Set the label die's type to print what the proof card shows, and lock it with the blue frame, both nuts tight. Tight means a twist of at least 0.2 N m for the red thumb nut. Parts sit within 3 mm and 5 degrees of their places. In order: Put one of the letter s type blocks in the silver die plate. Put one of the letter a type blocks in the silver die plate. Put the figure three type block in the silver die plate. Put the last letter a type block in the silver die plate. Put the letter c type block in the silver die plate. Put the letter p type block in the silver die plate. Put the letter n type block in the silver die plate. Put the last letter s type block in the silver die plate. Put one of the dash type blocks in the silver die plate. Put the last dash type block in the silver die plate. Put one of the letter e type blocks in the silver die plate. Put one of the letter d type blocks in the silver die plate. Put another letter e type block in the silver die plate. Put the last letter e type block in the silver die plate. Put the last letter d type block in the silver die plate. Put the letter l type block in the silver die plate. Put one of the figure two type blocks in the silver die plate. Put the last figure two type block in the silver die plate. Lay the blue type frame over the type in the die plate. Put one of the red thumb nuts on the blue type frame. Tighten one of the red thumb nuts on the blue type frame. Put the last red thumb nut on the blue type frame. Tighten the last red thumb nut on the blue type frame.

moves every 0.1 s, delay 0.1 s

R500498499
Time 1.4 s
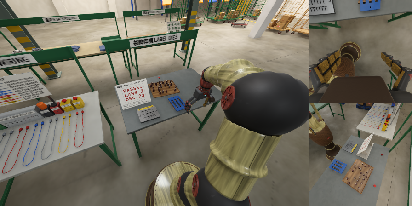C547 R578644374500600501594500534132e552531282

B501499500
B505497500
B511493500
B516489500
R500500501 B521486500
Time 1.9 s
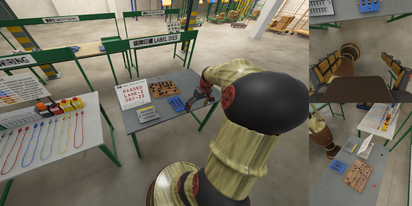C547 R578643375500600501594500534132e553531283

B526483499
B531480499
B535477499
B539475500
B542473500
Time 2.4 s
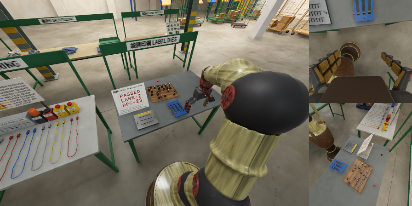C547 R578644374500600501594500534132e553531283

B544471499
B545469499
B547469499
B548469500
B548469499
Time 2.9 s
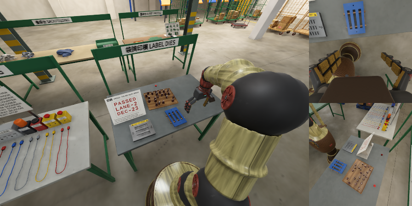C547 R578644374500600501594500534132e552531282

B547469499
B545470499
B543471500
B541473500
B537476499
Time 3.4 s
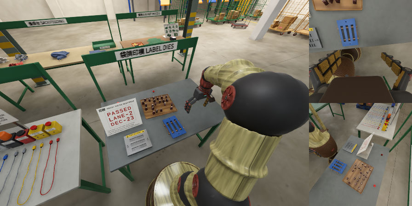C547 R578644373500600500594500534132e552531279

B533478499
B529481500
B525484500
B520487500
B515490500
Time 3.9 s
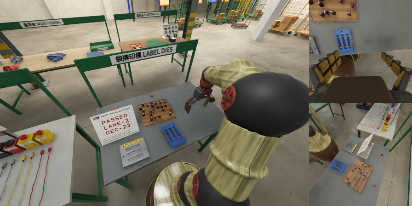C547 R578644373500600500594500534132e552531279

B509494500
hold
hold
R499499498500500500460
R497503503500500500460
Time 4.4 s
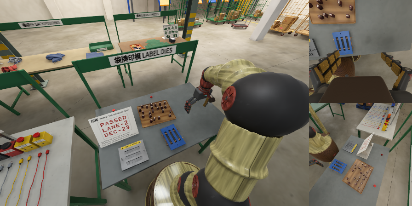C547 R578644373500600501594500534132e552531282

R494510508500500500460
R485523516
R477536524
R471547531500501500460
R468551535501501500460
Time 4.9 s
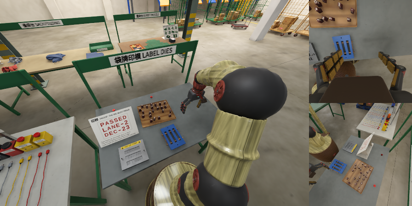C547 R569658384500600499594500533110e553536296

R467553535501500500460
R467553535501500500460
R467553535502500500460
R467553535502501500460
R469550532502501501460
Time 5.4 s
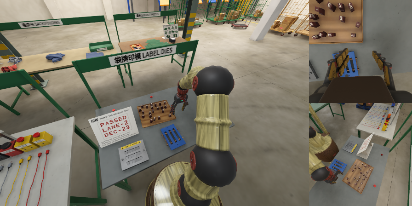C547 R553686402501600499595500532075e549551321

R473543529502500501460
R481529520502500501460
R489515510502500500465
R496504503
R499501500
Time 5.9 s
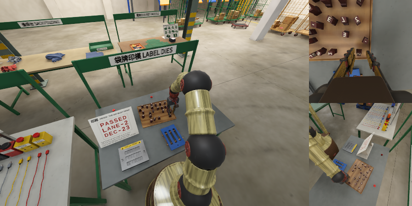C547 R544700411501600500595500532030e546561332

hold
hold
hold
hold
hold
hold
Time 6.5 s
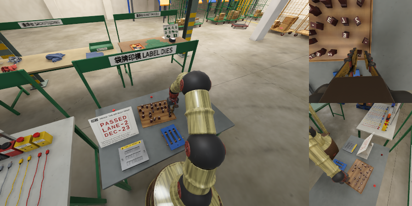C547 R544701411500600500595500532022e545562333

R500497498
R500496498
hold
hold
hold
R499499496500503500500
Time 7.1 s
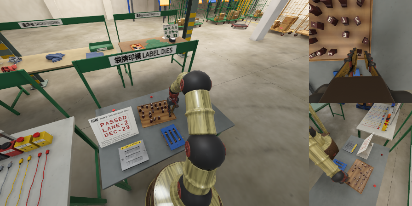C547 R544700411500600500595500532022e545561332

R498499494500506500500
R497501492500507500500
R498504492499506501500
R499512494499504501500
R500517498500502500500
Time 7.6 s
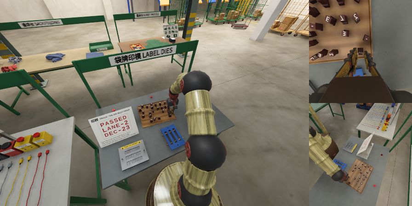C547 R544702409500600500597501523022e545561332

R499515499
R499508499
hold
hold
R500498499
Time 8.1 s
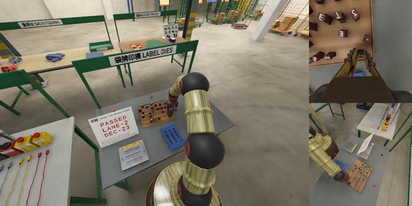C547 R543708408500600500598500522022e545564334

R500499499500500500487
hold
hold
hold
hold
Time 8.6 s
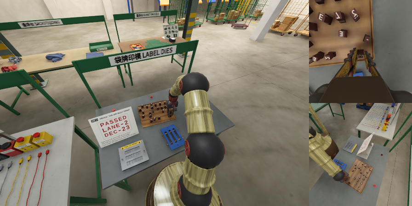C547 R543708408500600500598500522021e545564334

hold
hold
hold
hold
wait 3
R500485499
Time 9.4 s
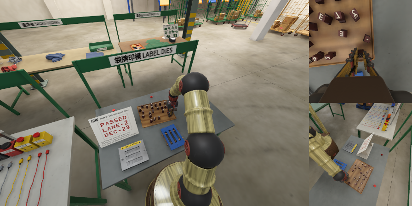C547 R543708408500600500598500522015e545564334

R499471499
R496462496500498500500
R491466490500494500500
R479478479500487500500
R467491466499480500500
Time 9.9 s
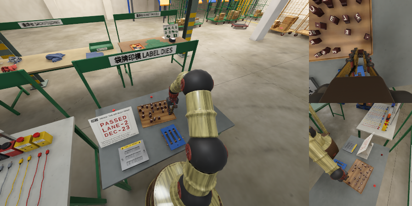C547 R542696407500600500597500525015e544557328

R457498457499474500500
R453498453500471500500
R452497451500470500500
R453498450499470501500
R453498451499469501500
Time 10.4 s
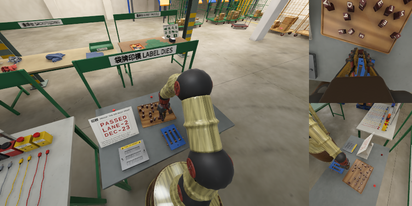C547 R519694384501600501572498569015e534548311

R454499452499469501500
R453498452499470501500
R453498452499470501500
R453498452499470501500
R453498452498470501500
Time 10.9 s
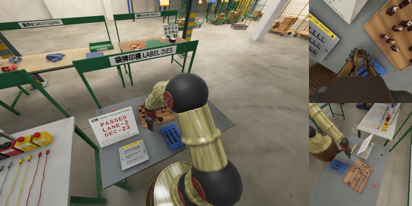C547 R497694362501600501532498595015e526544301

R453498452498470501500
R454499453498470501500
R457498456499472502500
R462498461499475502500
R474499472499483501500
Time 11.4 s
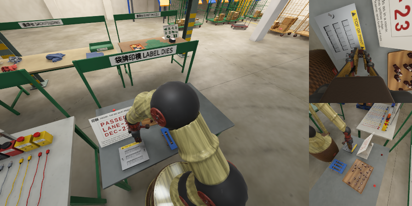C547 R474694338502600501479499598015e518543290

R486502484498491501500
R494510495499496501500
R499517500
R501517500
R501512499
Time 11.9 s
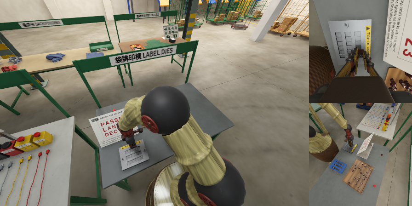C547 R466699330501600500463500593015e512546290

R501504499500500501500
hold
hold
hold
R501499499
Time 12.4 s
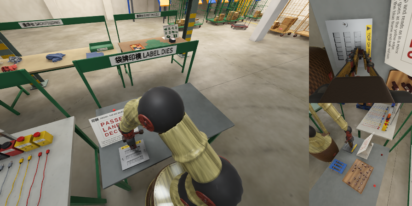C547 R466701330500600500463500593015e511546291

hold
R502499499
R502499500
R502499500
hold
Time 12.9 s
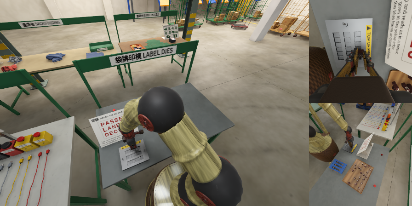C547 R466702330500600500463500593015e511546291

hold
R501502494
R501504490500501501500
R501504491
hold
R501499499
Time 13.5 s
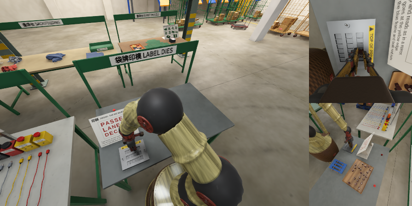C547 R466703327500600500463500593015e511547291

hold
hold
hold
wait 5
R501501499
R501504499
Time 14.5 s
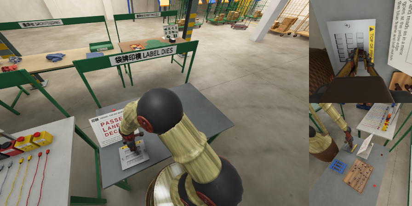C547 R466704327499600500463500593015e510547291

R501506499
R501505500
R501503500
hold
hold
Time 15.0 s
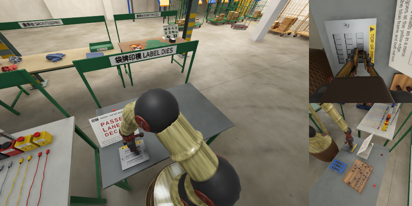C547 R466706327500600500463500593015e509548292

R501499499500499500514
R501499499500499500507
hold
hold
hold
hold
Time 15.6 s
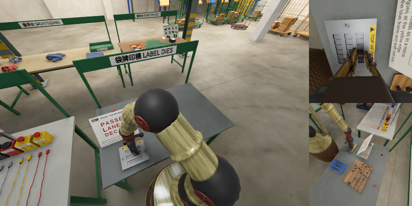C547 R466707327500600500463500593029e509549292

hold
hold
hold
hold
R502487500
R503477500
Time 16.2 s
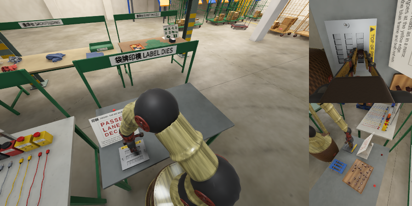C547 R466705327500600500463500593022e510548291

R506470504500502501500
R513474511500504500500
R527483528500508500500
R539495543500512500500
R546501555499516500500
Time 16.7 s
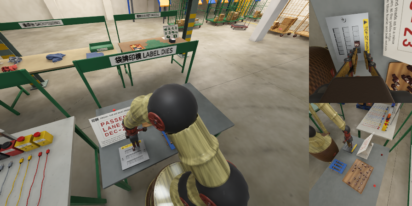C547 R473695336499600500470500595022e517543290

R544502561500517499500
R538501565500518499500
R532501565501518499500
R524501566501518499500
R517502566501518499500
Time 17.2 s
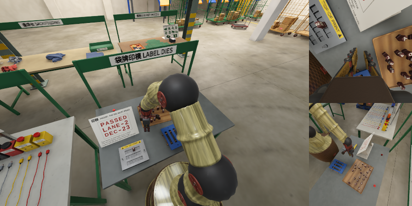C547 R492696367498600499500501600022e523547305

R508502567501519499500
R501502568501519499500
R493501569501518499500
R486501569501518500500
R478501570501518500500
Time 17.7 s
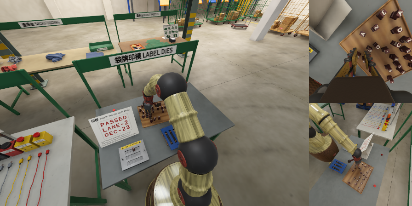C547 R492698401499600498532502595022e522559326

R472502569502518500500
R466502566502517499500
R465501558502515500500
R473500540502510500500
R484500521502506500500
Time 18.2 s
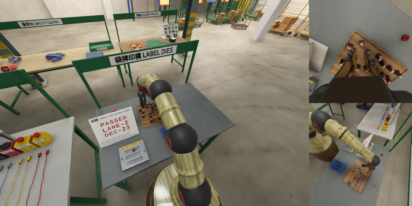C547 R477699434499600498558502581022e514581345

R494499507
R499499501501501501500
hold
hold
hold
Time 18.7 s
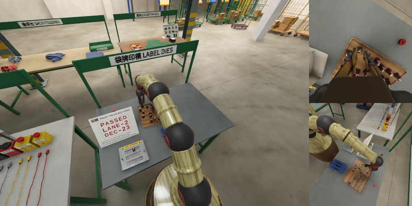C547 R474699437499600499561501579022e511587349

hold
R500498499
R500498498500502500500
R499501498500503500500
R499505498
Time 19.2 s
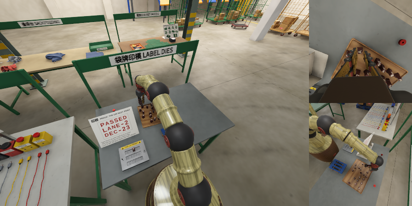C547 R474700437499600499562501578022e511587349

R500512499
R501517499
R502515498
R502509498501501501500
R501502499
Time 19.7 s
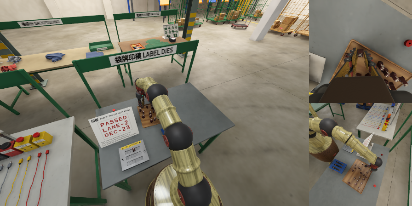C547 R473707437499600499563501577022e510590350

hold
hold
R501498500500500500487
hold
hold
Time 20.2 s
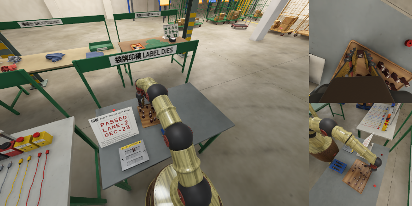C547 R473707437498600500564501577022e510590350

hold
hold
hold
hold
hold
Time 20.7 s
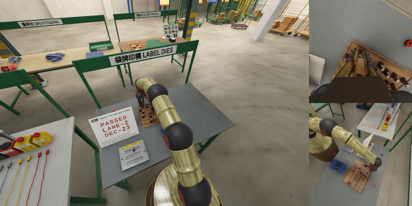C547 R473707437498600500564501577015e510590350

hold
hold
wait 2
R502485499
R502471498
R505462495500502500500
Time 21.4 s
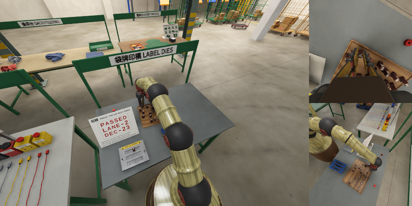C547 R474704437498600500564501577015e511589349

R510466486499507500500
R520478470499516500500
R528491454499524500500
R531498441499531500500
R529498435499534500500
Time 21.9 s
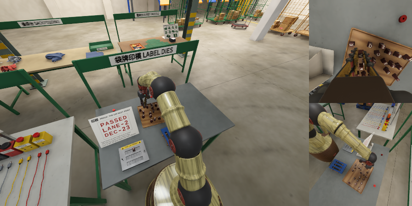C547 R482694423498600500582502558015e516573340

R524499433499536499500
R519500433498536499500
R512499434498536500500
R506499434498536500500
R500499433498536500500
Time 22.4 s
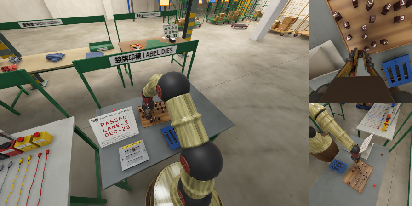C547 R492694390498600501600502497015e522555320

R494499434498536500500
R488499435498536500500
R482499435498536500500
R476499435499536500500
R471499436499536500500
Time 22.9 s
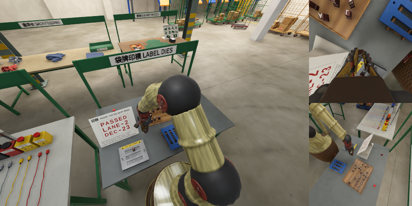C547 R486695356498600501578502438015e523545301

R467499440499534500500
R467499447498530500500
R476500463498520501500
R486499480498511501500
R494498493499505501500
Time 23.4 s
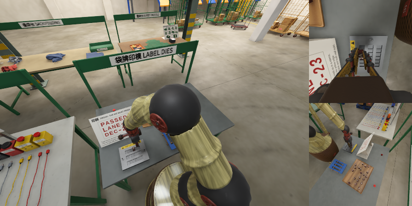C547 R472695331500600501539501408015e518542288

R498498498
hold
hold
R499499499500501500500
R499500498500502499500
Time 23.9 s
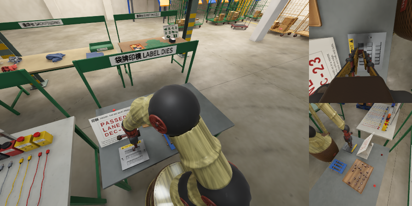C547 R471695330499600500536500407015e517542287

R499504499
R500509499
R501512499
R502512499
R501507500
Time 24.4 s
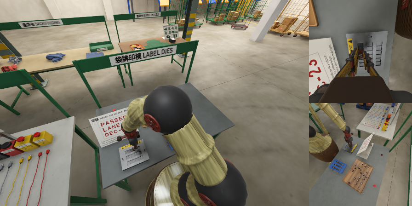C547 R470700330500600500535500406015e515544289

hold
hold
hold
R503501500500499500500
R504503502500498500500
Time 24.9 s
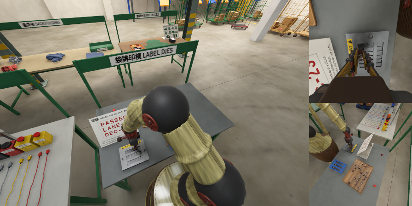C547 R470701330500600500535500406015e514545290

R504504502
R502502500
R501502498
R500501496
R501501497
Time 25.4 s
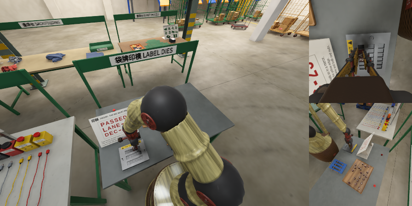C547 R471703330500600500537500407015e513546291

R501501498
R502503499
R502506499
R501507499
R501506500
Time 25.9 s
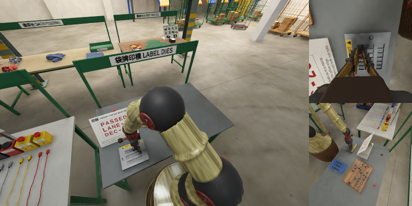C547 R471705330500600500537500407015e512547292

R501503500
hold
hold
R501495500
R501488499
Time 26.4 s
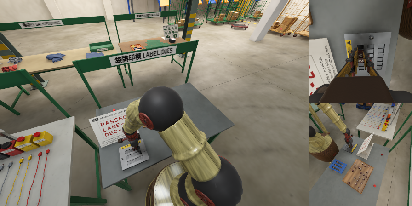C547 R470705330500600500537500407015e511547293

R501486499
R502489499
hold
R501497500
hold
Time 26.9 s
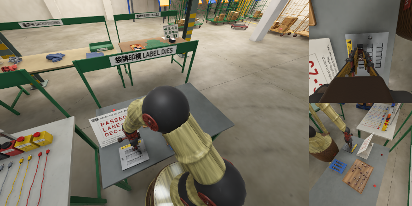C547 R471702329500600500537500407015e513545291

hold
hold
R501498501
R500498502
R500500502
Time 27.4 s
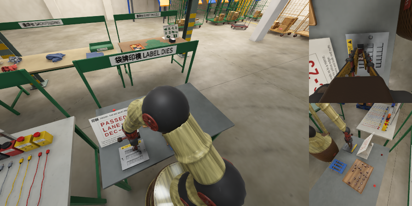C547 R470701330500600500537500407015e514545291

R500501500
R501502498
R500501497
R501501497
R501501498
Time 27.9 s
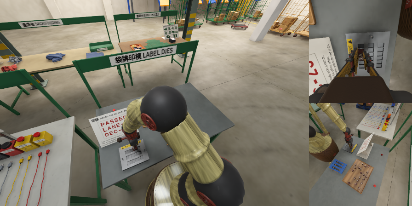C547 R470703330500600500537500407015e513546291

R501502498
R501505498
R501507498
R501510499
hold
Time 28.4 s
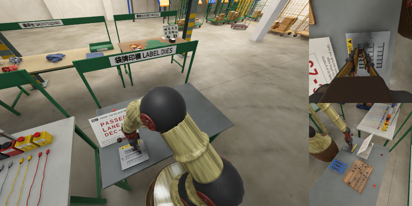C547 R469703330500600501536501407015e511547292

hold
R501499499
R502490499
R502487499
R503489499
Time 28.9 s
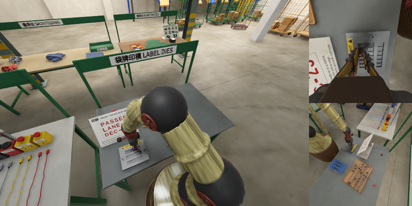C547 R470700329500600500537500407015e514545290

R503494498
hold
R500498500
hold
hold
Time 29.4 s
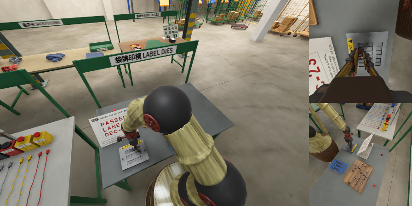C547 R470699330500600500537500407015e514544290

hold
R502498500500500501500
hold
R502498501499500501500
R502499501499500501500
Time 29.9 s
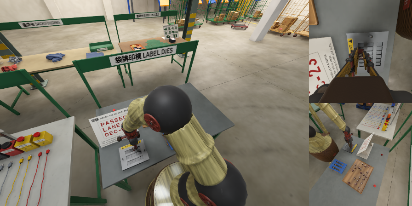C547 R470699330499600500537500407015e515544290

R501500500
R501501499
R501500499
hold
hold
R501500499
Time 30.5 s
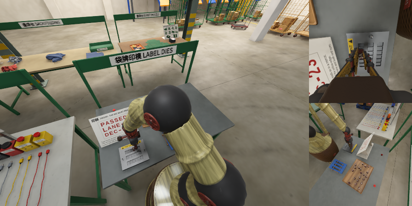C547 R470700330499600499537500407015e515545290

hold
hold
hold
R503499499
R504501499
R503502499
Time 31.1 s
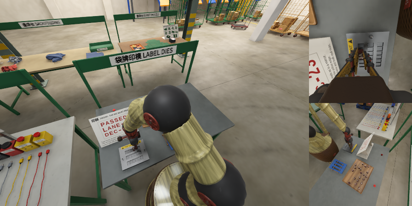C547 R471701330499600499537500407015e514545291

R501502499
R500502499
R501502497
R501501497
R501500498
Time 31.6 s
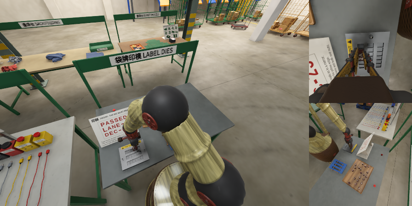C547 R470703329499600499537500407015e514546291

R501501499
R502504499
R502506499
R502508499
R501509499
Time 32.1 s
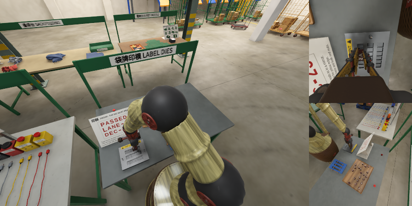C547 R470703330498600499537500407015e512546292

hold
hold
R502498499
R502489499
R502486499
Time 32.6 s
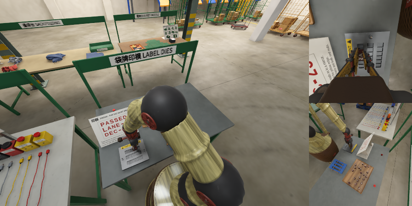C547 R470702330499600499537500407015e513546292

R502488499
hold
hold
hold
hold
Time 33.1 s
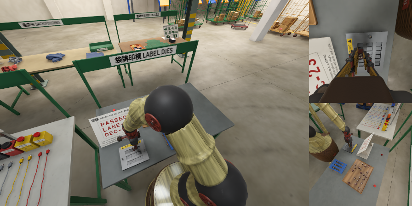C547 R470699329499600499537500407015e515544290

R501498499
hold
R502498500500500501500
R502498501
R502499502500500501500
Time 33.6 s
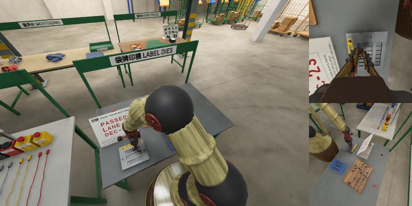C547 R470699330498600499537500407015e515544290

R502500501500500501500
R502501500
R501501499
hold
R501500500
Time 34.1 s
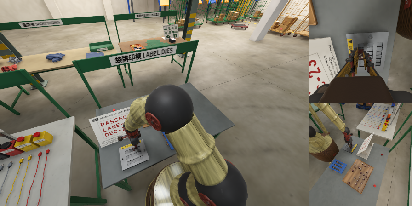C547 R471700330497600499537500407015e515544290

hold
hold
R501499499
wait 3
R502499500
R503500499
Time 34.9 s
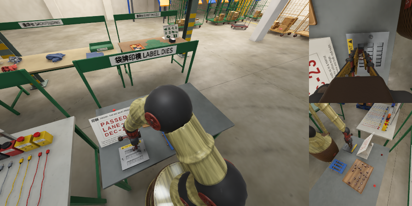C547 R471701330497600499537500407015e515545291

R502501498500500501500
R501501497
R500501497
R501501498
R501502499
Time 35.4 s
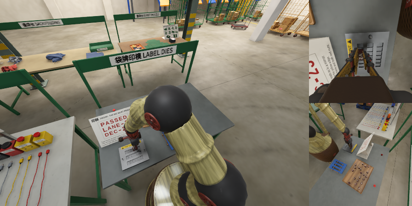C547 R471702329497600499537500407015e515545291

R501503500
R501504500
R501504499
R501504499
hold
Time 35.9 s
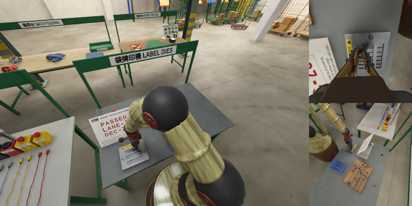C547 R470704329497600499537500407015e513546292

hold
hold
R501498499500500500514
R501498499500500500507
hold
hold
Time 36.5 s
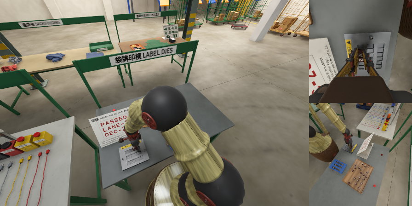C547 R471704329497600499537500407015e513547292

hold
hold
hold
hold
R501490499
R502481500
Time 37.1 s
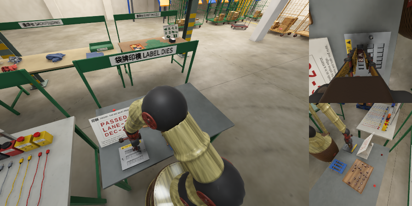C547 R471704329497600499537500407022e514546291

R505476504500498501500
R512478510500495501500
R524487526500488500500
R535495541501480500500
R540502552501475500500
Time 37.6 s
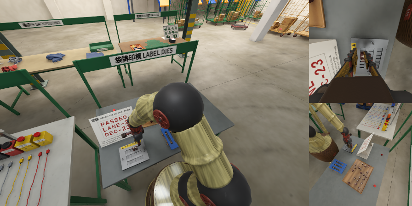C547 R479696340496600499551501414022e521543292

R538502556501472500500
R533501558501471500500
R526501558502470500500
R518502558502470499500
R510502558502470499500
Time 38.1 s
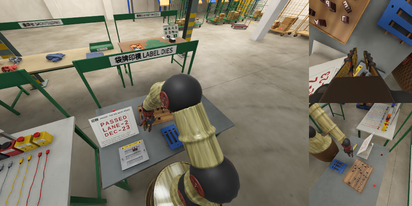C547 R493697368496600498587503450022e525548308

R501501559502471499500
R495501558502471500500
R487501558503471500500
R480502557503471500500
R471501557502471500500
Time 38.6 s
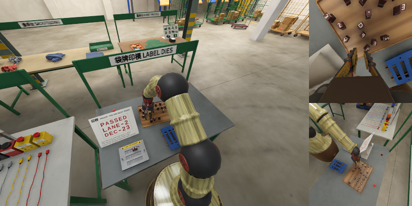C547 R489698398497600498600503500022e520560326

R465501557502471500500
R460501553502473500500
R461501546502476500500
R470500531502483500500
R483499517502491500500
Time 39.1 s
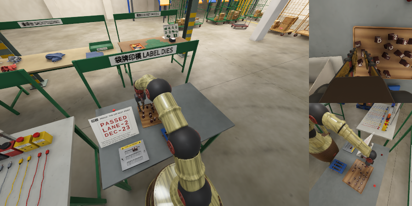C547 R471699422499600498590502543022e510577340

R494499506502496501500
R499499501501499501500
hold
hold
hold
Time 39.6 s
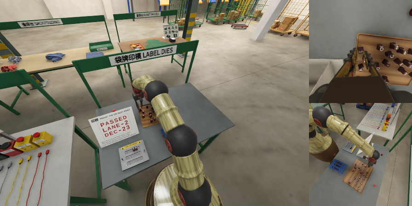C547 R469700425499600499589501546022e509579342

hold
R502501500500494500500
R502505500500489500500
R501512500500491501500
R500517500
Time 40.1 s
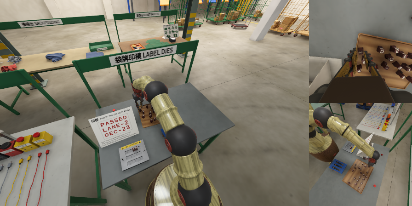C547 R469703425499600499584502555022e509581343

R501515499501499500500
R502509499
R501501499
hold
R501498499
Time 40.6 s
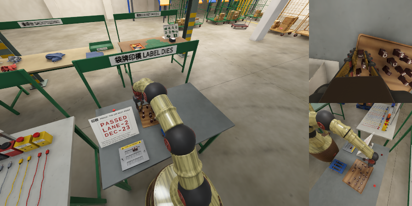C547 R469708425499600500583501556022e508583343

R501499499500500500487
hold
hold
hold
hold
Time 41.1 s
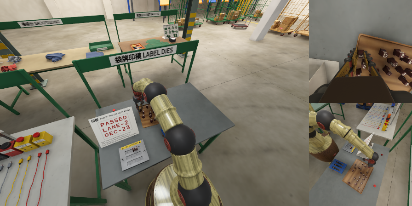C547 R469708425499600500583501556019e508583343

hold
hold
hold
hold
hold
R502484500
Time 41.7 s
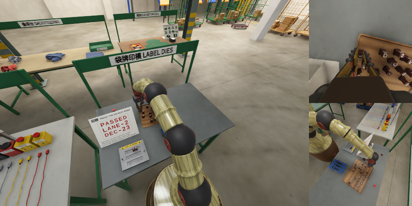C547 R469708425499600500583501556015e508583343

R503470499
R505461495500502501500
R510466485499505500500
R520478469499512500500
R529491452499519500500
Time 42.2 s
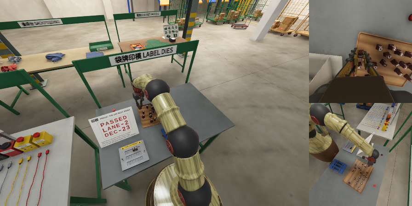C547 R471695422498600500585501553015e511575339

R534498438499524500500
R532497433499526499500
R527498431499527499500
R521499431499528499500
R514499432498528500500
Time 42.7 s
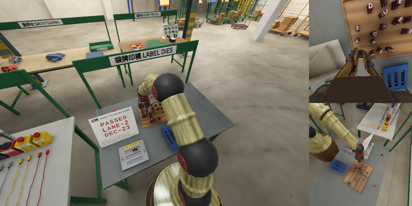C547 R486694390498600501600502510015e521553316

R509498432498527500500
R503498433498527500500
R497498433499527499500
R490498434499528499500
R485498434499528500500
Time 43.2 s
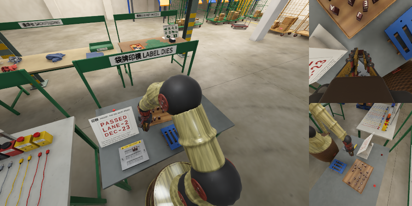C547 R488694359499600501594502466015e524545300

R479499435498527501500
R473498436498527501500
R466498437498528500500
R461498437499527500500
R459499441499525501500
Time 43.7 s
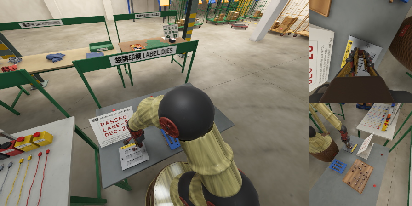C547 R476694326500600501566501425015e522540283

R460499448498522501500
R471500464498516501500
R482502480498509501500
R492512492498504502500
R498522497
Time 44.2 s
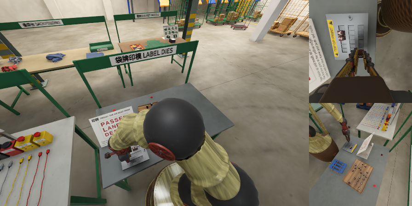C547 R461694304500600501538500408015e516541277

R500523499
R500515500
R500506499
hold
R501498499501500500500
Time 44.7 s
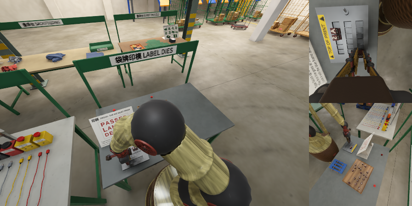C547 R460704303499600499537500407015e509545279

hold
hold
R501499500
hold
R501502500
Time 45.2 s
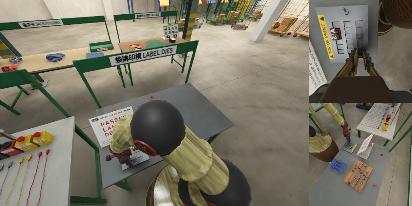C547 R459704303500600500537500407015e509545279

R501504500
R501506499
R501505499
R502503500
R502500500
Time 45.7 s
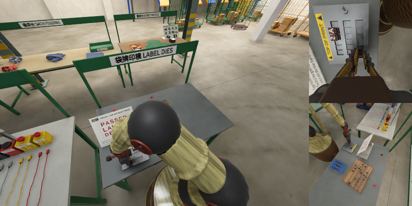C547 R459706304500600500537500407015e507547280

hold
hold
R501499499500500500514
R501499499500500500507
hold
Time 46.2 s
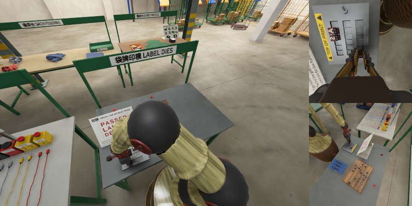C547 R459706304499600500537500407015e507547280

hold
hold
hold
hold
hold
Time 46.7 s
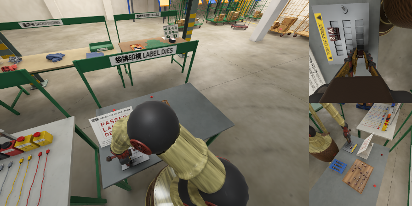C547 R459707303499600500537500407022e507547280

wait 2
R501488500
R502477501
R507470504501497501500
R515473509500493500500
R529483522500485500500
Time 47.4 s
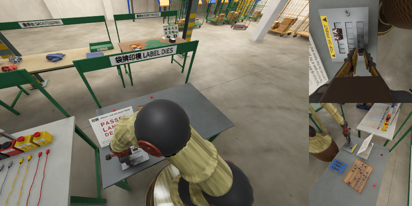C547 R461698305499600501540501408022e516542277

R542494536500476500500
R551501546500469500500
R550502552500466500500
R544502555501465499500
R538502556501464499500
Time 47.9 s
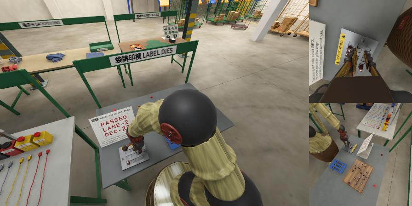C547 R480696323497600499573501432022e523540283

R529502558502464499500
R523502560502464499500
R515502562502464499500
R508502564502464500500
R500503565502464500500
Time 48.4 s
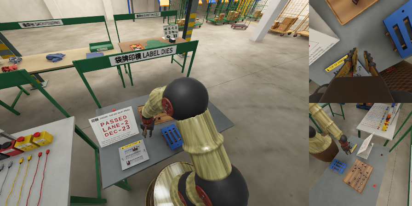C547 R493698353498600499599502489022e525545299

R493502566502464500500
R485502567502464500500
R478502568502465500500
R474502565502467500500
R472502558502471500500
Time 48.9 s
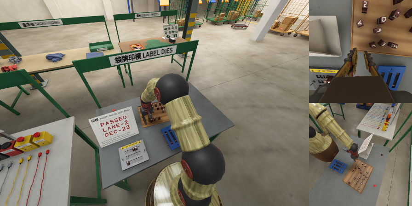C547 R487699390498600498583502555022e518559324

R478500541501480500500
R487500522501488500500
R495499508
R499500501
hold
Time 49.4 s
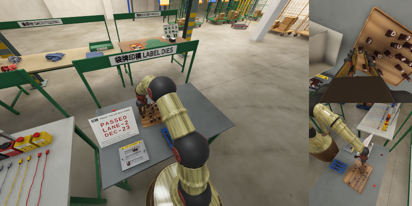C547 R479700404499600498566502575022e515566330

R501500500501500501500
hold
hold
R501501500500501500500
R501505501
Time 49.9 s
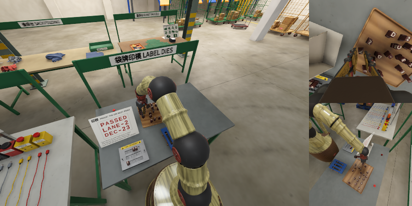C547 R478701405498600500566501575022e514566330

R501512501500501500500
R501517500
R501515499
R501508499
R501502499
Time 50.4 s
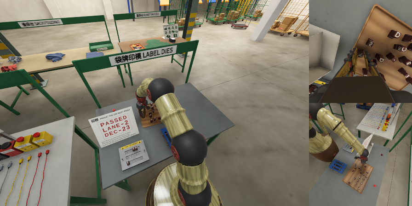C547 R478708405499600499567501574022e513570333

hold
hold
R501498499500500500487
hold
hold
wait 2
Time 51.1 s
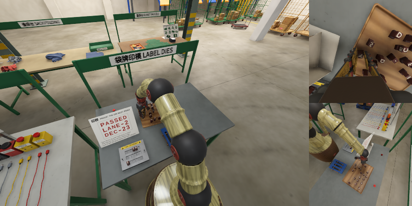C547 R478708405499600499567501574022e513570333

hold
hold
hold
hold
hold
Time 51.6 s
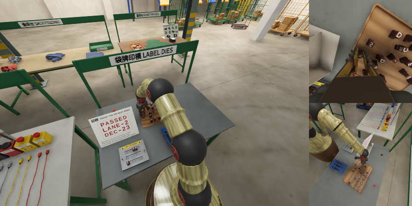C547 R478708405499600499567501574015e513570333

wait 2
R502485499
R502472499
R505462495500503500500
R509466486500509500500
R517478468500521500500
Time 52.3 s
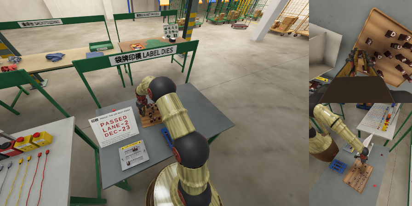C547 R479699404499600500568501573015e515565329

R525490451499532500500
R527497437499540500500
R523498431499545500500
R515499428499547499500
R507499429499547499500
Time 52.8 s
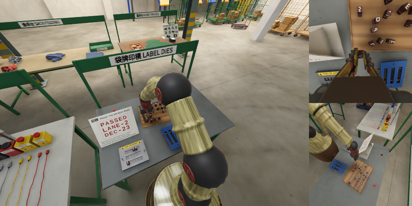C547 R489694380498600501597502524015e522551312

R499498430498547499500
R492498431498547500500
R484498432499546500500
R477499434499545500500
R471499438499543501500
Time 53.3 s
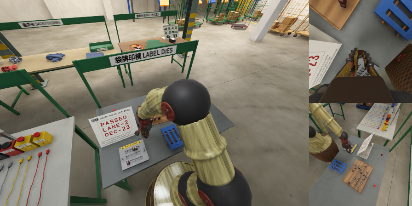C547 R488694344500600502583501444015e525542291

R469499444498539501500
R475499460498528501500
R484502477498517501500
R493511490
R498520497499502501500
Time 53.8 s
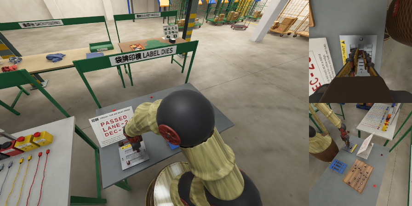C547 R475695321501600501538501408015e522541282

R500521499
R500515499
R500506499
hold
hold
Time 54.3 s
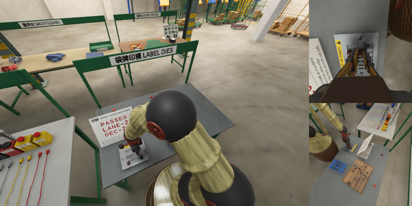C547 R474703320500600500537500407015e516545286

hold
R501499500
R501500500
R501503499
R502505499
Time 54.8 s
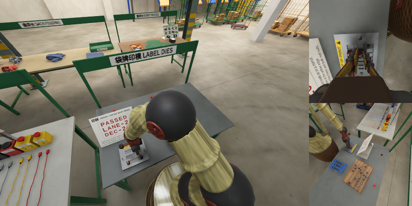C547 R474704320500600500537500407015e516545286

R502506499
R502505499
R501503499
R501500499
hold
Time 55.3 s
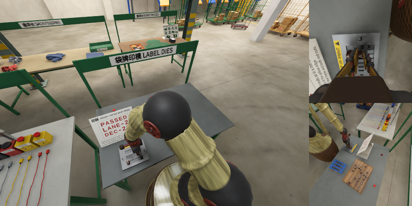C547 R474707320500600500537500407015e514546287

hold
R501499499500500500514
R501499499500500500507
hold
hold
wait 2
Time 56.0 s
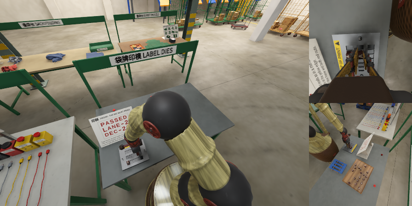C547 R474707320500600500537501407016e514546287

hold
hold
hold
hold
R502487499
R502476500
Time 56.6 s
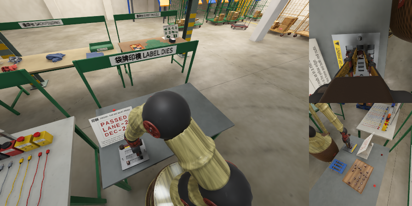C547 R474707320500600500537500407022e514546287

R504470505501498500500
R508473512500494500500
R514483529500485500500
R521495545499477500500
R526502558499471500500
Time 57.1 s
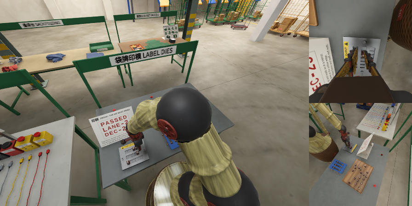C547 R478695329499600501550501413022e521541285

R527503565500467500500
R527502567501466500500
R525501567502466500500
R522501568502465500500
R520502569502465500500
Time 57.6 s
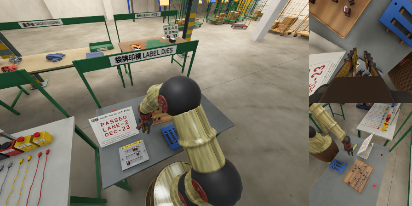C547 R491697365498600499592502461022e524548305

R517502570501465500500
R515502571501466500500
R513502571502466500500
R511502571502466500500
R508501571502465500500
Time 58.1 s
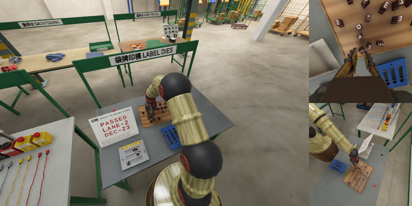C547 R498698397498600499599502515022e525557322

R506502571502466500500
R503502567502468500500
R502502559502472500500
R501501541502480500500
R501500522502489500500
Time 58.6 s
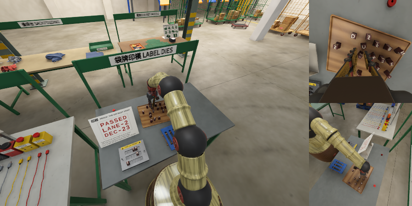C547 R500700430499600498576502564022e524574342

R500499507501495500500
R499499501
R500500500
hold
hold
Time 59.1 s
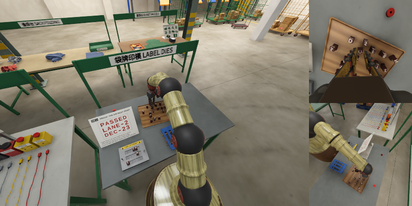C547 R500700434499600499572502569022e524578346

hold
R500501499501502500500
R500505499501504500500
R500512499
R500517499
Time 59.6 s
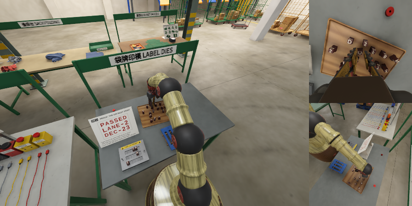C547 R499703434499600500574501567022e524580347

R500515498
R500509499
R501502499
hold
hold
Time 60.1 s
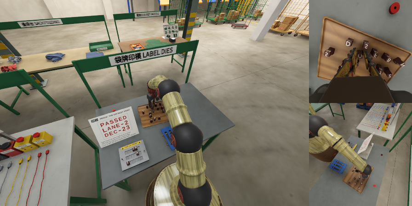C547 R499708434499600500574501567022e523582348

R501498499500500500487
hold
hold
hold
hold
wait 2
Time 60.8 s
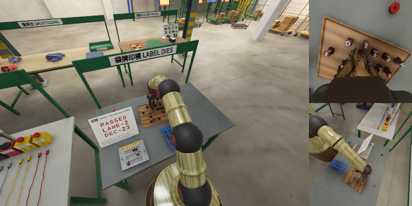C547 R499708434499600500574501567016e523582348

hold
hold
hold
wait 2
R500484499
R500471499
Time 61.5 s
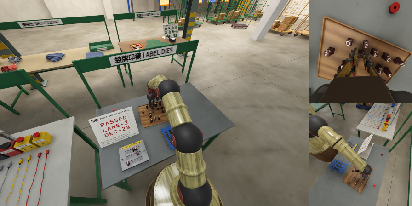C547 R499707433499600500574501567015e524581347

R500462495500499501500
R499467485499497500500
R495478470500492500500
R490490453500487500500
R487498439500484500500
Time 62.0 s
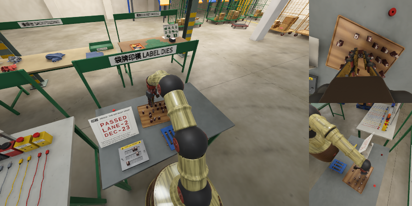C547 R497694422498600500567501574015e524568337

R486497433500482500500
R486498431499481500500
R486498431498481500500
R486499432498481500500
R486499432499481501500
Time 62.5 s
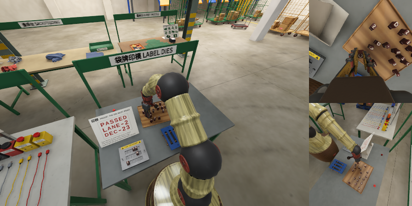C547 R490694392499600501542500591015e522556321

R486498431499481501500
R487497431499481500500
R486498432499481500500
R486499432499481500500
R486498432499482501500
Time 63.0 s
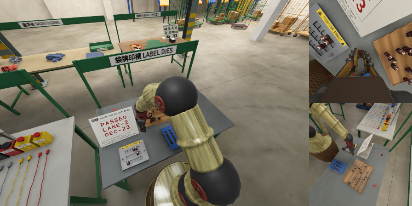C547 R483694357499600501510499600015e521546301

R486498431499481501500
R486498432499481501500
R486498433499481500500
R487498437498483500500
R488499444498485500500
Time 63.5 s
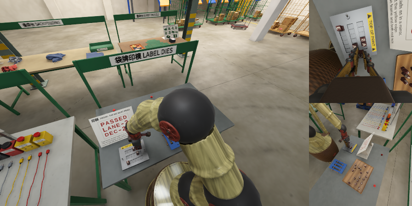C547 R475694320499600502474498596015e523540280

R492500461498489501500
R496503478499494501500
R499512492
R500521498
R500521499499500500500
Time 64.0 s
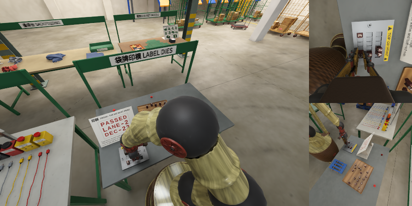C547 R473698309499600500464499593015e521540277

R499514499
R501506499
R502501499
hold
hold
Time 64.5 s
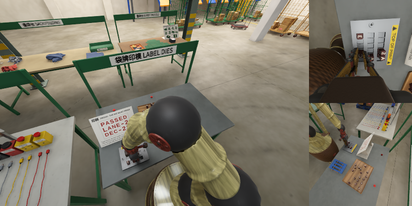C547 R473704309499600500464500593015e517544280

hold
R501500500
R501502500
R501505500
R501506499
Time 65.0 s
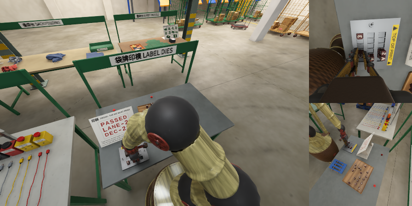C547 R473705309499600500464500593015e516544281

R501506499
R501503499501500501500
hold
hold
hold
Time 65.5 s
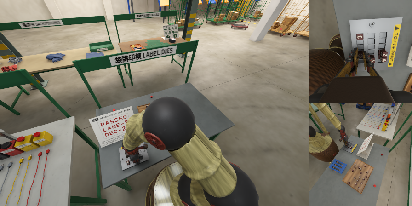C547 R472707309498600501464499593015e514545282

R501499500499500500514
R501499500500500500507
hold
hold
hold
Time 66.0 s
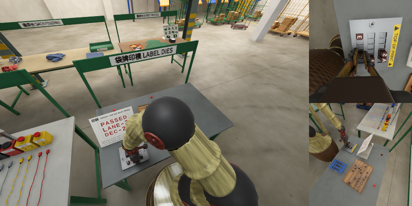C547 R473707309499600500464499593022e514545282

hold
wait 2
R502487499
R502476500
R503470505500502500500
R506473512499505500500
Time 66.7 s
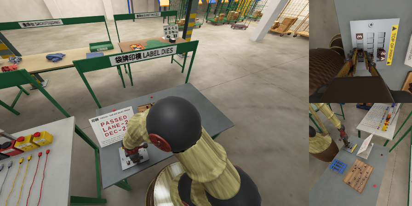C547 R473703309498600501464499593022e518543279

R512483529499510500500
R517495546499516500500
R521502558499521500500
R522503564500524500500
R523502566501525499500
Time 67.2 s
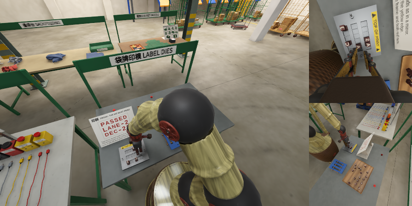C547 R479696326498600499484501599022e522541285

R522502567501525499500
R519502568501525499500
R518503568501525499500
R516503569501525499500
R515502569501525499500
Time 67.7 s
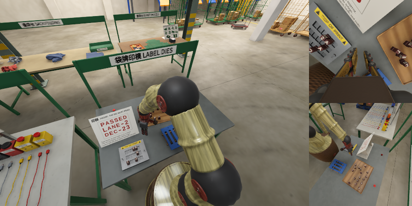C547 R489698364497600498532502595022e523549308

R514502569501525499500
R512502569501524499500
R510503565501523499500
R508502558501521499500
R506501540502515499500
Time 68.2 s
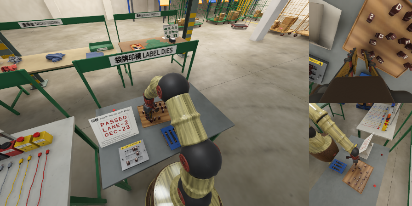C547 R495700398498600498568503573022e523561328

R503500521502508499500
R501500507
R500500501501501500500
hold
R501500500
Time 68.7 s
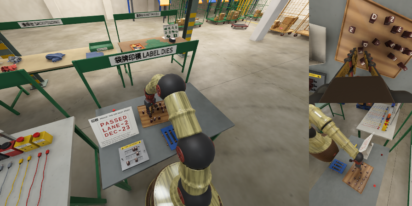C547 R496700407499600499576501565022e523564331

hold
hold
R501501500500501500500
R501505500500502500500
R501512500
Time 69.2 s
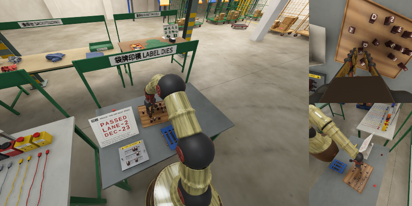C547 R496701407499600499576501565022e522565332

R501517500
R501515499
R501509498
R501502499
hold
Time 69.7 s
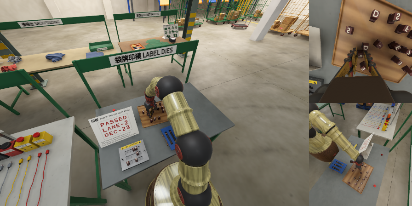C547 R496708407499600499577501564022e522568334

hold
R501498500500500500487
hold
hold
hold
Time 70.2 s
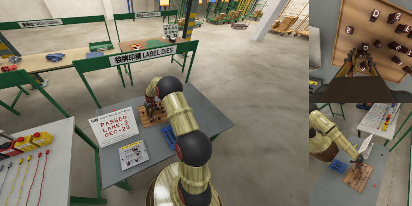C547 R496708407499600499577501564022e522568334

hold
hold
hold
hold
hold
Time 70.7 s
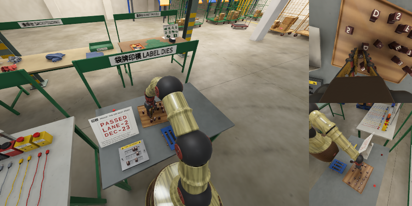C547 R496708407499600499577501564015e522568334

hold
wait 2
R501485499
R501471498
R501462495501498501500
R501466486500495500500
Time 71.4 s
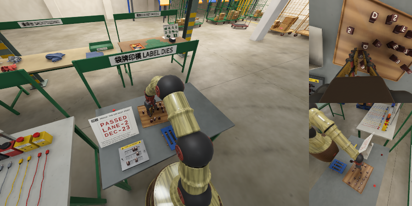C547 R496703407499600500577501564015e523565331

R498478471500488500500
R495491455500480500500
R493499442500474500500
R491498438500472500500
R489498436499471500500
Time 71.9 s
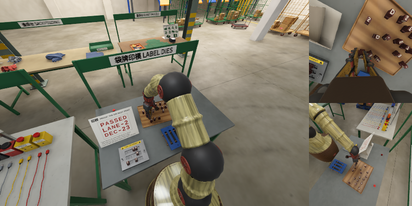C547 R494694390498600501558500582015e524554318

R487498436499471500500
R484498437499471500500
R483499437499471500500
R481499438499471501500
R480499438499471501500
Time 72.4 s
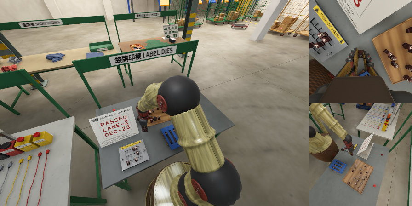C547 R485694355499600501504499600015e522544296

R479498443499473500500
R480498451499476500500
R485500466499483501500
R492502481499490501500
R498510492
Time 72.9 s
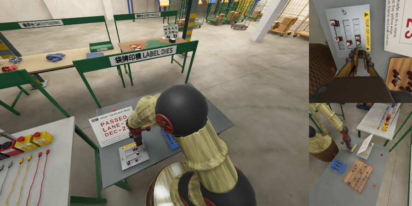C547 R476694333499600502466498594015e521542287

R499518498
R500518500
R500512499
R501504499
hold
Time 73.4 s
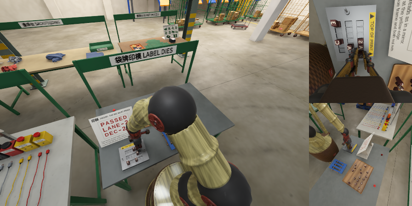C547 R475702330499600500463499593015e517545290

hold
R501499500
hold
hold
hold
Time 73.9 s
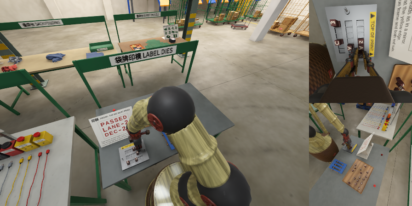C547 R475703330499600501463499593015e517546290

hold
R501499500
hold
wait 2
R501500499
R501501499
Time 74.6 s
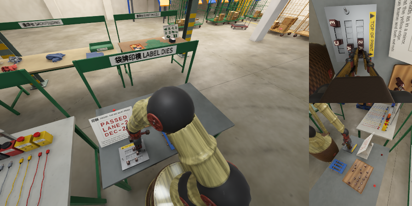C547 R475703330499600501463499593015e516546290

R500502500
R499501500
R499501500
R500501500
R501502500
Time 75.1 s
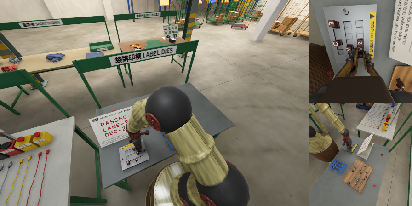C547 R474704331499600501463499593015e515547291

R502503499
R502505499
R501505499
hold
hold
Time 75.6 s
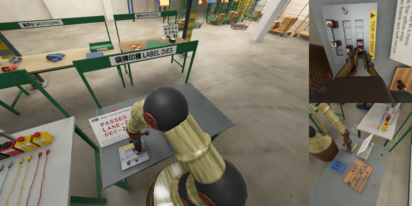C547 R474707331499600500463499593015e514548293

R501499499500500500514
R501499499500500500507
hold
hold
R502499500
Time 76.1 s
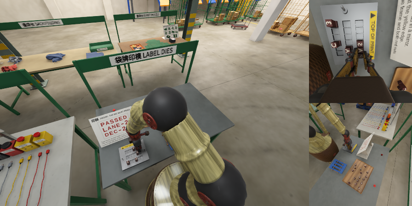C547 R474707331499600501463499593018e513548293

hold
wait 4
R501498499
hold
hold
R501487499
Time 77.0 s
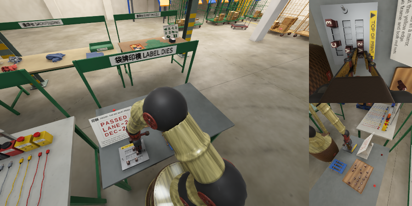C547 R474707331499600501463499593022e514548293

R502476500
R504470505
R508473512499502500500
R515483528499504500500
R522494545500506500500
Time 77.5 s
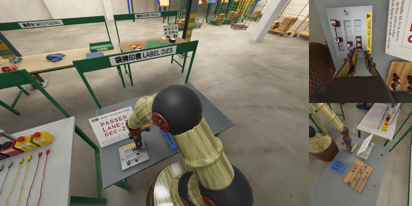C547 R476696334499600500465500594022e519543289

R529501557500508500500
R532502563500509500500
R534502565500510500500
R534502565501509499500
R534501564501509499500
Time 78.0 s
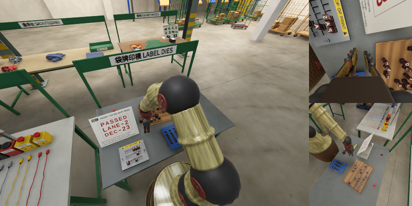C547 R491697364498600499479501598022e523547303

R534501564501509499500
R534501565501510499500
R534502565501510499500
R534502566501509499500
R534502565501509499500
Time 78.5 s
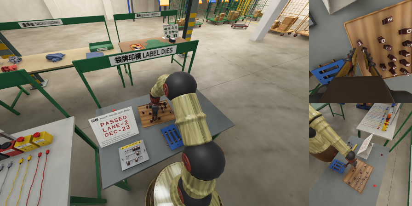C547 R509698401498600498497502600022e530558326

R533502565501509500500
R533502565501510500500
R533502565502510499500
R533502565502509499500
R530502560501508499500
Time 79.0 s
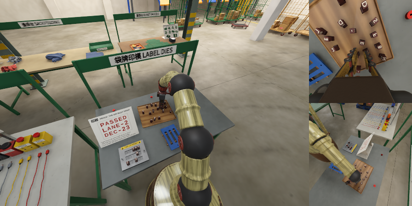C547 R524699431498600498512502599022e536571342

R527502553501508499500
R518501536502506499500
R510499520502503500500
R503498506
R500500500
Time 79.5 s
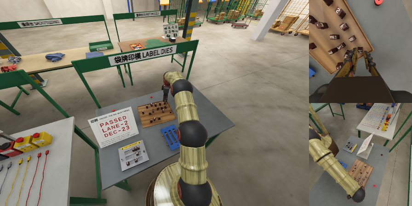C548 R534700451498600499521502598022e541587354

hold
hold
hold
hold
hold
hold
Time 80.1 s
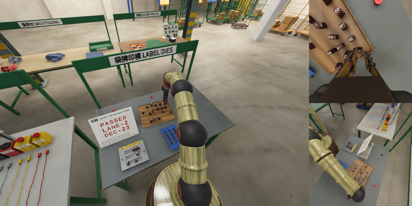C547 R534700451498600499521501598022e541588355

R499498498
R498498498
hold
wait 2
R499498498500501500500
R498498497500502500500
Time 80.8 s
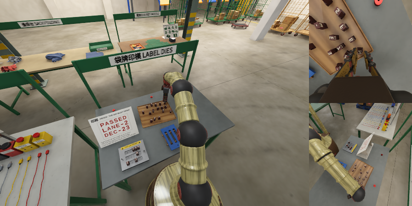C547 R533700451498600499521501598022e541588355

R497500497500503500500
R497504497500503500500
R498512497
R499517498
R499515498
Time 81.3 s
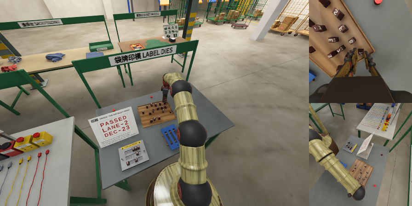C547 R532704450498600499525501597022e540589356

R500508499
R500502498
R500499498
hold
R499498499501500499487
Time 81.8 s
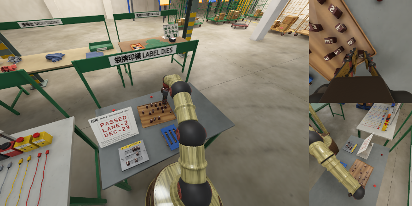C547 R532708450498600499525501597022e540591357

hold
R500498498500500500500
R500498498
hold
hold
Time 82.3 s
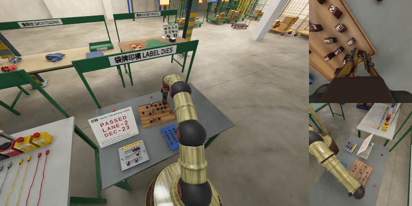C547 R532708450499600499525501597016e540591356

hold
hold
hold
hold
R500484499
R500471498
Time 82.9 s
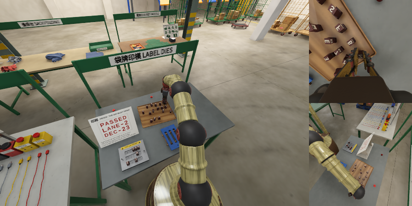C547 R532707450499600499525501597015e540590356

R498461495500503500500
R494466486500507500500
R486478471500515500500
R478490454499523500500
R472497442499530500500
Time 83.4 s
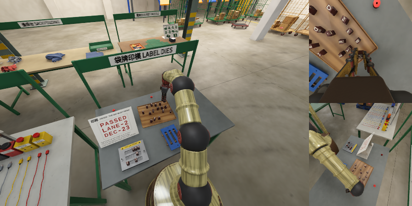C547 R528694442498600500540500592015e539579349

R469497437499533500500
R469498434499535500500
R469498434499535500500
R468498435498535500500
R468498435498535500500
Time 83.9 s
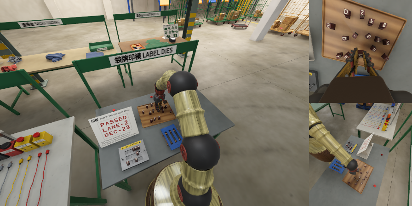C547 R513694411499600502585500553015e533561331

R469499435499535500500
R469498435499535501500
R469498435499535501500
R469498435499535501500
R469499435498535501500
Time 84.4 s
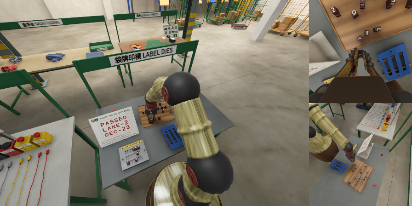C547 R496694374499600502599501487015e525548308

R470498435498535501500
R470498436499535501500
R470498435499535500500
R469499435498535500500
R469498436498535501500
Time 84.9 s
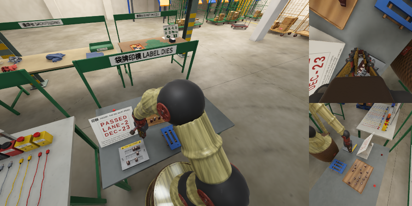C547 R480694341501600502573501432015e521543291

R471498441499533501500
R475498447499529501500
R483500463498520501500
R490503479498511501500
R497511492498505501500
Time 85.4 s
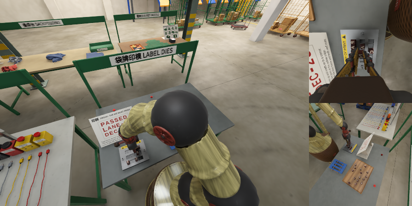C547 R470694320500600501539501408015e519541282

R499519498
R500518500
R500512499
R501505499
hold
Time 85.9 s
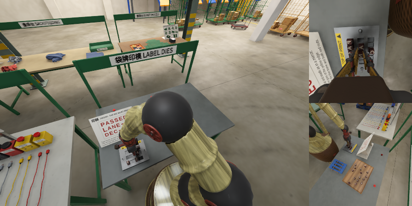C547 R469702318500600500536500407015e514545285

hold
hold
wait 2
R502499500
hold
R502499500
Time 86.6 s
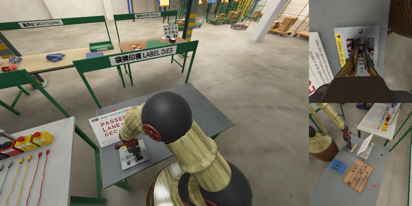C547 R469702319500600500536500407015e514545285

hold
Re502502498
hold
hold
R502499499
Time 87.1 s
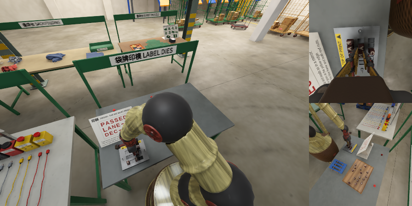C547 R469703319500600500536500407015e514545285

R503500499
R504501499
R504501499
R503500499
R502501499
R501502499
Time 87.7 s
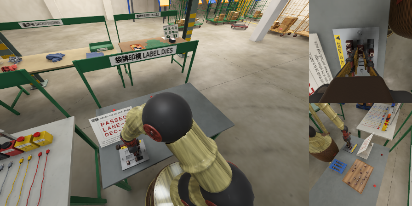C547 R470704319500600500536500407015e514546285

R501504499
R501506499
R502506499
R502502500
R502500500501500500500
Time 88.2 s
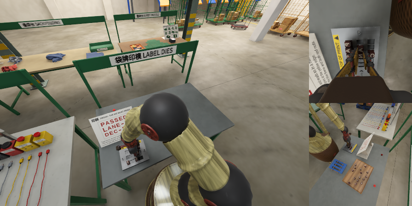C547 R470706318500600500537500407015e513547287

hold
hold
hold
R502500500500500500514
R502500500500500500507
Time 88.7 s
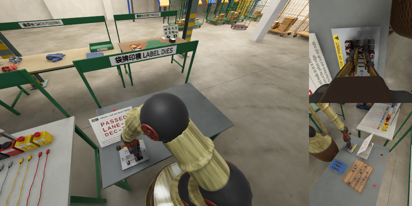C547 R470706319500600500537500407015e513547287

hold
hold
hold
hold
hold
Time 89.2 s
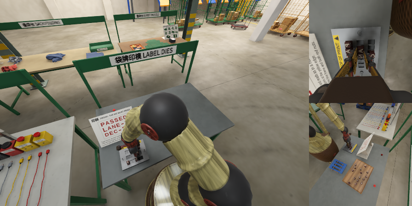C547 R470706319500600500537500407022e513547287

hold
R501498499
hold
hold
R501488500
R502477500
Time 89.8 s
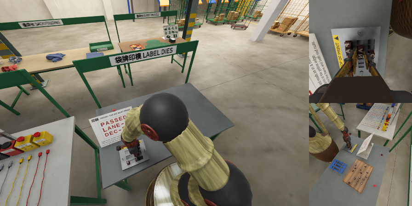C547 R470706318500600500537500407022e513547286

R504471504
R509474511
R517484527
R525495543500499500500
R530502555500498500500
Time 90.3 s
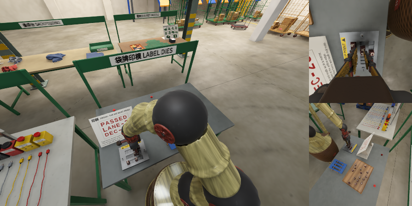C547 R473695324499600500537501407022e520542284

R531502561500498500500
R530501564
R528501564501498499500
R525501565501498499500
R523502566501498499500
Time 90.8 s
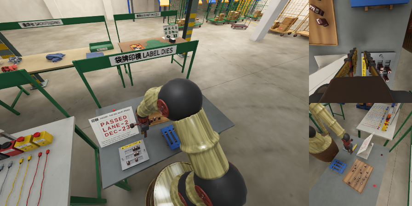C547 R489697358499600499540499408022e523547303

R520501567501498500500
R517501567
R514501568502498500500
R512502568
R509502569501498499500
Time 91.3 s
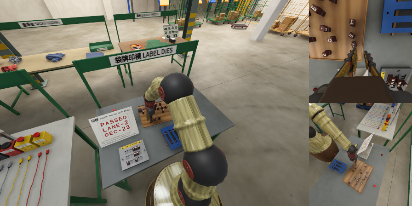C547 R496698388498600499543499409022e524555319

R506502570501498500500
R503502571
R501502569502499500500
R499501565502498500500
R497501558
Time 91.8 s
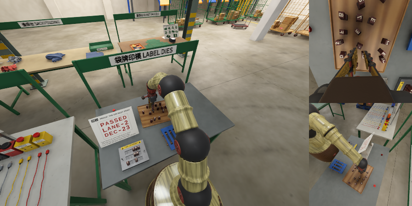C547 R499699424498600498545499411022e524572340

R498500540501499500500
R499500522
R499499508
R499500501
hold
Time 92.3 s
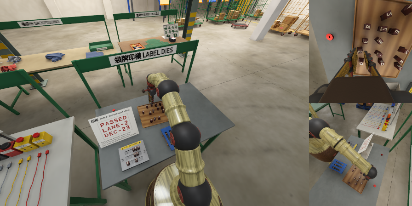C548 R498700442499600498546499411022e523585350

hold
hold
hold
R501498499
hold
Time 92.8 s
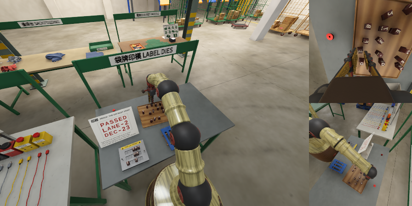C547 R497700442499600499547500411022e523585351

hold
R501498498
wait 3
R501498499500499500500
R502498500500497500500
R502501501501497500500
R502505500501497500500
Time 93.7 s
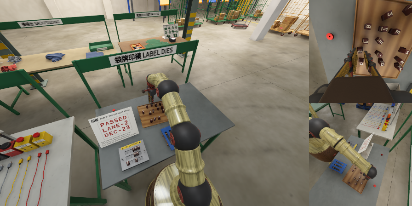C547 R498700442499600499549500413022e523585351

R502512499
R501517499
R500515499
R500508499
hold
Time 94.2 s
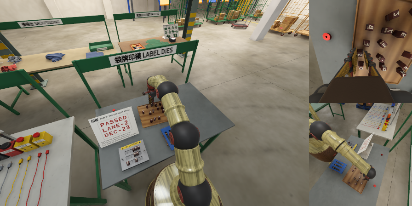C547 R498707442499600500550500414022e523589352

R501499498
hold
R501499499500500500487
hold
hold
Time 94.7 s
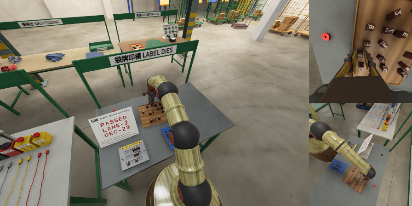C547 R498708443499600500550500414022e523589352

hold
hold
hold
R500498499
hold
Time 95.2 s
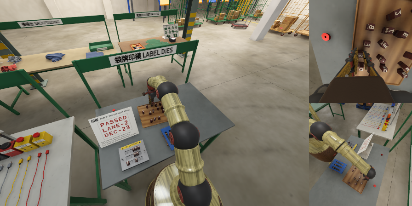C547 R498708443499600500550500414016e523589352

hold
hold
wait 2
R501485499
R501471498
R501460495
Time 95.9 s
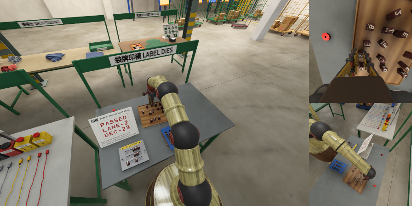C547 R498707442499600500550500414015e523588352

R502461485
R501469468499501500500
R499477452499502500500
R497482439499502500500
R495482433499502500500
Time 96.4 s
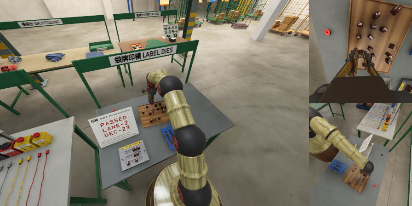C547 R498690431498600500549501413016e524571340

R492485431499502500500
R490488432499503499500
R488491433
R486493434498502500500
R483495434498502500500
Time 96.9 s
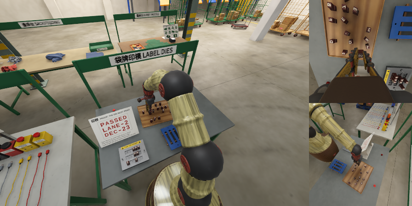C547 R493684394499600501546501411015e525550314

R480497435499503500500
R478501436
R476503437499502501500
R474506438499503501500
R471508439
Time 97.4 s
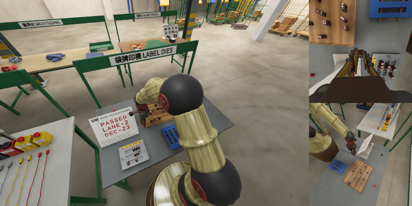C547 R483684365500600501542501409015e524544299

R469511439498502500500
R467513441498502501500
R466514446499502501500
R469514452499502501500
R478511466499502501500
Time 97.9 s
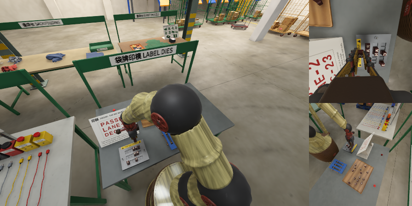C547 R465691333500600501538501408015e516543286

R488509481
R496514493
R499520498
R500519499
R500512499
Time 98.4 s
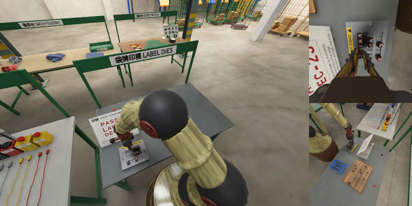C547 R461698326499600500537500407015e511546288

R501504499
R502500499
hold
hold
hold
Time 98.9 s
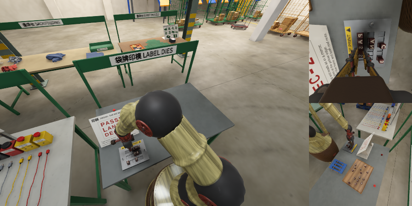C547 R461702326499600500537500407015e510547289

hold
R501499500
hold
R501499500
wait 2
R501500499
R501502499
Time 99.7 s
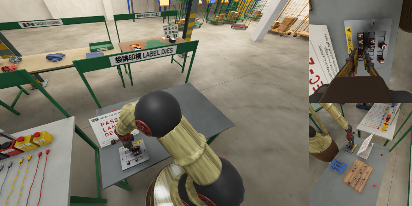C547 R460702326499600500537500407015e509548289

R502503498
R503502498
hold
R503500499
R502501500
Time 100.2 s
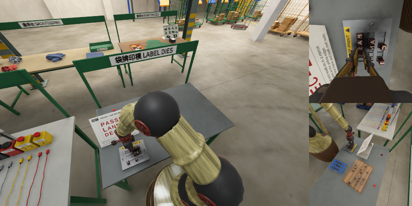C547 R461704325499600500537500407015e509548289

R502504500
R501504500
R501504499
R501502499
hold
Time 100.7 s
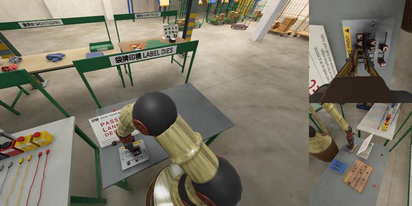C547 R461706325499600500537500407015e508550291

hold
R501500499500500500514
R501500499500500500507
hold
hold
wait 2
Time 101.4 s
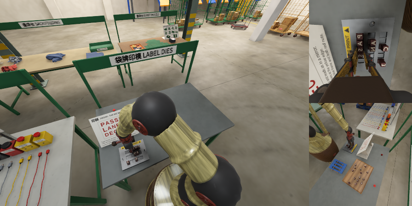C547 R461707325499600500537500407023e507550291

hold
hold
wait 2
R502487500
R503476500
R506470504
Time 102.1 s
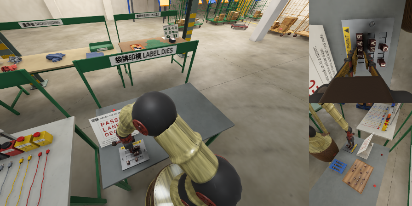C547 R462704325499600500537500407022e510547289

R512474509500501500500
R524484525500504500500
R536495540499506500500
R544501552499507500500
R546502559500507500500
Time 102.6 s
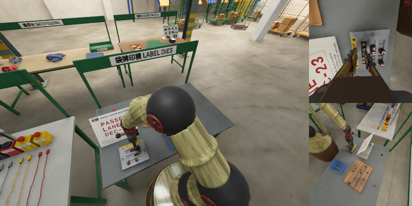C547 R470696335498600500533500406022e517544291

R544502562501508499500
R540502563501508499500
R535502565501508499500
R532502567501508499500
R528502570501508499500
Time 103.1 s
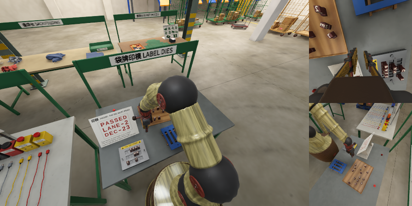C547 R490697367498600499519499402022e523549307

R524502571501507499500
R519502573501508499500
R515502573501508499500
R511502571502507499500
R507502564502506499500
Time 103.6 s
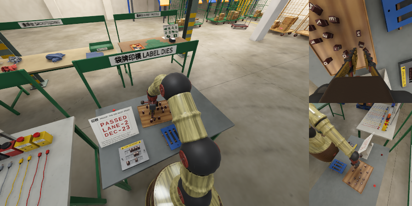C547 R501699403498600498506498400022e526561328

R503501544502505500500
R501500524
R501499509
R500500502
hold
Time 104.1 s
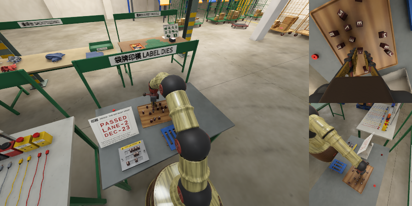C547 R503700422498600499499499400022e526571339

hold
hold
hold
R500501499
R500505500500501500500
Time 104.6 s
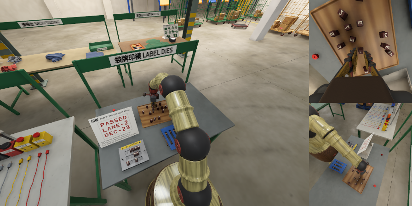C547 R503700423499600500499500400022e526571339

R500512500
R500517499
R500515498
R500509499
hold
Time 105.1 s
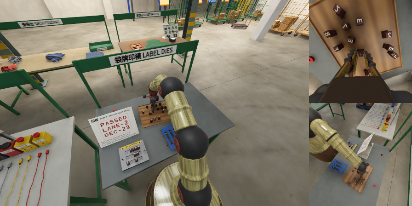C547 R502707423499600499498499400022e525575342

hold
R501498499500500500487
hold
hold
hold
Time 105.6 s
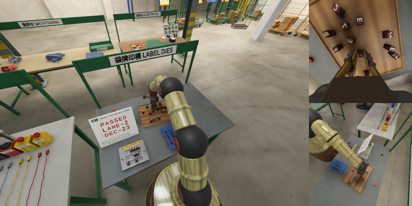C547 R502708423499600499498499400022e525575342

hold
hold
hold
hold
hold
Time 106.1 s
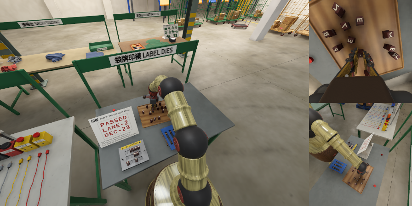C547 R502708423499600499498499400015e525575342

hold
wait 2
R501485499
R501471498
R501462494501499500500
R500466484500498500500
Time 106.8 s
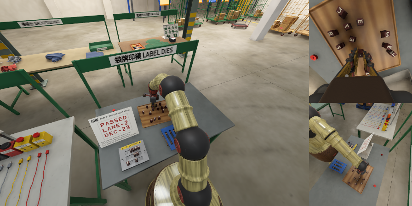C547 R502701423499600500498500400015e526572340

R496478468500497500500
R492491451499495500500
R488498437499494500500
R485498431499493500500
R484498429499493500500
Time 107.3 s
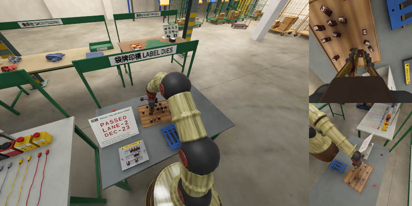C547 R498694401499600501506501400015e526559326

R482499429499493500500
R479498431499493500500
R477498432499493500500
R476498433499493500500
R474499434499493500500
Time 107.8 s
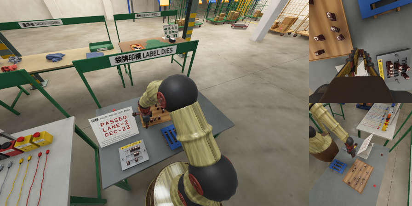C547 R488694366499600501519501402015e523548306

R471499434498493501500
R469498435498493501500
R467498436499493501500e491497472
R465499438499493501500e489498474
R466499442498494501500e488500478
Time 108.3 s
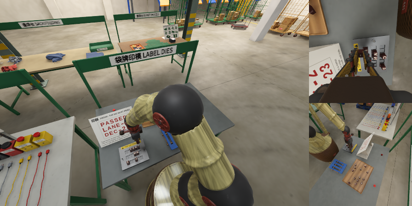C547 R472693333500600502531502405015e520542288

R468498450498495501500e487500483
R477500465498496501500e488502490
R487503480e490503498
R495513492
R499521498
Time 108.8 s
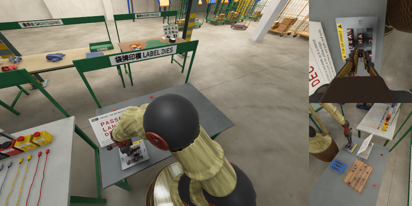C547 R461695315499600500538501407015e516542281

R500521500500500500500
R500515499
hold
R501500499
hold
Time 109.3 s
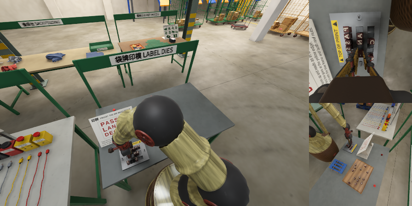C547 R460703314499600500538500407015e510546284

hold
R501499500
R501500500
R501502499
R501505499
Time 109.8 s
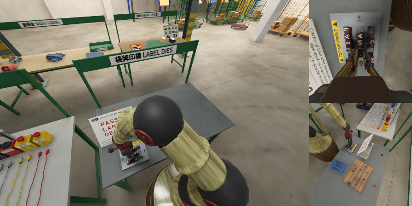C547 R460704314499600500538500407015e509547284

R501506499
R501505500
R501502500
R502500499
hold
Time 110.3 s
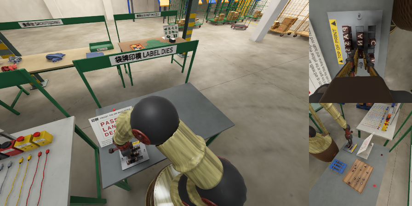C547 R460706314499600500538500407015e507548285

hold
R502500499500500500514
R502500499500500500507
hold
hold
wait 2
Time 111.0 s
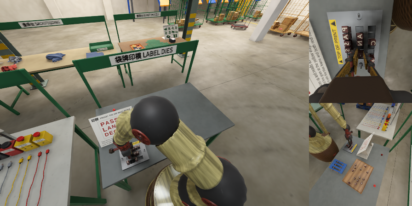C547 R460706314499600500538500407020e507548285

hold
hold
R501487500
R501476501
R504470504
R511473510500502500500
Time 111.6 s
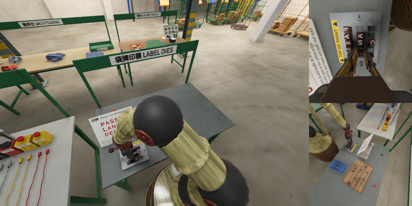C547 R460701314499600500538500407022e513544282

R522483525500504500500
R533494540500506500500
R543501551499508500500
R547502556500509500500
R549501557500510499500
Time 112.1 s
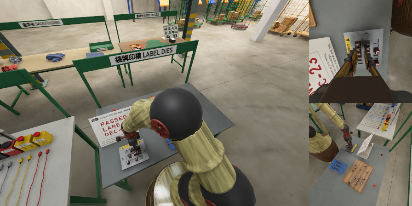C547 R472695330498600499530500405022e519543287

R549501557501510499500
R548501558501509499500
R549502558501509499500
R549501558501509498500
R549502558501509498500
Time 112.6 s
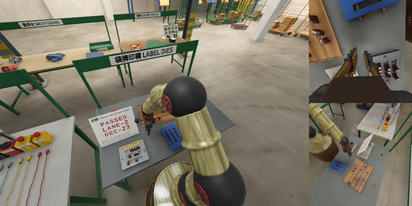C547 R496697359497600498514499401022e527546302

R549501558501509499500
R549502558501510499500
R549502558501510499500
R549502558502509499500
R549502558502509499500
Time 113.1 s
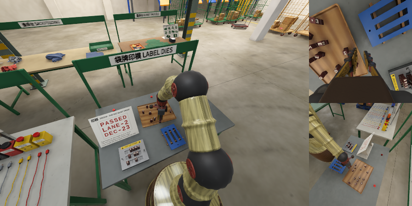C547 R523698392497600498495498400022e538555322

R548501558501509499500
R545501554501509499500
R539501548501508499500
R527501532501505498500
R515500518501503499500
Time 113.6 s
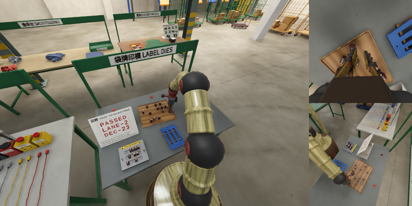C547 R543699417497600498481498402022e546564335

R505500506
hold
R499500499501500499500
hold
hold
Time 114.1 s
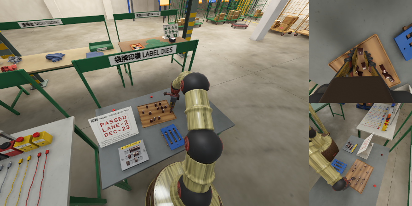C547 R547700422498600499479499402022e548567338

hold
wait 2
R499498498
R498498497
hold
hold
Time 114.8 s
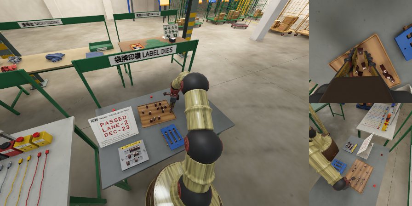C547 R547700422499600499479499402022e547567338

hold
R499501498500498500500
R498505498500496500500
R498512498500496500500
R498517499
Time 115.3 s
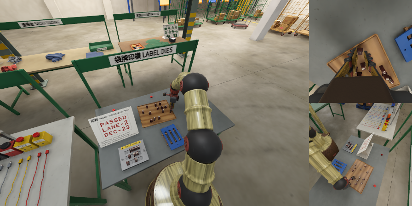C547 R546702421499600499482499402022e547568339

R499514499
R499508499
R500502499
hold
hold
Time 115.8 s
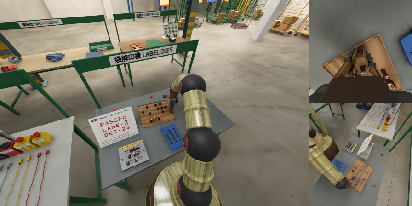C547 R546708421499600499483499401022e547571341

R499498499500500500487
hold
hold
hold
hold
R500498498
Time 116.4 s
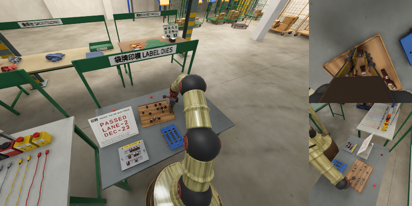C547 R546708421499600499483499401016e547571341

hold
hold
hold
hold
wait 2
R500484499
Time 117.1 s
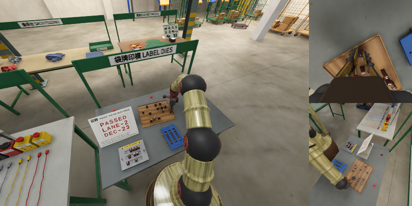C547 R546708421499600499483499401015e547571341

R499471498
R497462495
R492466487500499500500
R481478472500496500500
R470491457500494500500
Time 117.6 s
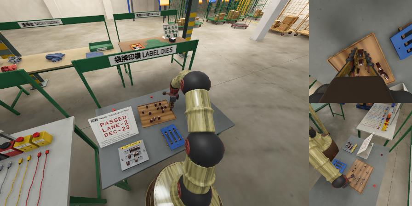C547 R544694418498600500484500401015e546563335

R461498444500492500500
R457497439500492500500
R457498437499491500500
R457498437499491500500
R457499437499492501500
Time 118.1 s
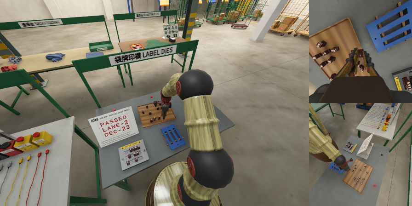C547 R522693386500600501500501400015e536549314

R457498437499492501500
R457499437499491501500
R457498438499491501500
R458499438499491501500
R458498438499492501500
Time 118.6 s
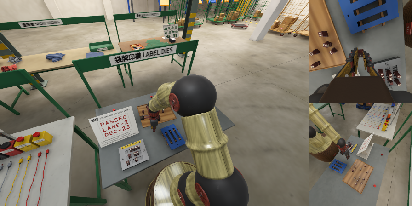C547 R500693355500600502516502401015e529543295

R458499437498492501500
R457499437498491501500
R457499438499491502500
R458498439499491502500
R461498442498492501500
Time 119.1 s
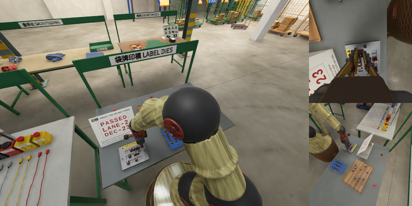C547 R480693326500600502529502404015e525540283

R465498449498493501500
R476500465
R487502480498498502500
R495510492
R498518498
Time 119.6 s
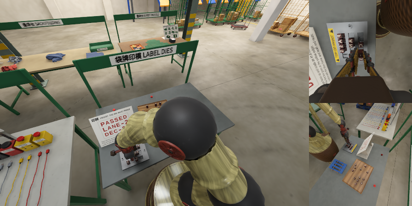C547 R467695307499600500538501407015e519541277

R500519500500500500500
R500513500
R501505499
hold
hold
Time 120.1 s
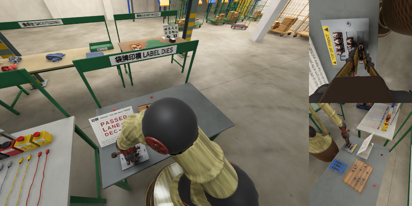C547 R467702307499600500538501407015e515543279

hold
hold
hold
R502499500
hold
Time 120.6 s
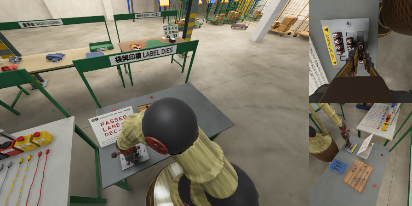C547 R467702307499600500538501407015e515544279

R502499500
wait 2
R502500500
R502502499
R503502499
R503501498
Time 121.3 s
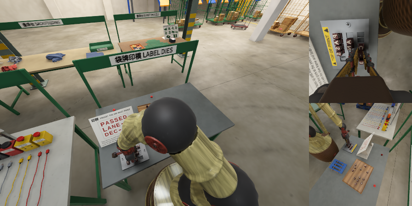C547 R467703307499600500538501407015e514544280

R503500499
R502501499
R502502499
R501504499
R501504499
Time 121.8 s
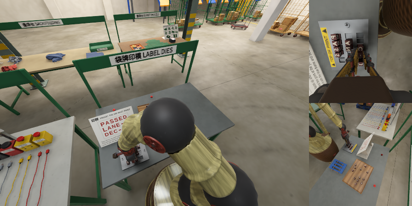C547 R468704307499600500538501407015e513545280

R501504500
R502502500
hold
hold
R501500499500500500514
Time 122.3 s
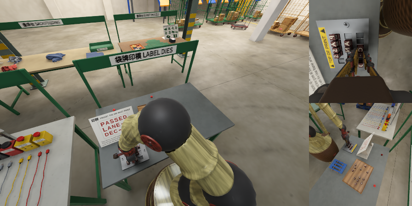C547 R468706307499600500537501407015e512546281

R501500499500500500507
hold
hold
hold
hold
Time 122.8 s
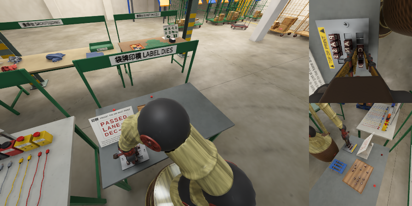C547 R468707307499600500537500407022e512546281

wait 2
R501487500
R502476501
R504469505
R508472511500501500500
R515483527500502500500
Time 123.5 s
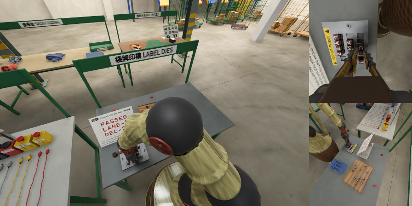C547 R469698308499600500537501407022e520541278

R523495542499503500500
R529501555499504500500
R532501561500505499500
R534501562501505499500
R534501562502505499500
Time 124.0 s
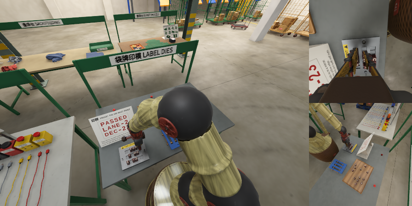C547 R481696333498600498531499405022e523542289

R534501562502505499500
R534501563501505499500
R534502563501505499500
R534502563501505499500
R534502563501505499500
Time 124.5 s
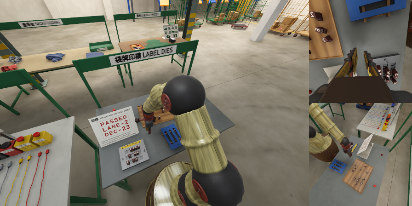C547 R498697365498600498522499403022e527548307

R534501563502505499500
R534501563502505499500
R534501563501505500500
R534502563501506500500
R533502563501506499500
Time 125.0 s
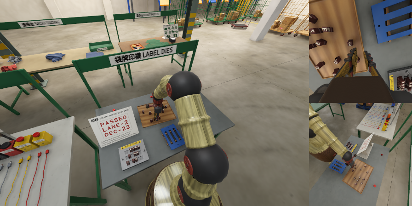C547 R513698394498600498515499401022e532555322

R531502558502505499500
R527501551502504499500
R519500534
R511499519501501500500
R504500506
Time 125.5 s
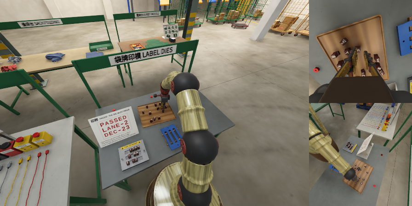C547 R526699420498600499507499400022e538567337

R501500502
hold
hold
hold
hold
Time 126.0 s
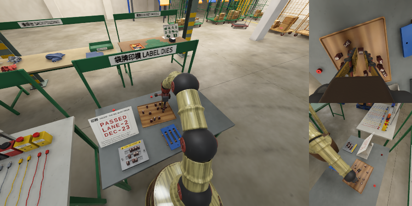C547 R528700423498600499506499400022e538568339

hold
hold
R499498498
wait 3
R500501498500501500500
R499505497500502500500
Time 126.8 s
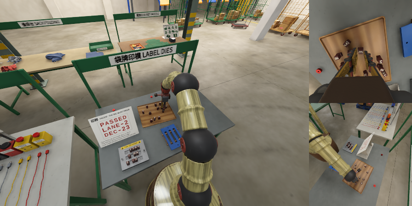C547 R527700423498600499506499400022e538568339

R499512497
R499517498
R500515499
R500509499
hold
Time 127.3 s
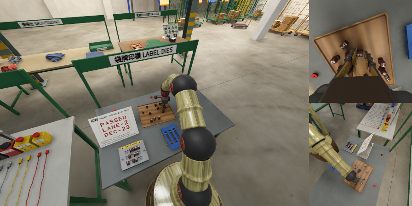C547 R527707422498600499505499400022e538571341

hold
hold
R500499499500500500487
R500499499
hold
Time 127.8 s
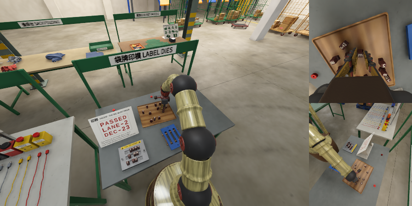C547 R527707422498600499505499400022e538572341

hold
hold
hold
hold
hold
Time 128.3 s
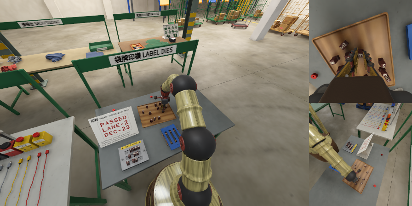C547 R527707422498600499505499400015e538572341

hold
hold
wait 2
R500485499
R500471498
R499462495
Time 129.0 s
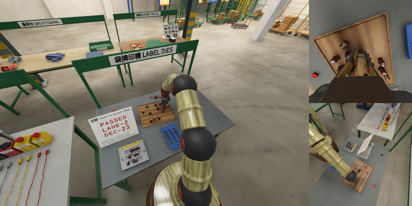C547 R527704422498600499505499400015e538571340

R495466486500499500500
R487478470500497500500
R478490453500496499500
R472498439500495499500
R470497434500494500500
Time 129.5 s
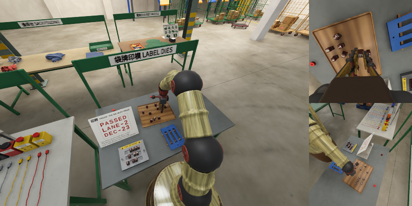C547 R521693408499600501509501400015e536559329

R470498431499494501500
R470498431499495501500
R470499432499495501500
R470498432499494500500
R470499432498494500500
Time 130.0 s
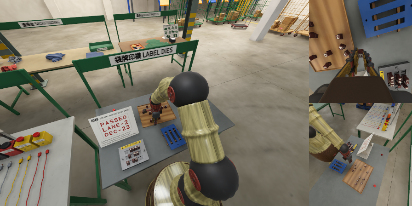C547 R505693373499600501519502402015e531547308

R470498432498494501500
R470499432499494501500
R471498432499494501500
R471498431499494501500
R471498433498494501500
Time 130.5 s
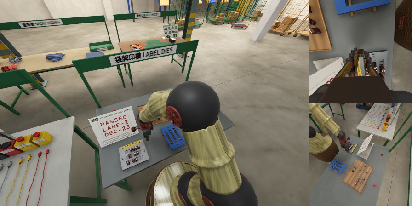C547 R488693335500600502530502405015e527540285

R472499437498495501500
R475499445498496502500
R483500461498497502500
R491502478498498501500
R497510492
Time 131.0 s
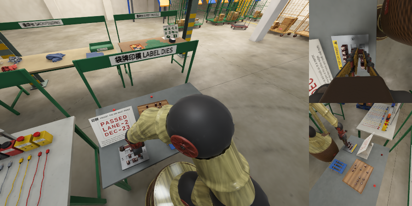C547 R478694313499600501537501407015e527539277

R499518498
R500519500
R500513500
R501505499
hold
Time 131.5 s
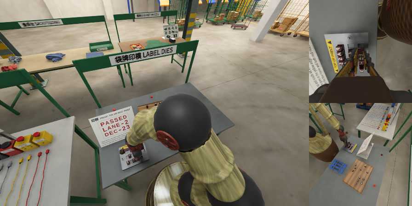C547 R478702311499600499537500407015e521542280

hold
hold
hold
hold
R502499500
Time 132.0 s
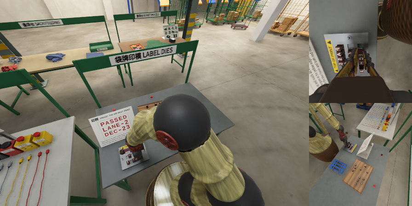C547 R477702311499600500537500407015e520542280

hold
hold
hold
R502500500
R502502499
R501503498
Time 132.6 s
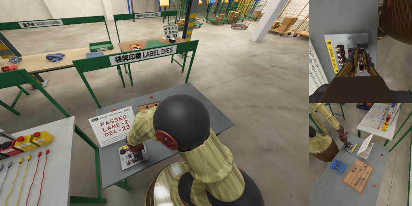C547 R478703311499600500537500407015e520543281

R500502497
hold
R501500499
R501502499
R501504499
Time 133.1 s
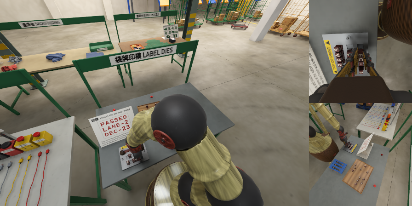C547 R478704311499600500537500407015e519543281

R501505499
R501505499
hold
hold
R502500499501500501514
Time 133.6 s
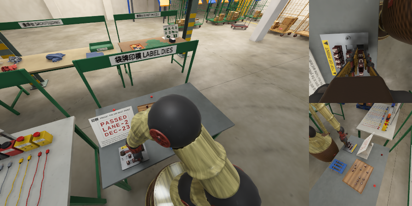C547 R477706311499600500537500407015e517544282

R502500499500500500507
R501500500500500500500
R501500500
hold
hold
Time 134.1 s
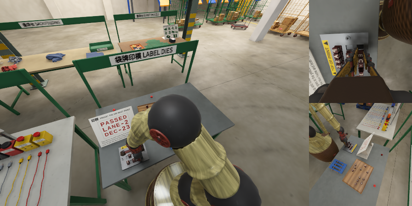C547 R477706311498600500537500407020e517544282

hold
hold
R502487499
R502476500500499500500
R503470505500497500500
R506474513500494500500
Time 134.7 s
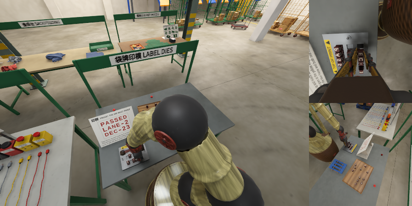C547 R478701311498600500538501407022e523541278

R510484531500486500500
R514495549500478500500
R518502563500472500500
R519503569501468500500
R519502571501467500500
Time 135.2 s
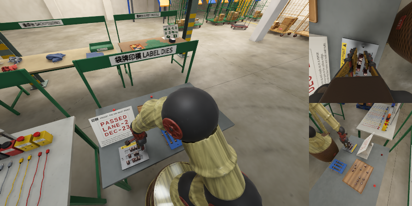C547 R483696330497600499562501422022e524541286

R518501572502467500500
R516501572502467500500
R514502572502466500500
R512503573502466500500
R511503574502467500500
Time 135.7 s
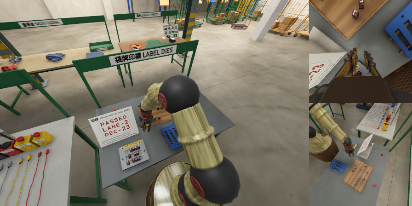C547 R490697366497600498595502470022e523549307

R510502574502467499500
R509502573502467499500
R506502569502469500500
R505502560502473500500
R503500542502481500500
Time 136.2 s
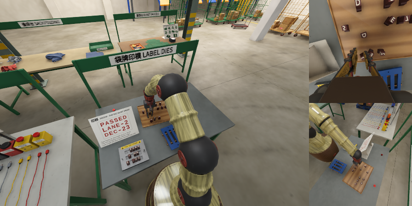C547 R495699403498600498596502527022e523562328

R502500523502489500500
R500499508
R500500501
R500500499
hold
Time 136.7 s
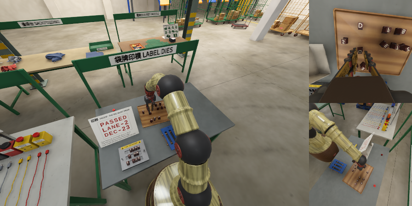C547 R495699415499600499589502545022e523568335

hold
hold
R500501500500498500500
R499505500500496500500
R499512499
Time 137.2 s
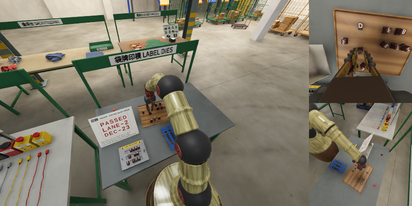C547 R495700415499600499589501545022e522568335

R500517499
R501515498
R501509499
hold
hold
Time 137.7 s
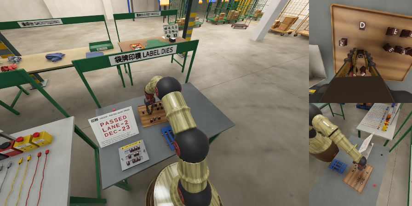C547 R495707415499600499588501548022e521572338

hold
R501499499500500500487
Re500507501
hold
hold
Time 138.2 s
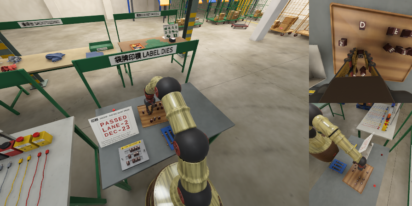C547 R495708415499600499588501548022e521572338

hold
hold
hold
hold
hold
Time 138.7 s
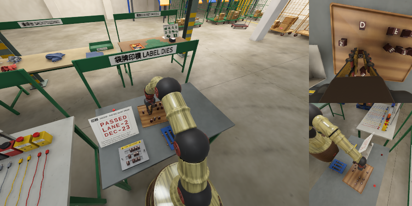C547 R495708415499600499588501548015e521572338

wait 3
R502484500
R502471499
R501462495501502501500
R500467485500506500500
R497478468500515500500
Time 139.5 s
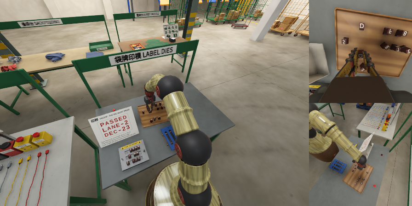C547 R495699414499600500588501547016e523567333

R494491451499523500500
R493498437499529500500
R492497431499532500500
R492498428499533500500
R493499428499534500500
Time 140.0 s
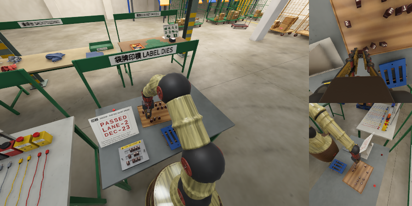C547 R491693386499600501600501501015e523552312

R493499429498534500500
R492498429498534500500
R492498429498534500500
R492498428499534500500
R493498428499534501500
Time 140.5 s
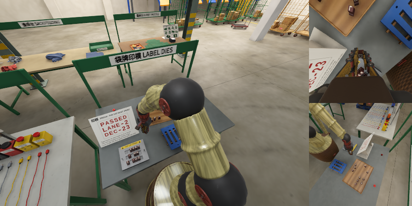C547 R487694350500600501583501444015e525543291

R492498429499533501500
R493499434498531501500
R494499442498527500500
R496500460498519500500
R498502477499511501500
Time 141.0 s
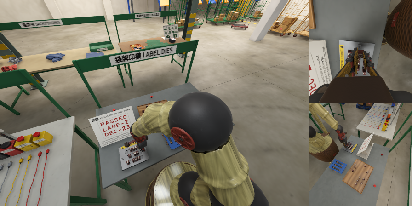C547 R483694320500600502546502411015e528539278

R499511491499505501500
R500519498
R500520499499500500500
R500513500
R501505499
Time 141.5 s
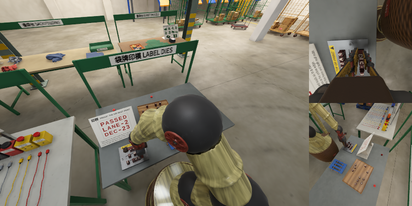C547 R483701314500600500537500407015e523542280

hold
hold
hold
R501500499
R501502499
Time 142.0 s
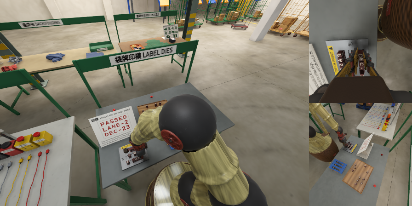C547 R483702314499600500537501407015e523542280

R500502498
R500501497
R500501497
R501501498
R501502499
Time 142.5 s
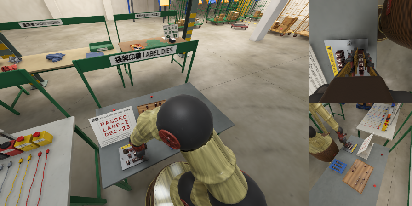C547 R482704313499600500537500407015e522543281

R501503499
R502505499
R501506499
R501505499
hold
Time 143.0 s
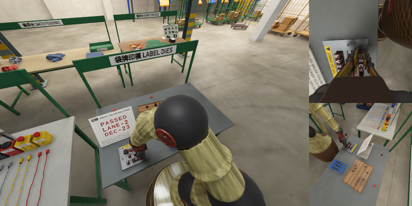C547 R482706313500600500537500407015e520545282

hold
R501500499500500501514
R501500499500500500507
hold
hold
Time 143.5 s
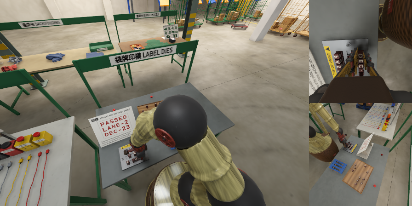C547 R482706313499600501537501407015e520545282

hold
hold
hold
hold
hold
R501498500
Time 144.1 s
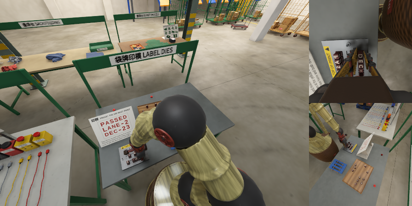C547 R482707313500600500537501407022e520545282

hold
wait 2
R501487499
R502476500
R503469505500497501500
R506472513500492501500
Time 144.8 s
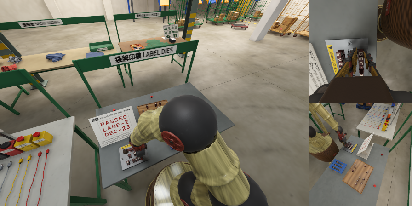C547 R483699313499600501538501408022e526541278

R509483531500482500500
R514495549500472500500
R518502563500463500500
R520502570501459500500
R522501572501458500500
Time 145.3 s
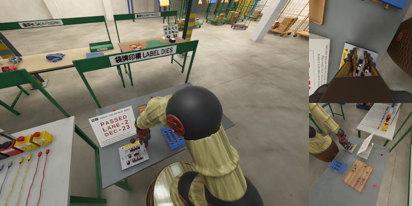C547 R489696339497600499578502438022e527542289

R522501571502457500500
R522502571502457500500
R521502571502457499500
R521502573502457499500
R521502572502457500500
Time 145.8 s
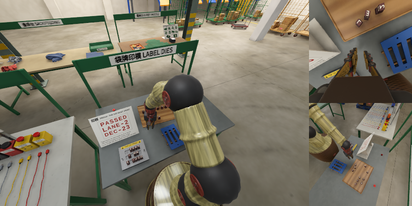C547 R499697375498600498600502509022e527550311

R522502572502458500500
R522502572502458500500
R521502572502457500500
R520502571502457500500
R519502567502460500500
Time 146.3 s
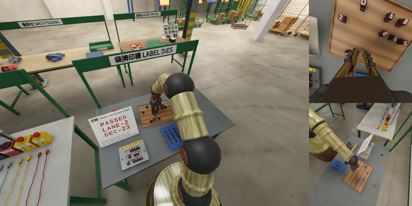C547 R509698412498600498566503575022e530564333

R518502559502465500500
R512501540502476500500
R507500522502486500500
R502499507
R501500501
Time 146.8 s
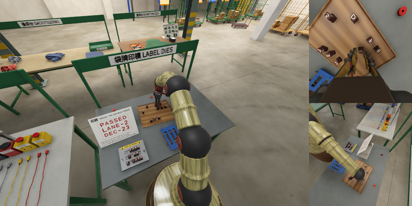C547 R515699430499600498533502594022e532574343

hold
R500500500501500500500
hold
hold
R500498498
hold
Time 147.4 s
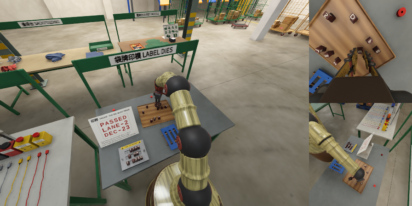C547 R515700430499600500533501594022e532574343

R500498498
R500498497
hold
hold
R500498499
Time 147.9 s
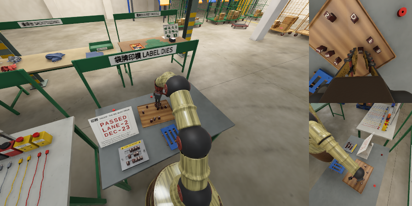C547 R515700430499600500533501594022e532573343

hold
R499500499
R499503499
R498508498
R499515498
R500516499
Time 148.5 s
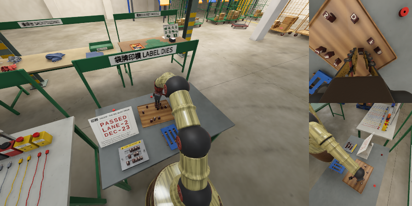C547 R514702430499600500533501594022e531575343

R500512499
R500505499
hold
hold
hold
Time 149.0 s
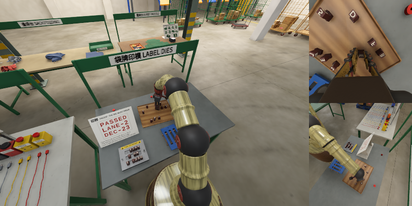C547 R514707429499600500533501594022e531577345

R501499499500500500487
hold
hold
hold
hold
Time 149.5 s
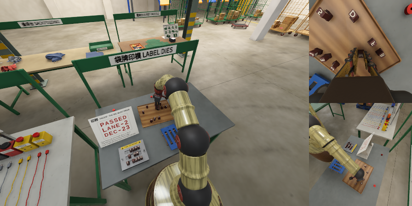C547 R514707429499600499533501594016e531578345

R500498499
hold
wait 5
R501498500
hold
hold
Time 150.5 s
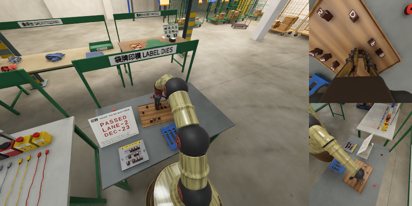C547 R514707430499600499533501594015e531578345

hold
R500485499
R500471498500501500500
R500462494500503500500
R499466484499508500500
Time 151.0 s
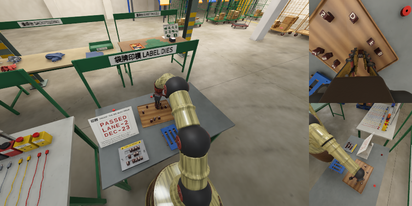C547 R514702430499600500534500594015e531575343

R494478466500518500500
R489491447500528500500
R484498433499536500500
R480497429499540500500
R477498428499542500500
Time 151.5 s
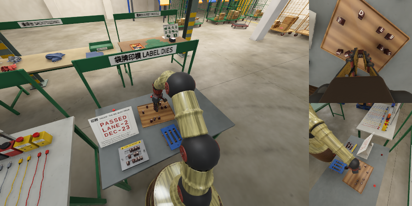C547 R510693410498600501566500575015e531560328

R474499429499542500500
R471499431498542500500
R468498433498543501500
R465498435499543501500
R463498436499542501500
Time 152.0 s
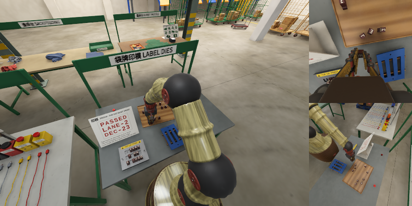C547 R496693375499600502600501509016e526548307

R460499438499542501500
R457499440498542501500
R454499441498542501500
R451498443499542501500
R451498448499540501500
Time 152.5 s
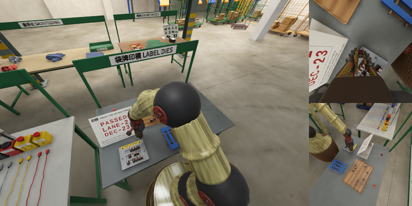C547 R475693344500600502579501439015e519544292

R455498455499535502500
R468500470498524502500
R482502484499514501500
R493510494499506501500
R498518498
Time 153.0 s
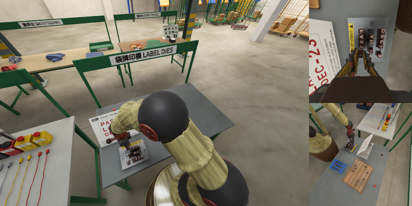C547 R456694324500600501537501407015e511545286

R500519499
R500512500
R501505499
hold
hold
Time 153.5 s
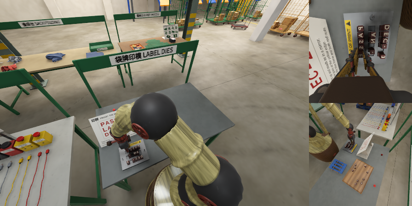C547 R456702324500600501537501407015e507548288

hold
hold
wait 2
R502498500
hold
hold
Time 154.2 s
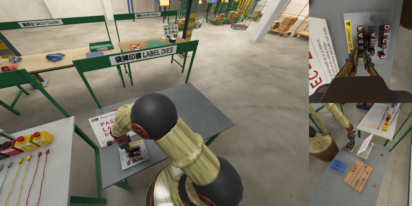C547 R456701324500600501537501407015e507548288

R501499500
hold
R501500499
R501501499
R502502499
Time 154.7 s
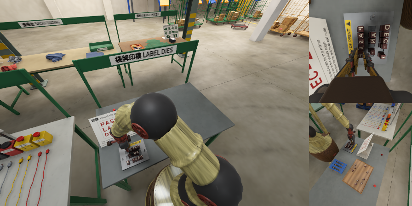C547 R456702324500600501537501407015e507548288

R503501499
R503501498
R503500498
R502501499
R501502500
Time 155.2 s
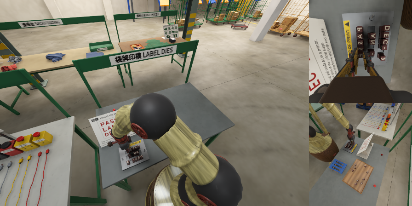C547 R456704324500600501537501407015e507549289

R501504500
R501505499
R501506499
hold
R501500500
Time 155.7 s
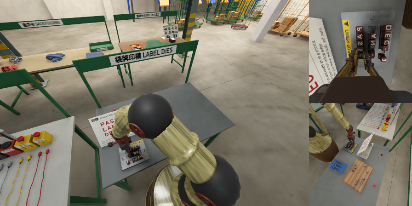C547 R456706324500600501537501407015e505550290

R501499500500500501500
hold
hold
hold
R501499500500500500514
R501499500500500500507
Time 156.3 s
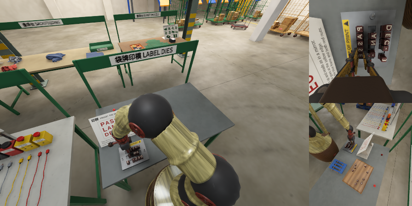C547 R456706324500600500537500407015e505551290

hold
hold
hold
hold
hold
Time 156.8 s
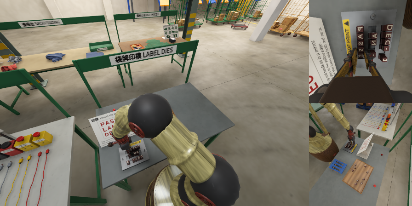C547 R456706324500600500537500407022e505551290

hold
hold
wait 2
R502487499
R503476500
R506470503500501501500
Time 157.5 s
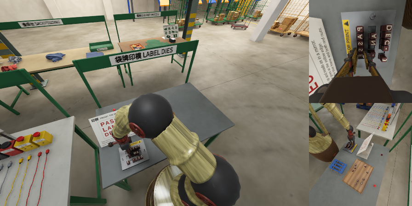C547 R457705324500600500537500407022e506550289

R512473509500503500500
R526484521500506500500
R538495534499509500500
R548502545499512500500
R551503552500514500500
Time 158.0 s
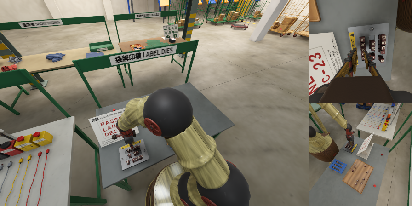C547 R466695332499600500530500404022e516544289

R549503555501514500500
R546503557501514499500
R542502560501514499500
R539503562500514499500
R536503565500514499500
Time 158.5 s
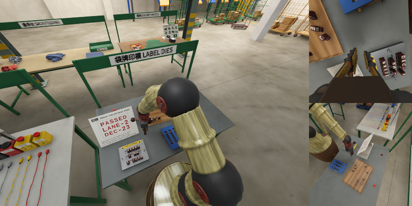C547 R491697364498600499503499400022e524549307

R533503566501514499500
R528502564502513499500
R523503557502512499500
R515501541501508499500
R508501523501505499500
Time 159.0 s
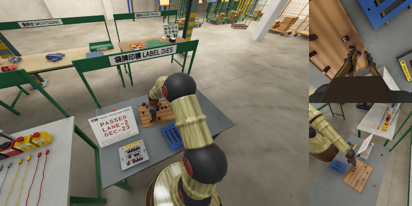C547 R504699392498600499482498402022e528556321

R503500509
hold
hold
hold
hold
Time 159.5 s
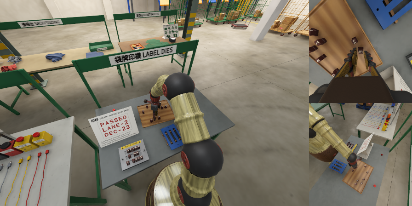C547 R506700398499600499477499403022e528559325

R502502499500502500500
R503506498500504500500
R502513498
R501517499
R501515500
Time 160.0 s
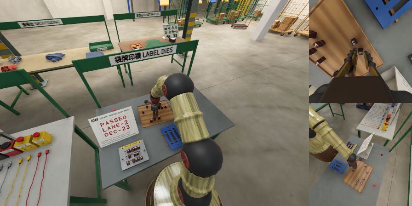C547 R506704398499600499474499403022e528562328

R501509500
hold
hold
hold
R501499499500500500487
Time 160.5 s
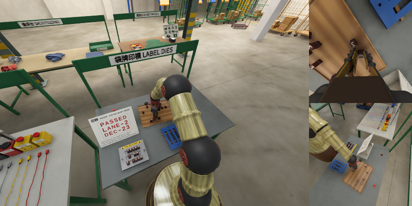C547 R506708398499600499474499403022e527563328

hold
hold
hold
hold
hold
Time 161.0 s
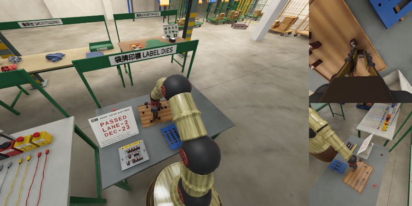C547 R506708398499600499474499403016e527563329

hold
hold
hold
hold
R501485499
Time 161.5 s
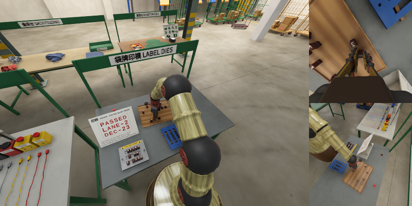C547 R506708398499600499474499403015e527563329

R500471498
R498462495501499500500
R495466487500497500500
R486479471500494500500
R477492454500490500500
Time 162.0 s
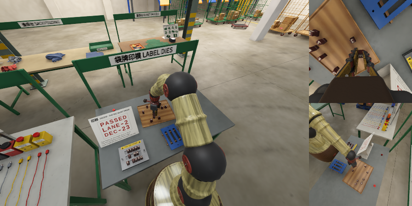C547 R504694395499600501477500403015e528556321

R471500441500487499500
R467499436500485500500
R466499433499485500500
R467499433499485501500
R468500433499485501500
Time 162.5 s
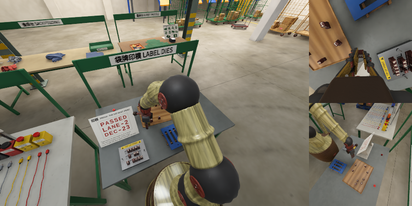C547 R489694365500600502500502400015e524547304

R467500433499485501500
R467499433498485500500
R467499434498485500500
R469500438498486501500
R473500445498488501500
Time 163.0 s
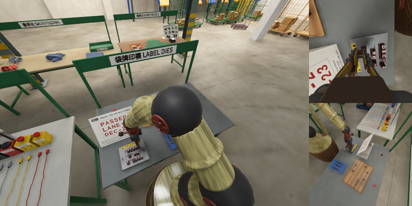C547 R472695331501600502527501404015e519543288

R482499462498492501500
R490499479499495501500
R496499492
hold
hold
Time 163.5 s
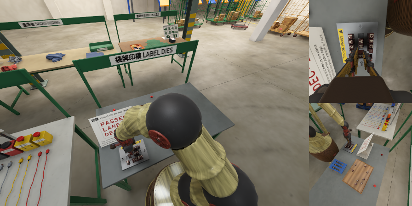C547 R465695317500600501537501407015e517542281

R501498499
hold
hold
R501505499
R501512499
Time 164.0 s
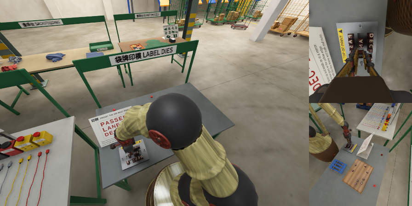C547 R464696317500600501537501407015e516543281

R501515499
R501513500500500501500
R501508500
hold
R502499499
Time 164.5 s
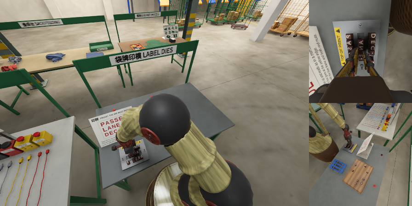C547 R465702317499600500537501407015e513545284

Re502507497
R501499499
hold
hold
R501500499
R502502499
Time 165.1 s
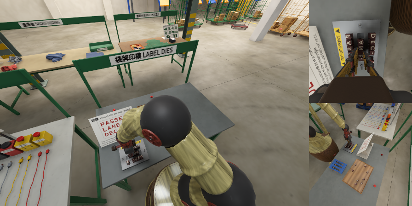C547 R464702317499600500537501407015e513546284

R502503498
R502503498
R502503498
R502504499
R501504499
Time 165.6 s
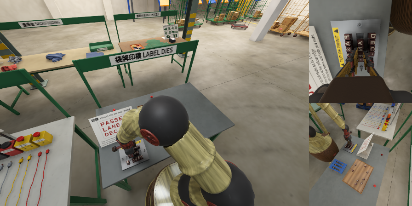C547 R465704316499600500537501407015e512547284

R501504499
R501503499
hold
R502500499500500500500
hold
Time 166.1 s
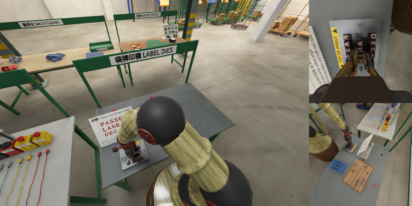C547 R465706316499600500537501407015e511548285

R502500499500500500514
R502500499500500500507
hold
hold
hold
hold
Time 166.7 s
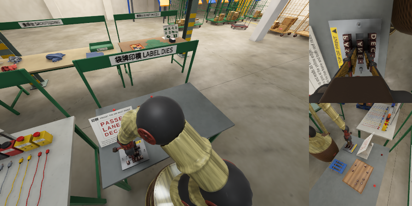C547 R465707316499600500537500407027e511548285

hold
hold
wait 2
R501487500
R502475500
R505469504
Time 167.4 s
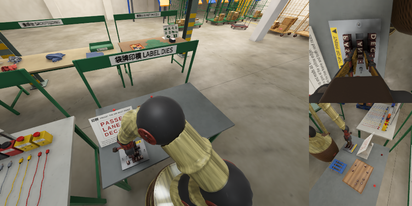C547 R465704316499600500537500407022e514546283

R512473510
R523483525
R533494540499501500500
R540501551
R540501557500501500500
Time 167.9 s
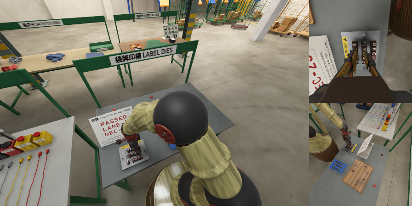C547 R475695329499600499537500407022e522543287

R538501560501501499500
R534501561501501499500
R529501562501501499500
R524501563
R519502563501501499500
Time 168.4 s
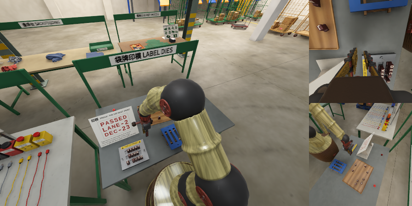C547 R490696356498600498535499406022e525546300

R515502565
R510502566502502499500
R505501567
R500501567501501500500
R495501568501501500500
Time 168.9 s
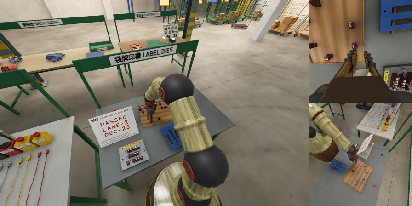C547 R496697389499600499533499406022e524556319

R490502569
R486502569502501500500
R483502566502501500500
R482501558
R486500540
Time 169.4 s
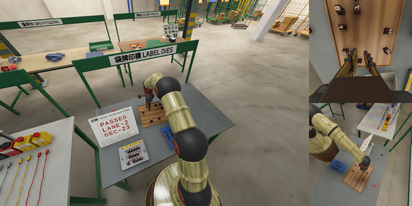C547 R490699427499600498531499405022e519578343

R492500522
R497499507
R499499501
R500500499501501500500
hold
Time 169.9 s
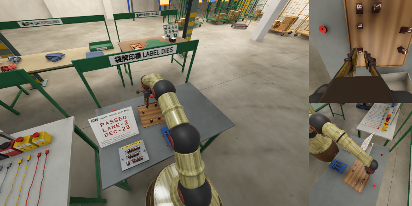C547 R487699435499600499531500405022e518582347

hold
hold
R500501500500499501500
R499505500500498501500
R499512500500498500500
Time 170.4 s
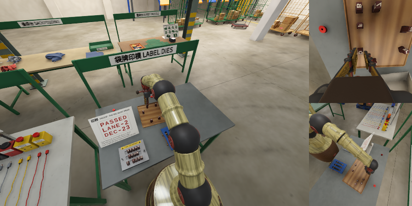C547 R486700436499600500531500405022e518583347

R500516500
R501514499
R501509499
hold
hold
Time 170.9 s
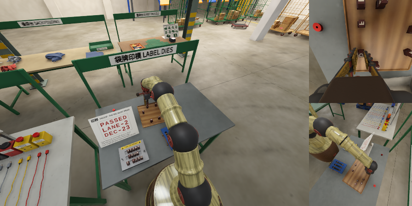C547 R486707436499600499532500405022e517587349

R501498499500500500487
hold
hold
hold
hold
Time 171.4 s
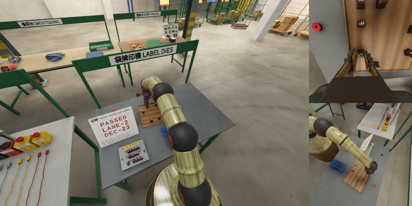C547 R486707436499600499532500405018e517587349

hold
hold
hold
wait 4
R502498498
hold
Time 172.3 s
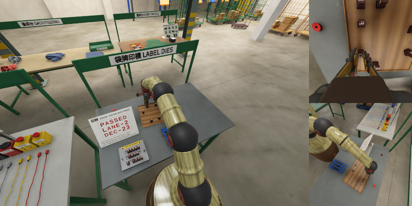C547 R486707436499600499532500405015e517587349

hold
hold
R501484499
R501471499
R503462495501497501500
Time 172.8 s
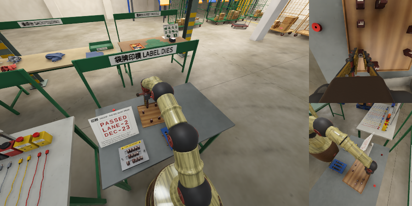C547 R486706435499600499532499405015e517586348

R507466485500492501500
R513477469500480500500
R517490453499469500500
R518499440499462500500
R517498435499458500500
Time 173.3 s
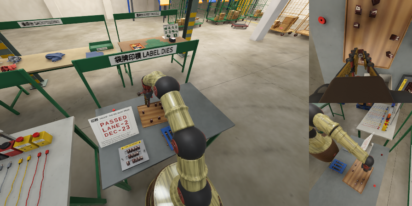C547 R490693424498600500556501417015e521570338

R513498434499456500500
R508498436499455500500
R503498438499455500500
R499499439499455500500
R494499440499455500500
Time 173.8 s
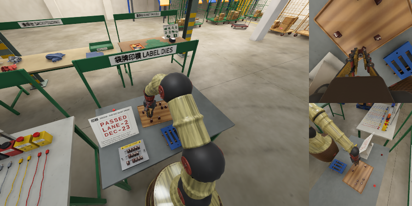C547 R495693392498600500598502480015e525555318

R489498441499455500500
R484498443499456500500
R481498444499456500500
R476498446499455500500
R471498447499455501500
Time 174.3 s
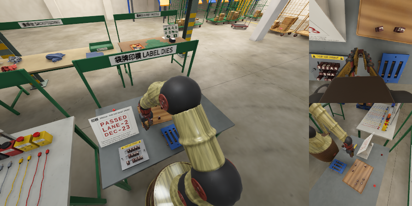C547 R488693360500600500578500562015e523546298

R466499449499455501500
R462499450500456501500
R456498452500456501500
R453498453499456501500
R451498458499458501500
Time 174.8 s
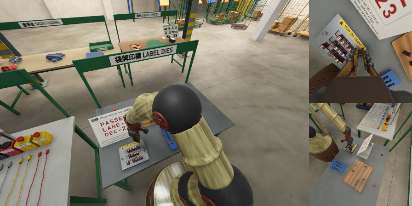C547 R469693335501600501510499599015e517544287

R454499464499464501500
R466500475499475501500
R481502485499486502500
R492510494499494502500
R498517498
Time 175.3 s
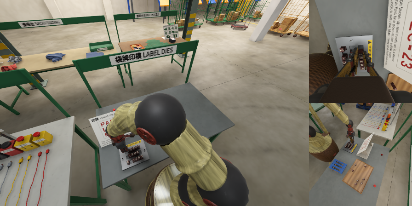C547 R453694321500600501463499593015e510546284

R500518500
R500513500
hold
R501500499
hold
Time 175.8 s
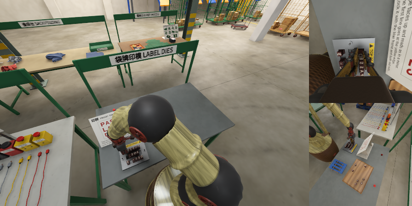C547 R452701321499600500463499593015e506549286

hold
R501500499
R500502499
R501502500
R502501502
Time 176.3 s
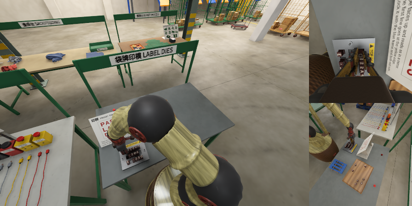C547 R452702321499600501463499593015e505549287

R502501502
R502501501
R501502500
R501503499
R501504499
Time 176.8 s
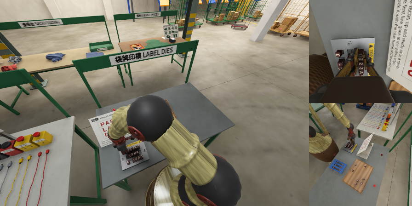C547 R452704322499600500463499593015e505550288

R501504500
R501503500
hold
hold
R501498499500500501514
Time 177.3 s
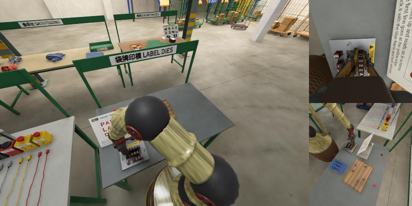C547 R452706322499600501463499593015e503551289

R501498499500500500507
hold
hold
hold
hold
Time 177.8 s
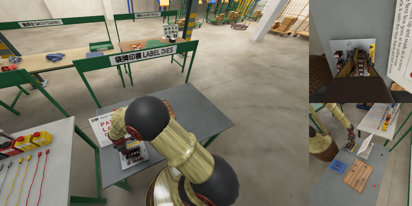C547 R452706322500600501463499593018e503551288

hold
hold
R502488500
R503477500
R506470503500502501500
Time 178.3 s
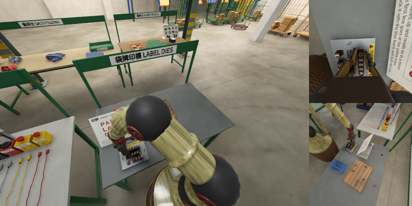C547 R452703322499600501463499593022e504551288

R512473507500505501500
R525484520500512500500
R538496532499519500500
R546502542499524500500
R548502548499526500500
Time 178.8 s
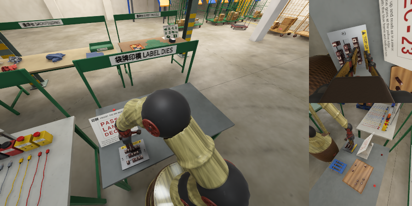C547 R463695332498600500482500598022e514545288

R547502551500527499500
R545503554500528499500
R541503556500528499500
R537502559501528499500
R533502561501528498500
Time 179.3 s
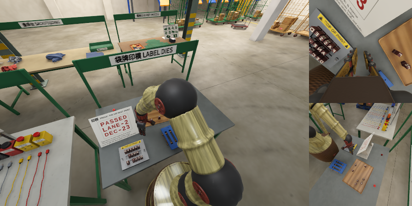C547 R487697362497600498535502594022e522549304

R530502563501527498500
R526503561501525498500
R521502555501523499500
R514501538501516499500
R507499522501509499500
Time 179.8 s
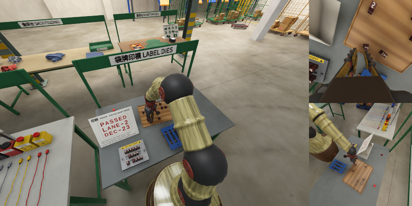C547 R498699390498600498570503572022e525556320

R502500508
R501500501501501500500
hold
R501499500
hold
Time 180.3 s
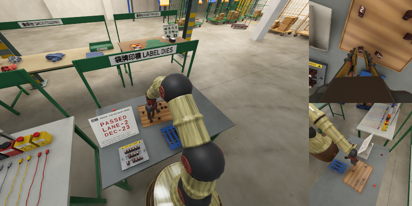C547 R499699392499600499572502569022e525557322

hold
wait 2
R500498500
R500499501500501500500
R500501501
R500505501
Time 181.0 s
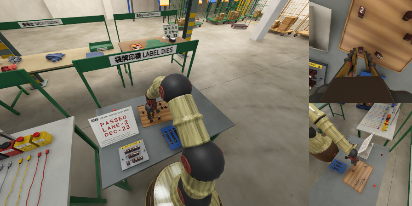C547 R498700393499600499573502569022e525558322

R500512500
R500517500
R501515499
R501509499
hold
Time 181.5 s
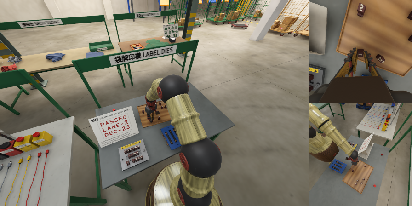C547 R498706393499600499573502569022e524561325

hold
hold
R501499499501500500487
hold
R501499499500500500500
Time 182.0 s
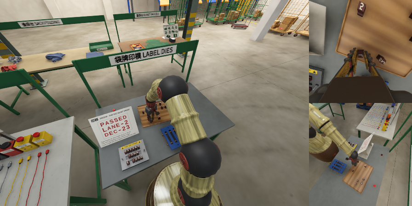C547 R498707393499600500573501569022e523562325

R501498500
hold
hold
hold
hold
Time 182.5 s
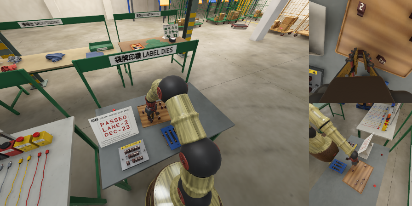C547 R498707393499600499573501569015e523562325

hold
hold
R501485499
R501471499500501500500
R501462496500504500500
R499466488500508500500
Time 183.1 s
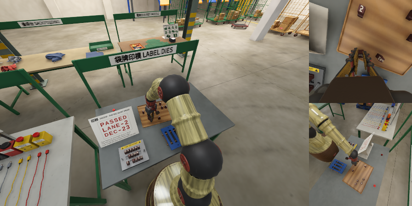C547 R498700393499600500573501568015e525557321

R494478475500519500500
R490491461499531500500
R487499449499539500500
R485499444499543500500
R485498442500545500500
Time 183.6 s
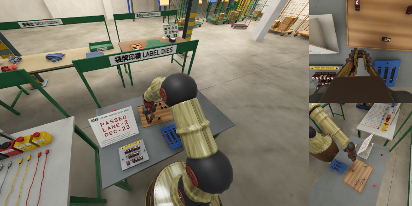C547 R494693378499600500594501534015e525550310

R486498441499546500500
R486498442499546501500
R485498443499546501500
R485499442499546500500
R485499442499545500500
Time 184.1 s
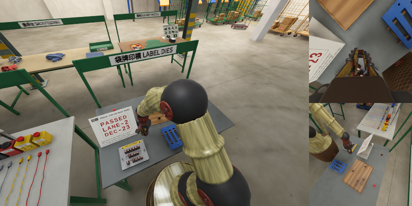C547 R486693349499600502589501455015e524543293

R487498446499542501500
R489498453499537501500
R493499467499526501500
R496503482499515501500
R498511493498507501500
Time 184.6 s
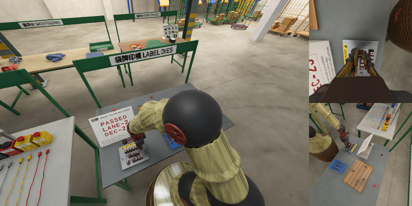C547 R480693325500600502542502409015e525540281

R500519498499502500500
R500518499
R501512499
R501505499
hold
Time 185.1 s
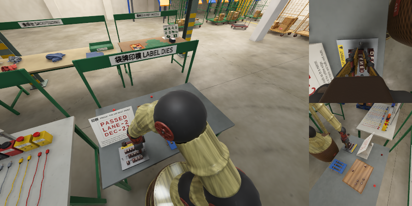C547 R479701322500600500537500407015e520544284

hold
hold
R501498500
hold
R501498500
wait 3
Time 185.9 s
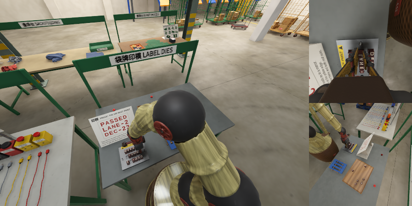C547 R479702323500600501537501407015e520544285

R501500500
R501502500
R501503499
R500502497
hold
R501500497
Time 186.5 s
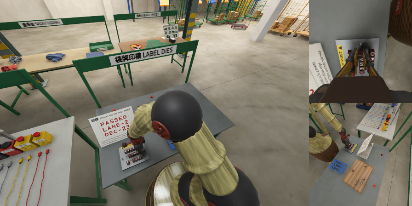C547 R479703322500600501537501407015e519545285

R502502498
R502504499
R501505500
R501505500
hold
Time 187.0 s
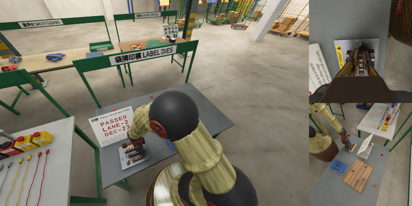C547 R479705322500600500537500407015e518546287

hold
hold
R501499499
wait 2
R501499499500500500514
R501499499500500500507
hold
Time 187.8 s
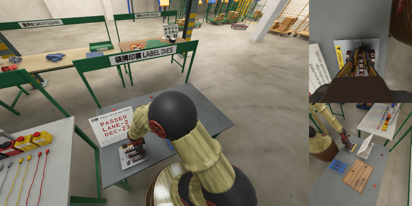C547 R478706322500600501537501407015e517546287

hold
hold
hold
hold
hold
R502487500
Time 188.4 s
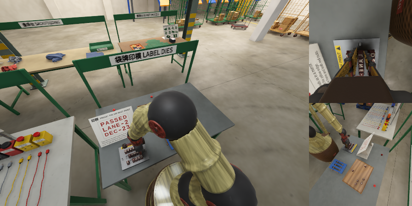C547 R479706322500600501537501407022e517546287

R502476501
R504470505500498501500
R508474511499494500500
R515484528499486500500
R521496544500479500500
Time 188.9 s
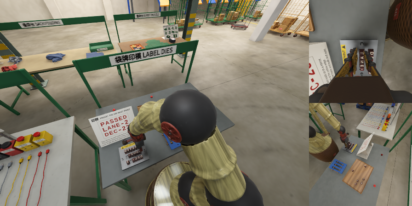C547 R481695328499600500546501411022e524541284

R528502556500473500500
R531503561500470500500
R533502564500468500500
R533503564501468500500
R533503564502468500500
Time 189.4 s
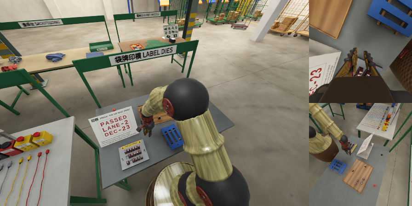C547 R496697358498600498584501446022e527546301

R532503564502468500500
R533502564501468500500
R532502564502469499500
R531503560502471499500
R527503552502474500500
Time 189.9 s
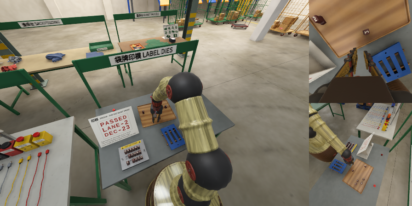C547 R510698388498600499600502493022e530553316

R519501536501481500500
R511500520501489499500
R504500507
hold
R499500500501500500500
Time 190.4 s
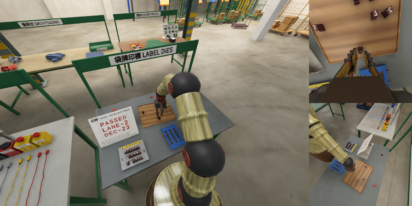C547 R517699401499600498599501516022e533559326

R500499500
hold
Re500507497
hold
hold
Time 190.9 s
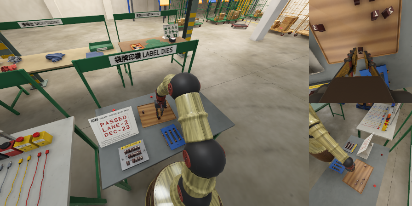C547 R517700401499600499599501516022e533559326

R501502500500497500500
R501506501500495500500
R500513501
R500516500
R500514498
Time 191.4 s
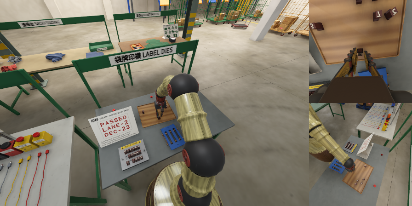C547 R517705402499600499598501521022e533563329

R501509498
hold
hold
hold
R500499499501500500487
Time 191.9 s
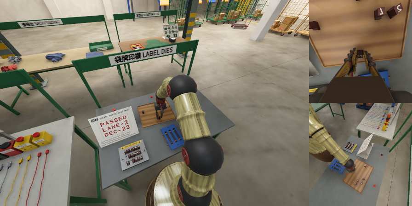C547 R517707402499600499598501521022e533564329

hold
hold
hold
hold
hold
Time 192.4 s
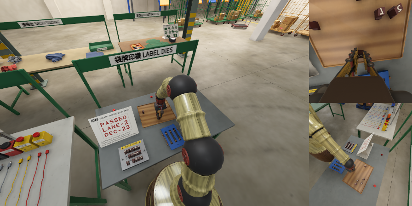C547 R517707402499600500598501521016e533564329

hold
hold
R501498499
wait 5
R500499499
hold
hold
hold
R501485499
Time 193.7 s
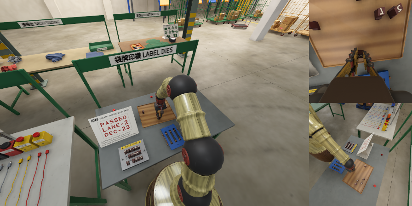C547 R517707402499600500598501521015e533564329

R500471498500499500500
R498462495500497501500
R493466487500494500500
R482478472500485500500
R470491457500476500500
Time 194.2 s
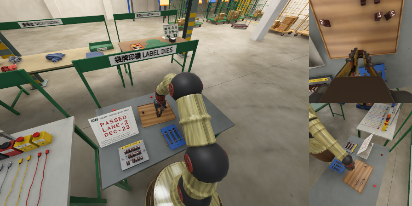C547 R515694398499600501596501527015e533556322

R461498444499470500500
R457498439499467500500
R457498436499466501500
R457498436499466501500
R458499436499466501500
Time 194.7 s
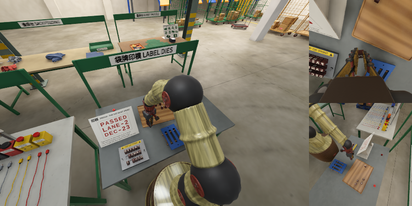C547 R495693369500600500568500574015e527548306

R457499437499465501500
R457499436499465501500
R457498437499465501500
R458498437499465501500
R458498437499466501500
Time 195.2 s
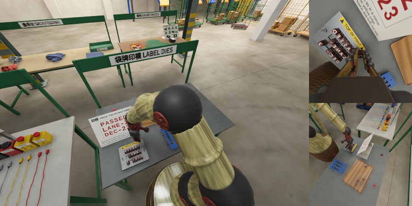C547 R472693337500600501512499599015e520544290

R460499441499468501500
R465499448499472501500
R476500464498480501500
R486502480498489501500
R494510492
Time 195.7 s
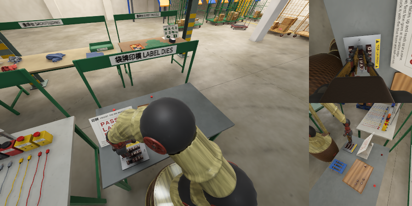C547 R456694313500600501465499594015e514543280

R499518498499499501500
R501519499
R501513499
R501505499
R501500499501500501500
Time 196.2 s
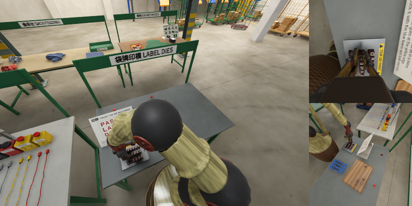C547 R455702311500600500464500593015e509547282

hold
hold
R502500500
R502502500
R502503501
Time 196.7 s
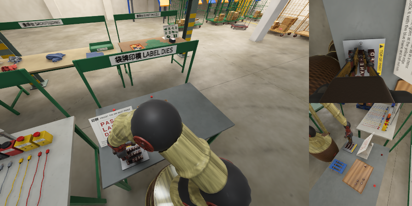C547 R455702311499600501464499593015e508547282

R502502502
hold
R501500500
R501502500
R501504500
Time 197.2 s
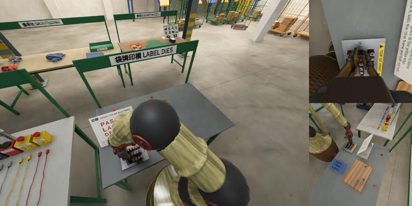C547 R455704312499600501464499593015e507549283

R501504500
R501505499
R501502499
R501500499
hold
hold
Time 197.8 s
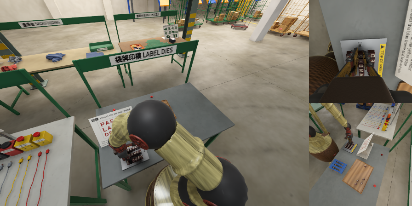C547 R455706312499600501464499593015e506550283

R501500499500500500514
R501500499500500500507
hold
R501500499500500501500
hold
hold
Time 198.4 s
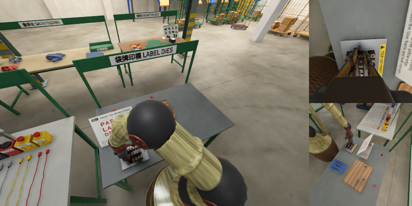C547 R455706312499600501464499593026e506550284

hold
hold
hold
hold
hold
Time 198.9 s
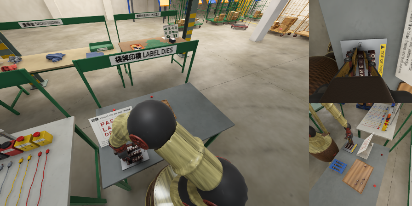C547 R455706312499600501464499593022e506550283

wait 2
R501487500
R502476501
R504470504
R510473510500499500500
R518483526500497500500
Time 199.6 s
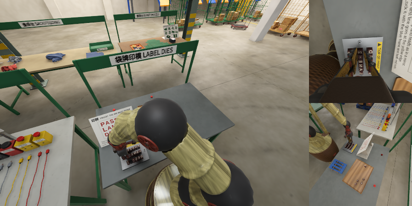C547 R456698313499600501464499593022e511546281

R528494541500495500500
R535501553499495499500
R539501559500494499500
R541501560501494499500
R541501560501494500500
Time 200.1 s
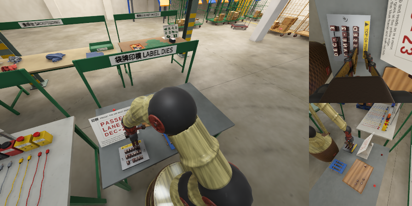C547 R473696340498600499455500589022e519545292

R541501560501494500500
R541501561501494499500
R541501560501494499500
R541501561501494499500
R541501561502494499500
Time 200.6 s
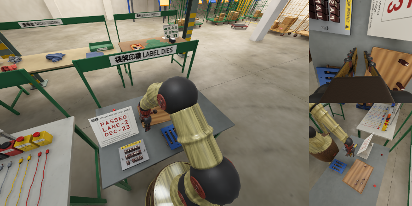C547 R493697371498600498445500584022e524550308

R541501561502494499500
R541501560501494499500
R541501561501494500500
R541502561501494500500
R541501561501494499500
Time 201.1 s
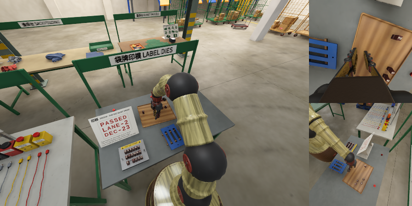C547 R511697399498600499438500578022e530557323

R540501560501493499500
R539502560502494500500
R537502556502494500500
R533501549501495499500
R523500534501496499500
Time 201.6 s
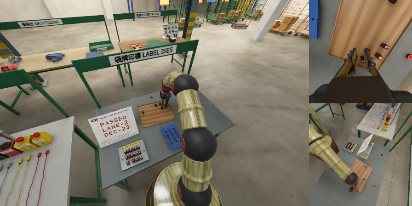C547 R532699431498600498429500570022e540573343

R513500519
R504500506
R500499501
Re498509501
hold
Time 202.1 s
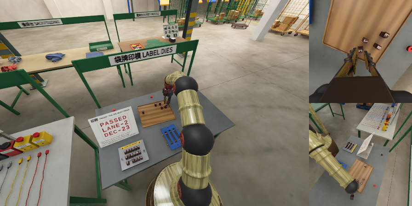C547 R535699437499600499428500569022e542577346

hold
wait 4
R499498498
hold
hold
hold
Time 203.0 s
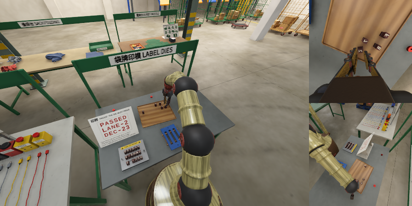C547 R535699436499600499428500569022e542577346

R499498498500499500500
R498498497500498500500
R497501496501498500500
R497505496501498500500
R498512496500498500500
R499516498
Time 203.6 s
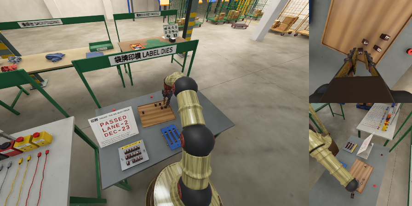C547 R534701436499600500426499567022e541577346

R500515499
R500508499
R500503498
hold
hold
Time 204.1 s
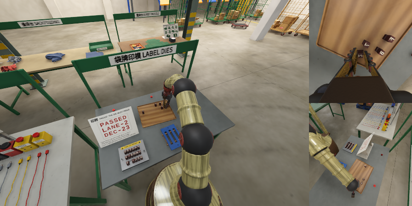C547 R534707435499600499425499566022e541580348

R500498499500500500487
hold
hold
hold
hold
hold
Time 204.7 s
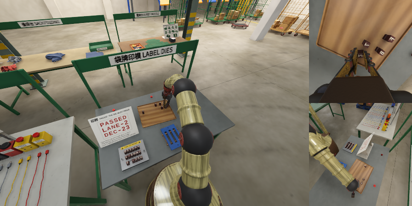C547 R534707435499600499425499566016e541580348

hold
hold
hold
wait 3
R500485498
R500471498
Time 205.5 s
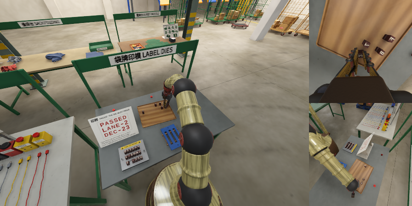C547 R534707435499600499425499566015e541580348

R497462495500501500500
R493466486
R484478471500503500500
R476491455500504500500
R470499442500506500500
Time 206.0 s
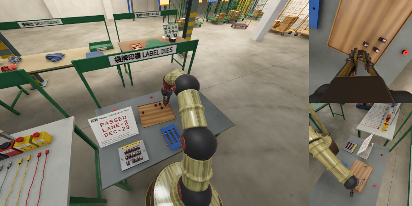C547 R530693427498600500427499569015e538567336

R466498437499506500500
R465498435499506500500
R465499435499506501500
R465500435499507501500
R466499435498507501500
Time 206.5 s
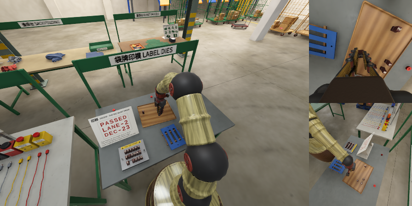C547 R513694396498600501435498576015e532554317

R466499435498506500500
R466499436499506501500
R466500435499506501500
R466499435499507501500
R466499435499507501500
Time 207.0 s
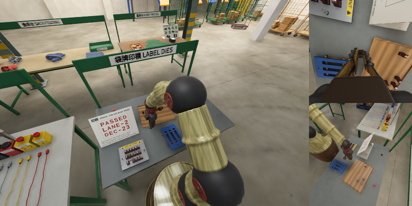C547 R497694366498600501443498582015e528547302

R466499436499506501500
R466499436498506501500
R466499436498507501500
R465499436498507501500
R466499437499506502500
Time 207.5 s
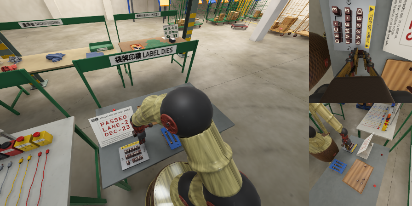C547 R478694330499600501455498589015e523542283

R468499440499506502500
R472499447498505501500
R480499463498504501500
R489499480
R496499492
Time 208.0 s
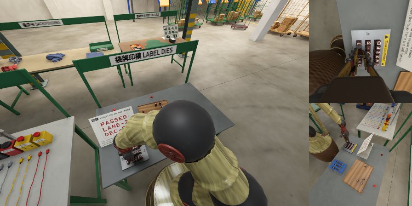C547 R465695306499600502462498593015e520542276

R499498498
hold
hold
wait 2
R502498500
hold
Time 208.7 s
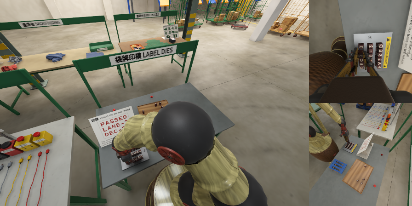C547 R463695304498600500463499593015e520542275

R502499500
hold
hold
hold
R502505500
R502512500
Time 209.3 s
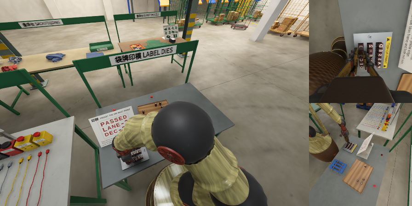C547 R464695304498600500463499593015e520542275

R501515500
R501513499
R501508499
R502503499
hold
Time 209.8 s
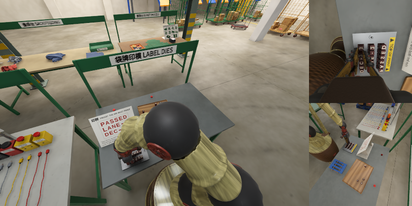C547 R464702304498600500463499593015e515545278

hold
hold
R501500500
R501502500
R500503500
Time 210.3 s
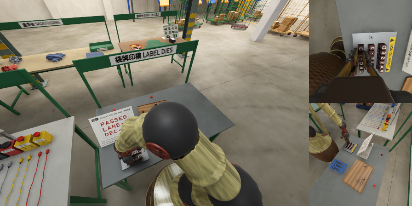C547 R464702305498600500463499593015e515545278

R500503501
R500503501
R501504500
R501505499
R501507499
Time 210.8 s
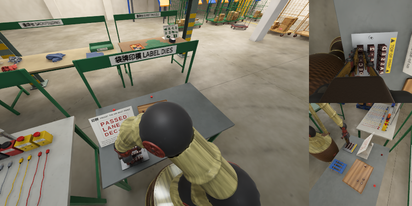C547 R463704305498600500463499593015e513546279

R501504500
hold
hold
R501501500500500500514
R501501500500500500507
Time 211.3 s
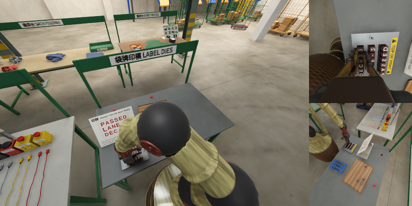C547 R463706305498600500463500593015e511547280

hold
hold
hold
hold
hold
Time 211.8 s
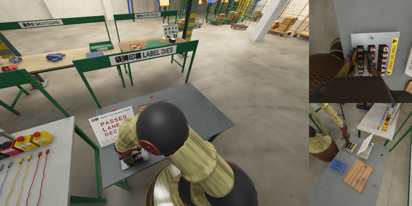C547 R463707305498600500463500593022e511547280

hold
hold
hold
R501487499500500500540
R502476500500501500540
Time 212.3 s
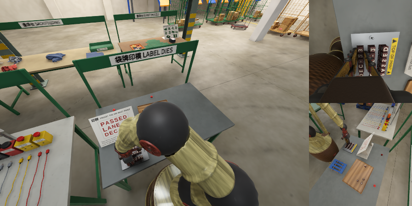C547 R464705305498600500463500593022e513546279

R506469503500503501540
R514472507500506500540
R528481518499515500540
R544493528499524499540
R556499536500531499540
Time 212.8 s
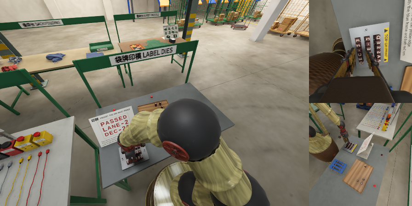C547 R474694312497600499483500598044e525541277

R561499539500534499540
R564499540500536498540
R564499541501536498540
R564499541501536497534
R564499541501536497500
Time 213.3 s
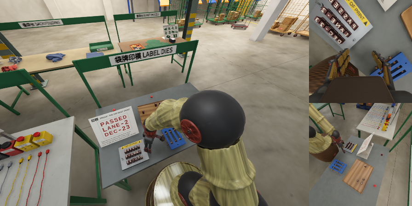C547 R501695331497600499537502593084e533540280

R564499541501536497500
R564499541501536497500
R560499539501533497500
R553500534500529497500
R537501523500521497500
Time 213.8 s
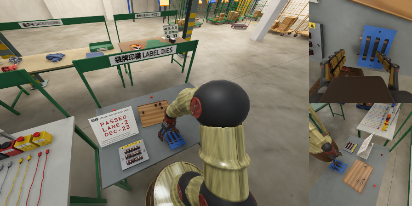C547 R532695352498600500584502554105e541541290

R522502512501512497500
R509509504
R502515500
R499515499
R500511500
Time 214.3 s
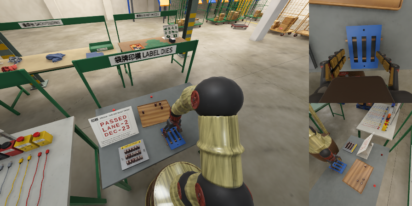C547 R540700356501600500591500541105e544545298

R501505500
R501502499
hold
hold
hold
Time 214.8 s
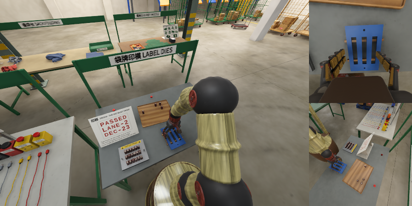C547 R540702356501600500591499541105e544545300

R501513497501500500500
R501526494502501500500
R501524493
R501509498501500500500
R501501499
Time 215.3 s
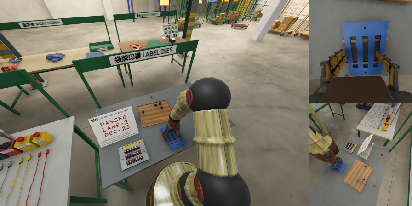C547 R540710355501600502592498540105e543549304

hold
hold
hold
R500501499
R500504498
R500505498
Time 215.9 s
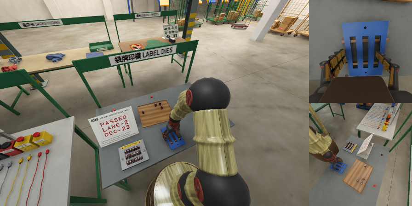C547 R540711355501600502591498540105e543550305

R501503498
hold
R501499499
hold
R500499499500500500484
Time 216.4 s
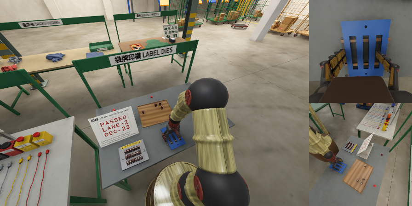C547 R540713355501600502591498540105e543551306

hold
hold
hold
hold
hold
hold
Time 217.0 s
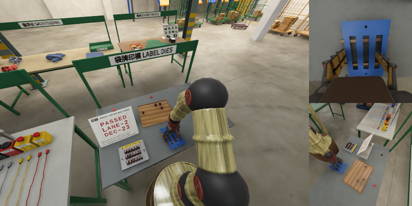C547 R540713354501600502591498540098e543551306

hold
hold
hold
R501493500
R501486500
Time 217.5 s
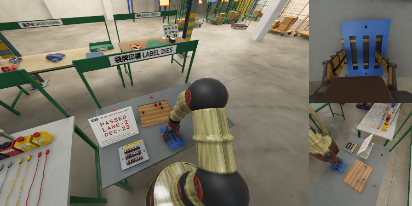C547 R540713354501600502591498540098e543551306

R501473500
R500463499
R497466498501498500500
R491477494500494500500
R479490487500486499500
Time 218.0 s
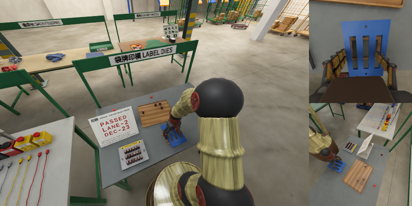C547 R539699354501600502590499544098e543543295

R466496481500479500500
R456498474500474500500
R452498471500471501500
R451498470500470501500
R451498470500470501500
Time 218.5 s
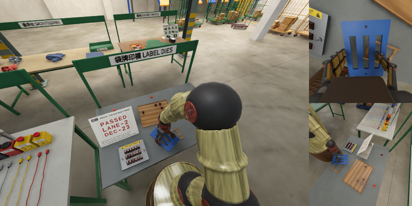C547 R520699343501600503565497576098e538542289

R451498471500470501500
R451499470499469501500
R451499470499469502500
R451498471499470502500
R451498471499470502500
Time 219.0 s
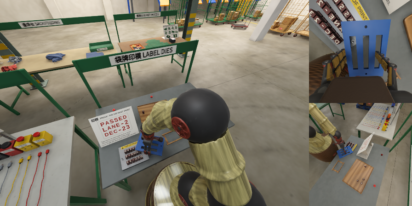C547 R494700328500600503516497599098e529541283

R451498471499470501500
R454498473499472501500
R460498476499475501500
R473498483499483502500
R485497490500491502500
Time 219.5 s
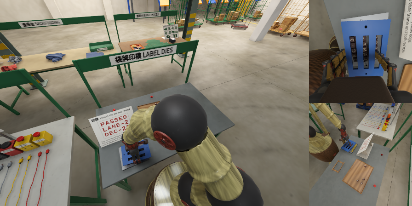C547 R472700314499600502468498595098e519543280

R495497496500496502500
R499497499
hold
hold
hold
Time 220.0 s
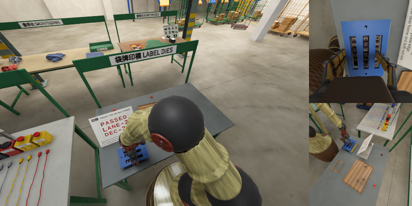C547 R469700313498600502463498593098e518543280

hold
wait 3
R501499500
R501501500500501500500
R501502500
R501502500
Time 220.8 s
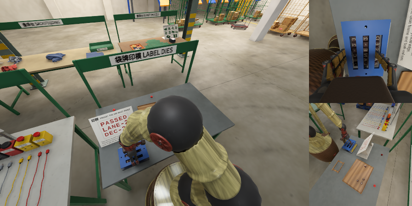C547 R469701313498600501464498593098e517544281

R501501500
R501501499
R501501499
R502501499
hold
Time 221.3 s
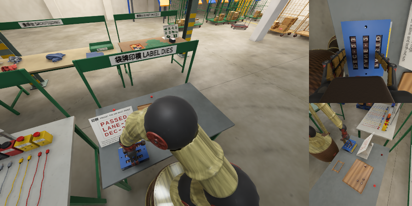C547 R469703313498600502464498593098e515545282

hold
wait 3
R502498499
hold
hold
R502500499504500501500
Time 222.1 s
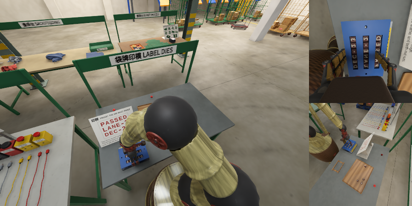C547 R469703313498600502463497593098e516545281

R502502499507500503500
R502503498510500504500
R502503498510500504500
R502503498509500504500
R501502498508500503500
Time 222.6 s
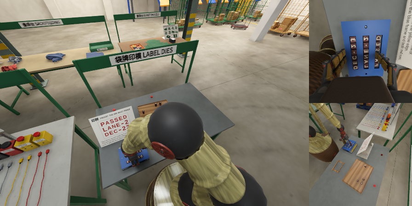C547 R469705313493599515464484592098e518546277

R501501499505500502500
R501500499503500502500
hold
hold
hold
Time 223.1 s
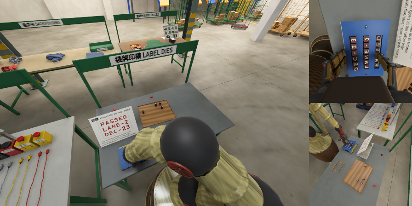C547 R469706313489597523464474590098e524550272

R501500499500501500514
hold
R501500498499501500506
hold
R502499498
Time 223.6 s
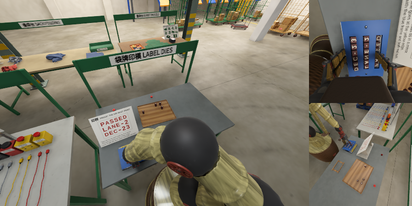C547 R469707312490597523465475590103e523550272

R502498499500500500500
hold
hold
hold
R501493500
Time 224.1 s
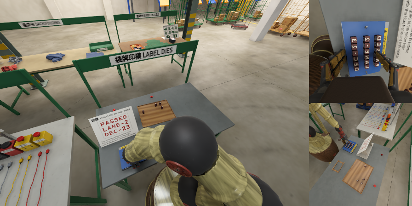C547 R469707312490597523465475590104e523550272

R501484499
R501470499e518486490
R501461499
R501465500
R501478500
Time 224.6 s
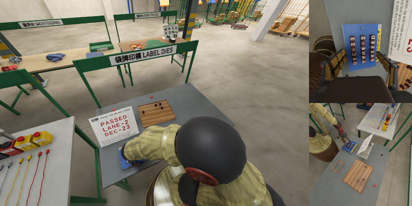C547 R469695312489597523465475590104e530545269

R500490500
hold
hold
R502498500
B501499500
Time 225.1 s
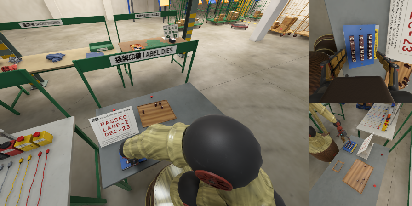C547 R469691312490597523465475590104e533542267

B504492500
B508479500
R503498501 B513465500
B518454500
B521447500
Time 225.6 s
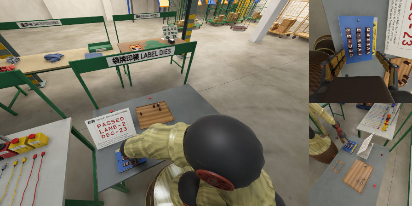C547 R471691313490597523465475590104e534541267

B522444500
B521446500
B518453500
B514464500
B508479500
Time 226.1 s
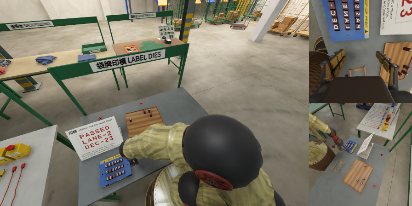C547 R468691311489597523465475590104e532542266

hold
hold
hold
hold
hold
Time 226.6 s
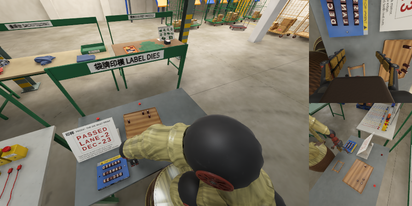C547 R469691312490597523465475590104e534542268

hold
hold
hold
R501499505500500500460
R501500514499500500460
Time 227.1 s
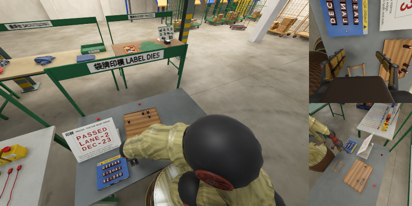C547 R469691313490597523465475590104e533542268

R500501533498500500460
R500503551498500499500
R500504566497500498460
R500505572497500498460
R499504575498500499460
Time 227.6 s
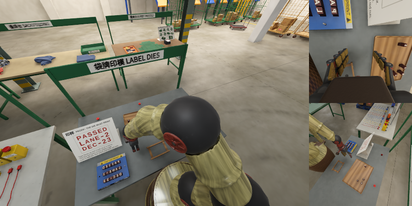C547 R468693336491598518464480591082e524542279

R500504575498500499460
R500504575498500499467
R500504575498500498500
R499504575498499498500
R499504575498499499500
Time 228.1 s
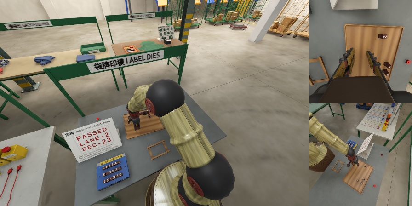C547 R467696374494599511463487592037e515551304

R499504576498500499500
R500504576498500499500
R499504575498500499500
R499505574498500499500
R499504569499500498500
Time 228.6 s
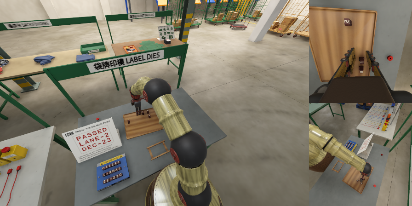C547 R466699412496600504462494592036e510568330

R499504563499500499500
R499502556499500499500
R500502550499499499500
R500502546
R500502535500500500500
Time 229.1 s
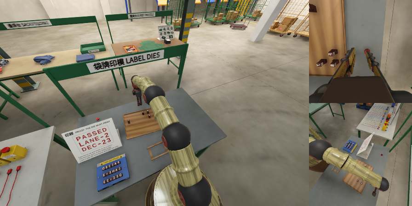C547 R466702442499600500461500592036e507593350

R500501522
R500501509
R501502501501500500500
R501503498
R501503498
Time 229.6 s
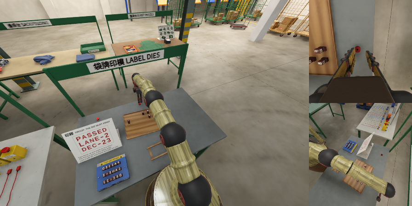C547 R465704451499600499461500592036e506608357

R501502499
R501501499
hold
hold
hold
hold
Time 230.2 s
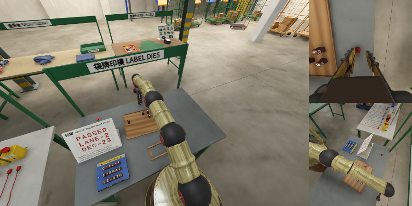C547 R465705451499600500461500592036e506608357

R502498498
R502497497
hold
hold
hold
hold
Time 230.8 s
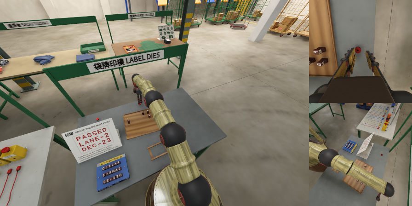C547 R465705450499600500461500592036e506608357

R502498497
R502498496
R501497493
R501497491
R501497491500499500500
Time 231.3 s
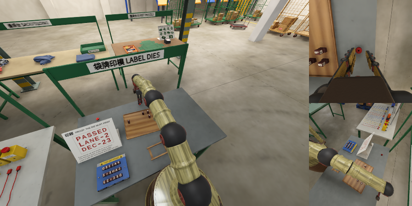C547 R465705449499600500461500592036e506606356

R501499494
hold
hold
hold
hold
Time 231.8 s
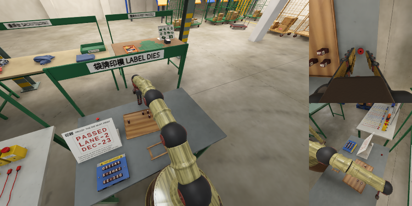C547 R465705447499600500460500592036e506604355

hold
R501499498
hold
hold
R502498499
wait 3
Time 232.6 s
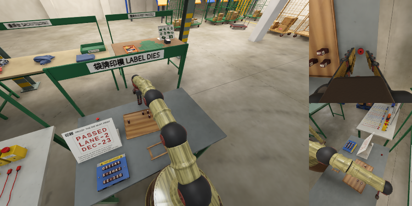C547 R465705447499600500460500592036e506604355

R501501499
R502504499
R502510499
R502513499
R501512499
R501507499
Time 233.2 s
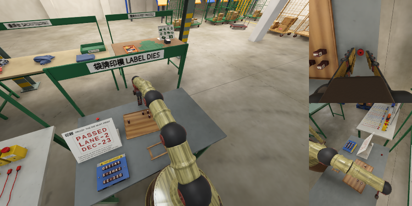C547 R465709447499600499460500592036e506607356

hold
hold
hold
R501499498500500500480
hold
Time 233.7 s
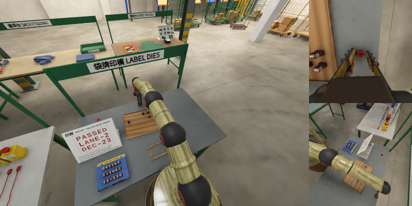C547 R465711447499600500460500592036e506608356

hold
R502497499
R502497499
hold
hold
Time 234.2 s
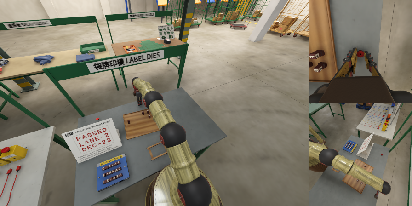C547 R465712447499600499460500592024e506608356

hold
hold
R501498499500500500490
Re500519501
Re500518501
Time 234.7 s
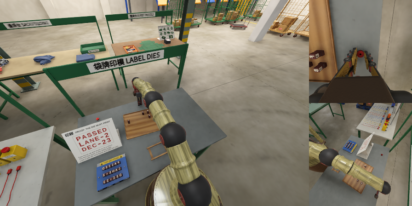C547 R465712448499600499460500592023e506608356

R502498498
hold
hold
hold
R502491499
R501483498
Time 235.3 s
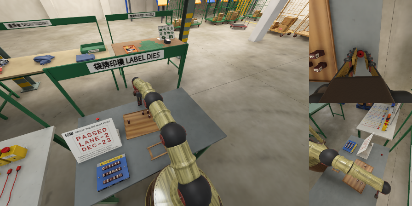C547 R465712447499600499460500592023e506609356

R501478493500498501500
R501480485500495501500
R499485468500487501500
R498491451500480500500
R497495436500475500500
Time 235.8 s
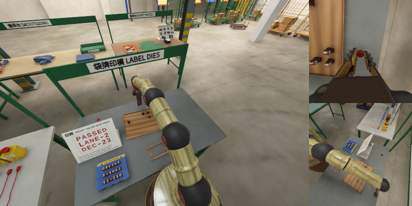C548 R464704438498600500449499586023e507598350

R496495429499472500500
R496495426499471500500
R496495426499470500500
R496495426499470500500
R496495426499470500500
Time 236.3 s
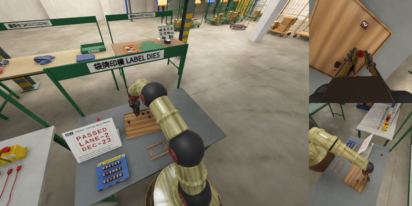C547 R462702403498600500414498550023e507573331

R496495426498470500500
R496495426498470500500
R495495426499470500500
R495496426499470500500
R495495426499470500500
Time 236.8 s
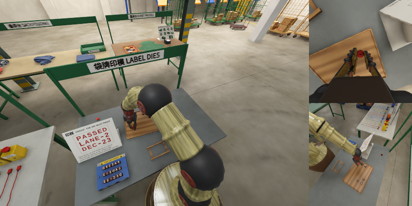C547 R459701361499600500400499494023e508557306

R496495426499470500500
R496495426499471501500
R495496426499471501500
R495496426499470500500
R495495427499470500500
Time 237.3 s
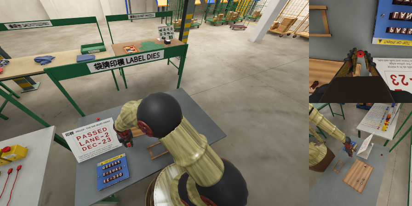C547 R457700328498600501414499449023e510550290

R495495431498472500500
R496496438498475500500
R497497456498482500500
R498497475499490500500
R499497490498496501500
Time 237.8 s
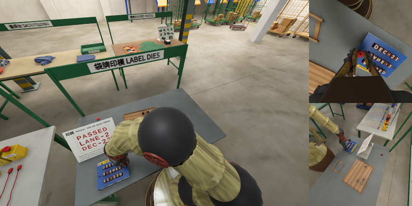C547 R455699299499600501443500418023e513546275

hold
hold
hold
hold
R500499500501500500500
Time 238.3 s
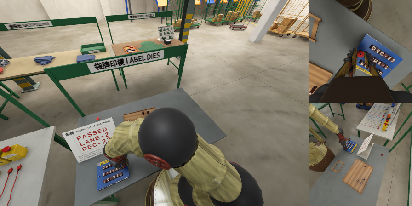C547 R455698297498600499444498417023e513545274

R499499500
hold
hold
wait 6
R502500500
R503501499
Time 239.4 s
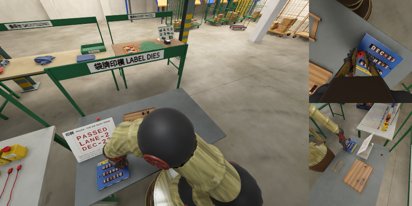C547 R454699297498600500444499417023e513545274

R503502499
R502502499
R501503500
R501504500
R501505500
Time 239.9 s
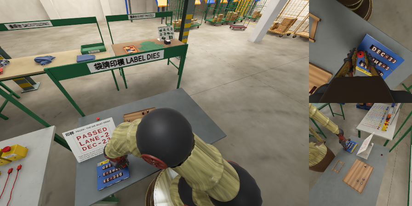C547 R455701297499600500444499417023e511546275

R501505499
hold
hold
hold
hold
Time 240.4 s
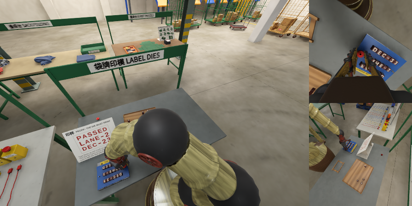C547 R455703297499600500444499417023e510547275

R501500499500521500500
R501500499499543500500
R501500500499554500500
R501500500499555500500
R501500500500555500500
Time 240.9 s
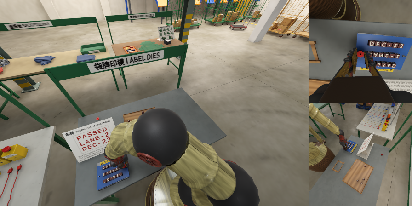C547 R454703297499600499405499469023e510547276

R501500500500555500500
R501500500499554500500
R502500500499555500500
R502500500500555500500
R502500500500555499500
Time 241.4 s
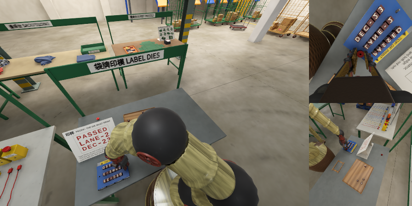C547 R454703297498600500421499561023e510547276

R502500500499555499500
R502500499499551500500
R502500499499533500500
R502500499499514500500
hold
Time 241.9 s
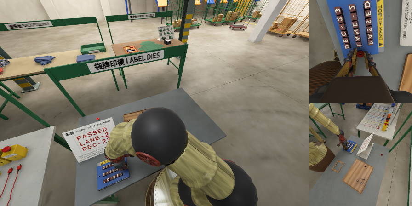C547 R454703297498600500477500597023e509547276

hold
R502500499500500500514
R502500499500500500505
hold
hold
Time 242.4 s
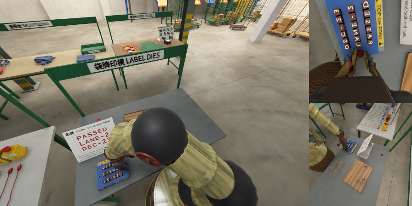C547 R454703297498600500477500597023e509547276

hold
hold
R502497500
R502492500
R501488500500497500472
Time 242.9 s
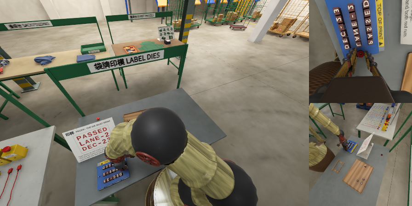C547 R455703297499600500477500597028e510547276

R500490500500479500500
R500496499500460500500
R500499499500450500500
R501499500501449500500
R501498500501448501500
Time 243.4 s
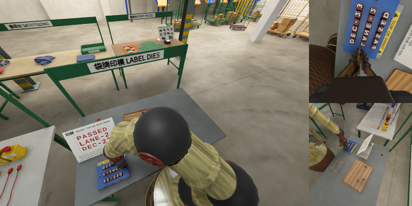C547 R454700297499600500423500564000e511546275

R502498499500448501500
R501498499500448500500
R501499499500448500500
R501499499500448501500
R501499500501448501500
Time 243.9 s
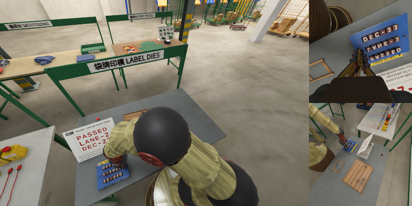C547 R454700297499600499401499486000e511546275

R502498500501448501500
R502498499500451500500
R501501499500469500500
R500504499500488500500
R501503499
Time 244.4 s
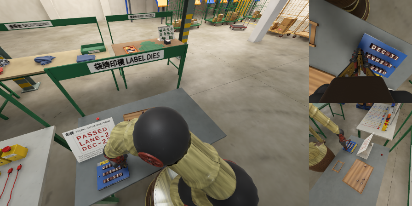C547 R454701297499600499437499423000e510546275

hold
R501500500500500501500
hold
hold
R501500500500523500500
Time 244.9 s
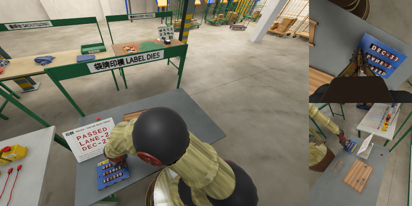C547 R454701297499600499437499422000e510546276

R501501500500546500500
R502501499500558500500
R502501499500559500500
R502501499499559500500
R502501499499559500500
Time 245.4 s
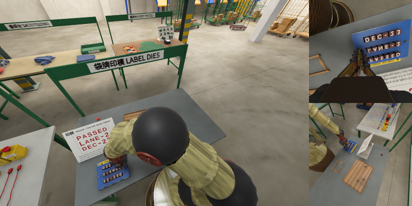C547 R454701297498600500400498492000e510546275

R502501498499560500500
R501501498499559499500
R501501498499559499500
R501501499500559500500
R502501499500559500500
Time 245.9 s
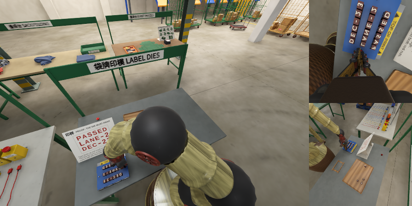C547 R454701297499600500452500587000e509546275

R502501498499559500500
R502501498499559500500
R501501498499559500500
R501501498499559500500
R501501498499559500500
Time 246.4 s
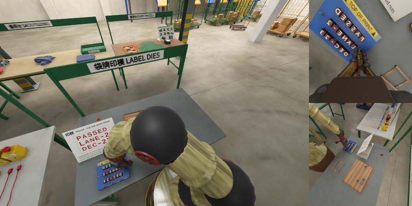C547 R454702297499600500550501586000e509546276

R502501499500559500500
R502501499500559500500
R502501499499559500500
R502501498499559500500
R502501498499559500500
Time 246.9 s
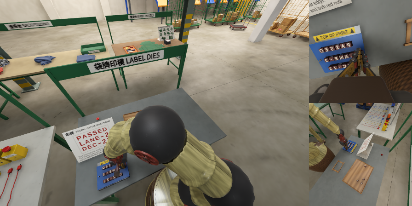C547 R454702297499600500600501500000e508546276

R502501498500558500500
R502501498500558500500
R502501498500559500500
R502501498499559500500
R501501498499559500500
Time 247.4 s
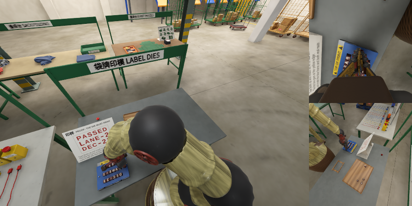C547 R454702297499600500552500414000e508545276

R501501498499558500500
R501501498500554500500
R502501498500536501500
hold
R501501498499503500500
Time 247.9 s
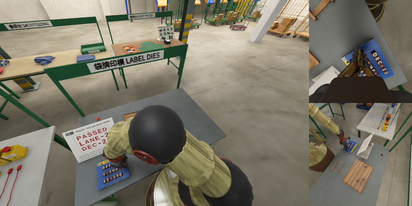C547 R454702297498600500481500402000e508545276

hold
hold
R502498498
R502495498500496501500
R501495499500477501500
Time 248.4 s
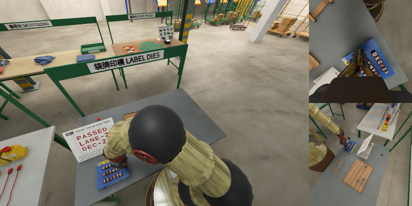C547 R455701297499600500481499402000e508545276

R501496500500456501500
R501498500500444500500
R501498500500442500500
R501498500500442501500
R501498500500442501500
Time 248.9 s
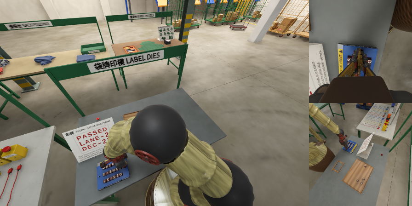C547 R455701297499600499559500419000e509545276

R502498500501442501500
R502498499501442500500
R501499499500442500500
R501499500500442500500
R501499500500442501500
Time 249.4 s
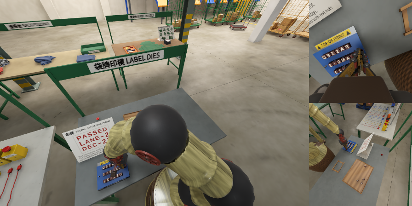C547 R454701297499600499600501510000e509545276

R501498500501442501500
R501498499501442500500
R501498499501442500500
R501499499500442500500
R501499500500442501500
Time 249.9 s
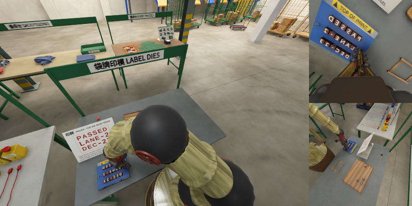C547 R454701297499600500542501591000e510545276

R501498500500442501500
R502498500501442500500
R502498499501442500500
R501499499500442500500
R501499499500442501500
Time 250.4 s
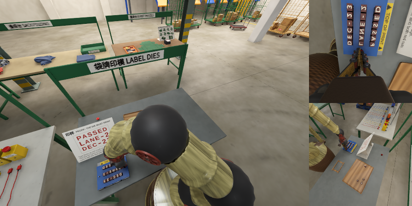C547 R455701297499600500444500583000e510545276

R501499500500442501500
R501498499501442501500
R501498499501442500500
R501498499501442500500
R501499500500442501500
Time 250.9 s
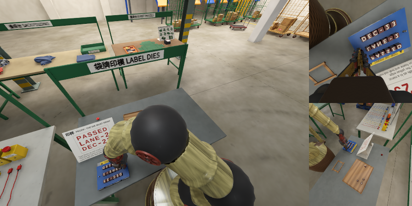C547 R454701297499600500400499494000e510545276

R501499500500442501500
R502499499500446501500
R502501499501465500500
R502503499
R501503499500498500500
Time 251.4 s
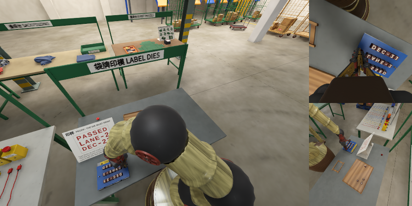C547 R454701297499600500437499423000e509545276

hold
hold
R501500499500523500500
R501501499500546500500
R501501499500558500500
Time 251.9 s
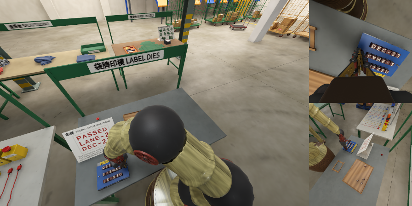C547 R454702297499600500417499444000e508545276

R501501499499559500500
R501501499499559500500
R502501499499559500500
R502501499500559500500
R502501498500559500500
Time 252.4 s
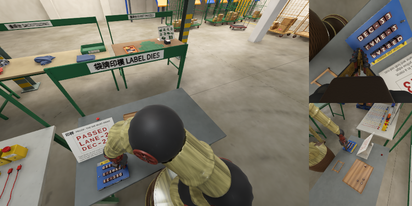C547 R454702297499600500406499534000e508545276

R502501498499558500500
R502501498499558500500
R501501499499559500500
R501501498499559500500
R501501498499559500500
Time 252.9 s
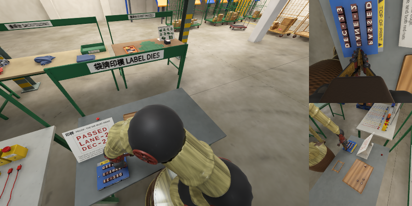C547 R454702297499600500491500600000e508545276

R501501499499559500500
R501501499499558500500
R501501498499558500500
R501501498500559500500
R502501499500559500500
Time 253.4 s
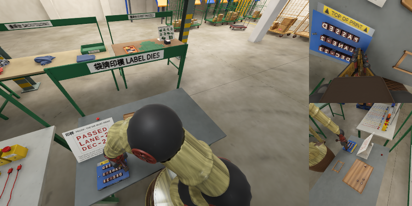C547 R454702297499600500575501567000e508545276

R502501499499558500500
R502501498499558500500
R502501498499558500500
R502501498500558500500
R502501498500559500500
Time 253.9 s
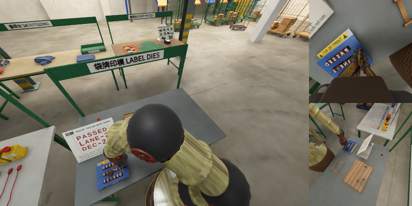C547 R454702297499600499595501470000e507545276

R502501498500559500500
R501501498499558500500
R501501498499558500500
R501501498499558500500
R501501498500554500500
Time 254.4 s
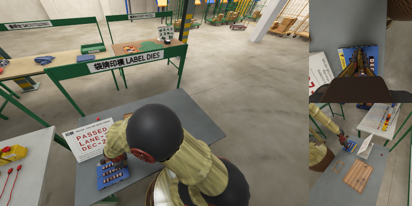C547 R454702297499600500522500403000e507545276

R501501498500535501500
R501501498500514501500
hold
R501501498499500500500
hold
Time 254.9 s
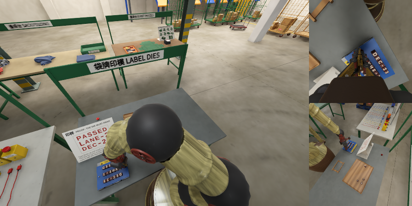C547 R454702297499600500481500402000e507545276

hold
R502498499
R502495499500495501500
R501495499500476501500
R501496500500456501500
R501498500500445500500
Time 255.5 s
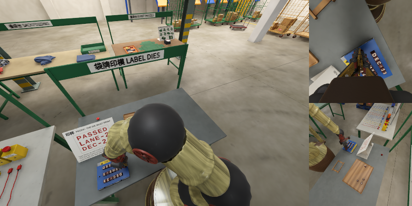C547 R455701297499600500493500400000e509544276

R501498500500442500500
R501498499500441500500
R502498499501442501500
R502498500501442501500
R502498500500442500500
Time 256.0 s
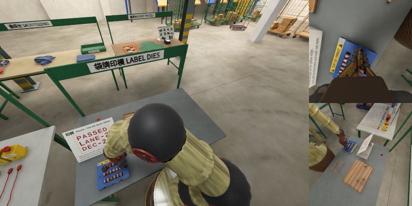C547 R455701297499600500587501450000e509544276

R501499500500442500500
R500499500500442500500
R501499499500442501500
R501498499500442501500
R502498499501442501500
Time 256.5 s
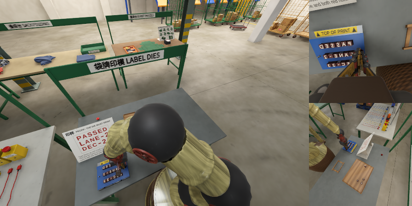C547 R455701297499600499587502549000e509544276

R501498500501442500500
R501499500501442500500
R501499500500442500500
R502499499500442500500
R502498499500442501500
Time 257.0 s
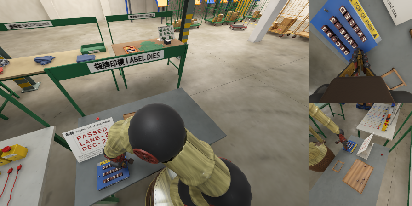C547 R454701297499600499513501599000e509544276

R501498499501442501500
R501498499501442501500
R501499499501442500500
R501499500500442500500
R501499500500442500500
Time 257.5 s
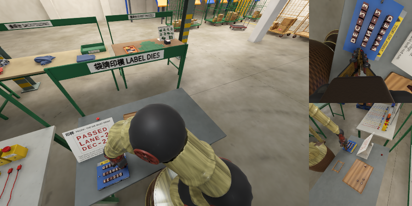C547 R454701297499600500415499553000e509544276

R501498499500442501500
R502498499501442501500
R502498499501442501500
R502499499501442500500
R501499499500446500500
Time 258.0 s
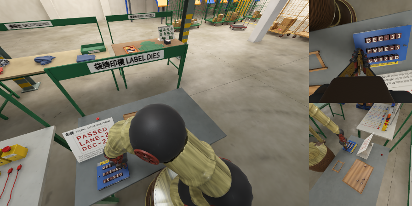C547 R455701297499600500407499464000e509544276

R501501499500465500500
R501503500
R501503500
hold
hold
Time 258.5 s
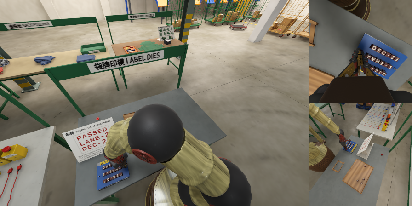C547 R454702297499600500437499422000e508545276

R501500500500523500500
R501500500500546500500
R501500500500558500500
R502500499500559500500
R502500499499559500500
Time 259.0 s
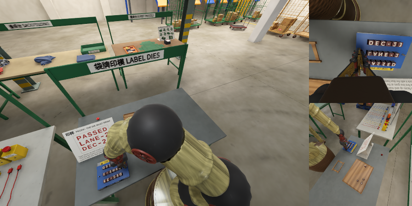C547 R454702297499600500407499463000e508545276

R502500499499559500500
R502500499500559500500
R502500498500558500500
R502500498499558500500
R501500499499559500500
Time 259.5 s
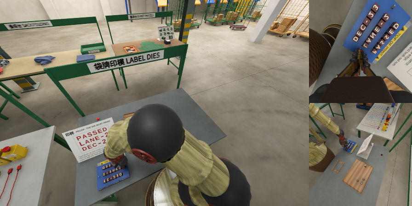C547 R454702297499600500427499568000e508545276

R501500499499559500500
R501500499499559500500
R501500499499558500500
R501500499500558500500
R501500499500558500500
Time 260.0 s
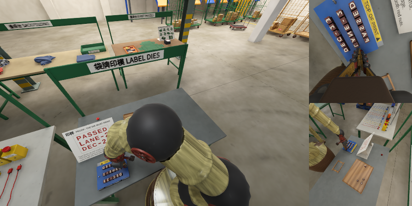C547 R454702297499600500522501598000e507545276

R501500499499558500500
R501500499499559500500
R501500498499559500500
R502500498500558500500
R502500499500558500500
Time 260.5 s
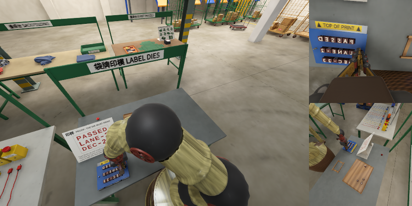C547 R454702297499600499595501530000e507545276

R502500499500558500500
R502500499499558500500
R502500498499558500500
R501500498499558500500
R501500499500558500500
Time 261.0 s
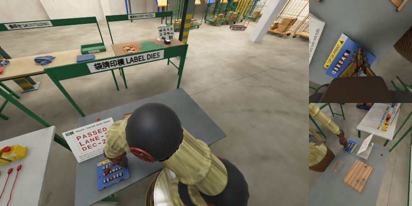C547 R454702297499600499575500434000e507545276

R501500499500558500500
R502500499500558500500
R502500499499554500500
R501500499499535500500
R501500499500514500500
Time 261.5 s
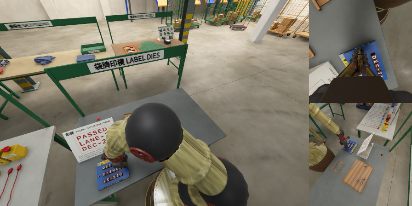C547 R454702297499600500494500400000e507544277

hold
hold
R501497499
R501495499499496500500
R501495499500477501500
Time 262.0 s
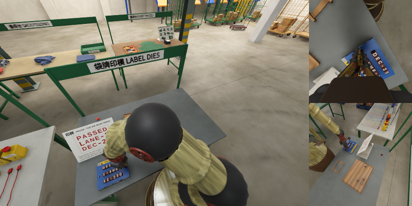C547 R455702297499600500481500402000e507544276

R501496500500456501500
R502498499500444501500
R501498500500442500500
R501498500501442500500
R501498500501442501500
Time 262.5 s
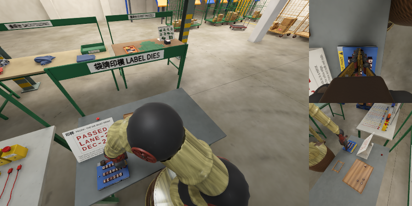C547 R455701297499600499551500414000e508544276

R502499499500442501500
R502499499500442500500
R501498500500442500500
R501498500500442501500
R501498500500442501500
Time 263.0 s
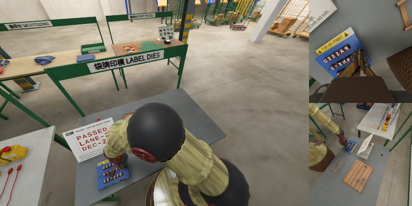C547 R455701297499600499600501499000e508544276

R501499499501442500500
R501498499501442500500
R501498499501442501500
R501498500500442501500
R501499500500442500500
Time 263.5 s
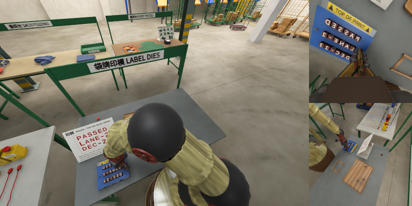C547 R455701297498600500543501590000e509544276

R501499500501442500500
R501498499501442501500
R502498499500442501500
R501498500500442500500
R501499500501442500500
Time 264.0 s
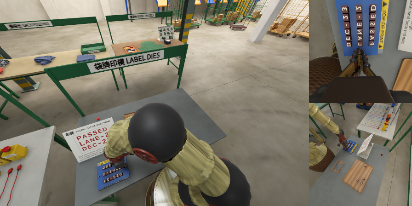C547 R455701297498600499453500588000e509544276

R501499499501442501500
R501498499500442501500
R501498499500442500500
R501498500501442500500
R502499499501442501500
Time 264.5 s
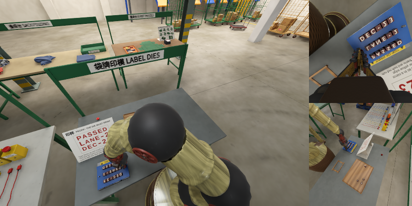C547 R454701297499600499400499504000e508544276

R501498499500442501500
R502499499500446500500
R501501500500465500500
R501504499500486500500
hold
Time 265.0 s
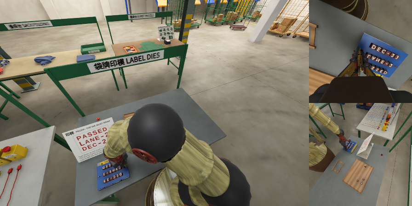C547 R454702297499600499437499423000e507545277

R502500499
hold
hold
R502500499500523500500
R502500499500546500500
R502500499500558500500
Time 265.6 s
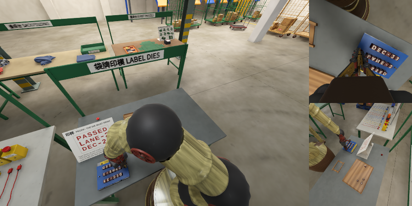C547 R454702297499600500423499436000e507545276

R502500499499559500500
R502500499499559500500
R502500499499559500500
R502500499500559499500
R501500499499559499500
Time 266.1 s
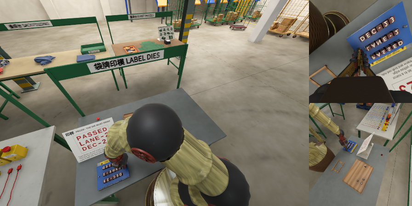C547 R454702297498600500403498524000e508545276

R501500499499559500500
R501500499499559500500
R501500499500558500500
R501500499500558500500
R502500499499559500500
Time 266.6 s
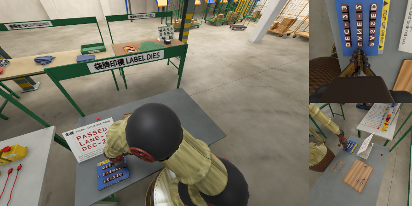C547 R454702297499600500481500598000e507545276

R502500499499559500500
R501500499499558500500
R501500498500558500500
R501500498500559500500
R501500499499559500500
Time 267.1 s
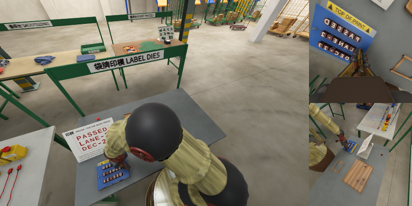C547 R454702297499600500567501574000e507545276

R501500499499558500500
R501500499499558500500
R502500499500558500500
R502500499500558500500
R502500499500558500500
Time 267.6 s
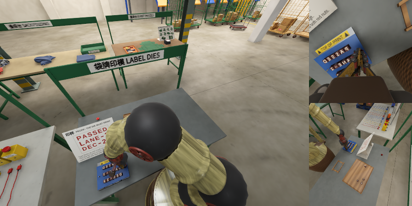C547 R454702297499600500598501480000e507544277

R502500498499558500500
R502500498499558500500
R501500498499558500500
R501500499500558500500
R501500499500555500500
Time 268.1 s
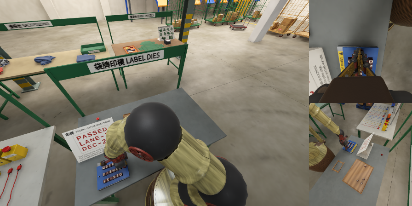C547 R454702297499600499533500406000e506544277

R502500499500535500500
R502500499499514500500
hold
hold
R502497498
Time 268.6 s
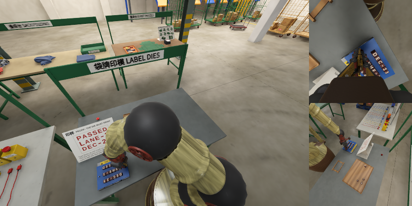C547 R454702297499600499481499402000e506544277

R502495498500496500530
R501493499501480501500
R501493500501463501500
R501495500500453500500
R501497500500454500500
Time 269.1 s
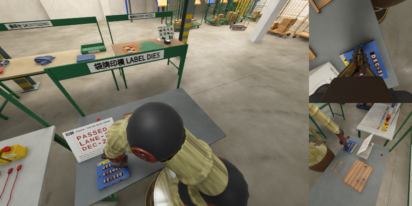C547 R455700297498600500507500400000e508543276

R501499500500470500500
hold
hold
R501499499
R501504499
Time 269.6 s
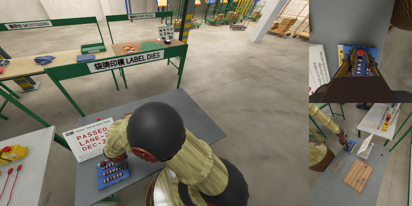C547 R455700297499600500549500413030e508543276

R501509499
R501509500
R501505500500500501470
hold
hold
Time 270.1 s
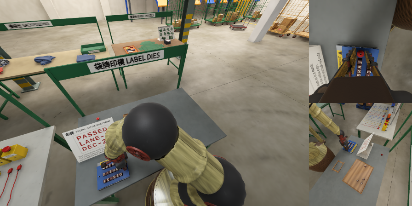C547 R455704297499600499549500413030e506545277

hold
hold
hold
hold
hold
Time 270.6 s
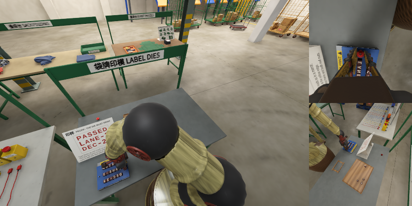C547 R455704297498600499549500413023e506545277

hold
hold
R501499499500511500500
R501499499500521500500
R501499499500517500500
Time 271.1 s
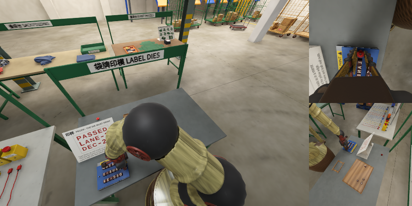C547 R455704297498600500540500408023e505545277

R501499499500507500500
hold
hold
R501499499500514500500
R501499499500525500500
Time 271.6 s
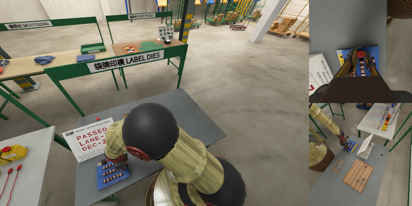C547 R454704297498600500530500404023e505545277

R501499499500520500500
hold
hold
hold
R501499499499500500515
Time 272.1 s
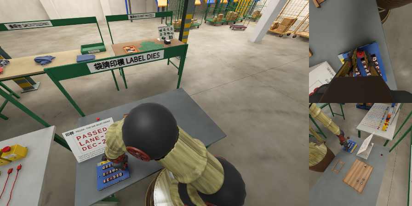C547 R454704297498600500506500400023e505545277

R501499499499500500505
hold
R501498499500500500500
R501494500
R501487500
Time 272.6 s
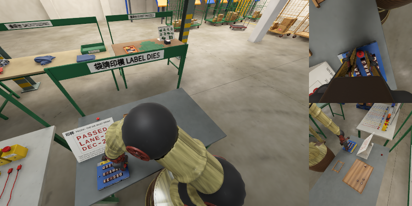C547 R455704297499600500506500400028e505545277

R501485500500493500500
R502490499500481500500
R502497499500472500500
R501499500500469500500
R500499500500475500505
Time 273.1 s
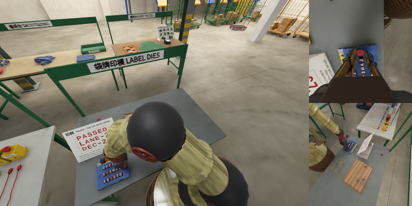C547 R454700297499600499539500408028e508543276

hold
R502498499500497500500
R502498499
R502501499
R501507499500500500497
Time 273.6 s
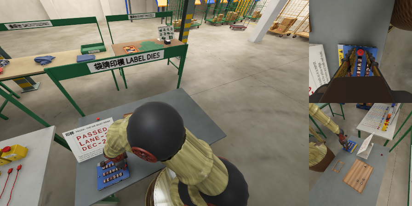C547 R455700297499600499549500413033e508543276

R501510500
R501508500
R501503500500500501467
hold
hold
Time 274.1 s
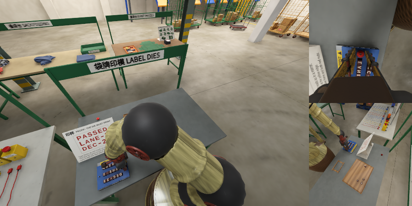C547 R455704297499600499549500413033e505545277

R501498499
hold
hold
hold
hold
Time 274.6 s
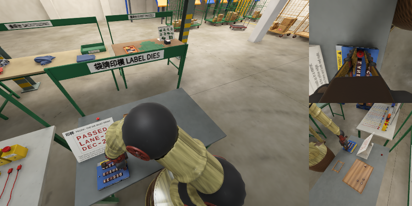C547 R455704297499600499549500413024e505545278

hold
hold
hold
hold
R501498500501512500500
R501498500500522500500
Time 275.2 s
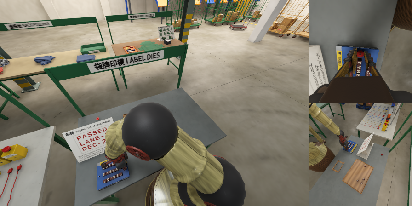C547 R455704297499600499549500413023e505545278

R501498500500517500500
R501498500500507500500
hold
hold
R501498500500513500500
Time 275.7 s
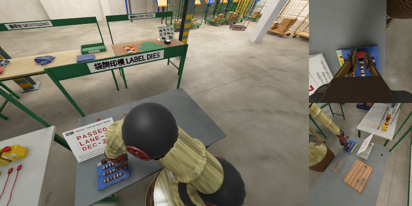C547 R455704297499600499529500404023e505545278

R501498500500525500500
R501498500500520500500
R501498500500508500500
hold
hold
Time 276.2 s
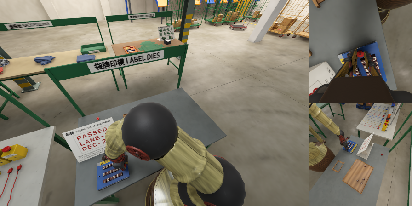C547 R455704297499600499506499400023e505545278

R501498500500500500514
R501498500500500500505
hold
hold
R502498499
R502491499
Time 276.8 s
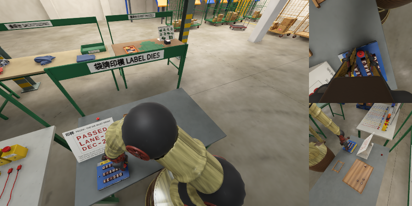C547 R454704297499600499505499400037e505545277

R501485499500498500494
R501487499500487500500
R502494499500476500500
R502499499500469500500
R501499500501470500500
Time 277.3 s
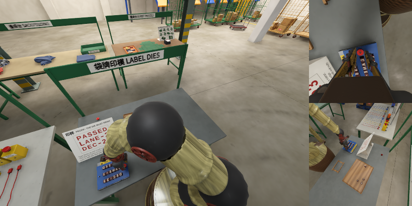C547 R454700297499600499522500403030e508543276

R501499499501481500500
R501498499500493500500
hold
R501499500
R502504500
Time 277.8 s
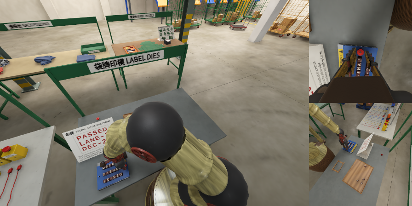C547 R454700297499600499549500413030e508543276

R502509499
R501509499
R500505499500500501470
R501501500
hold
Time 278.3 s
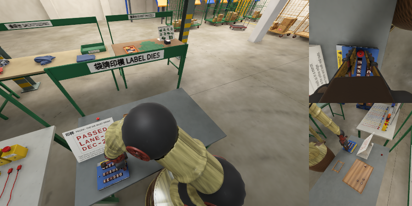C547 R455704297499600499549500413030e505545277

hold
hold
hold
hold
hold
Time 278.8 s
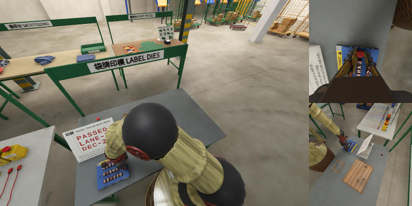C547 R455704297499600499549500413023e505545278

hold
hold
R501498499500512500500
R501498499500521500500
R501498499500517500500
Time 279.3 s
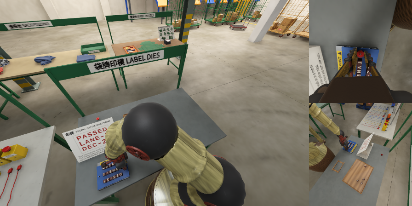C547 R455704297499600499544500410023e505545278

hold
hold
hold
R501498499500514500500
R501498499500525500500
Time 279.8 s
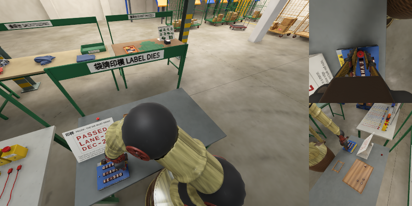C547 R455704297499600499528500404023e505545277

R501498499500520500500
R501498499500508500500
hold
hold
R501498499500500500515
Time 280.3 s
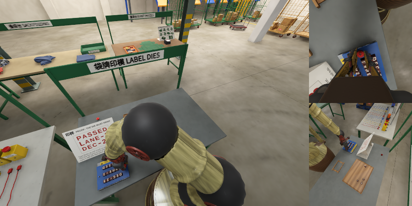C547 R455704297499600500506500400023e505545277

R501498499500500500505
hold
hold
hold
hold
R501498500
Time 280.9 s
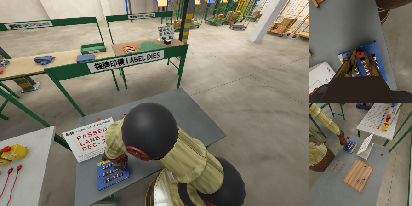C547 R455704297499600500506500400028e505545277

R501491500
R501485500500498500500
R502487499500487500500
R502494499500476500505
R501499499500470500500
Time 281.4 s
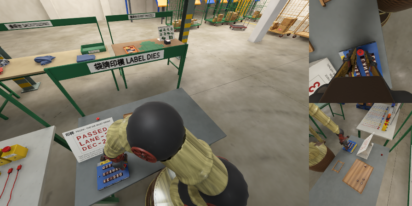C547 R454700297499600499522500403028e508543276

R500499500500471500500
R501499500500481500500
R502498500500492500505
hold
R502499499500500500497
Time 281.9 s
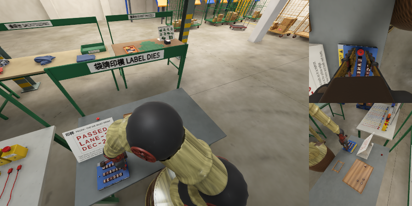C547 R454700297499600499549500413033e508543276

R501504499
R501509499
R501509499
R501505499500500501470
hold
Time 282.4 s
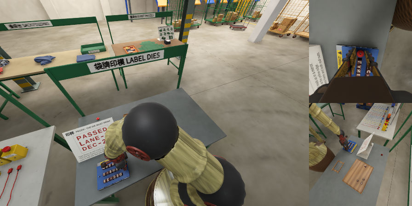C547 R455704297499600499549500413027e505545277

R502499500
hold
hold
hold
hold
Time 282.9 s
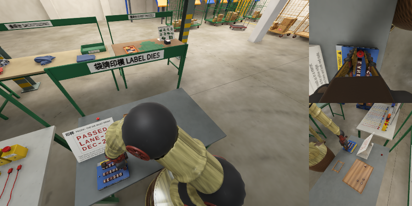C547 R455704297499600499549500413023e505545278

hold
R501499499501512500500
R501499499500522500500
R501499499500518500500
hold
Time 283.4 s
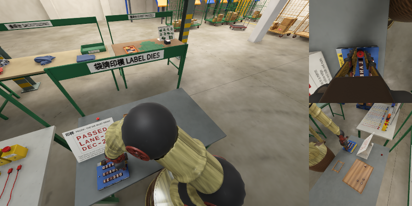C547 R454704297499600499532500405023e505545277

hold
hold
R501499500500513500500
R501499500500525500500
R501499499500520500500
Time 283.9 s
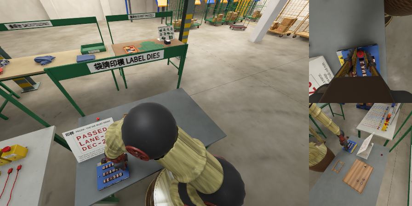C547 R454704297499600499513500401023e505545278

R501499499500508500500
hold
hold
R501498499500500500515
R501498499500500500505
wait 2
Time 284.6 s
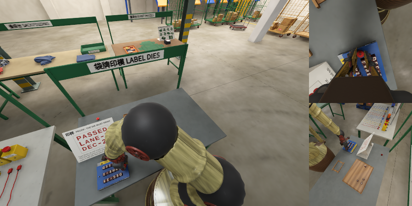C547 R455704297499600499505499400023e505545277

R501497500
R501491500
R501485500500498500500
R501487499500487500500
R502494499500476500500
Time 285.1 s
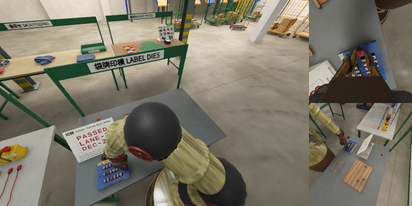C547 R455701297499600499506499400028e507544277

R502499500500470500505
R501499500500470500500
R501499500500481500500
hold
R502498499500499501505
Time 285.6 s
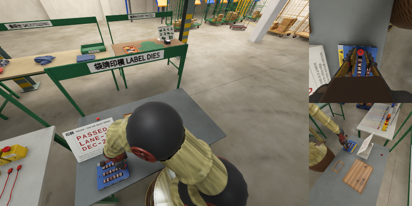C547 R454700297499600499548500413029e508543276

R501499499
R501504499500500500497
R501509499
R501509499
R501505500500500501467
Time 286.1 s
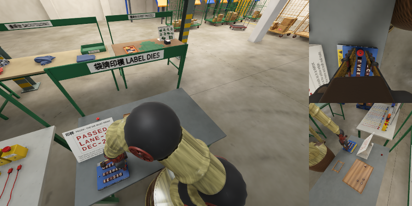C547 R454703297499600499549500413033e505545277

hold
R502499499
R501498499501500500500
hold
hold
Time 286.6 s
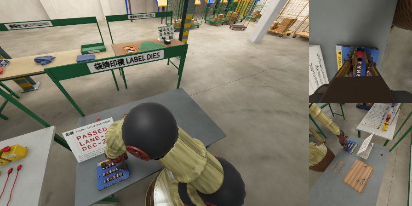C547 R455704297499600500549500413023e505545277

hold
hold
R501498500500512500500
R501498500500522500500
R501498500500517500500
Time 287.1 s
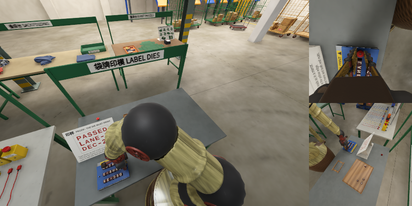C547 R455704297499600500544500410023e505545277

hold
R501498499500501500500
hold
hold
R501498500500514500500
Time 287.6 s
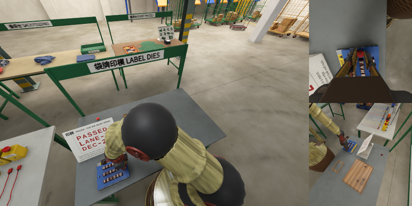C547 R455704297499600500530500404023e505545277

R501498500500525500500
R501498499500520500500
hold
hold
hold
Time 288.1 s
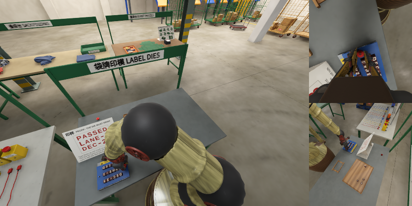C547 R454704297499600500506500400023e505545277

R501498499500500500514
R501498499500500500505
hold
hold
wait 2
R502495500
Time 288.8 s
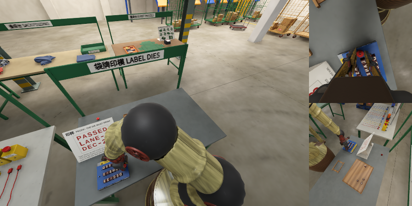C547 R454704297499600500506500400028e505545277

R502487500
R501485500500494500505
R501490499500481500500
R501497499500472500500
R501499500500469500500
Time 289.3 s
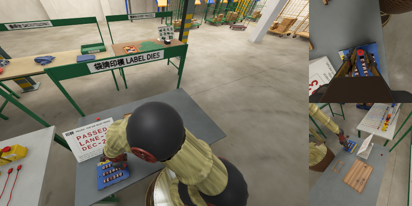C547 R454700297499600500528500404028e508543276

R501499500500475500505
R502499499500487500505
R502498499500496501505
Re505507498
R501501500500501500497
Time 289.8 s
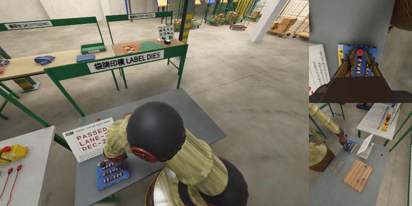C547 R455700297498600500549500413033e508543276

R501507500
R501510499
R500507499
R501503499500500501470
hold
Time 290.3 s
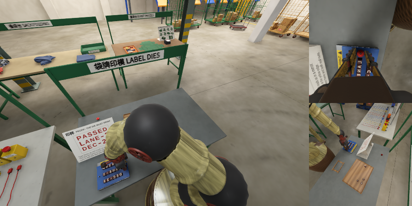C547 R454704297499600500548500413029e506546277

hold
hold
hold
hold
hold
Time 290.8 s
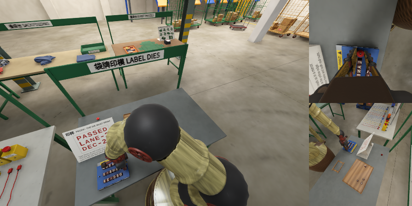C547 R454704297498600499549500413024e506546277

hold
R502498500500511499500
R502498500500521499500
R502498500500517500500
R502498499500507500500
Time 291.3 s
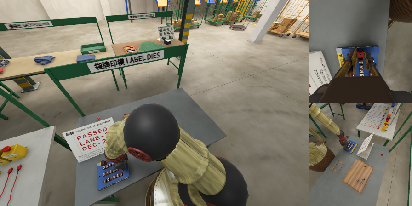C547 R455704297498600500531500405024e506546277

hold
hold
R502498499500514500500
R502498499499525500500
R502498499499520500500
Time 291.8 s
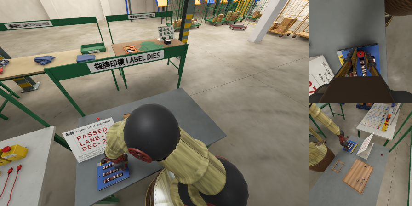C547 R454704297498600500513500401024e506546277

R502498499500509499500
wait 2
R502498499500500500515
R502498499500500500504
R502497499
R502491499
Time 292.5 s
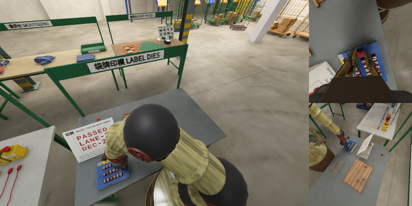C547 R454704297499600500506500400024e506546277

R502484499500498500506
R501486499500487500500
R501493500500476500500
R500499500500470500500
R500499500500470500500
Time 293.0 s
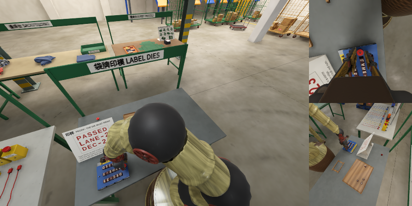C547 R454700297499600500528500404028e508544276

R501499499500481500500
R502498499500493500500
hold
R501499500
R501504500
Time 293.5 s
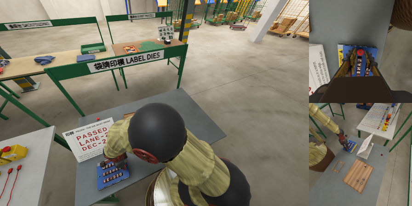C547 R454700297499600500549500413030e508544276

R501509499
R501509499
R501505499500500501470
hold
R502499499
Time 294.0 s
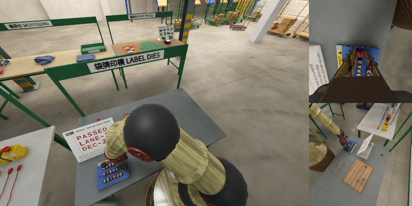C547 R455704297499600499549500413030e506546277

hold
hold
hold
hold
hold
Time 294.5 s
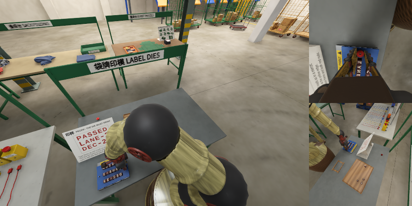C547 R454704297499600499549500413024e506546277

hold
hold
R501499500500511500500
R501499500500521500500
R501499500500518500500
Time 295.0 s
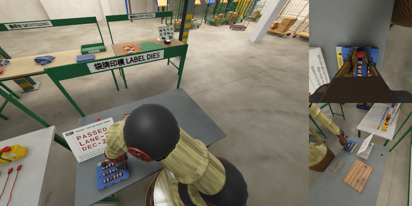C547 R454704297499600499540500408023e506546277

hold
hold
hold
R501499499500514500500
R501499499500525500500
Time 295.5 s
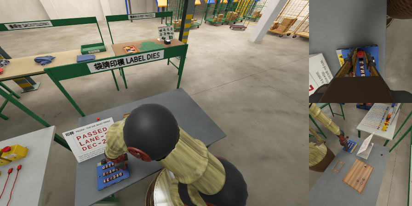C547 R454704297499600499524500403023e506546277

R501499499500521500500
hold
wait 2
R501498499500501500515
R501498499500500500505
hold
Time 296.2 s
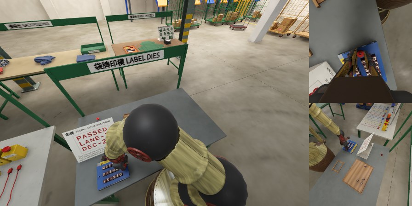C547 R454704297499600500506500400023e506546277

hold
hold
hold
R501495500
R501487500
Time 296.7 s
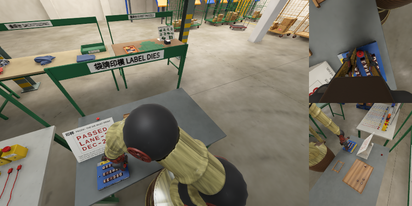C547 R454704297499600500506500400028e506546277

R501485500500494500500
R502490500500482500505
R502497499500472500500
R501499499500468500500
R501499499500475500500
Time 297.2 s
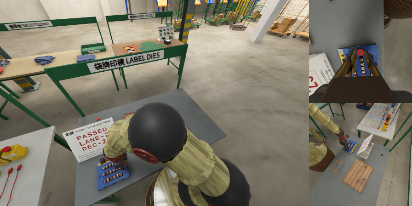C547 R454700297499600499533500406028e508544276

R501499500500487500505
hold
R501498500500500501497
R501501499
R502507499
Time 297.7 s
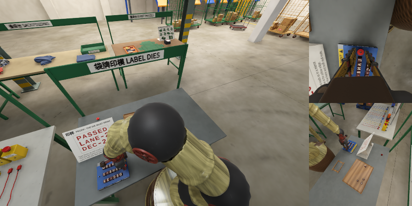C547 R454700297498600499549500413030e509544276

R502510499
R501507500
R501503500500500500470
R501500499
hold
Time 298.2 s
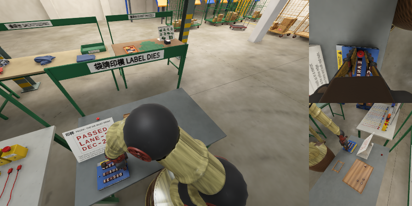C547 R455704297499600499549500413025e506546277

hold
hold
hold
hold
hold
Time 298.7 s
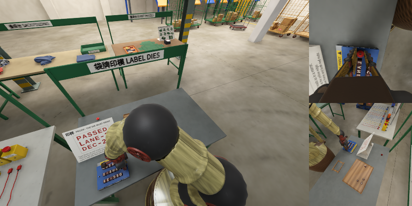C547 R454704297499600499549500413023e505546277

R501498499500512500500
R501498499500521500500
R500498499500517500500
R500498499500508501500
hold
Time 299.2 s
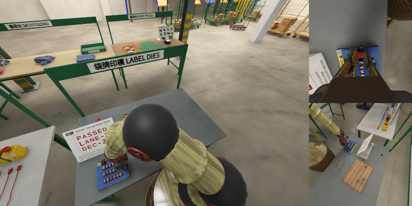C547 R454704297499600500531500405023e505546277

Re502505500
R500498499500501500500
hold
hold
R500498499500514500500
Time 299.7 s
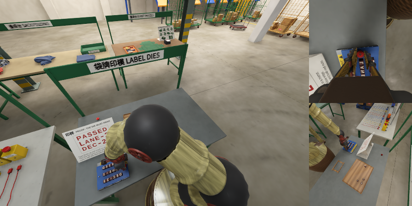C547 R454704297499600500530500405023e506546277

R500498499500525500500
R500498499500521501500
hold
hold
hold
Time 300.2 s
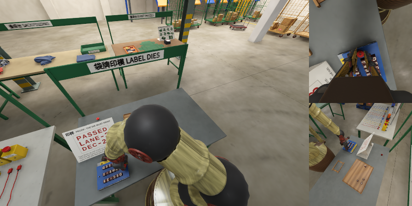C547 R454704297499600500507500400023e506546277

R501498499499515500500
R501498499499526500500
R501498499500521500500
R502498499500509500500
R502498498
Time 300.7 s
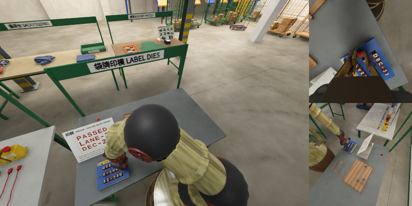C547 R454704297498600500483499402023e506546277

hold
R502498498500501500515
R502498498500501500505
hold
hold
hold
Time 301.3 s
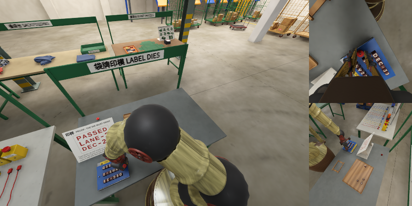C547 R454704297498600500482499402028e506546277

hold
hold
hold
hold
hold
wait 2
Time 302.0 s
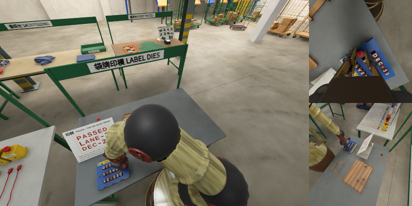C547 R454704297498600500481499402028e506546277

hold
R502499500
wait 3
R501489500
R501480500
R501474499
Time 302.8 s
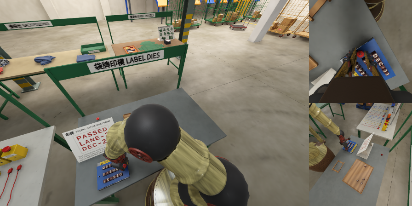C547 R455703297499600499481499402028e507545277

R502476499
R501484500
hold
hold
hold
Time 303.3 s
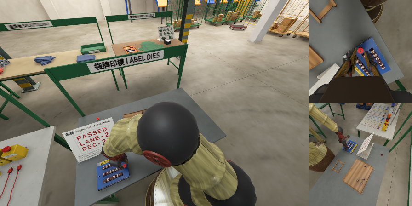C547 R454694297498600500481499402028e513541274

hold
B500504500
B499510500
B497519500
R499499498 B496526500
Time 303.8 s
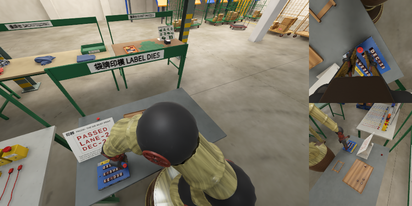C547 R454695297498600499481499402028e512541274

B496534501
B495540501
B494545501
B493549500
B493552500
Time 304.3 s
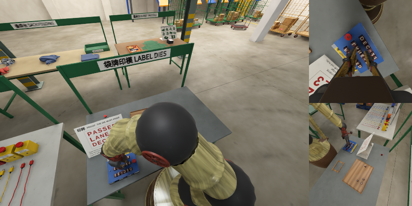C547 R454695297498600500481499402028e512541274

B493554501
B493555501
B493554501
B493552501
B493549501
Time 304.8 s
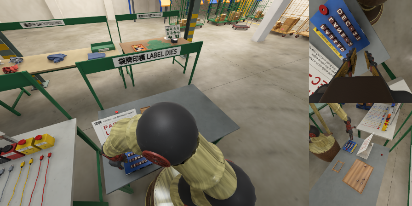C547 R455695297499600500481499402028e513541274

B494545500
B495539500
B496533500
B497526501
B497518500
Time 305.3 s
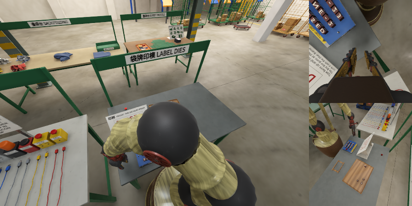C547 R455695297499600500481499402028e513541274

B498510500
hold
hold
hold
hold
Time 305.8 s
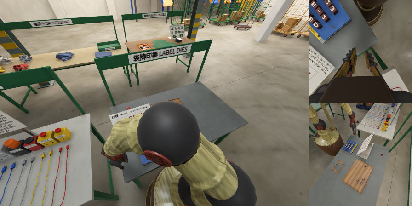C547 R455694297498600500481499402028e513541274

hold
hold
hold
hold
R501498500500500500508
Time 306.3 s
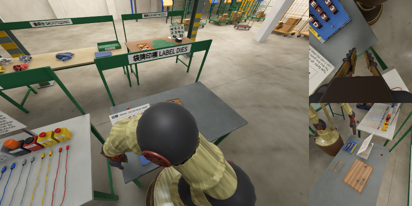C547 R455695297499600500481499402028e513541274

hold
R501499499
hold
hold
hold
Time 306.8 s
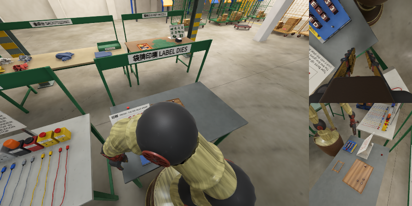C547 R455695297499600500481499402036e513541274

R498498502
R491498505500499500500
R474499514500496500500
R451500525500493500500
R435502537500490501500
R428502544500488501500
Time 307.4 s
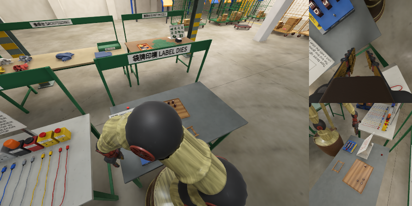C547 R443695303499600499487499401036e504545278

R432501547501487501500
R438500548501487501500
R446500550501488501500
R452500551501488502500
R460501552501487502500
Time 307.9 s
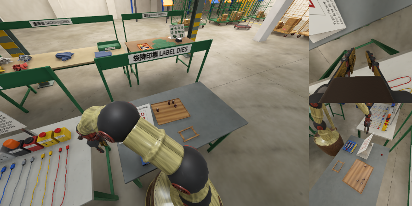C547 R410696326500600499509499400036e483560292

R467501552501487502500
R475501553501487501500
R482500554501487501500
R489500556501488501500
R496500557501488502500
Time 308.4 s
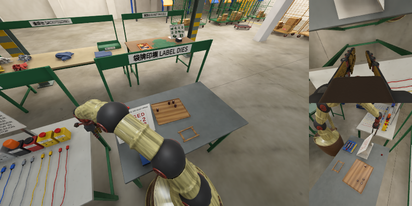C547 R393698353500600499531499405036e472576306

R504501557501487501500
R512501557501487501500
R519500558501487501500
R526500559501488501500
R533501560501488500500
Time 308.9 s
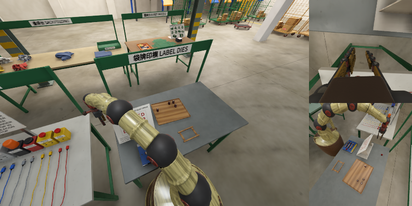C547 R395699383499600499552499415036e472589322

R540501561501487500500
R547501562501487500500
R555500563501488501500
R559501561501488501500
R561500557501489500500
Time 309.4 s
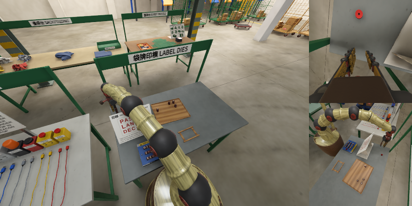C547 R419700418498600499571500430036e485600342

R551501544501491499500
R533500527501495500500
R516502511501497500500
R505504502
R502506499
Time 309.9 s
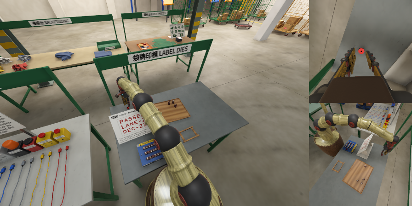C547 R436702435498600499579501439036e492605349

R501505498
R502503499
R502501498
R502500498
hold
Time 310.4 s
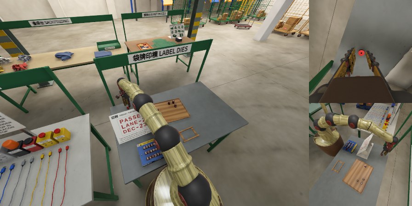C547 R437705435499600500579501439036e492606349

hold
hold
hold
R501498498
R501498497
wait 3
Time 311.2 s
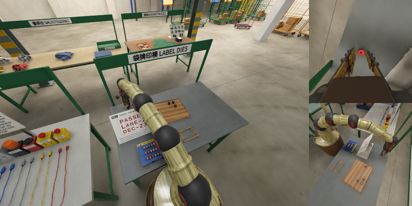C547 R436705435499600500579501439036e492606349

R502500497
R501504496
R501510495
R500514495
R501512495
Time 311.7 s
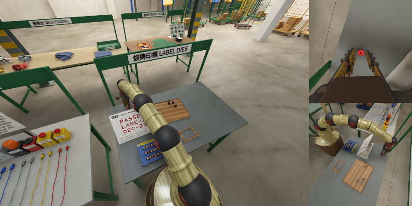C547 R436708434499600500579501439036e491606349

R501506497
R502501499
hold
hold
R501498499500501500480
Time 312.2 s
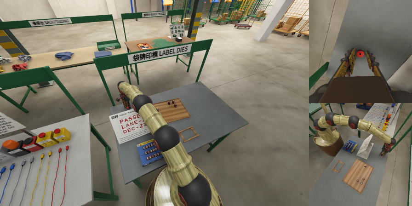C547 R436712433499600500579501439036e491608349

hold
R501498498500500500500
hold
hold
hold
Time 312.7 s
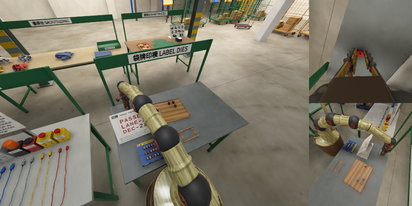C547 R436712433499600500579501438024e491608349

R502498499
hold
R502498499500500500490
hold
hold
hold
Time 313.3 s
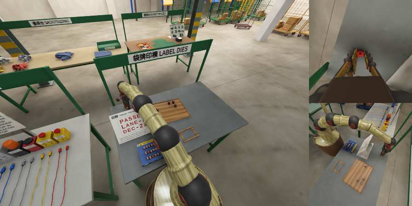C547 R436712433499600499579500438023e491608349

hold
hold
R502487499
R501476498
R496468493500498501500
R488471483500494500500
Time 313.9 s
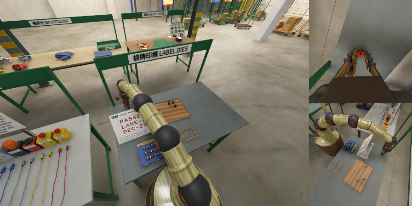C547 R436706433499600500579501438023e491605348

R471481465500487500500
R455491447500480500500
R446498433500475500500
R446497429500472500500
R453497429499471501500
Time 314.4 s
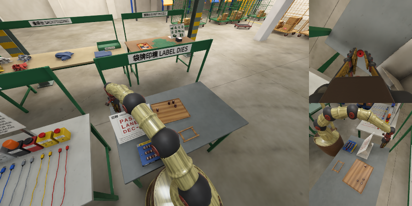C547 R414700406499600500596501471023e481592333

R460496432499470501500
R468496436499470501500
R474496439499471501500
R481497441499471501500
R487497443499471500500
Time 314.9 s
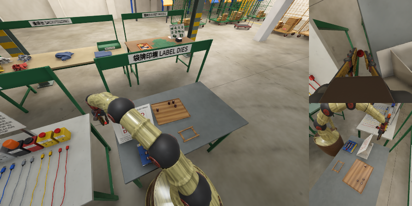C547 R397699373498600500597502523023e474582316

R495497446499471500500
R502497449499471500500
R511497453499470501500
R517497455500470500500
R524496458500471500500
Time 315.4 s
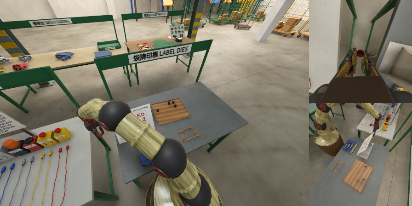C547 R399699348498600499572502570023e476571303

R531497460500471500500
R539497463499471500500
R545497466499471500500
R552496469499471500500
R559497471500471499500
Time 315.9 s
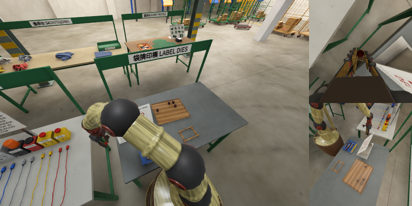C547 R416699331498600499532501595023e484560295

R567497474500471499500
R574497476500470499500
R582497480500470500500
R587497483500471499500
R588498486500473499500
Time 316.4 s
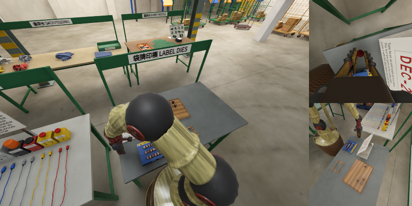C547 R452698320497600500480500598023e505547287

R581498489500476499500
R559498493500484499500
R534498496501491498500
R514499499
hold
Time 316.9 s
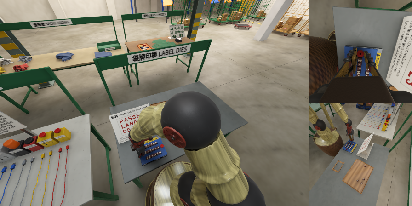C547 R481698316498600500451499587023e524540280

hold
hold
hold
hold
hold
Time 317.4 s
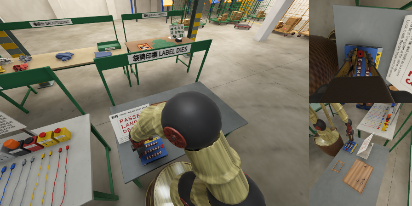C547 R482698316499600500451499587023e524540280

R501499500
R501499501
hold
hold
hold
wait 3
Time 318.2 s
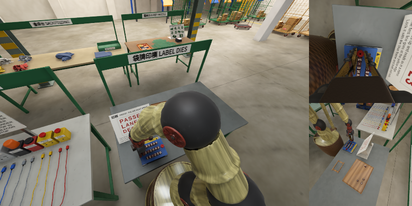C547 R482698316499600500451500587023e524540280

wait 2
R501500500
R501502501
R501503501
R501503501
R501503500
R502504499
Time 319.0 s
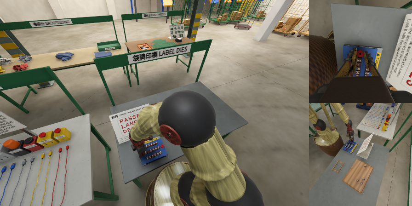C547 R482700317499600500451500587023e523541282

R502505499
R501506499
hold
R501500499
hold
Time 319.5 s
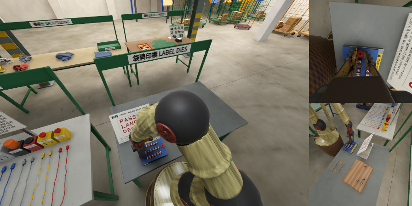C547 R482703317499600500451500587023e521543283

hold
R501500500499523500500
R501500499499547500500
R501501499499559500500
R501500499500560500500
R501500499499561500500
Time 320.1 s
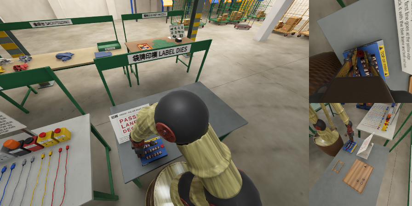C547 R482703317499600500501500600023e520543284

R501500499499561500500
R501500499499561500500
R501500499500561500500
R501500499500561500500
R501500499499561500500
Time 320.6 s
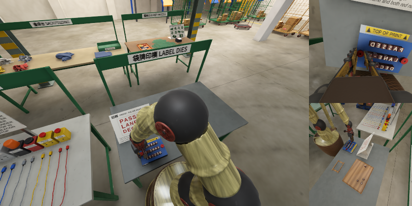C547 R482703317499600500588501547023e520542284

R500500499499561500500
R500500499499560500500
R500500499500560500500
R500500499500561499500
R500500499499561499500
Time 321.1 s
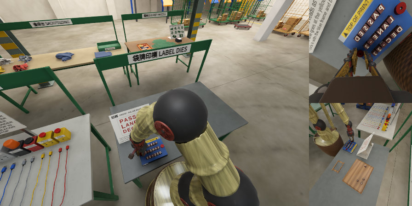C547 R482703316498600500584501446023e520542284

R500500500499557500500
R500500500500537500500
R500500499500515500500
hold
hold
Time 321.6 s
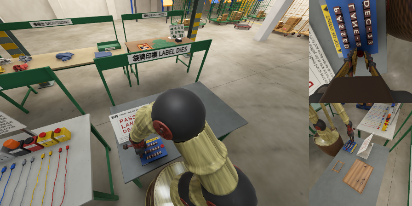C547 R481703316499600500524500403023e519542285

R500500499500500501514
R500500499500500501505
hold
hold
R501498500
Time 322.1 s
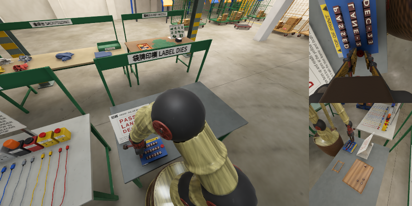C547 R481703316499600500524500403028e519542284

R503492500
R503487499500497500472
R502490499500477500500
R502496500500454500500
R502500501500442501500
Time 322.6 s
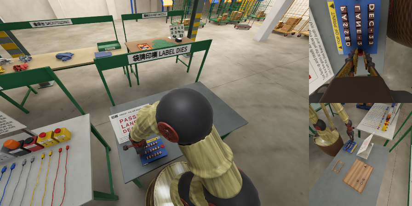C547 R482700316499600500553500415010e521541283

R502499501500440501500
R502499500501439501500
R502498499501439500500
R501499499501439500500
R500498500500440501500
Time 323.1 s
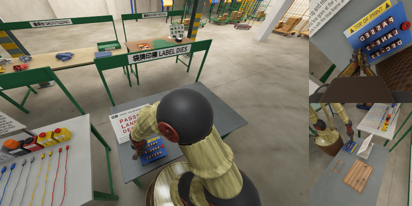C547 R482700317499600500600501496000e522541283

R501499500500440501500
R501498500501439501500
R501498500501439500500
R501498500501439500500
R501499500500440500500
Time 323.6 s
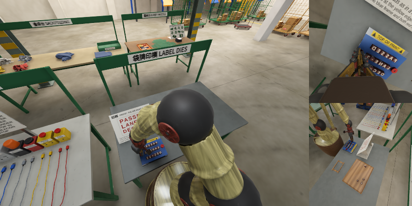C547 R482700317499600500541501591000e522541283

R501499500500440501500
R500499499500440501500
R500498499501439501500
R501498499501439501500
R501498499501439501500
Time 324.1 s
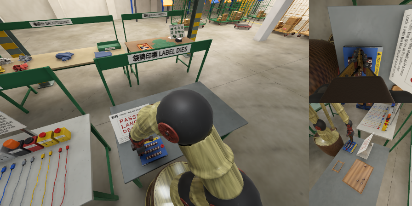C547 R482700317499600499448500585000e522541282

R501499499501440501500
R501499499501440500500
R501499499500440500500e500502499
R501499499500443501500
R501501499500463501500
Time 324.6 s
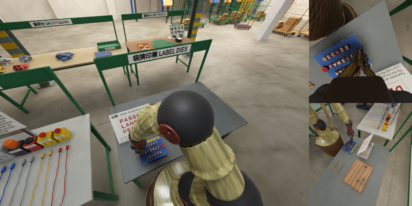C547 R481700317499600499400499495000e522541282

R502503499
hold
R501500500500500500500
hold
hold
R501501500500524500500
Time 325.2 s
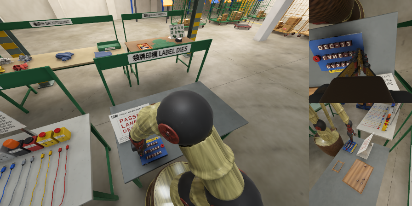C547 R481701317499600499404499473000e522542283

R501501500500547500500
R502501500500559500500
R502501500500560500500
R502501499499561499500
R502501499499561499500
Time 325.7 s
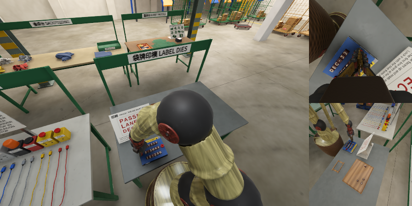C547 R481701317498600500415499553000e522541283

R502501499499561500500
R501501499500560500500
R502501498499560500500
R501501498499560500500
R501501498499561500500
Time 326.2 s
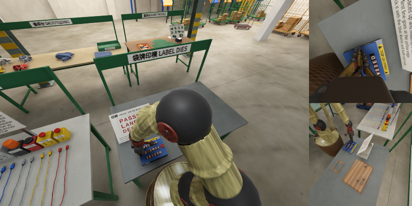C547 R481701317499600500516500599000e521541283

R501501498499561500500
R501501498499560500500
R501501498499560500500
R501501498499560500500
R502501498499560500500
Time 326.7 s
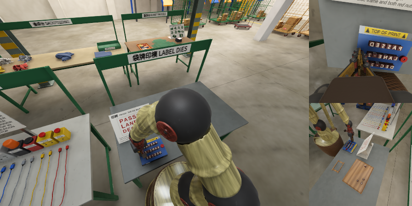C547 R481701317499600500594501534000e521541283

R502501498499560500500
R503501498499560500500
R502501497499560500500
R502501497499560500500
R501501497499560499500
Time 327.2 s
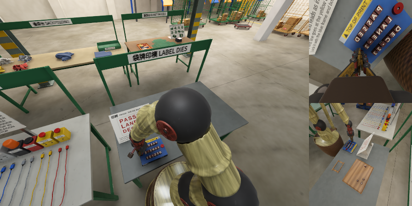C547 R482701317498600500582501443000e521541283

R501501498499560499500
R500501498499560500500
R501501498500560500500
R501501498499560500500
R501501499499556500500
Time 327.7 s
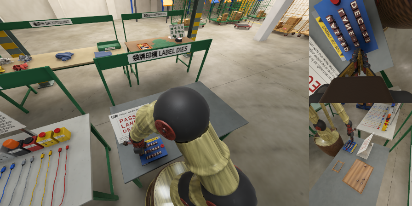C547 R481701317499600500479500402000e520540284

R501501499499536500500
R501501499500514500500
hold
hold
R501498499
R501495499500496501500
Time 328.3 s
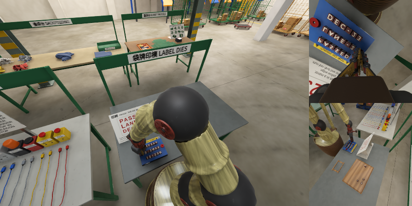C547 R481701317499600500449499414000e520540284

R501495499500476501500
R502496499500455501500
R502498499500443500500
R502498500501441500500
R501499500501440501500
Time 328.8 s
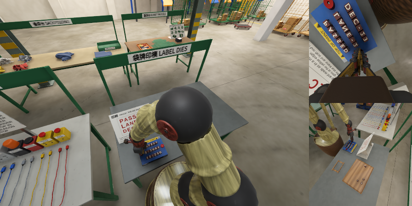C547 R482700316499600499499499400000e521540283

R501499499500440501500
R502499499500440500500
R502498500500441500500
R502498500500441501500
R501498500500441501500
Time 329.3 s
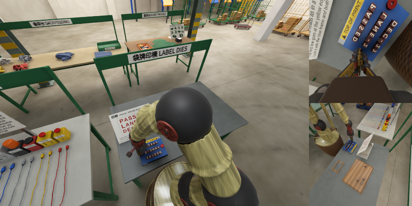C547 R482700316499600499592501460000e521540283

R501499500501440501500
R501499500501440501500
R501499500501440501500
R501498500500441500500
R501498500500441500500
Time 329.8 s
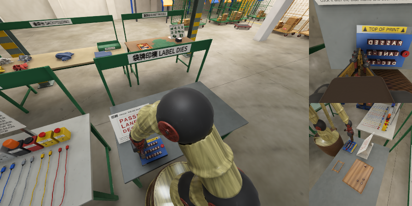C547 R482700317498600500579502561000e522540283

R500498500501441501500
R501499500501440501500
R501499499501440500500
R501499499500440500500
R501498499500441501500
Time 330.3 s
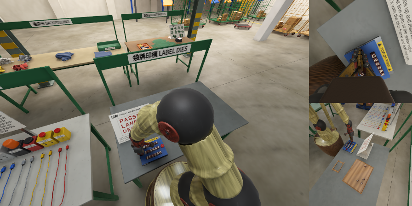C547 R482700317499600500496500600000e522540283

R501498499501441501500
R501498499501441501500
R501499499501440501500
R501499500500440501500
R501499499501441500500
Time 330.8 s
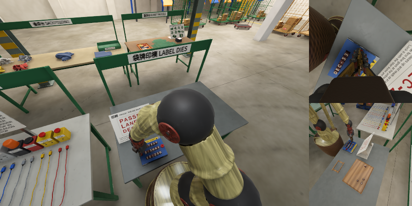C547 R482700317498600499407499536000e522541282

R501499499501445500500
R501501499500464501500
R501503500500485501500
hold
hold
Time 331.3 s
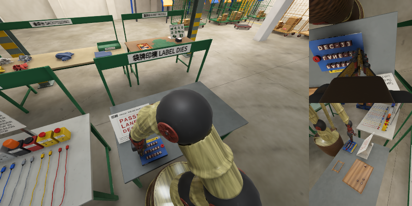C547 R481701317498600499404498473000e521541283

R501501500500524500500
R501501500499548499500
R501501499499560499500
R501501499499561500500
R502501499500560500500
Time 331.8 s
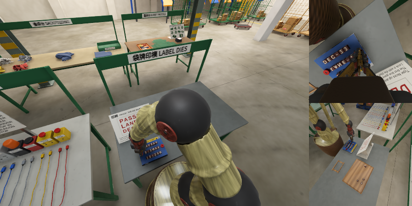C547 R481701317499600499403499525000e521541283

R502501499500560500500
R502501498499561499500
R502501498499561500500
R502501498499560500500
R502501498499560500500
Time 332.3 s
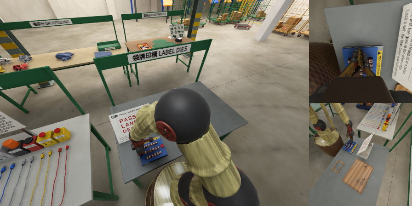C547 R481701317499600500474500597000e521541283

R502501498499561500500
R502501498499561500500
R502501498499560500500
R501501498499560500500
R501501498499560500500
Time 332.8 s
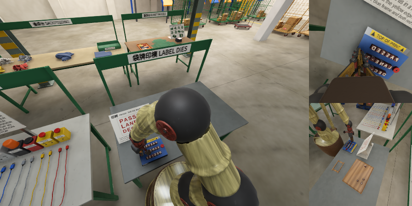C547 R482701317499600500579501562000e520541283

R501501498499560500500
R501501498499560500500
R501501498499560500500
R501501498499560500500
R500501498499560500500
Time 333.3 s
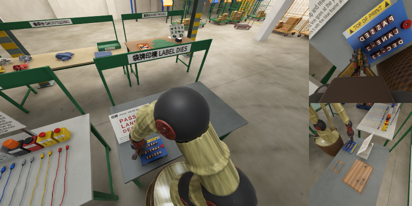C547 R482701317499600500596501472000e520540284

R500501498499561500500
R501501498500560500500
R502501498500560500500
R502501498499560500500
R501501498499560500500
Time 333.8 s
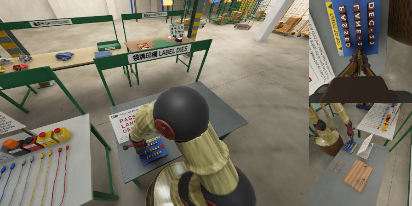C547 R482701317499600500522501402000e520540284

R501501498499556500500
R501501498499536500500
R501501498499515500500
hold
hold
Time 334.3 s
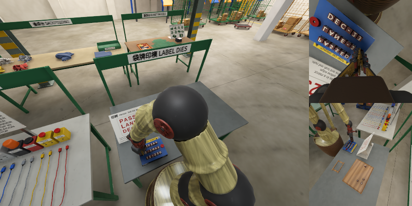C547 R481701317499600500449499414000e519540284

R501498498
R501496498500496501500
R501495499500476501500
R502496500500455501500
R502498500500443500500
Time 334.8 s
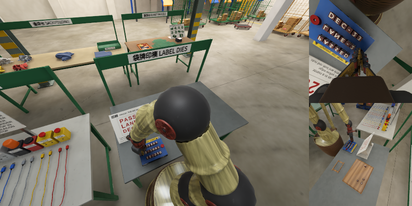C547 R482700316499600500469499405000e521540283

R502499500501441500500
R501498500501440501500
R501498499500440501500
R502498500500440501500
R502499500500441500500
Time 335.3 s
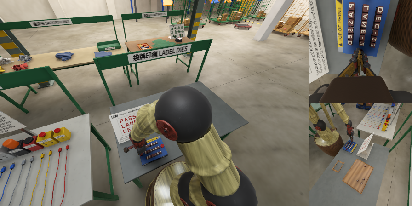C547 R482700316499600499567501426000e521540283

R501499500501441500500
R501499500501440501500
R501498500500440501500
R502498500500441500500
R501499500501441500500
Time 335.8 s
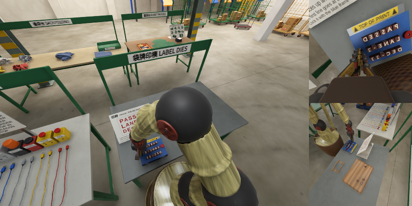C547 R482700317498600500599502512000e521540283

R501499499501440501500
R501498499500440501500
R501498500500441500500
R501499500501441500500
R500499500501440501500
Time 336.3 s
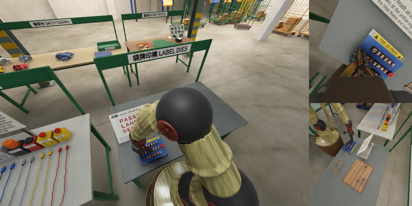C547 R482700317499600499538501593000e521540283

R500498499500440501500
R501498499500441501500
R501499499501441501500
R501499500501440501500
R501498499501440500500
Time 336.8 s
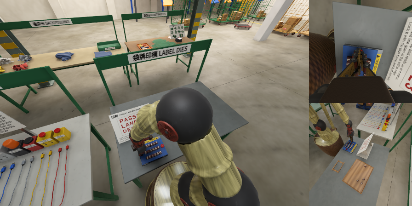C547 R482700317498600499438500578000e522540283

R501498499501441500500
R501499499501441501500
R501499499500444501500
R502501499500464500500
R502503499500486500500
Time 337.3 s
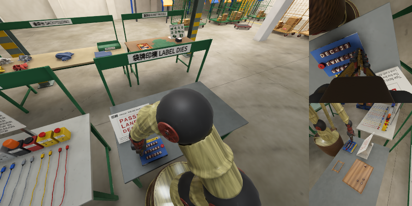C547 R481700317498600499401498485000e522541283

R501503499
hold
hold
R501501500500524500500
R501501500500547500500
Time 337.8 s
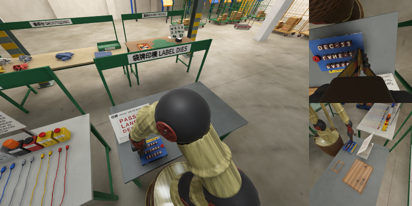C547 R481701317499600499404499473000e521541283

R501501500499559500500
R502501499499560500500
R502501499499561500500
R502501499500560499500
R502501498499560499500
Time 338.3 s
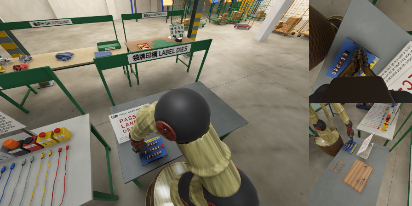C547 R481701317498600500422499562000e521541283

R501501498499560500500
R502501498499561500500
R502501498499560500500
R502501498499560500500
R502501498499560500500
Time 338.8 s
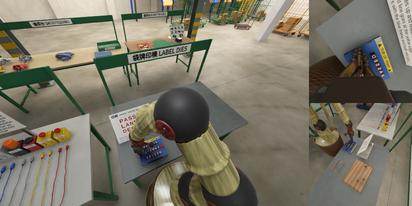C547 R482701317499600500527501596000e520541284

R501501498499560500500
R501501498499560500500
R501501498499560500500
R501501499499560500500
R501501499499560500500
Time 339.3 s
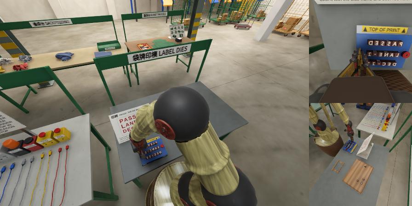C547 R482701317499600500594501534000e520540284

R501501498499560500500
R501501498499560500500
R501501498499559500500
R501501498499559500500
R500501498499560500500
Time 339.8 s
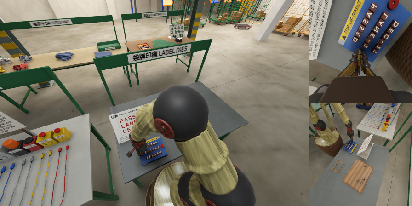C547 R482701317499600500568501427000e519540284

R500501498499560499500
R501501499499560499500
R501501499500560500500
R501501499500556500500
R501501499500536500500
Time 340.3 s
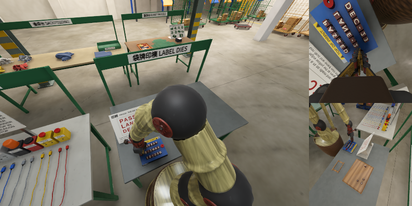C547 R482701317499600500469500405000e519540285

hold
R501501499500502501500
hold
hold
R500498499
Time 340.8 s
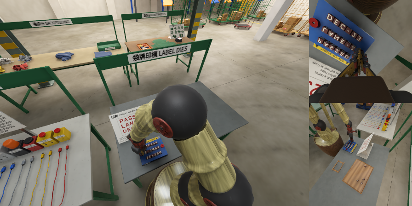C547 R482701317499600500449499414000e519540285

R501496499500495500500
R501495499500476500500
R502496499500455501500
R501497500500443501500
R502498500500440501500
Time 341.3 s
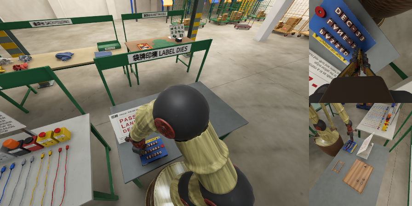C547 R482700316499600500478499402000e520539284

R501499500500440501500
R501499500501441501500
R501499500501441501500
R502498499501440500500
R502498500500440500500
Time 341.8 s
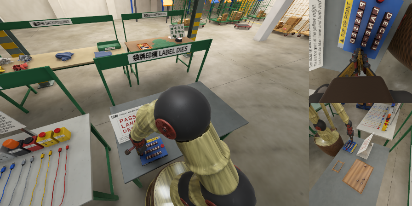C547 R482700316498600500575501433000e521540284

R501498500500441501500
R501499500500441501500
R502499500501440501500
R501499500501440500500
R501498500501441500500
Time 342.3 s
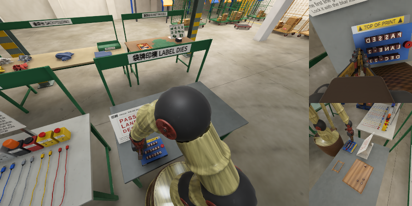C547 R482700317498600499594502533000e521540283

R501498500500441500500
R501499500500440501500
R501499499500440501500
R501499499501441501500
R501498499501441501500
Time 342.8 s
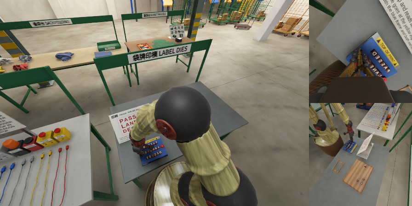C547 R482700317499600499507501600000e521540283

R501498499501440501500
R500498500501440501500
R500499500501441500500
R501499499501441500500
R501499499500441500500
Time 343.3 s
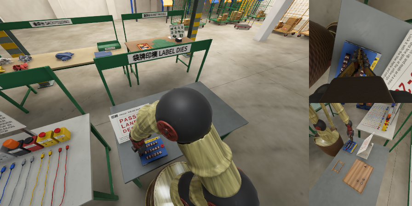C547 R481700317499600500416499555000e521540283

R501498499500440501500
R501499499500444501500
R502501499501464501500
R502504499500486500500
hold
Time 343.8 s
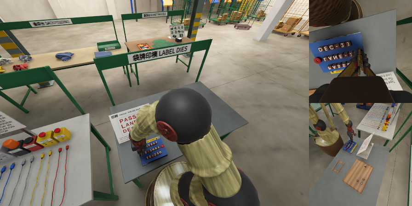C547 R482701317498600500404498474000e521541283

R501501499500500500500
hold
hold
R501501499500524500500
R501501499500548500500
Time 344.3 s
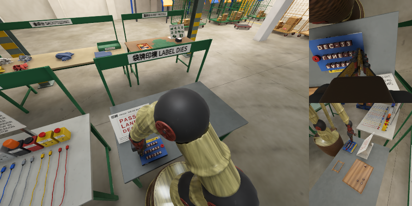C547 R481701317499600500404499473000e520541284

R502501499499559500500
R502501499499560500500
R502501499499561500500
R502501499499561500500
R501501499499560500500
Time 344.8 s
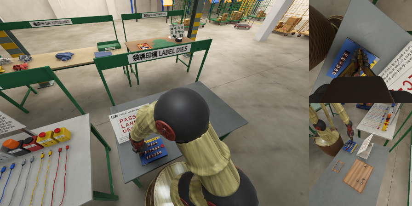C547 R481701317499600500422499562000e520541284

R501501499499560500500
R501501499499560500500
R501501499499561500500
R501501499499561500500
R501501499499560500500
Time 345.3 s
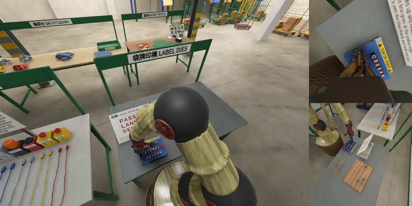C547 R482701317499600500516501599000e520541284

R501501498499560500500
R501501498499560500500
R501501498500560500500
R502501498499560500500
R502501498499560500500
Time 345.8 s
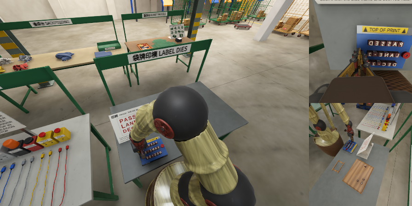C547 R482701317499600500597501524000e520540284

R501501498499560500500
R501501498499560500500
R501501498499560500500
R500501499499560500500
R500501499499560500500
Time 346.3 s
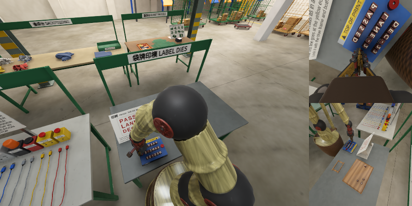C547 R482701317499600500568501427000e519540285

R501501499499560500500
R501501499499560500500
R501501499499560500500
R501501499500556500500
R501501499500536500500
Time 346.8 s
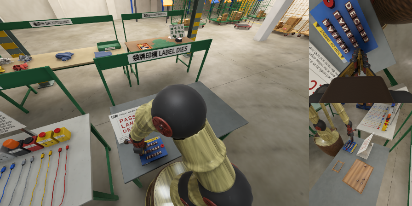C547 R482701317498600499470499405000e519540285

R500501499500515500500
hold
hold
R501498499
R501495499500496501530
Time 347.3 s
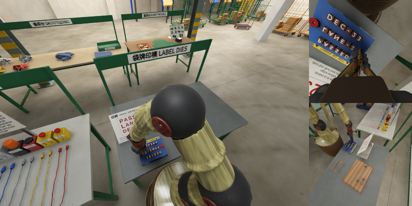C547 R481702317499600500449499414000e518540285

R501493499500476501500
R502493499500455501500
R502496499500444500500
R502498500500442500500
R501498500500441501500
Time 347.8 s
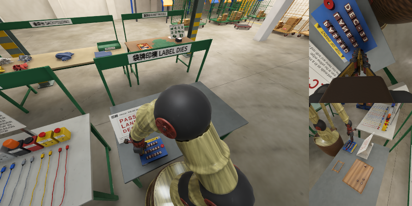C547 R482700316499600500499500400000e520539284

R501498500500441501500
R501498500501441501500
R502499500501441501500
R501499500501441501500
R501499500500441500500
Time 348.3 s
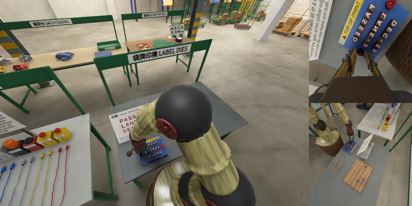C547 R482700317498600500586501449030e521539283

R501498500500441500500
R501498500500442500500
R502499499501442501500
R502499499501441501500
R502499499501441501500
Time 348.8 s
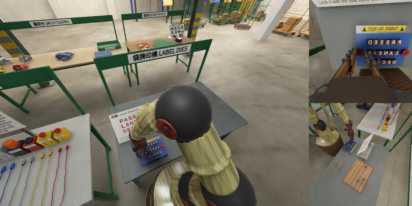C547 R482700317499600499587501549030e521539283

R500499500500445501500
R500504500500465500500
R501509500500486500500
R501509499
R501505499500500500470
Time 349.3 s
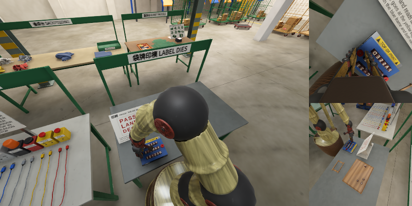C547 R482703317499600499531501595030e519541285

hold
R502499500
hold
hold
hold
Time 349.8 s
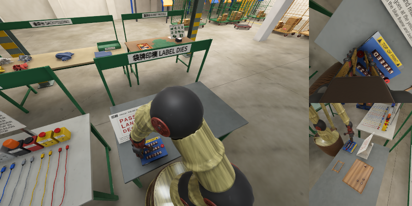C547 R482704317499600499531501595024e519542286

hold
hold
hold
hold
R502499500501519500500
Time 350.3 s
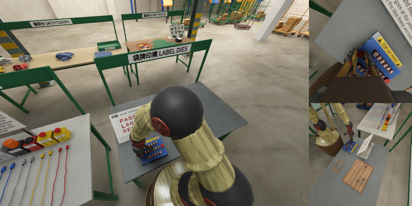C547 R482704317499600499531501595023e519542286

R502499500501538500500
R502499500500547500500
R502499500500547499500
R502499500500547499500
R502499500500548499500
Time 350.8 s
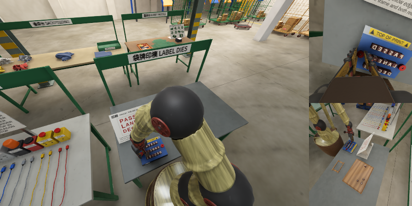C547 R482704317499600500583502555023e519541286

R502499500500548500500
R502499500499545500500
R502498500499529500500
R502498500500512500500
hold
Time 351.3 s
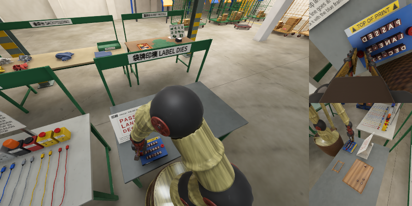C547 R482704317498600499600502491023e519541286

hold
R502498499500514499500
R502498499500525499500
R502498499500520500500
R502498499500508500500
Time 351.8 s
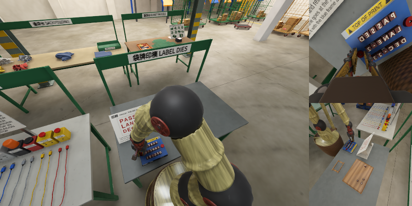C547 R482704317498600499596501473023e518541286

hold
hold
R501498500
R501498500500500500514
R501498500500500500505
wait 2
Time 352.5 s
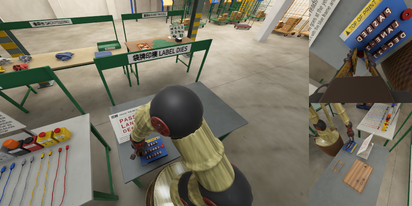C547 R482704317498600499594501466026e518541286

R501497499
R501491499
R501485499500496500496
R502487500500478500500
R502494500500458500500
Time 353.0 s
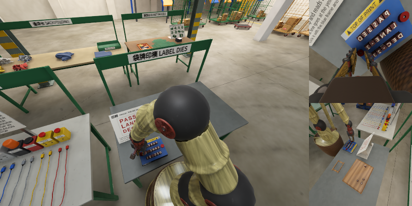C547 R482699317498600499598502478028e521539283

R502499500501447500500
R501500500501445500500
R501499499500444501500
R501498499500444501500
R501498500501444501500
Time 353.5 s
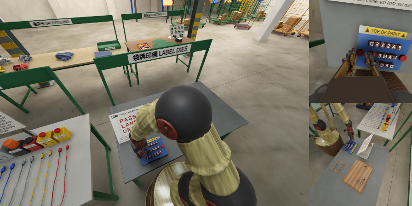C547 R482700317498600499573502568030e521539283

R501499500501448500500
R501504500500467500500
R501509499500487500500
R501509499
R501506499500500500470
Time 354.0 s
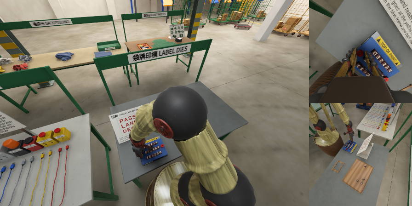C547 R482703317499600499531501595030e519541285

hold
hold
hold
hold
hold
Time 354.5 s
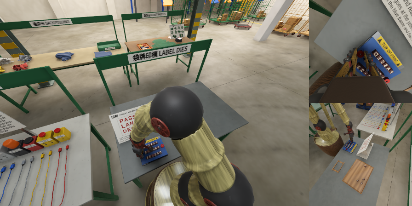C547 R482704317499600499532501595024e518542286

hold
hold
hold
hold
R501498501500519500500
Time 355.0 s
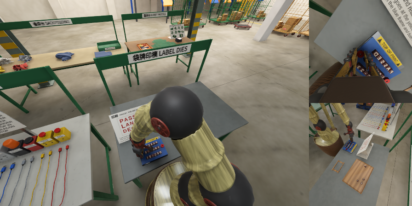C547 R482704317499600499532501595023e518542286

R501498501500537500500
R502498501500547500500
R502498501500548500500
R502498500500548500500
R502498500500547499500
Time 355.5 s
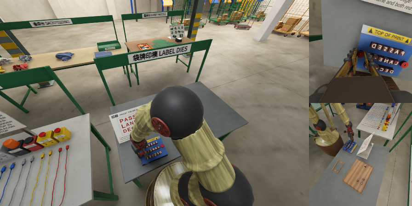C547 R482704317498600499584502555023e519541286

R502498500500547499500
R502498500500545500500
R502498500500530500500
hold
hold
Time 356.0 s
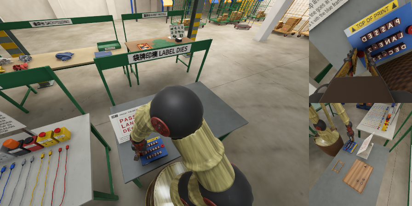C547 R482704317498600500600502491023e519541286

hold
R502498500500514500500
R502498500500526500500
R502498500500521500500
R502498500500509500500
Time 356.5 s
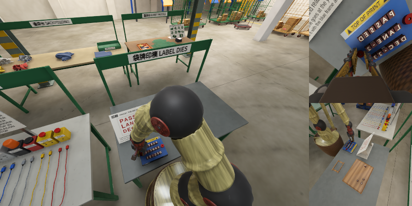C547 R482704317498600500596502471023e519541286

hold
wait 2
R501498500500502500514
R501498500500501500505
hold
hold
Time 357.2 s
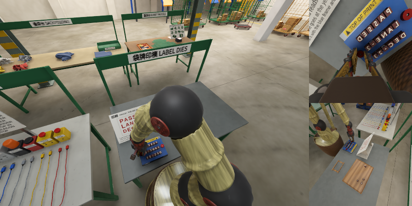C547 R482704317498600500594502467023e518541286

R501497500
R501491499
R501485499500497500500
R502487499500479500500
R503494500500458500500
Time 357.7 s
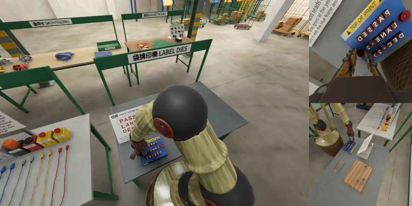C547 R482701316498600500595502468028e520540284

R502499500500447500505
R501499500501445500500
R501499500501444501500
R501499499500444501500
R501498500500444500505
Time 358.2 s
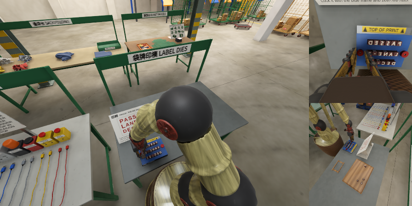C547 R482700317499600500585501552028e521539283

R501499500501448500500
R501504499501467501497
R501509499500487501500
R501509499500498500500
R501505500500500500467
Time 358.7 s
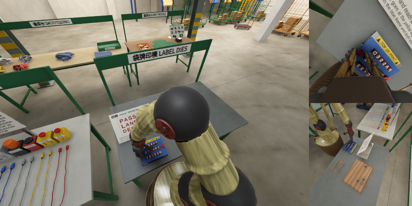C547 R482702317498600499532501595033e520541285

R501501500
hold
hold
hold
hold
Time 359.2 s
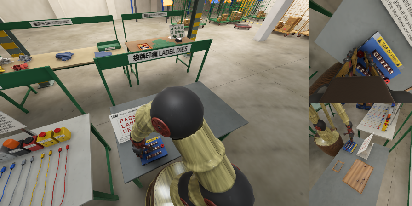C547 R482704317498600499532501595023e519542286

hold
hold
R502499500500519500500
R502499500500537499500
R502499500500547499500
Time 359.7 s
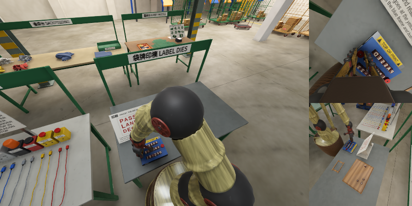C547 R482704317498600499546501589023e519542286

R502499500500549499500
R502499500500550500500
R502499499500549500500
R502499499500549500500
R502499500500546501500
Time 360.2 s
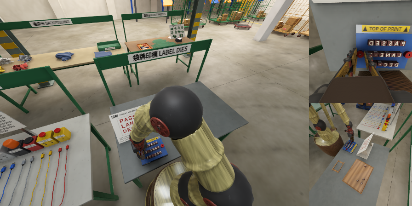C547 R482704317499600500594501534023e518541286

R502499501500530501500
R502499501500514500500
hold
hold
R502498500500514500500
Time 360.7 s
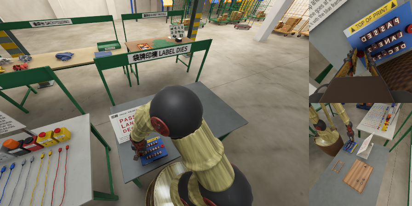C547 R482704317499600499600501491023e518541286

R502498500500525500500
R502498499500521500500
hold
hold
hold
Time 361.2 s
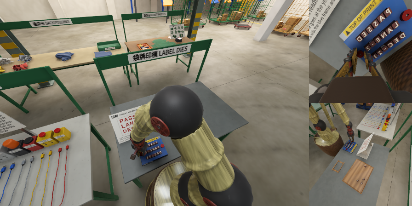C547 R482704317499600499595501467023e518541286

R501498500500514500500
R501498500500526500500
R501498500500521500500
R502498500501509500500
hold
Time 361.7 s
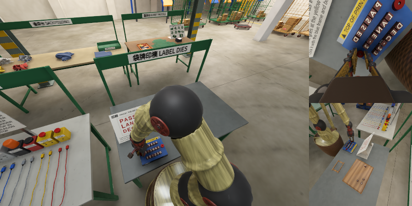C547 R482704317499600499585501447023e518541286

hold
R502498500500501500514
R502498500500501500505
hold
hold
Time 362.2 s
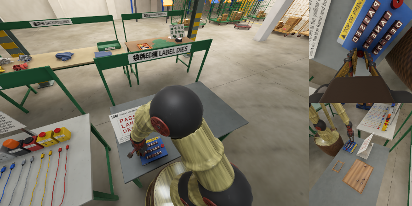C547 R482704316499600499584501445024e519541286

hold
hold
hold
hold
hold
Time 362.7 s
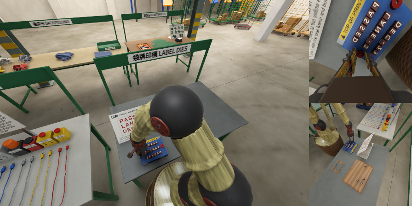C547 R482704316499600499583501445028e518541286

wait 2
R501495500
R501489500500500500540
R501475500500500500540
R501463499500500500540
R501453499500500500540
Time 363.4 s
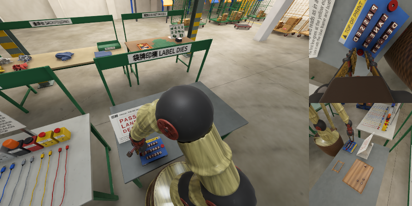C547 R482697316499600499583501445028e522539283

R502449499500500500540
R501450500500500500540
R501456501500500500535
R501469501
R501482500
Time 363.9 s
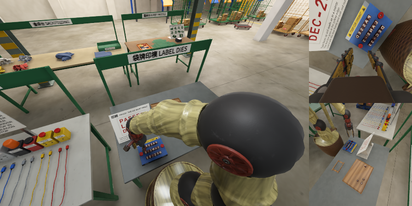C547 R482674317498600500583502445056e537531269

R501493499499500499500
hold
R501498500
hold
hold
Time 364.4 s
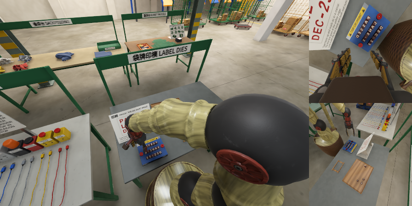C547 R482671317499600499583501445070e539530267

hold
hold
hold
hold
hold
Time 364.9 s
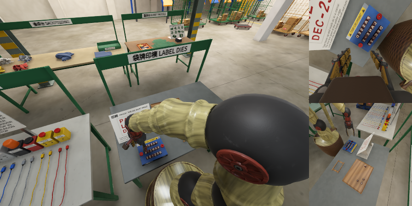C547 R482671317499600499583501445070e539530267

hold
hold
hold
hold
hold
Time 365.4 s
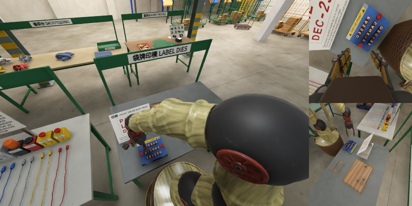C547 R482671317499600499583501445070e539530267

done
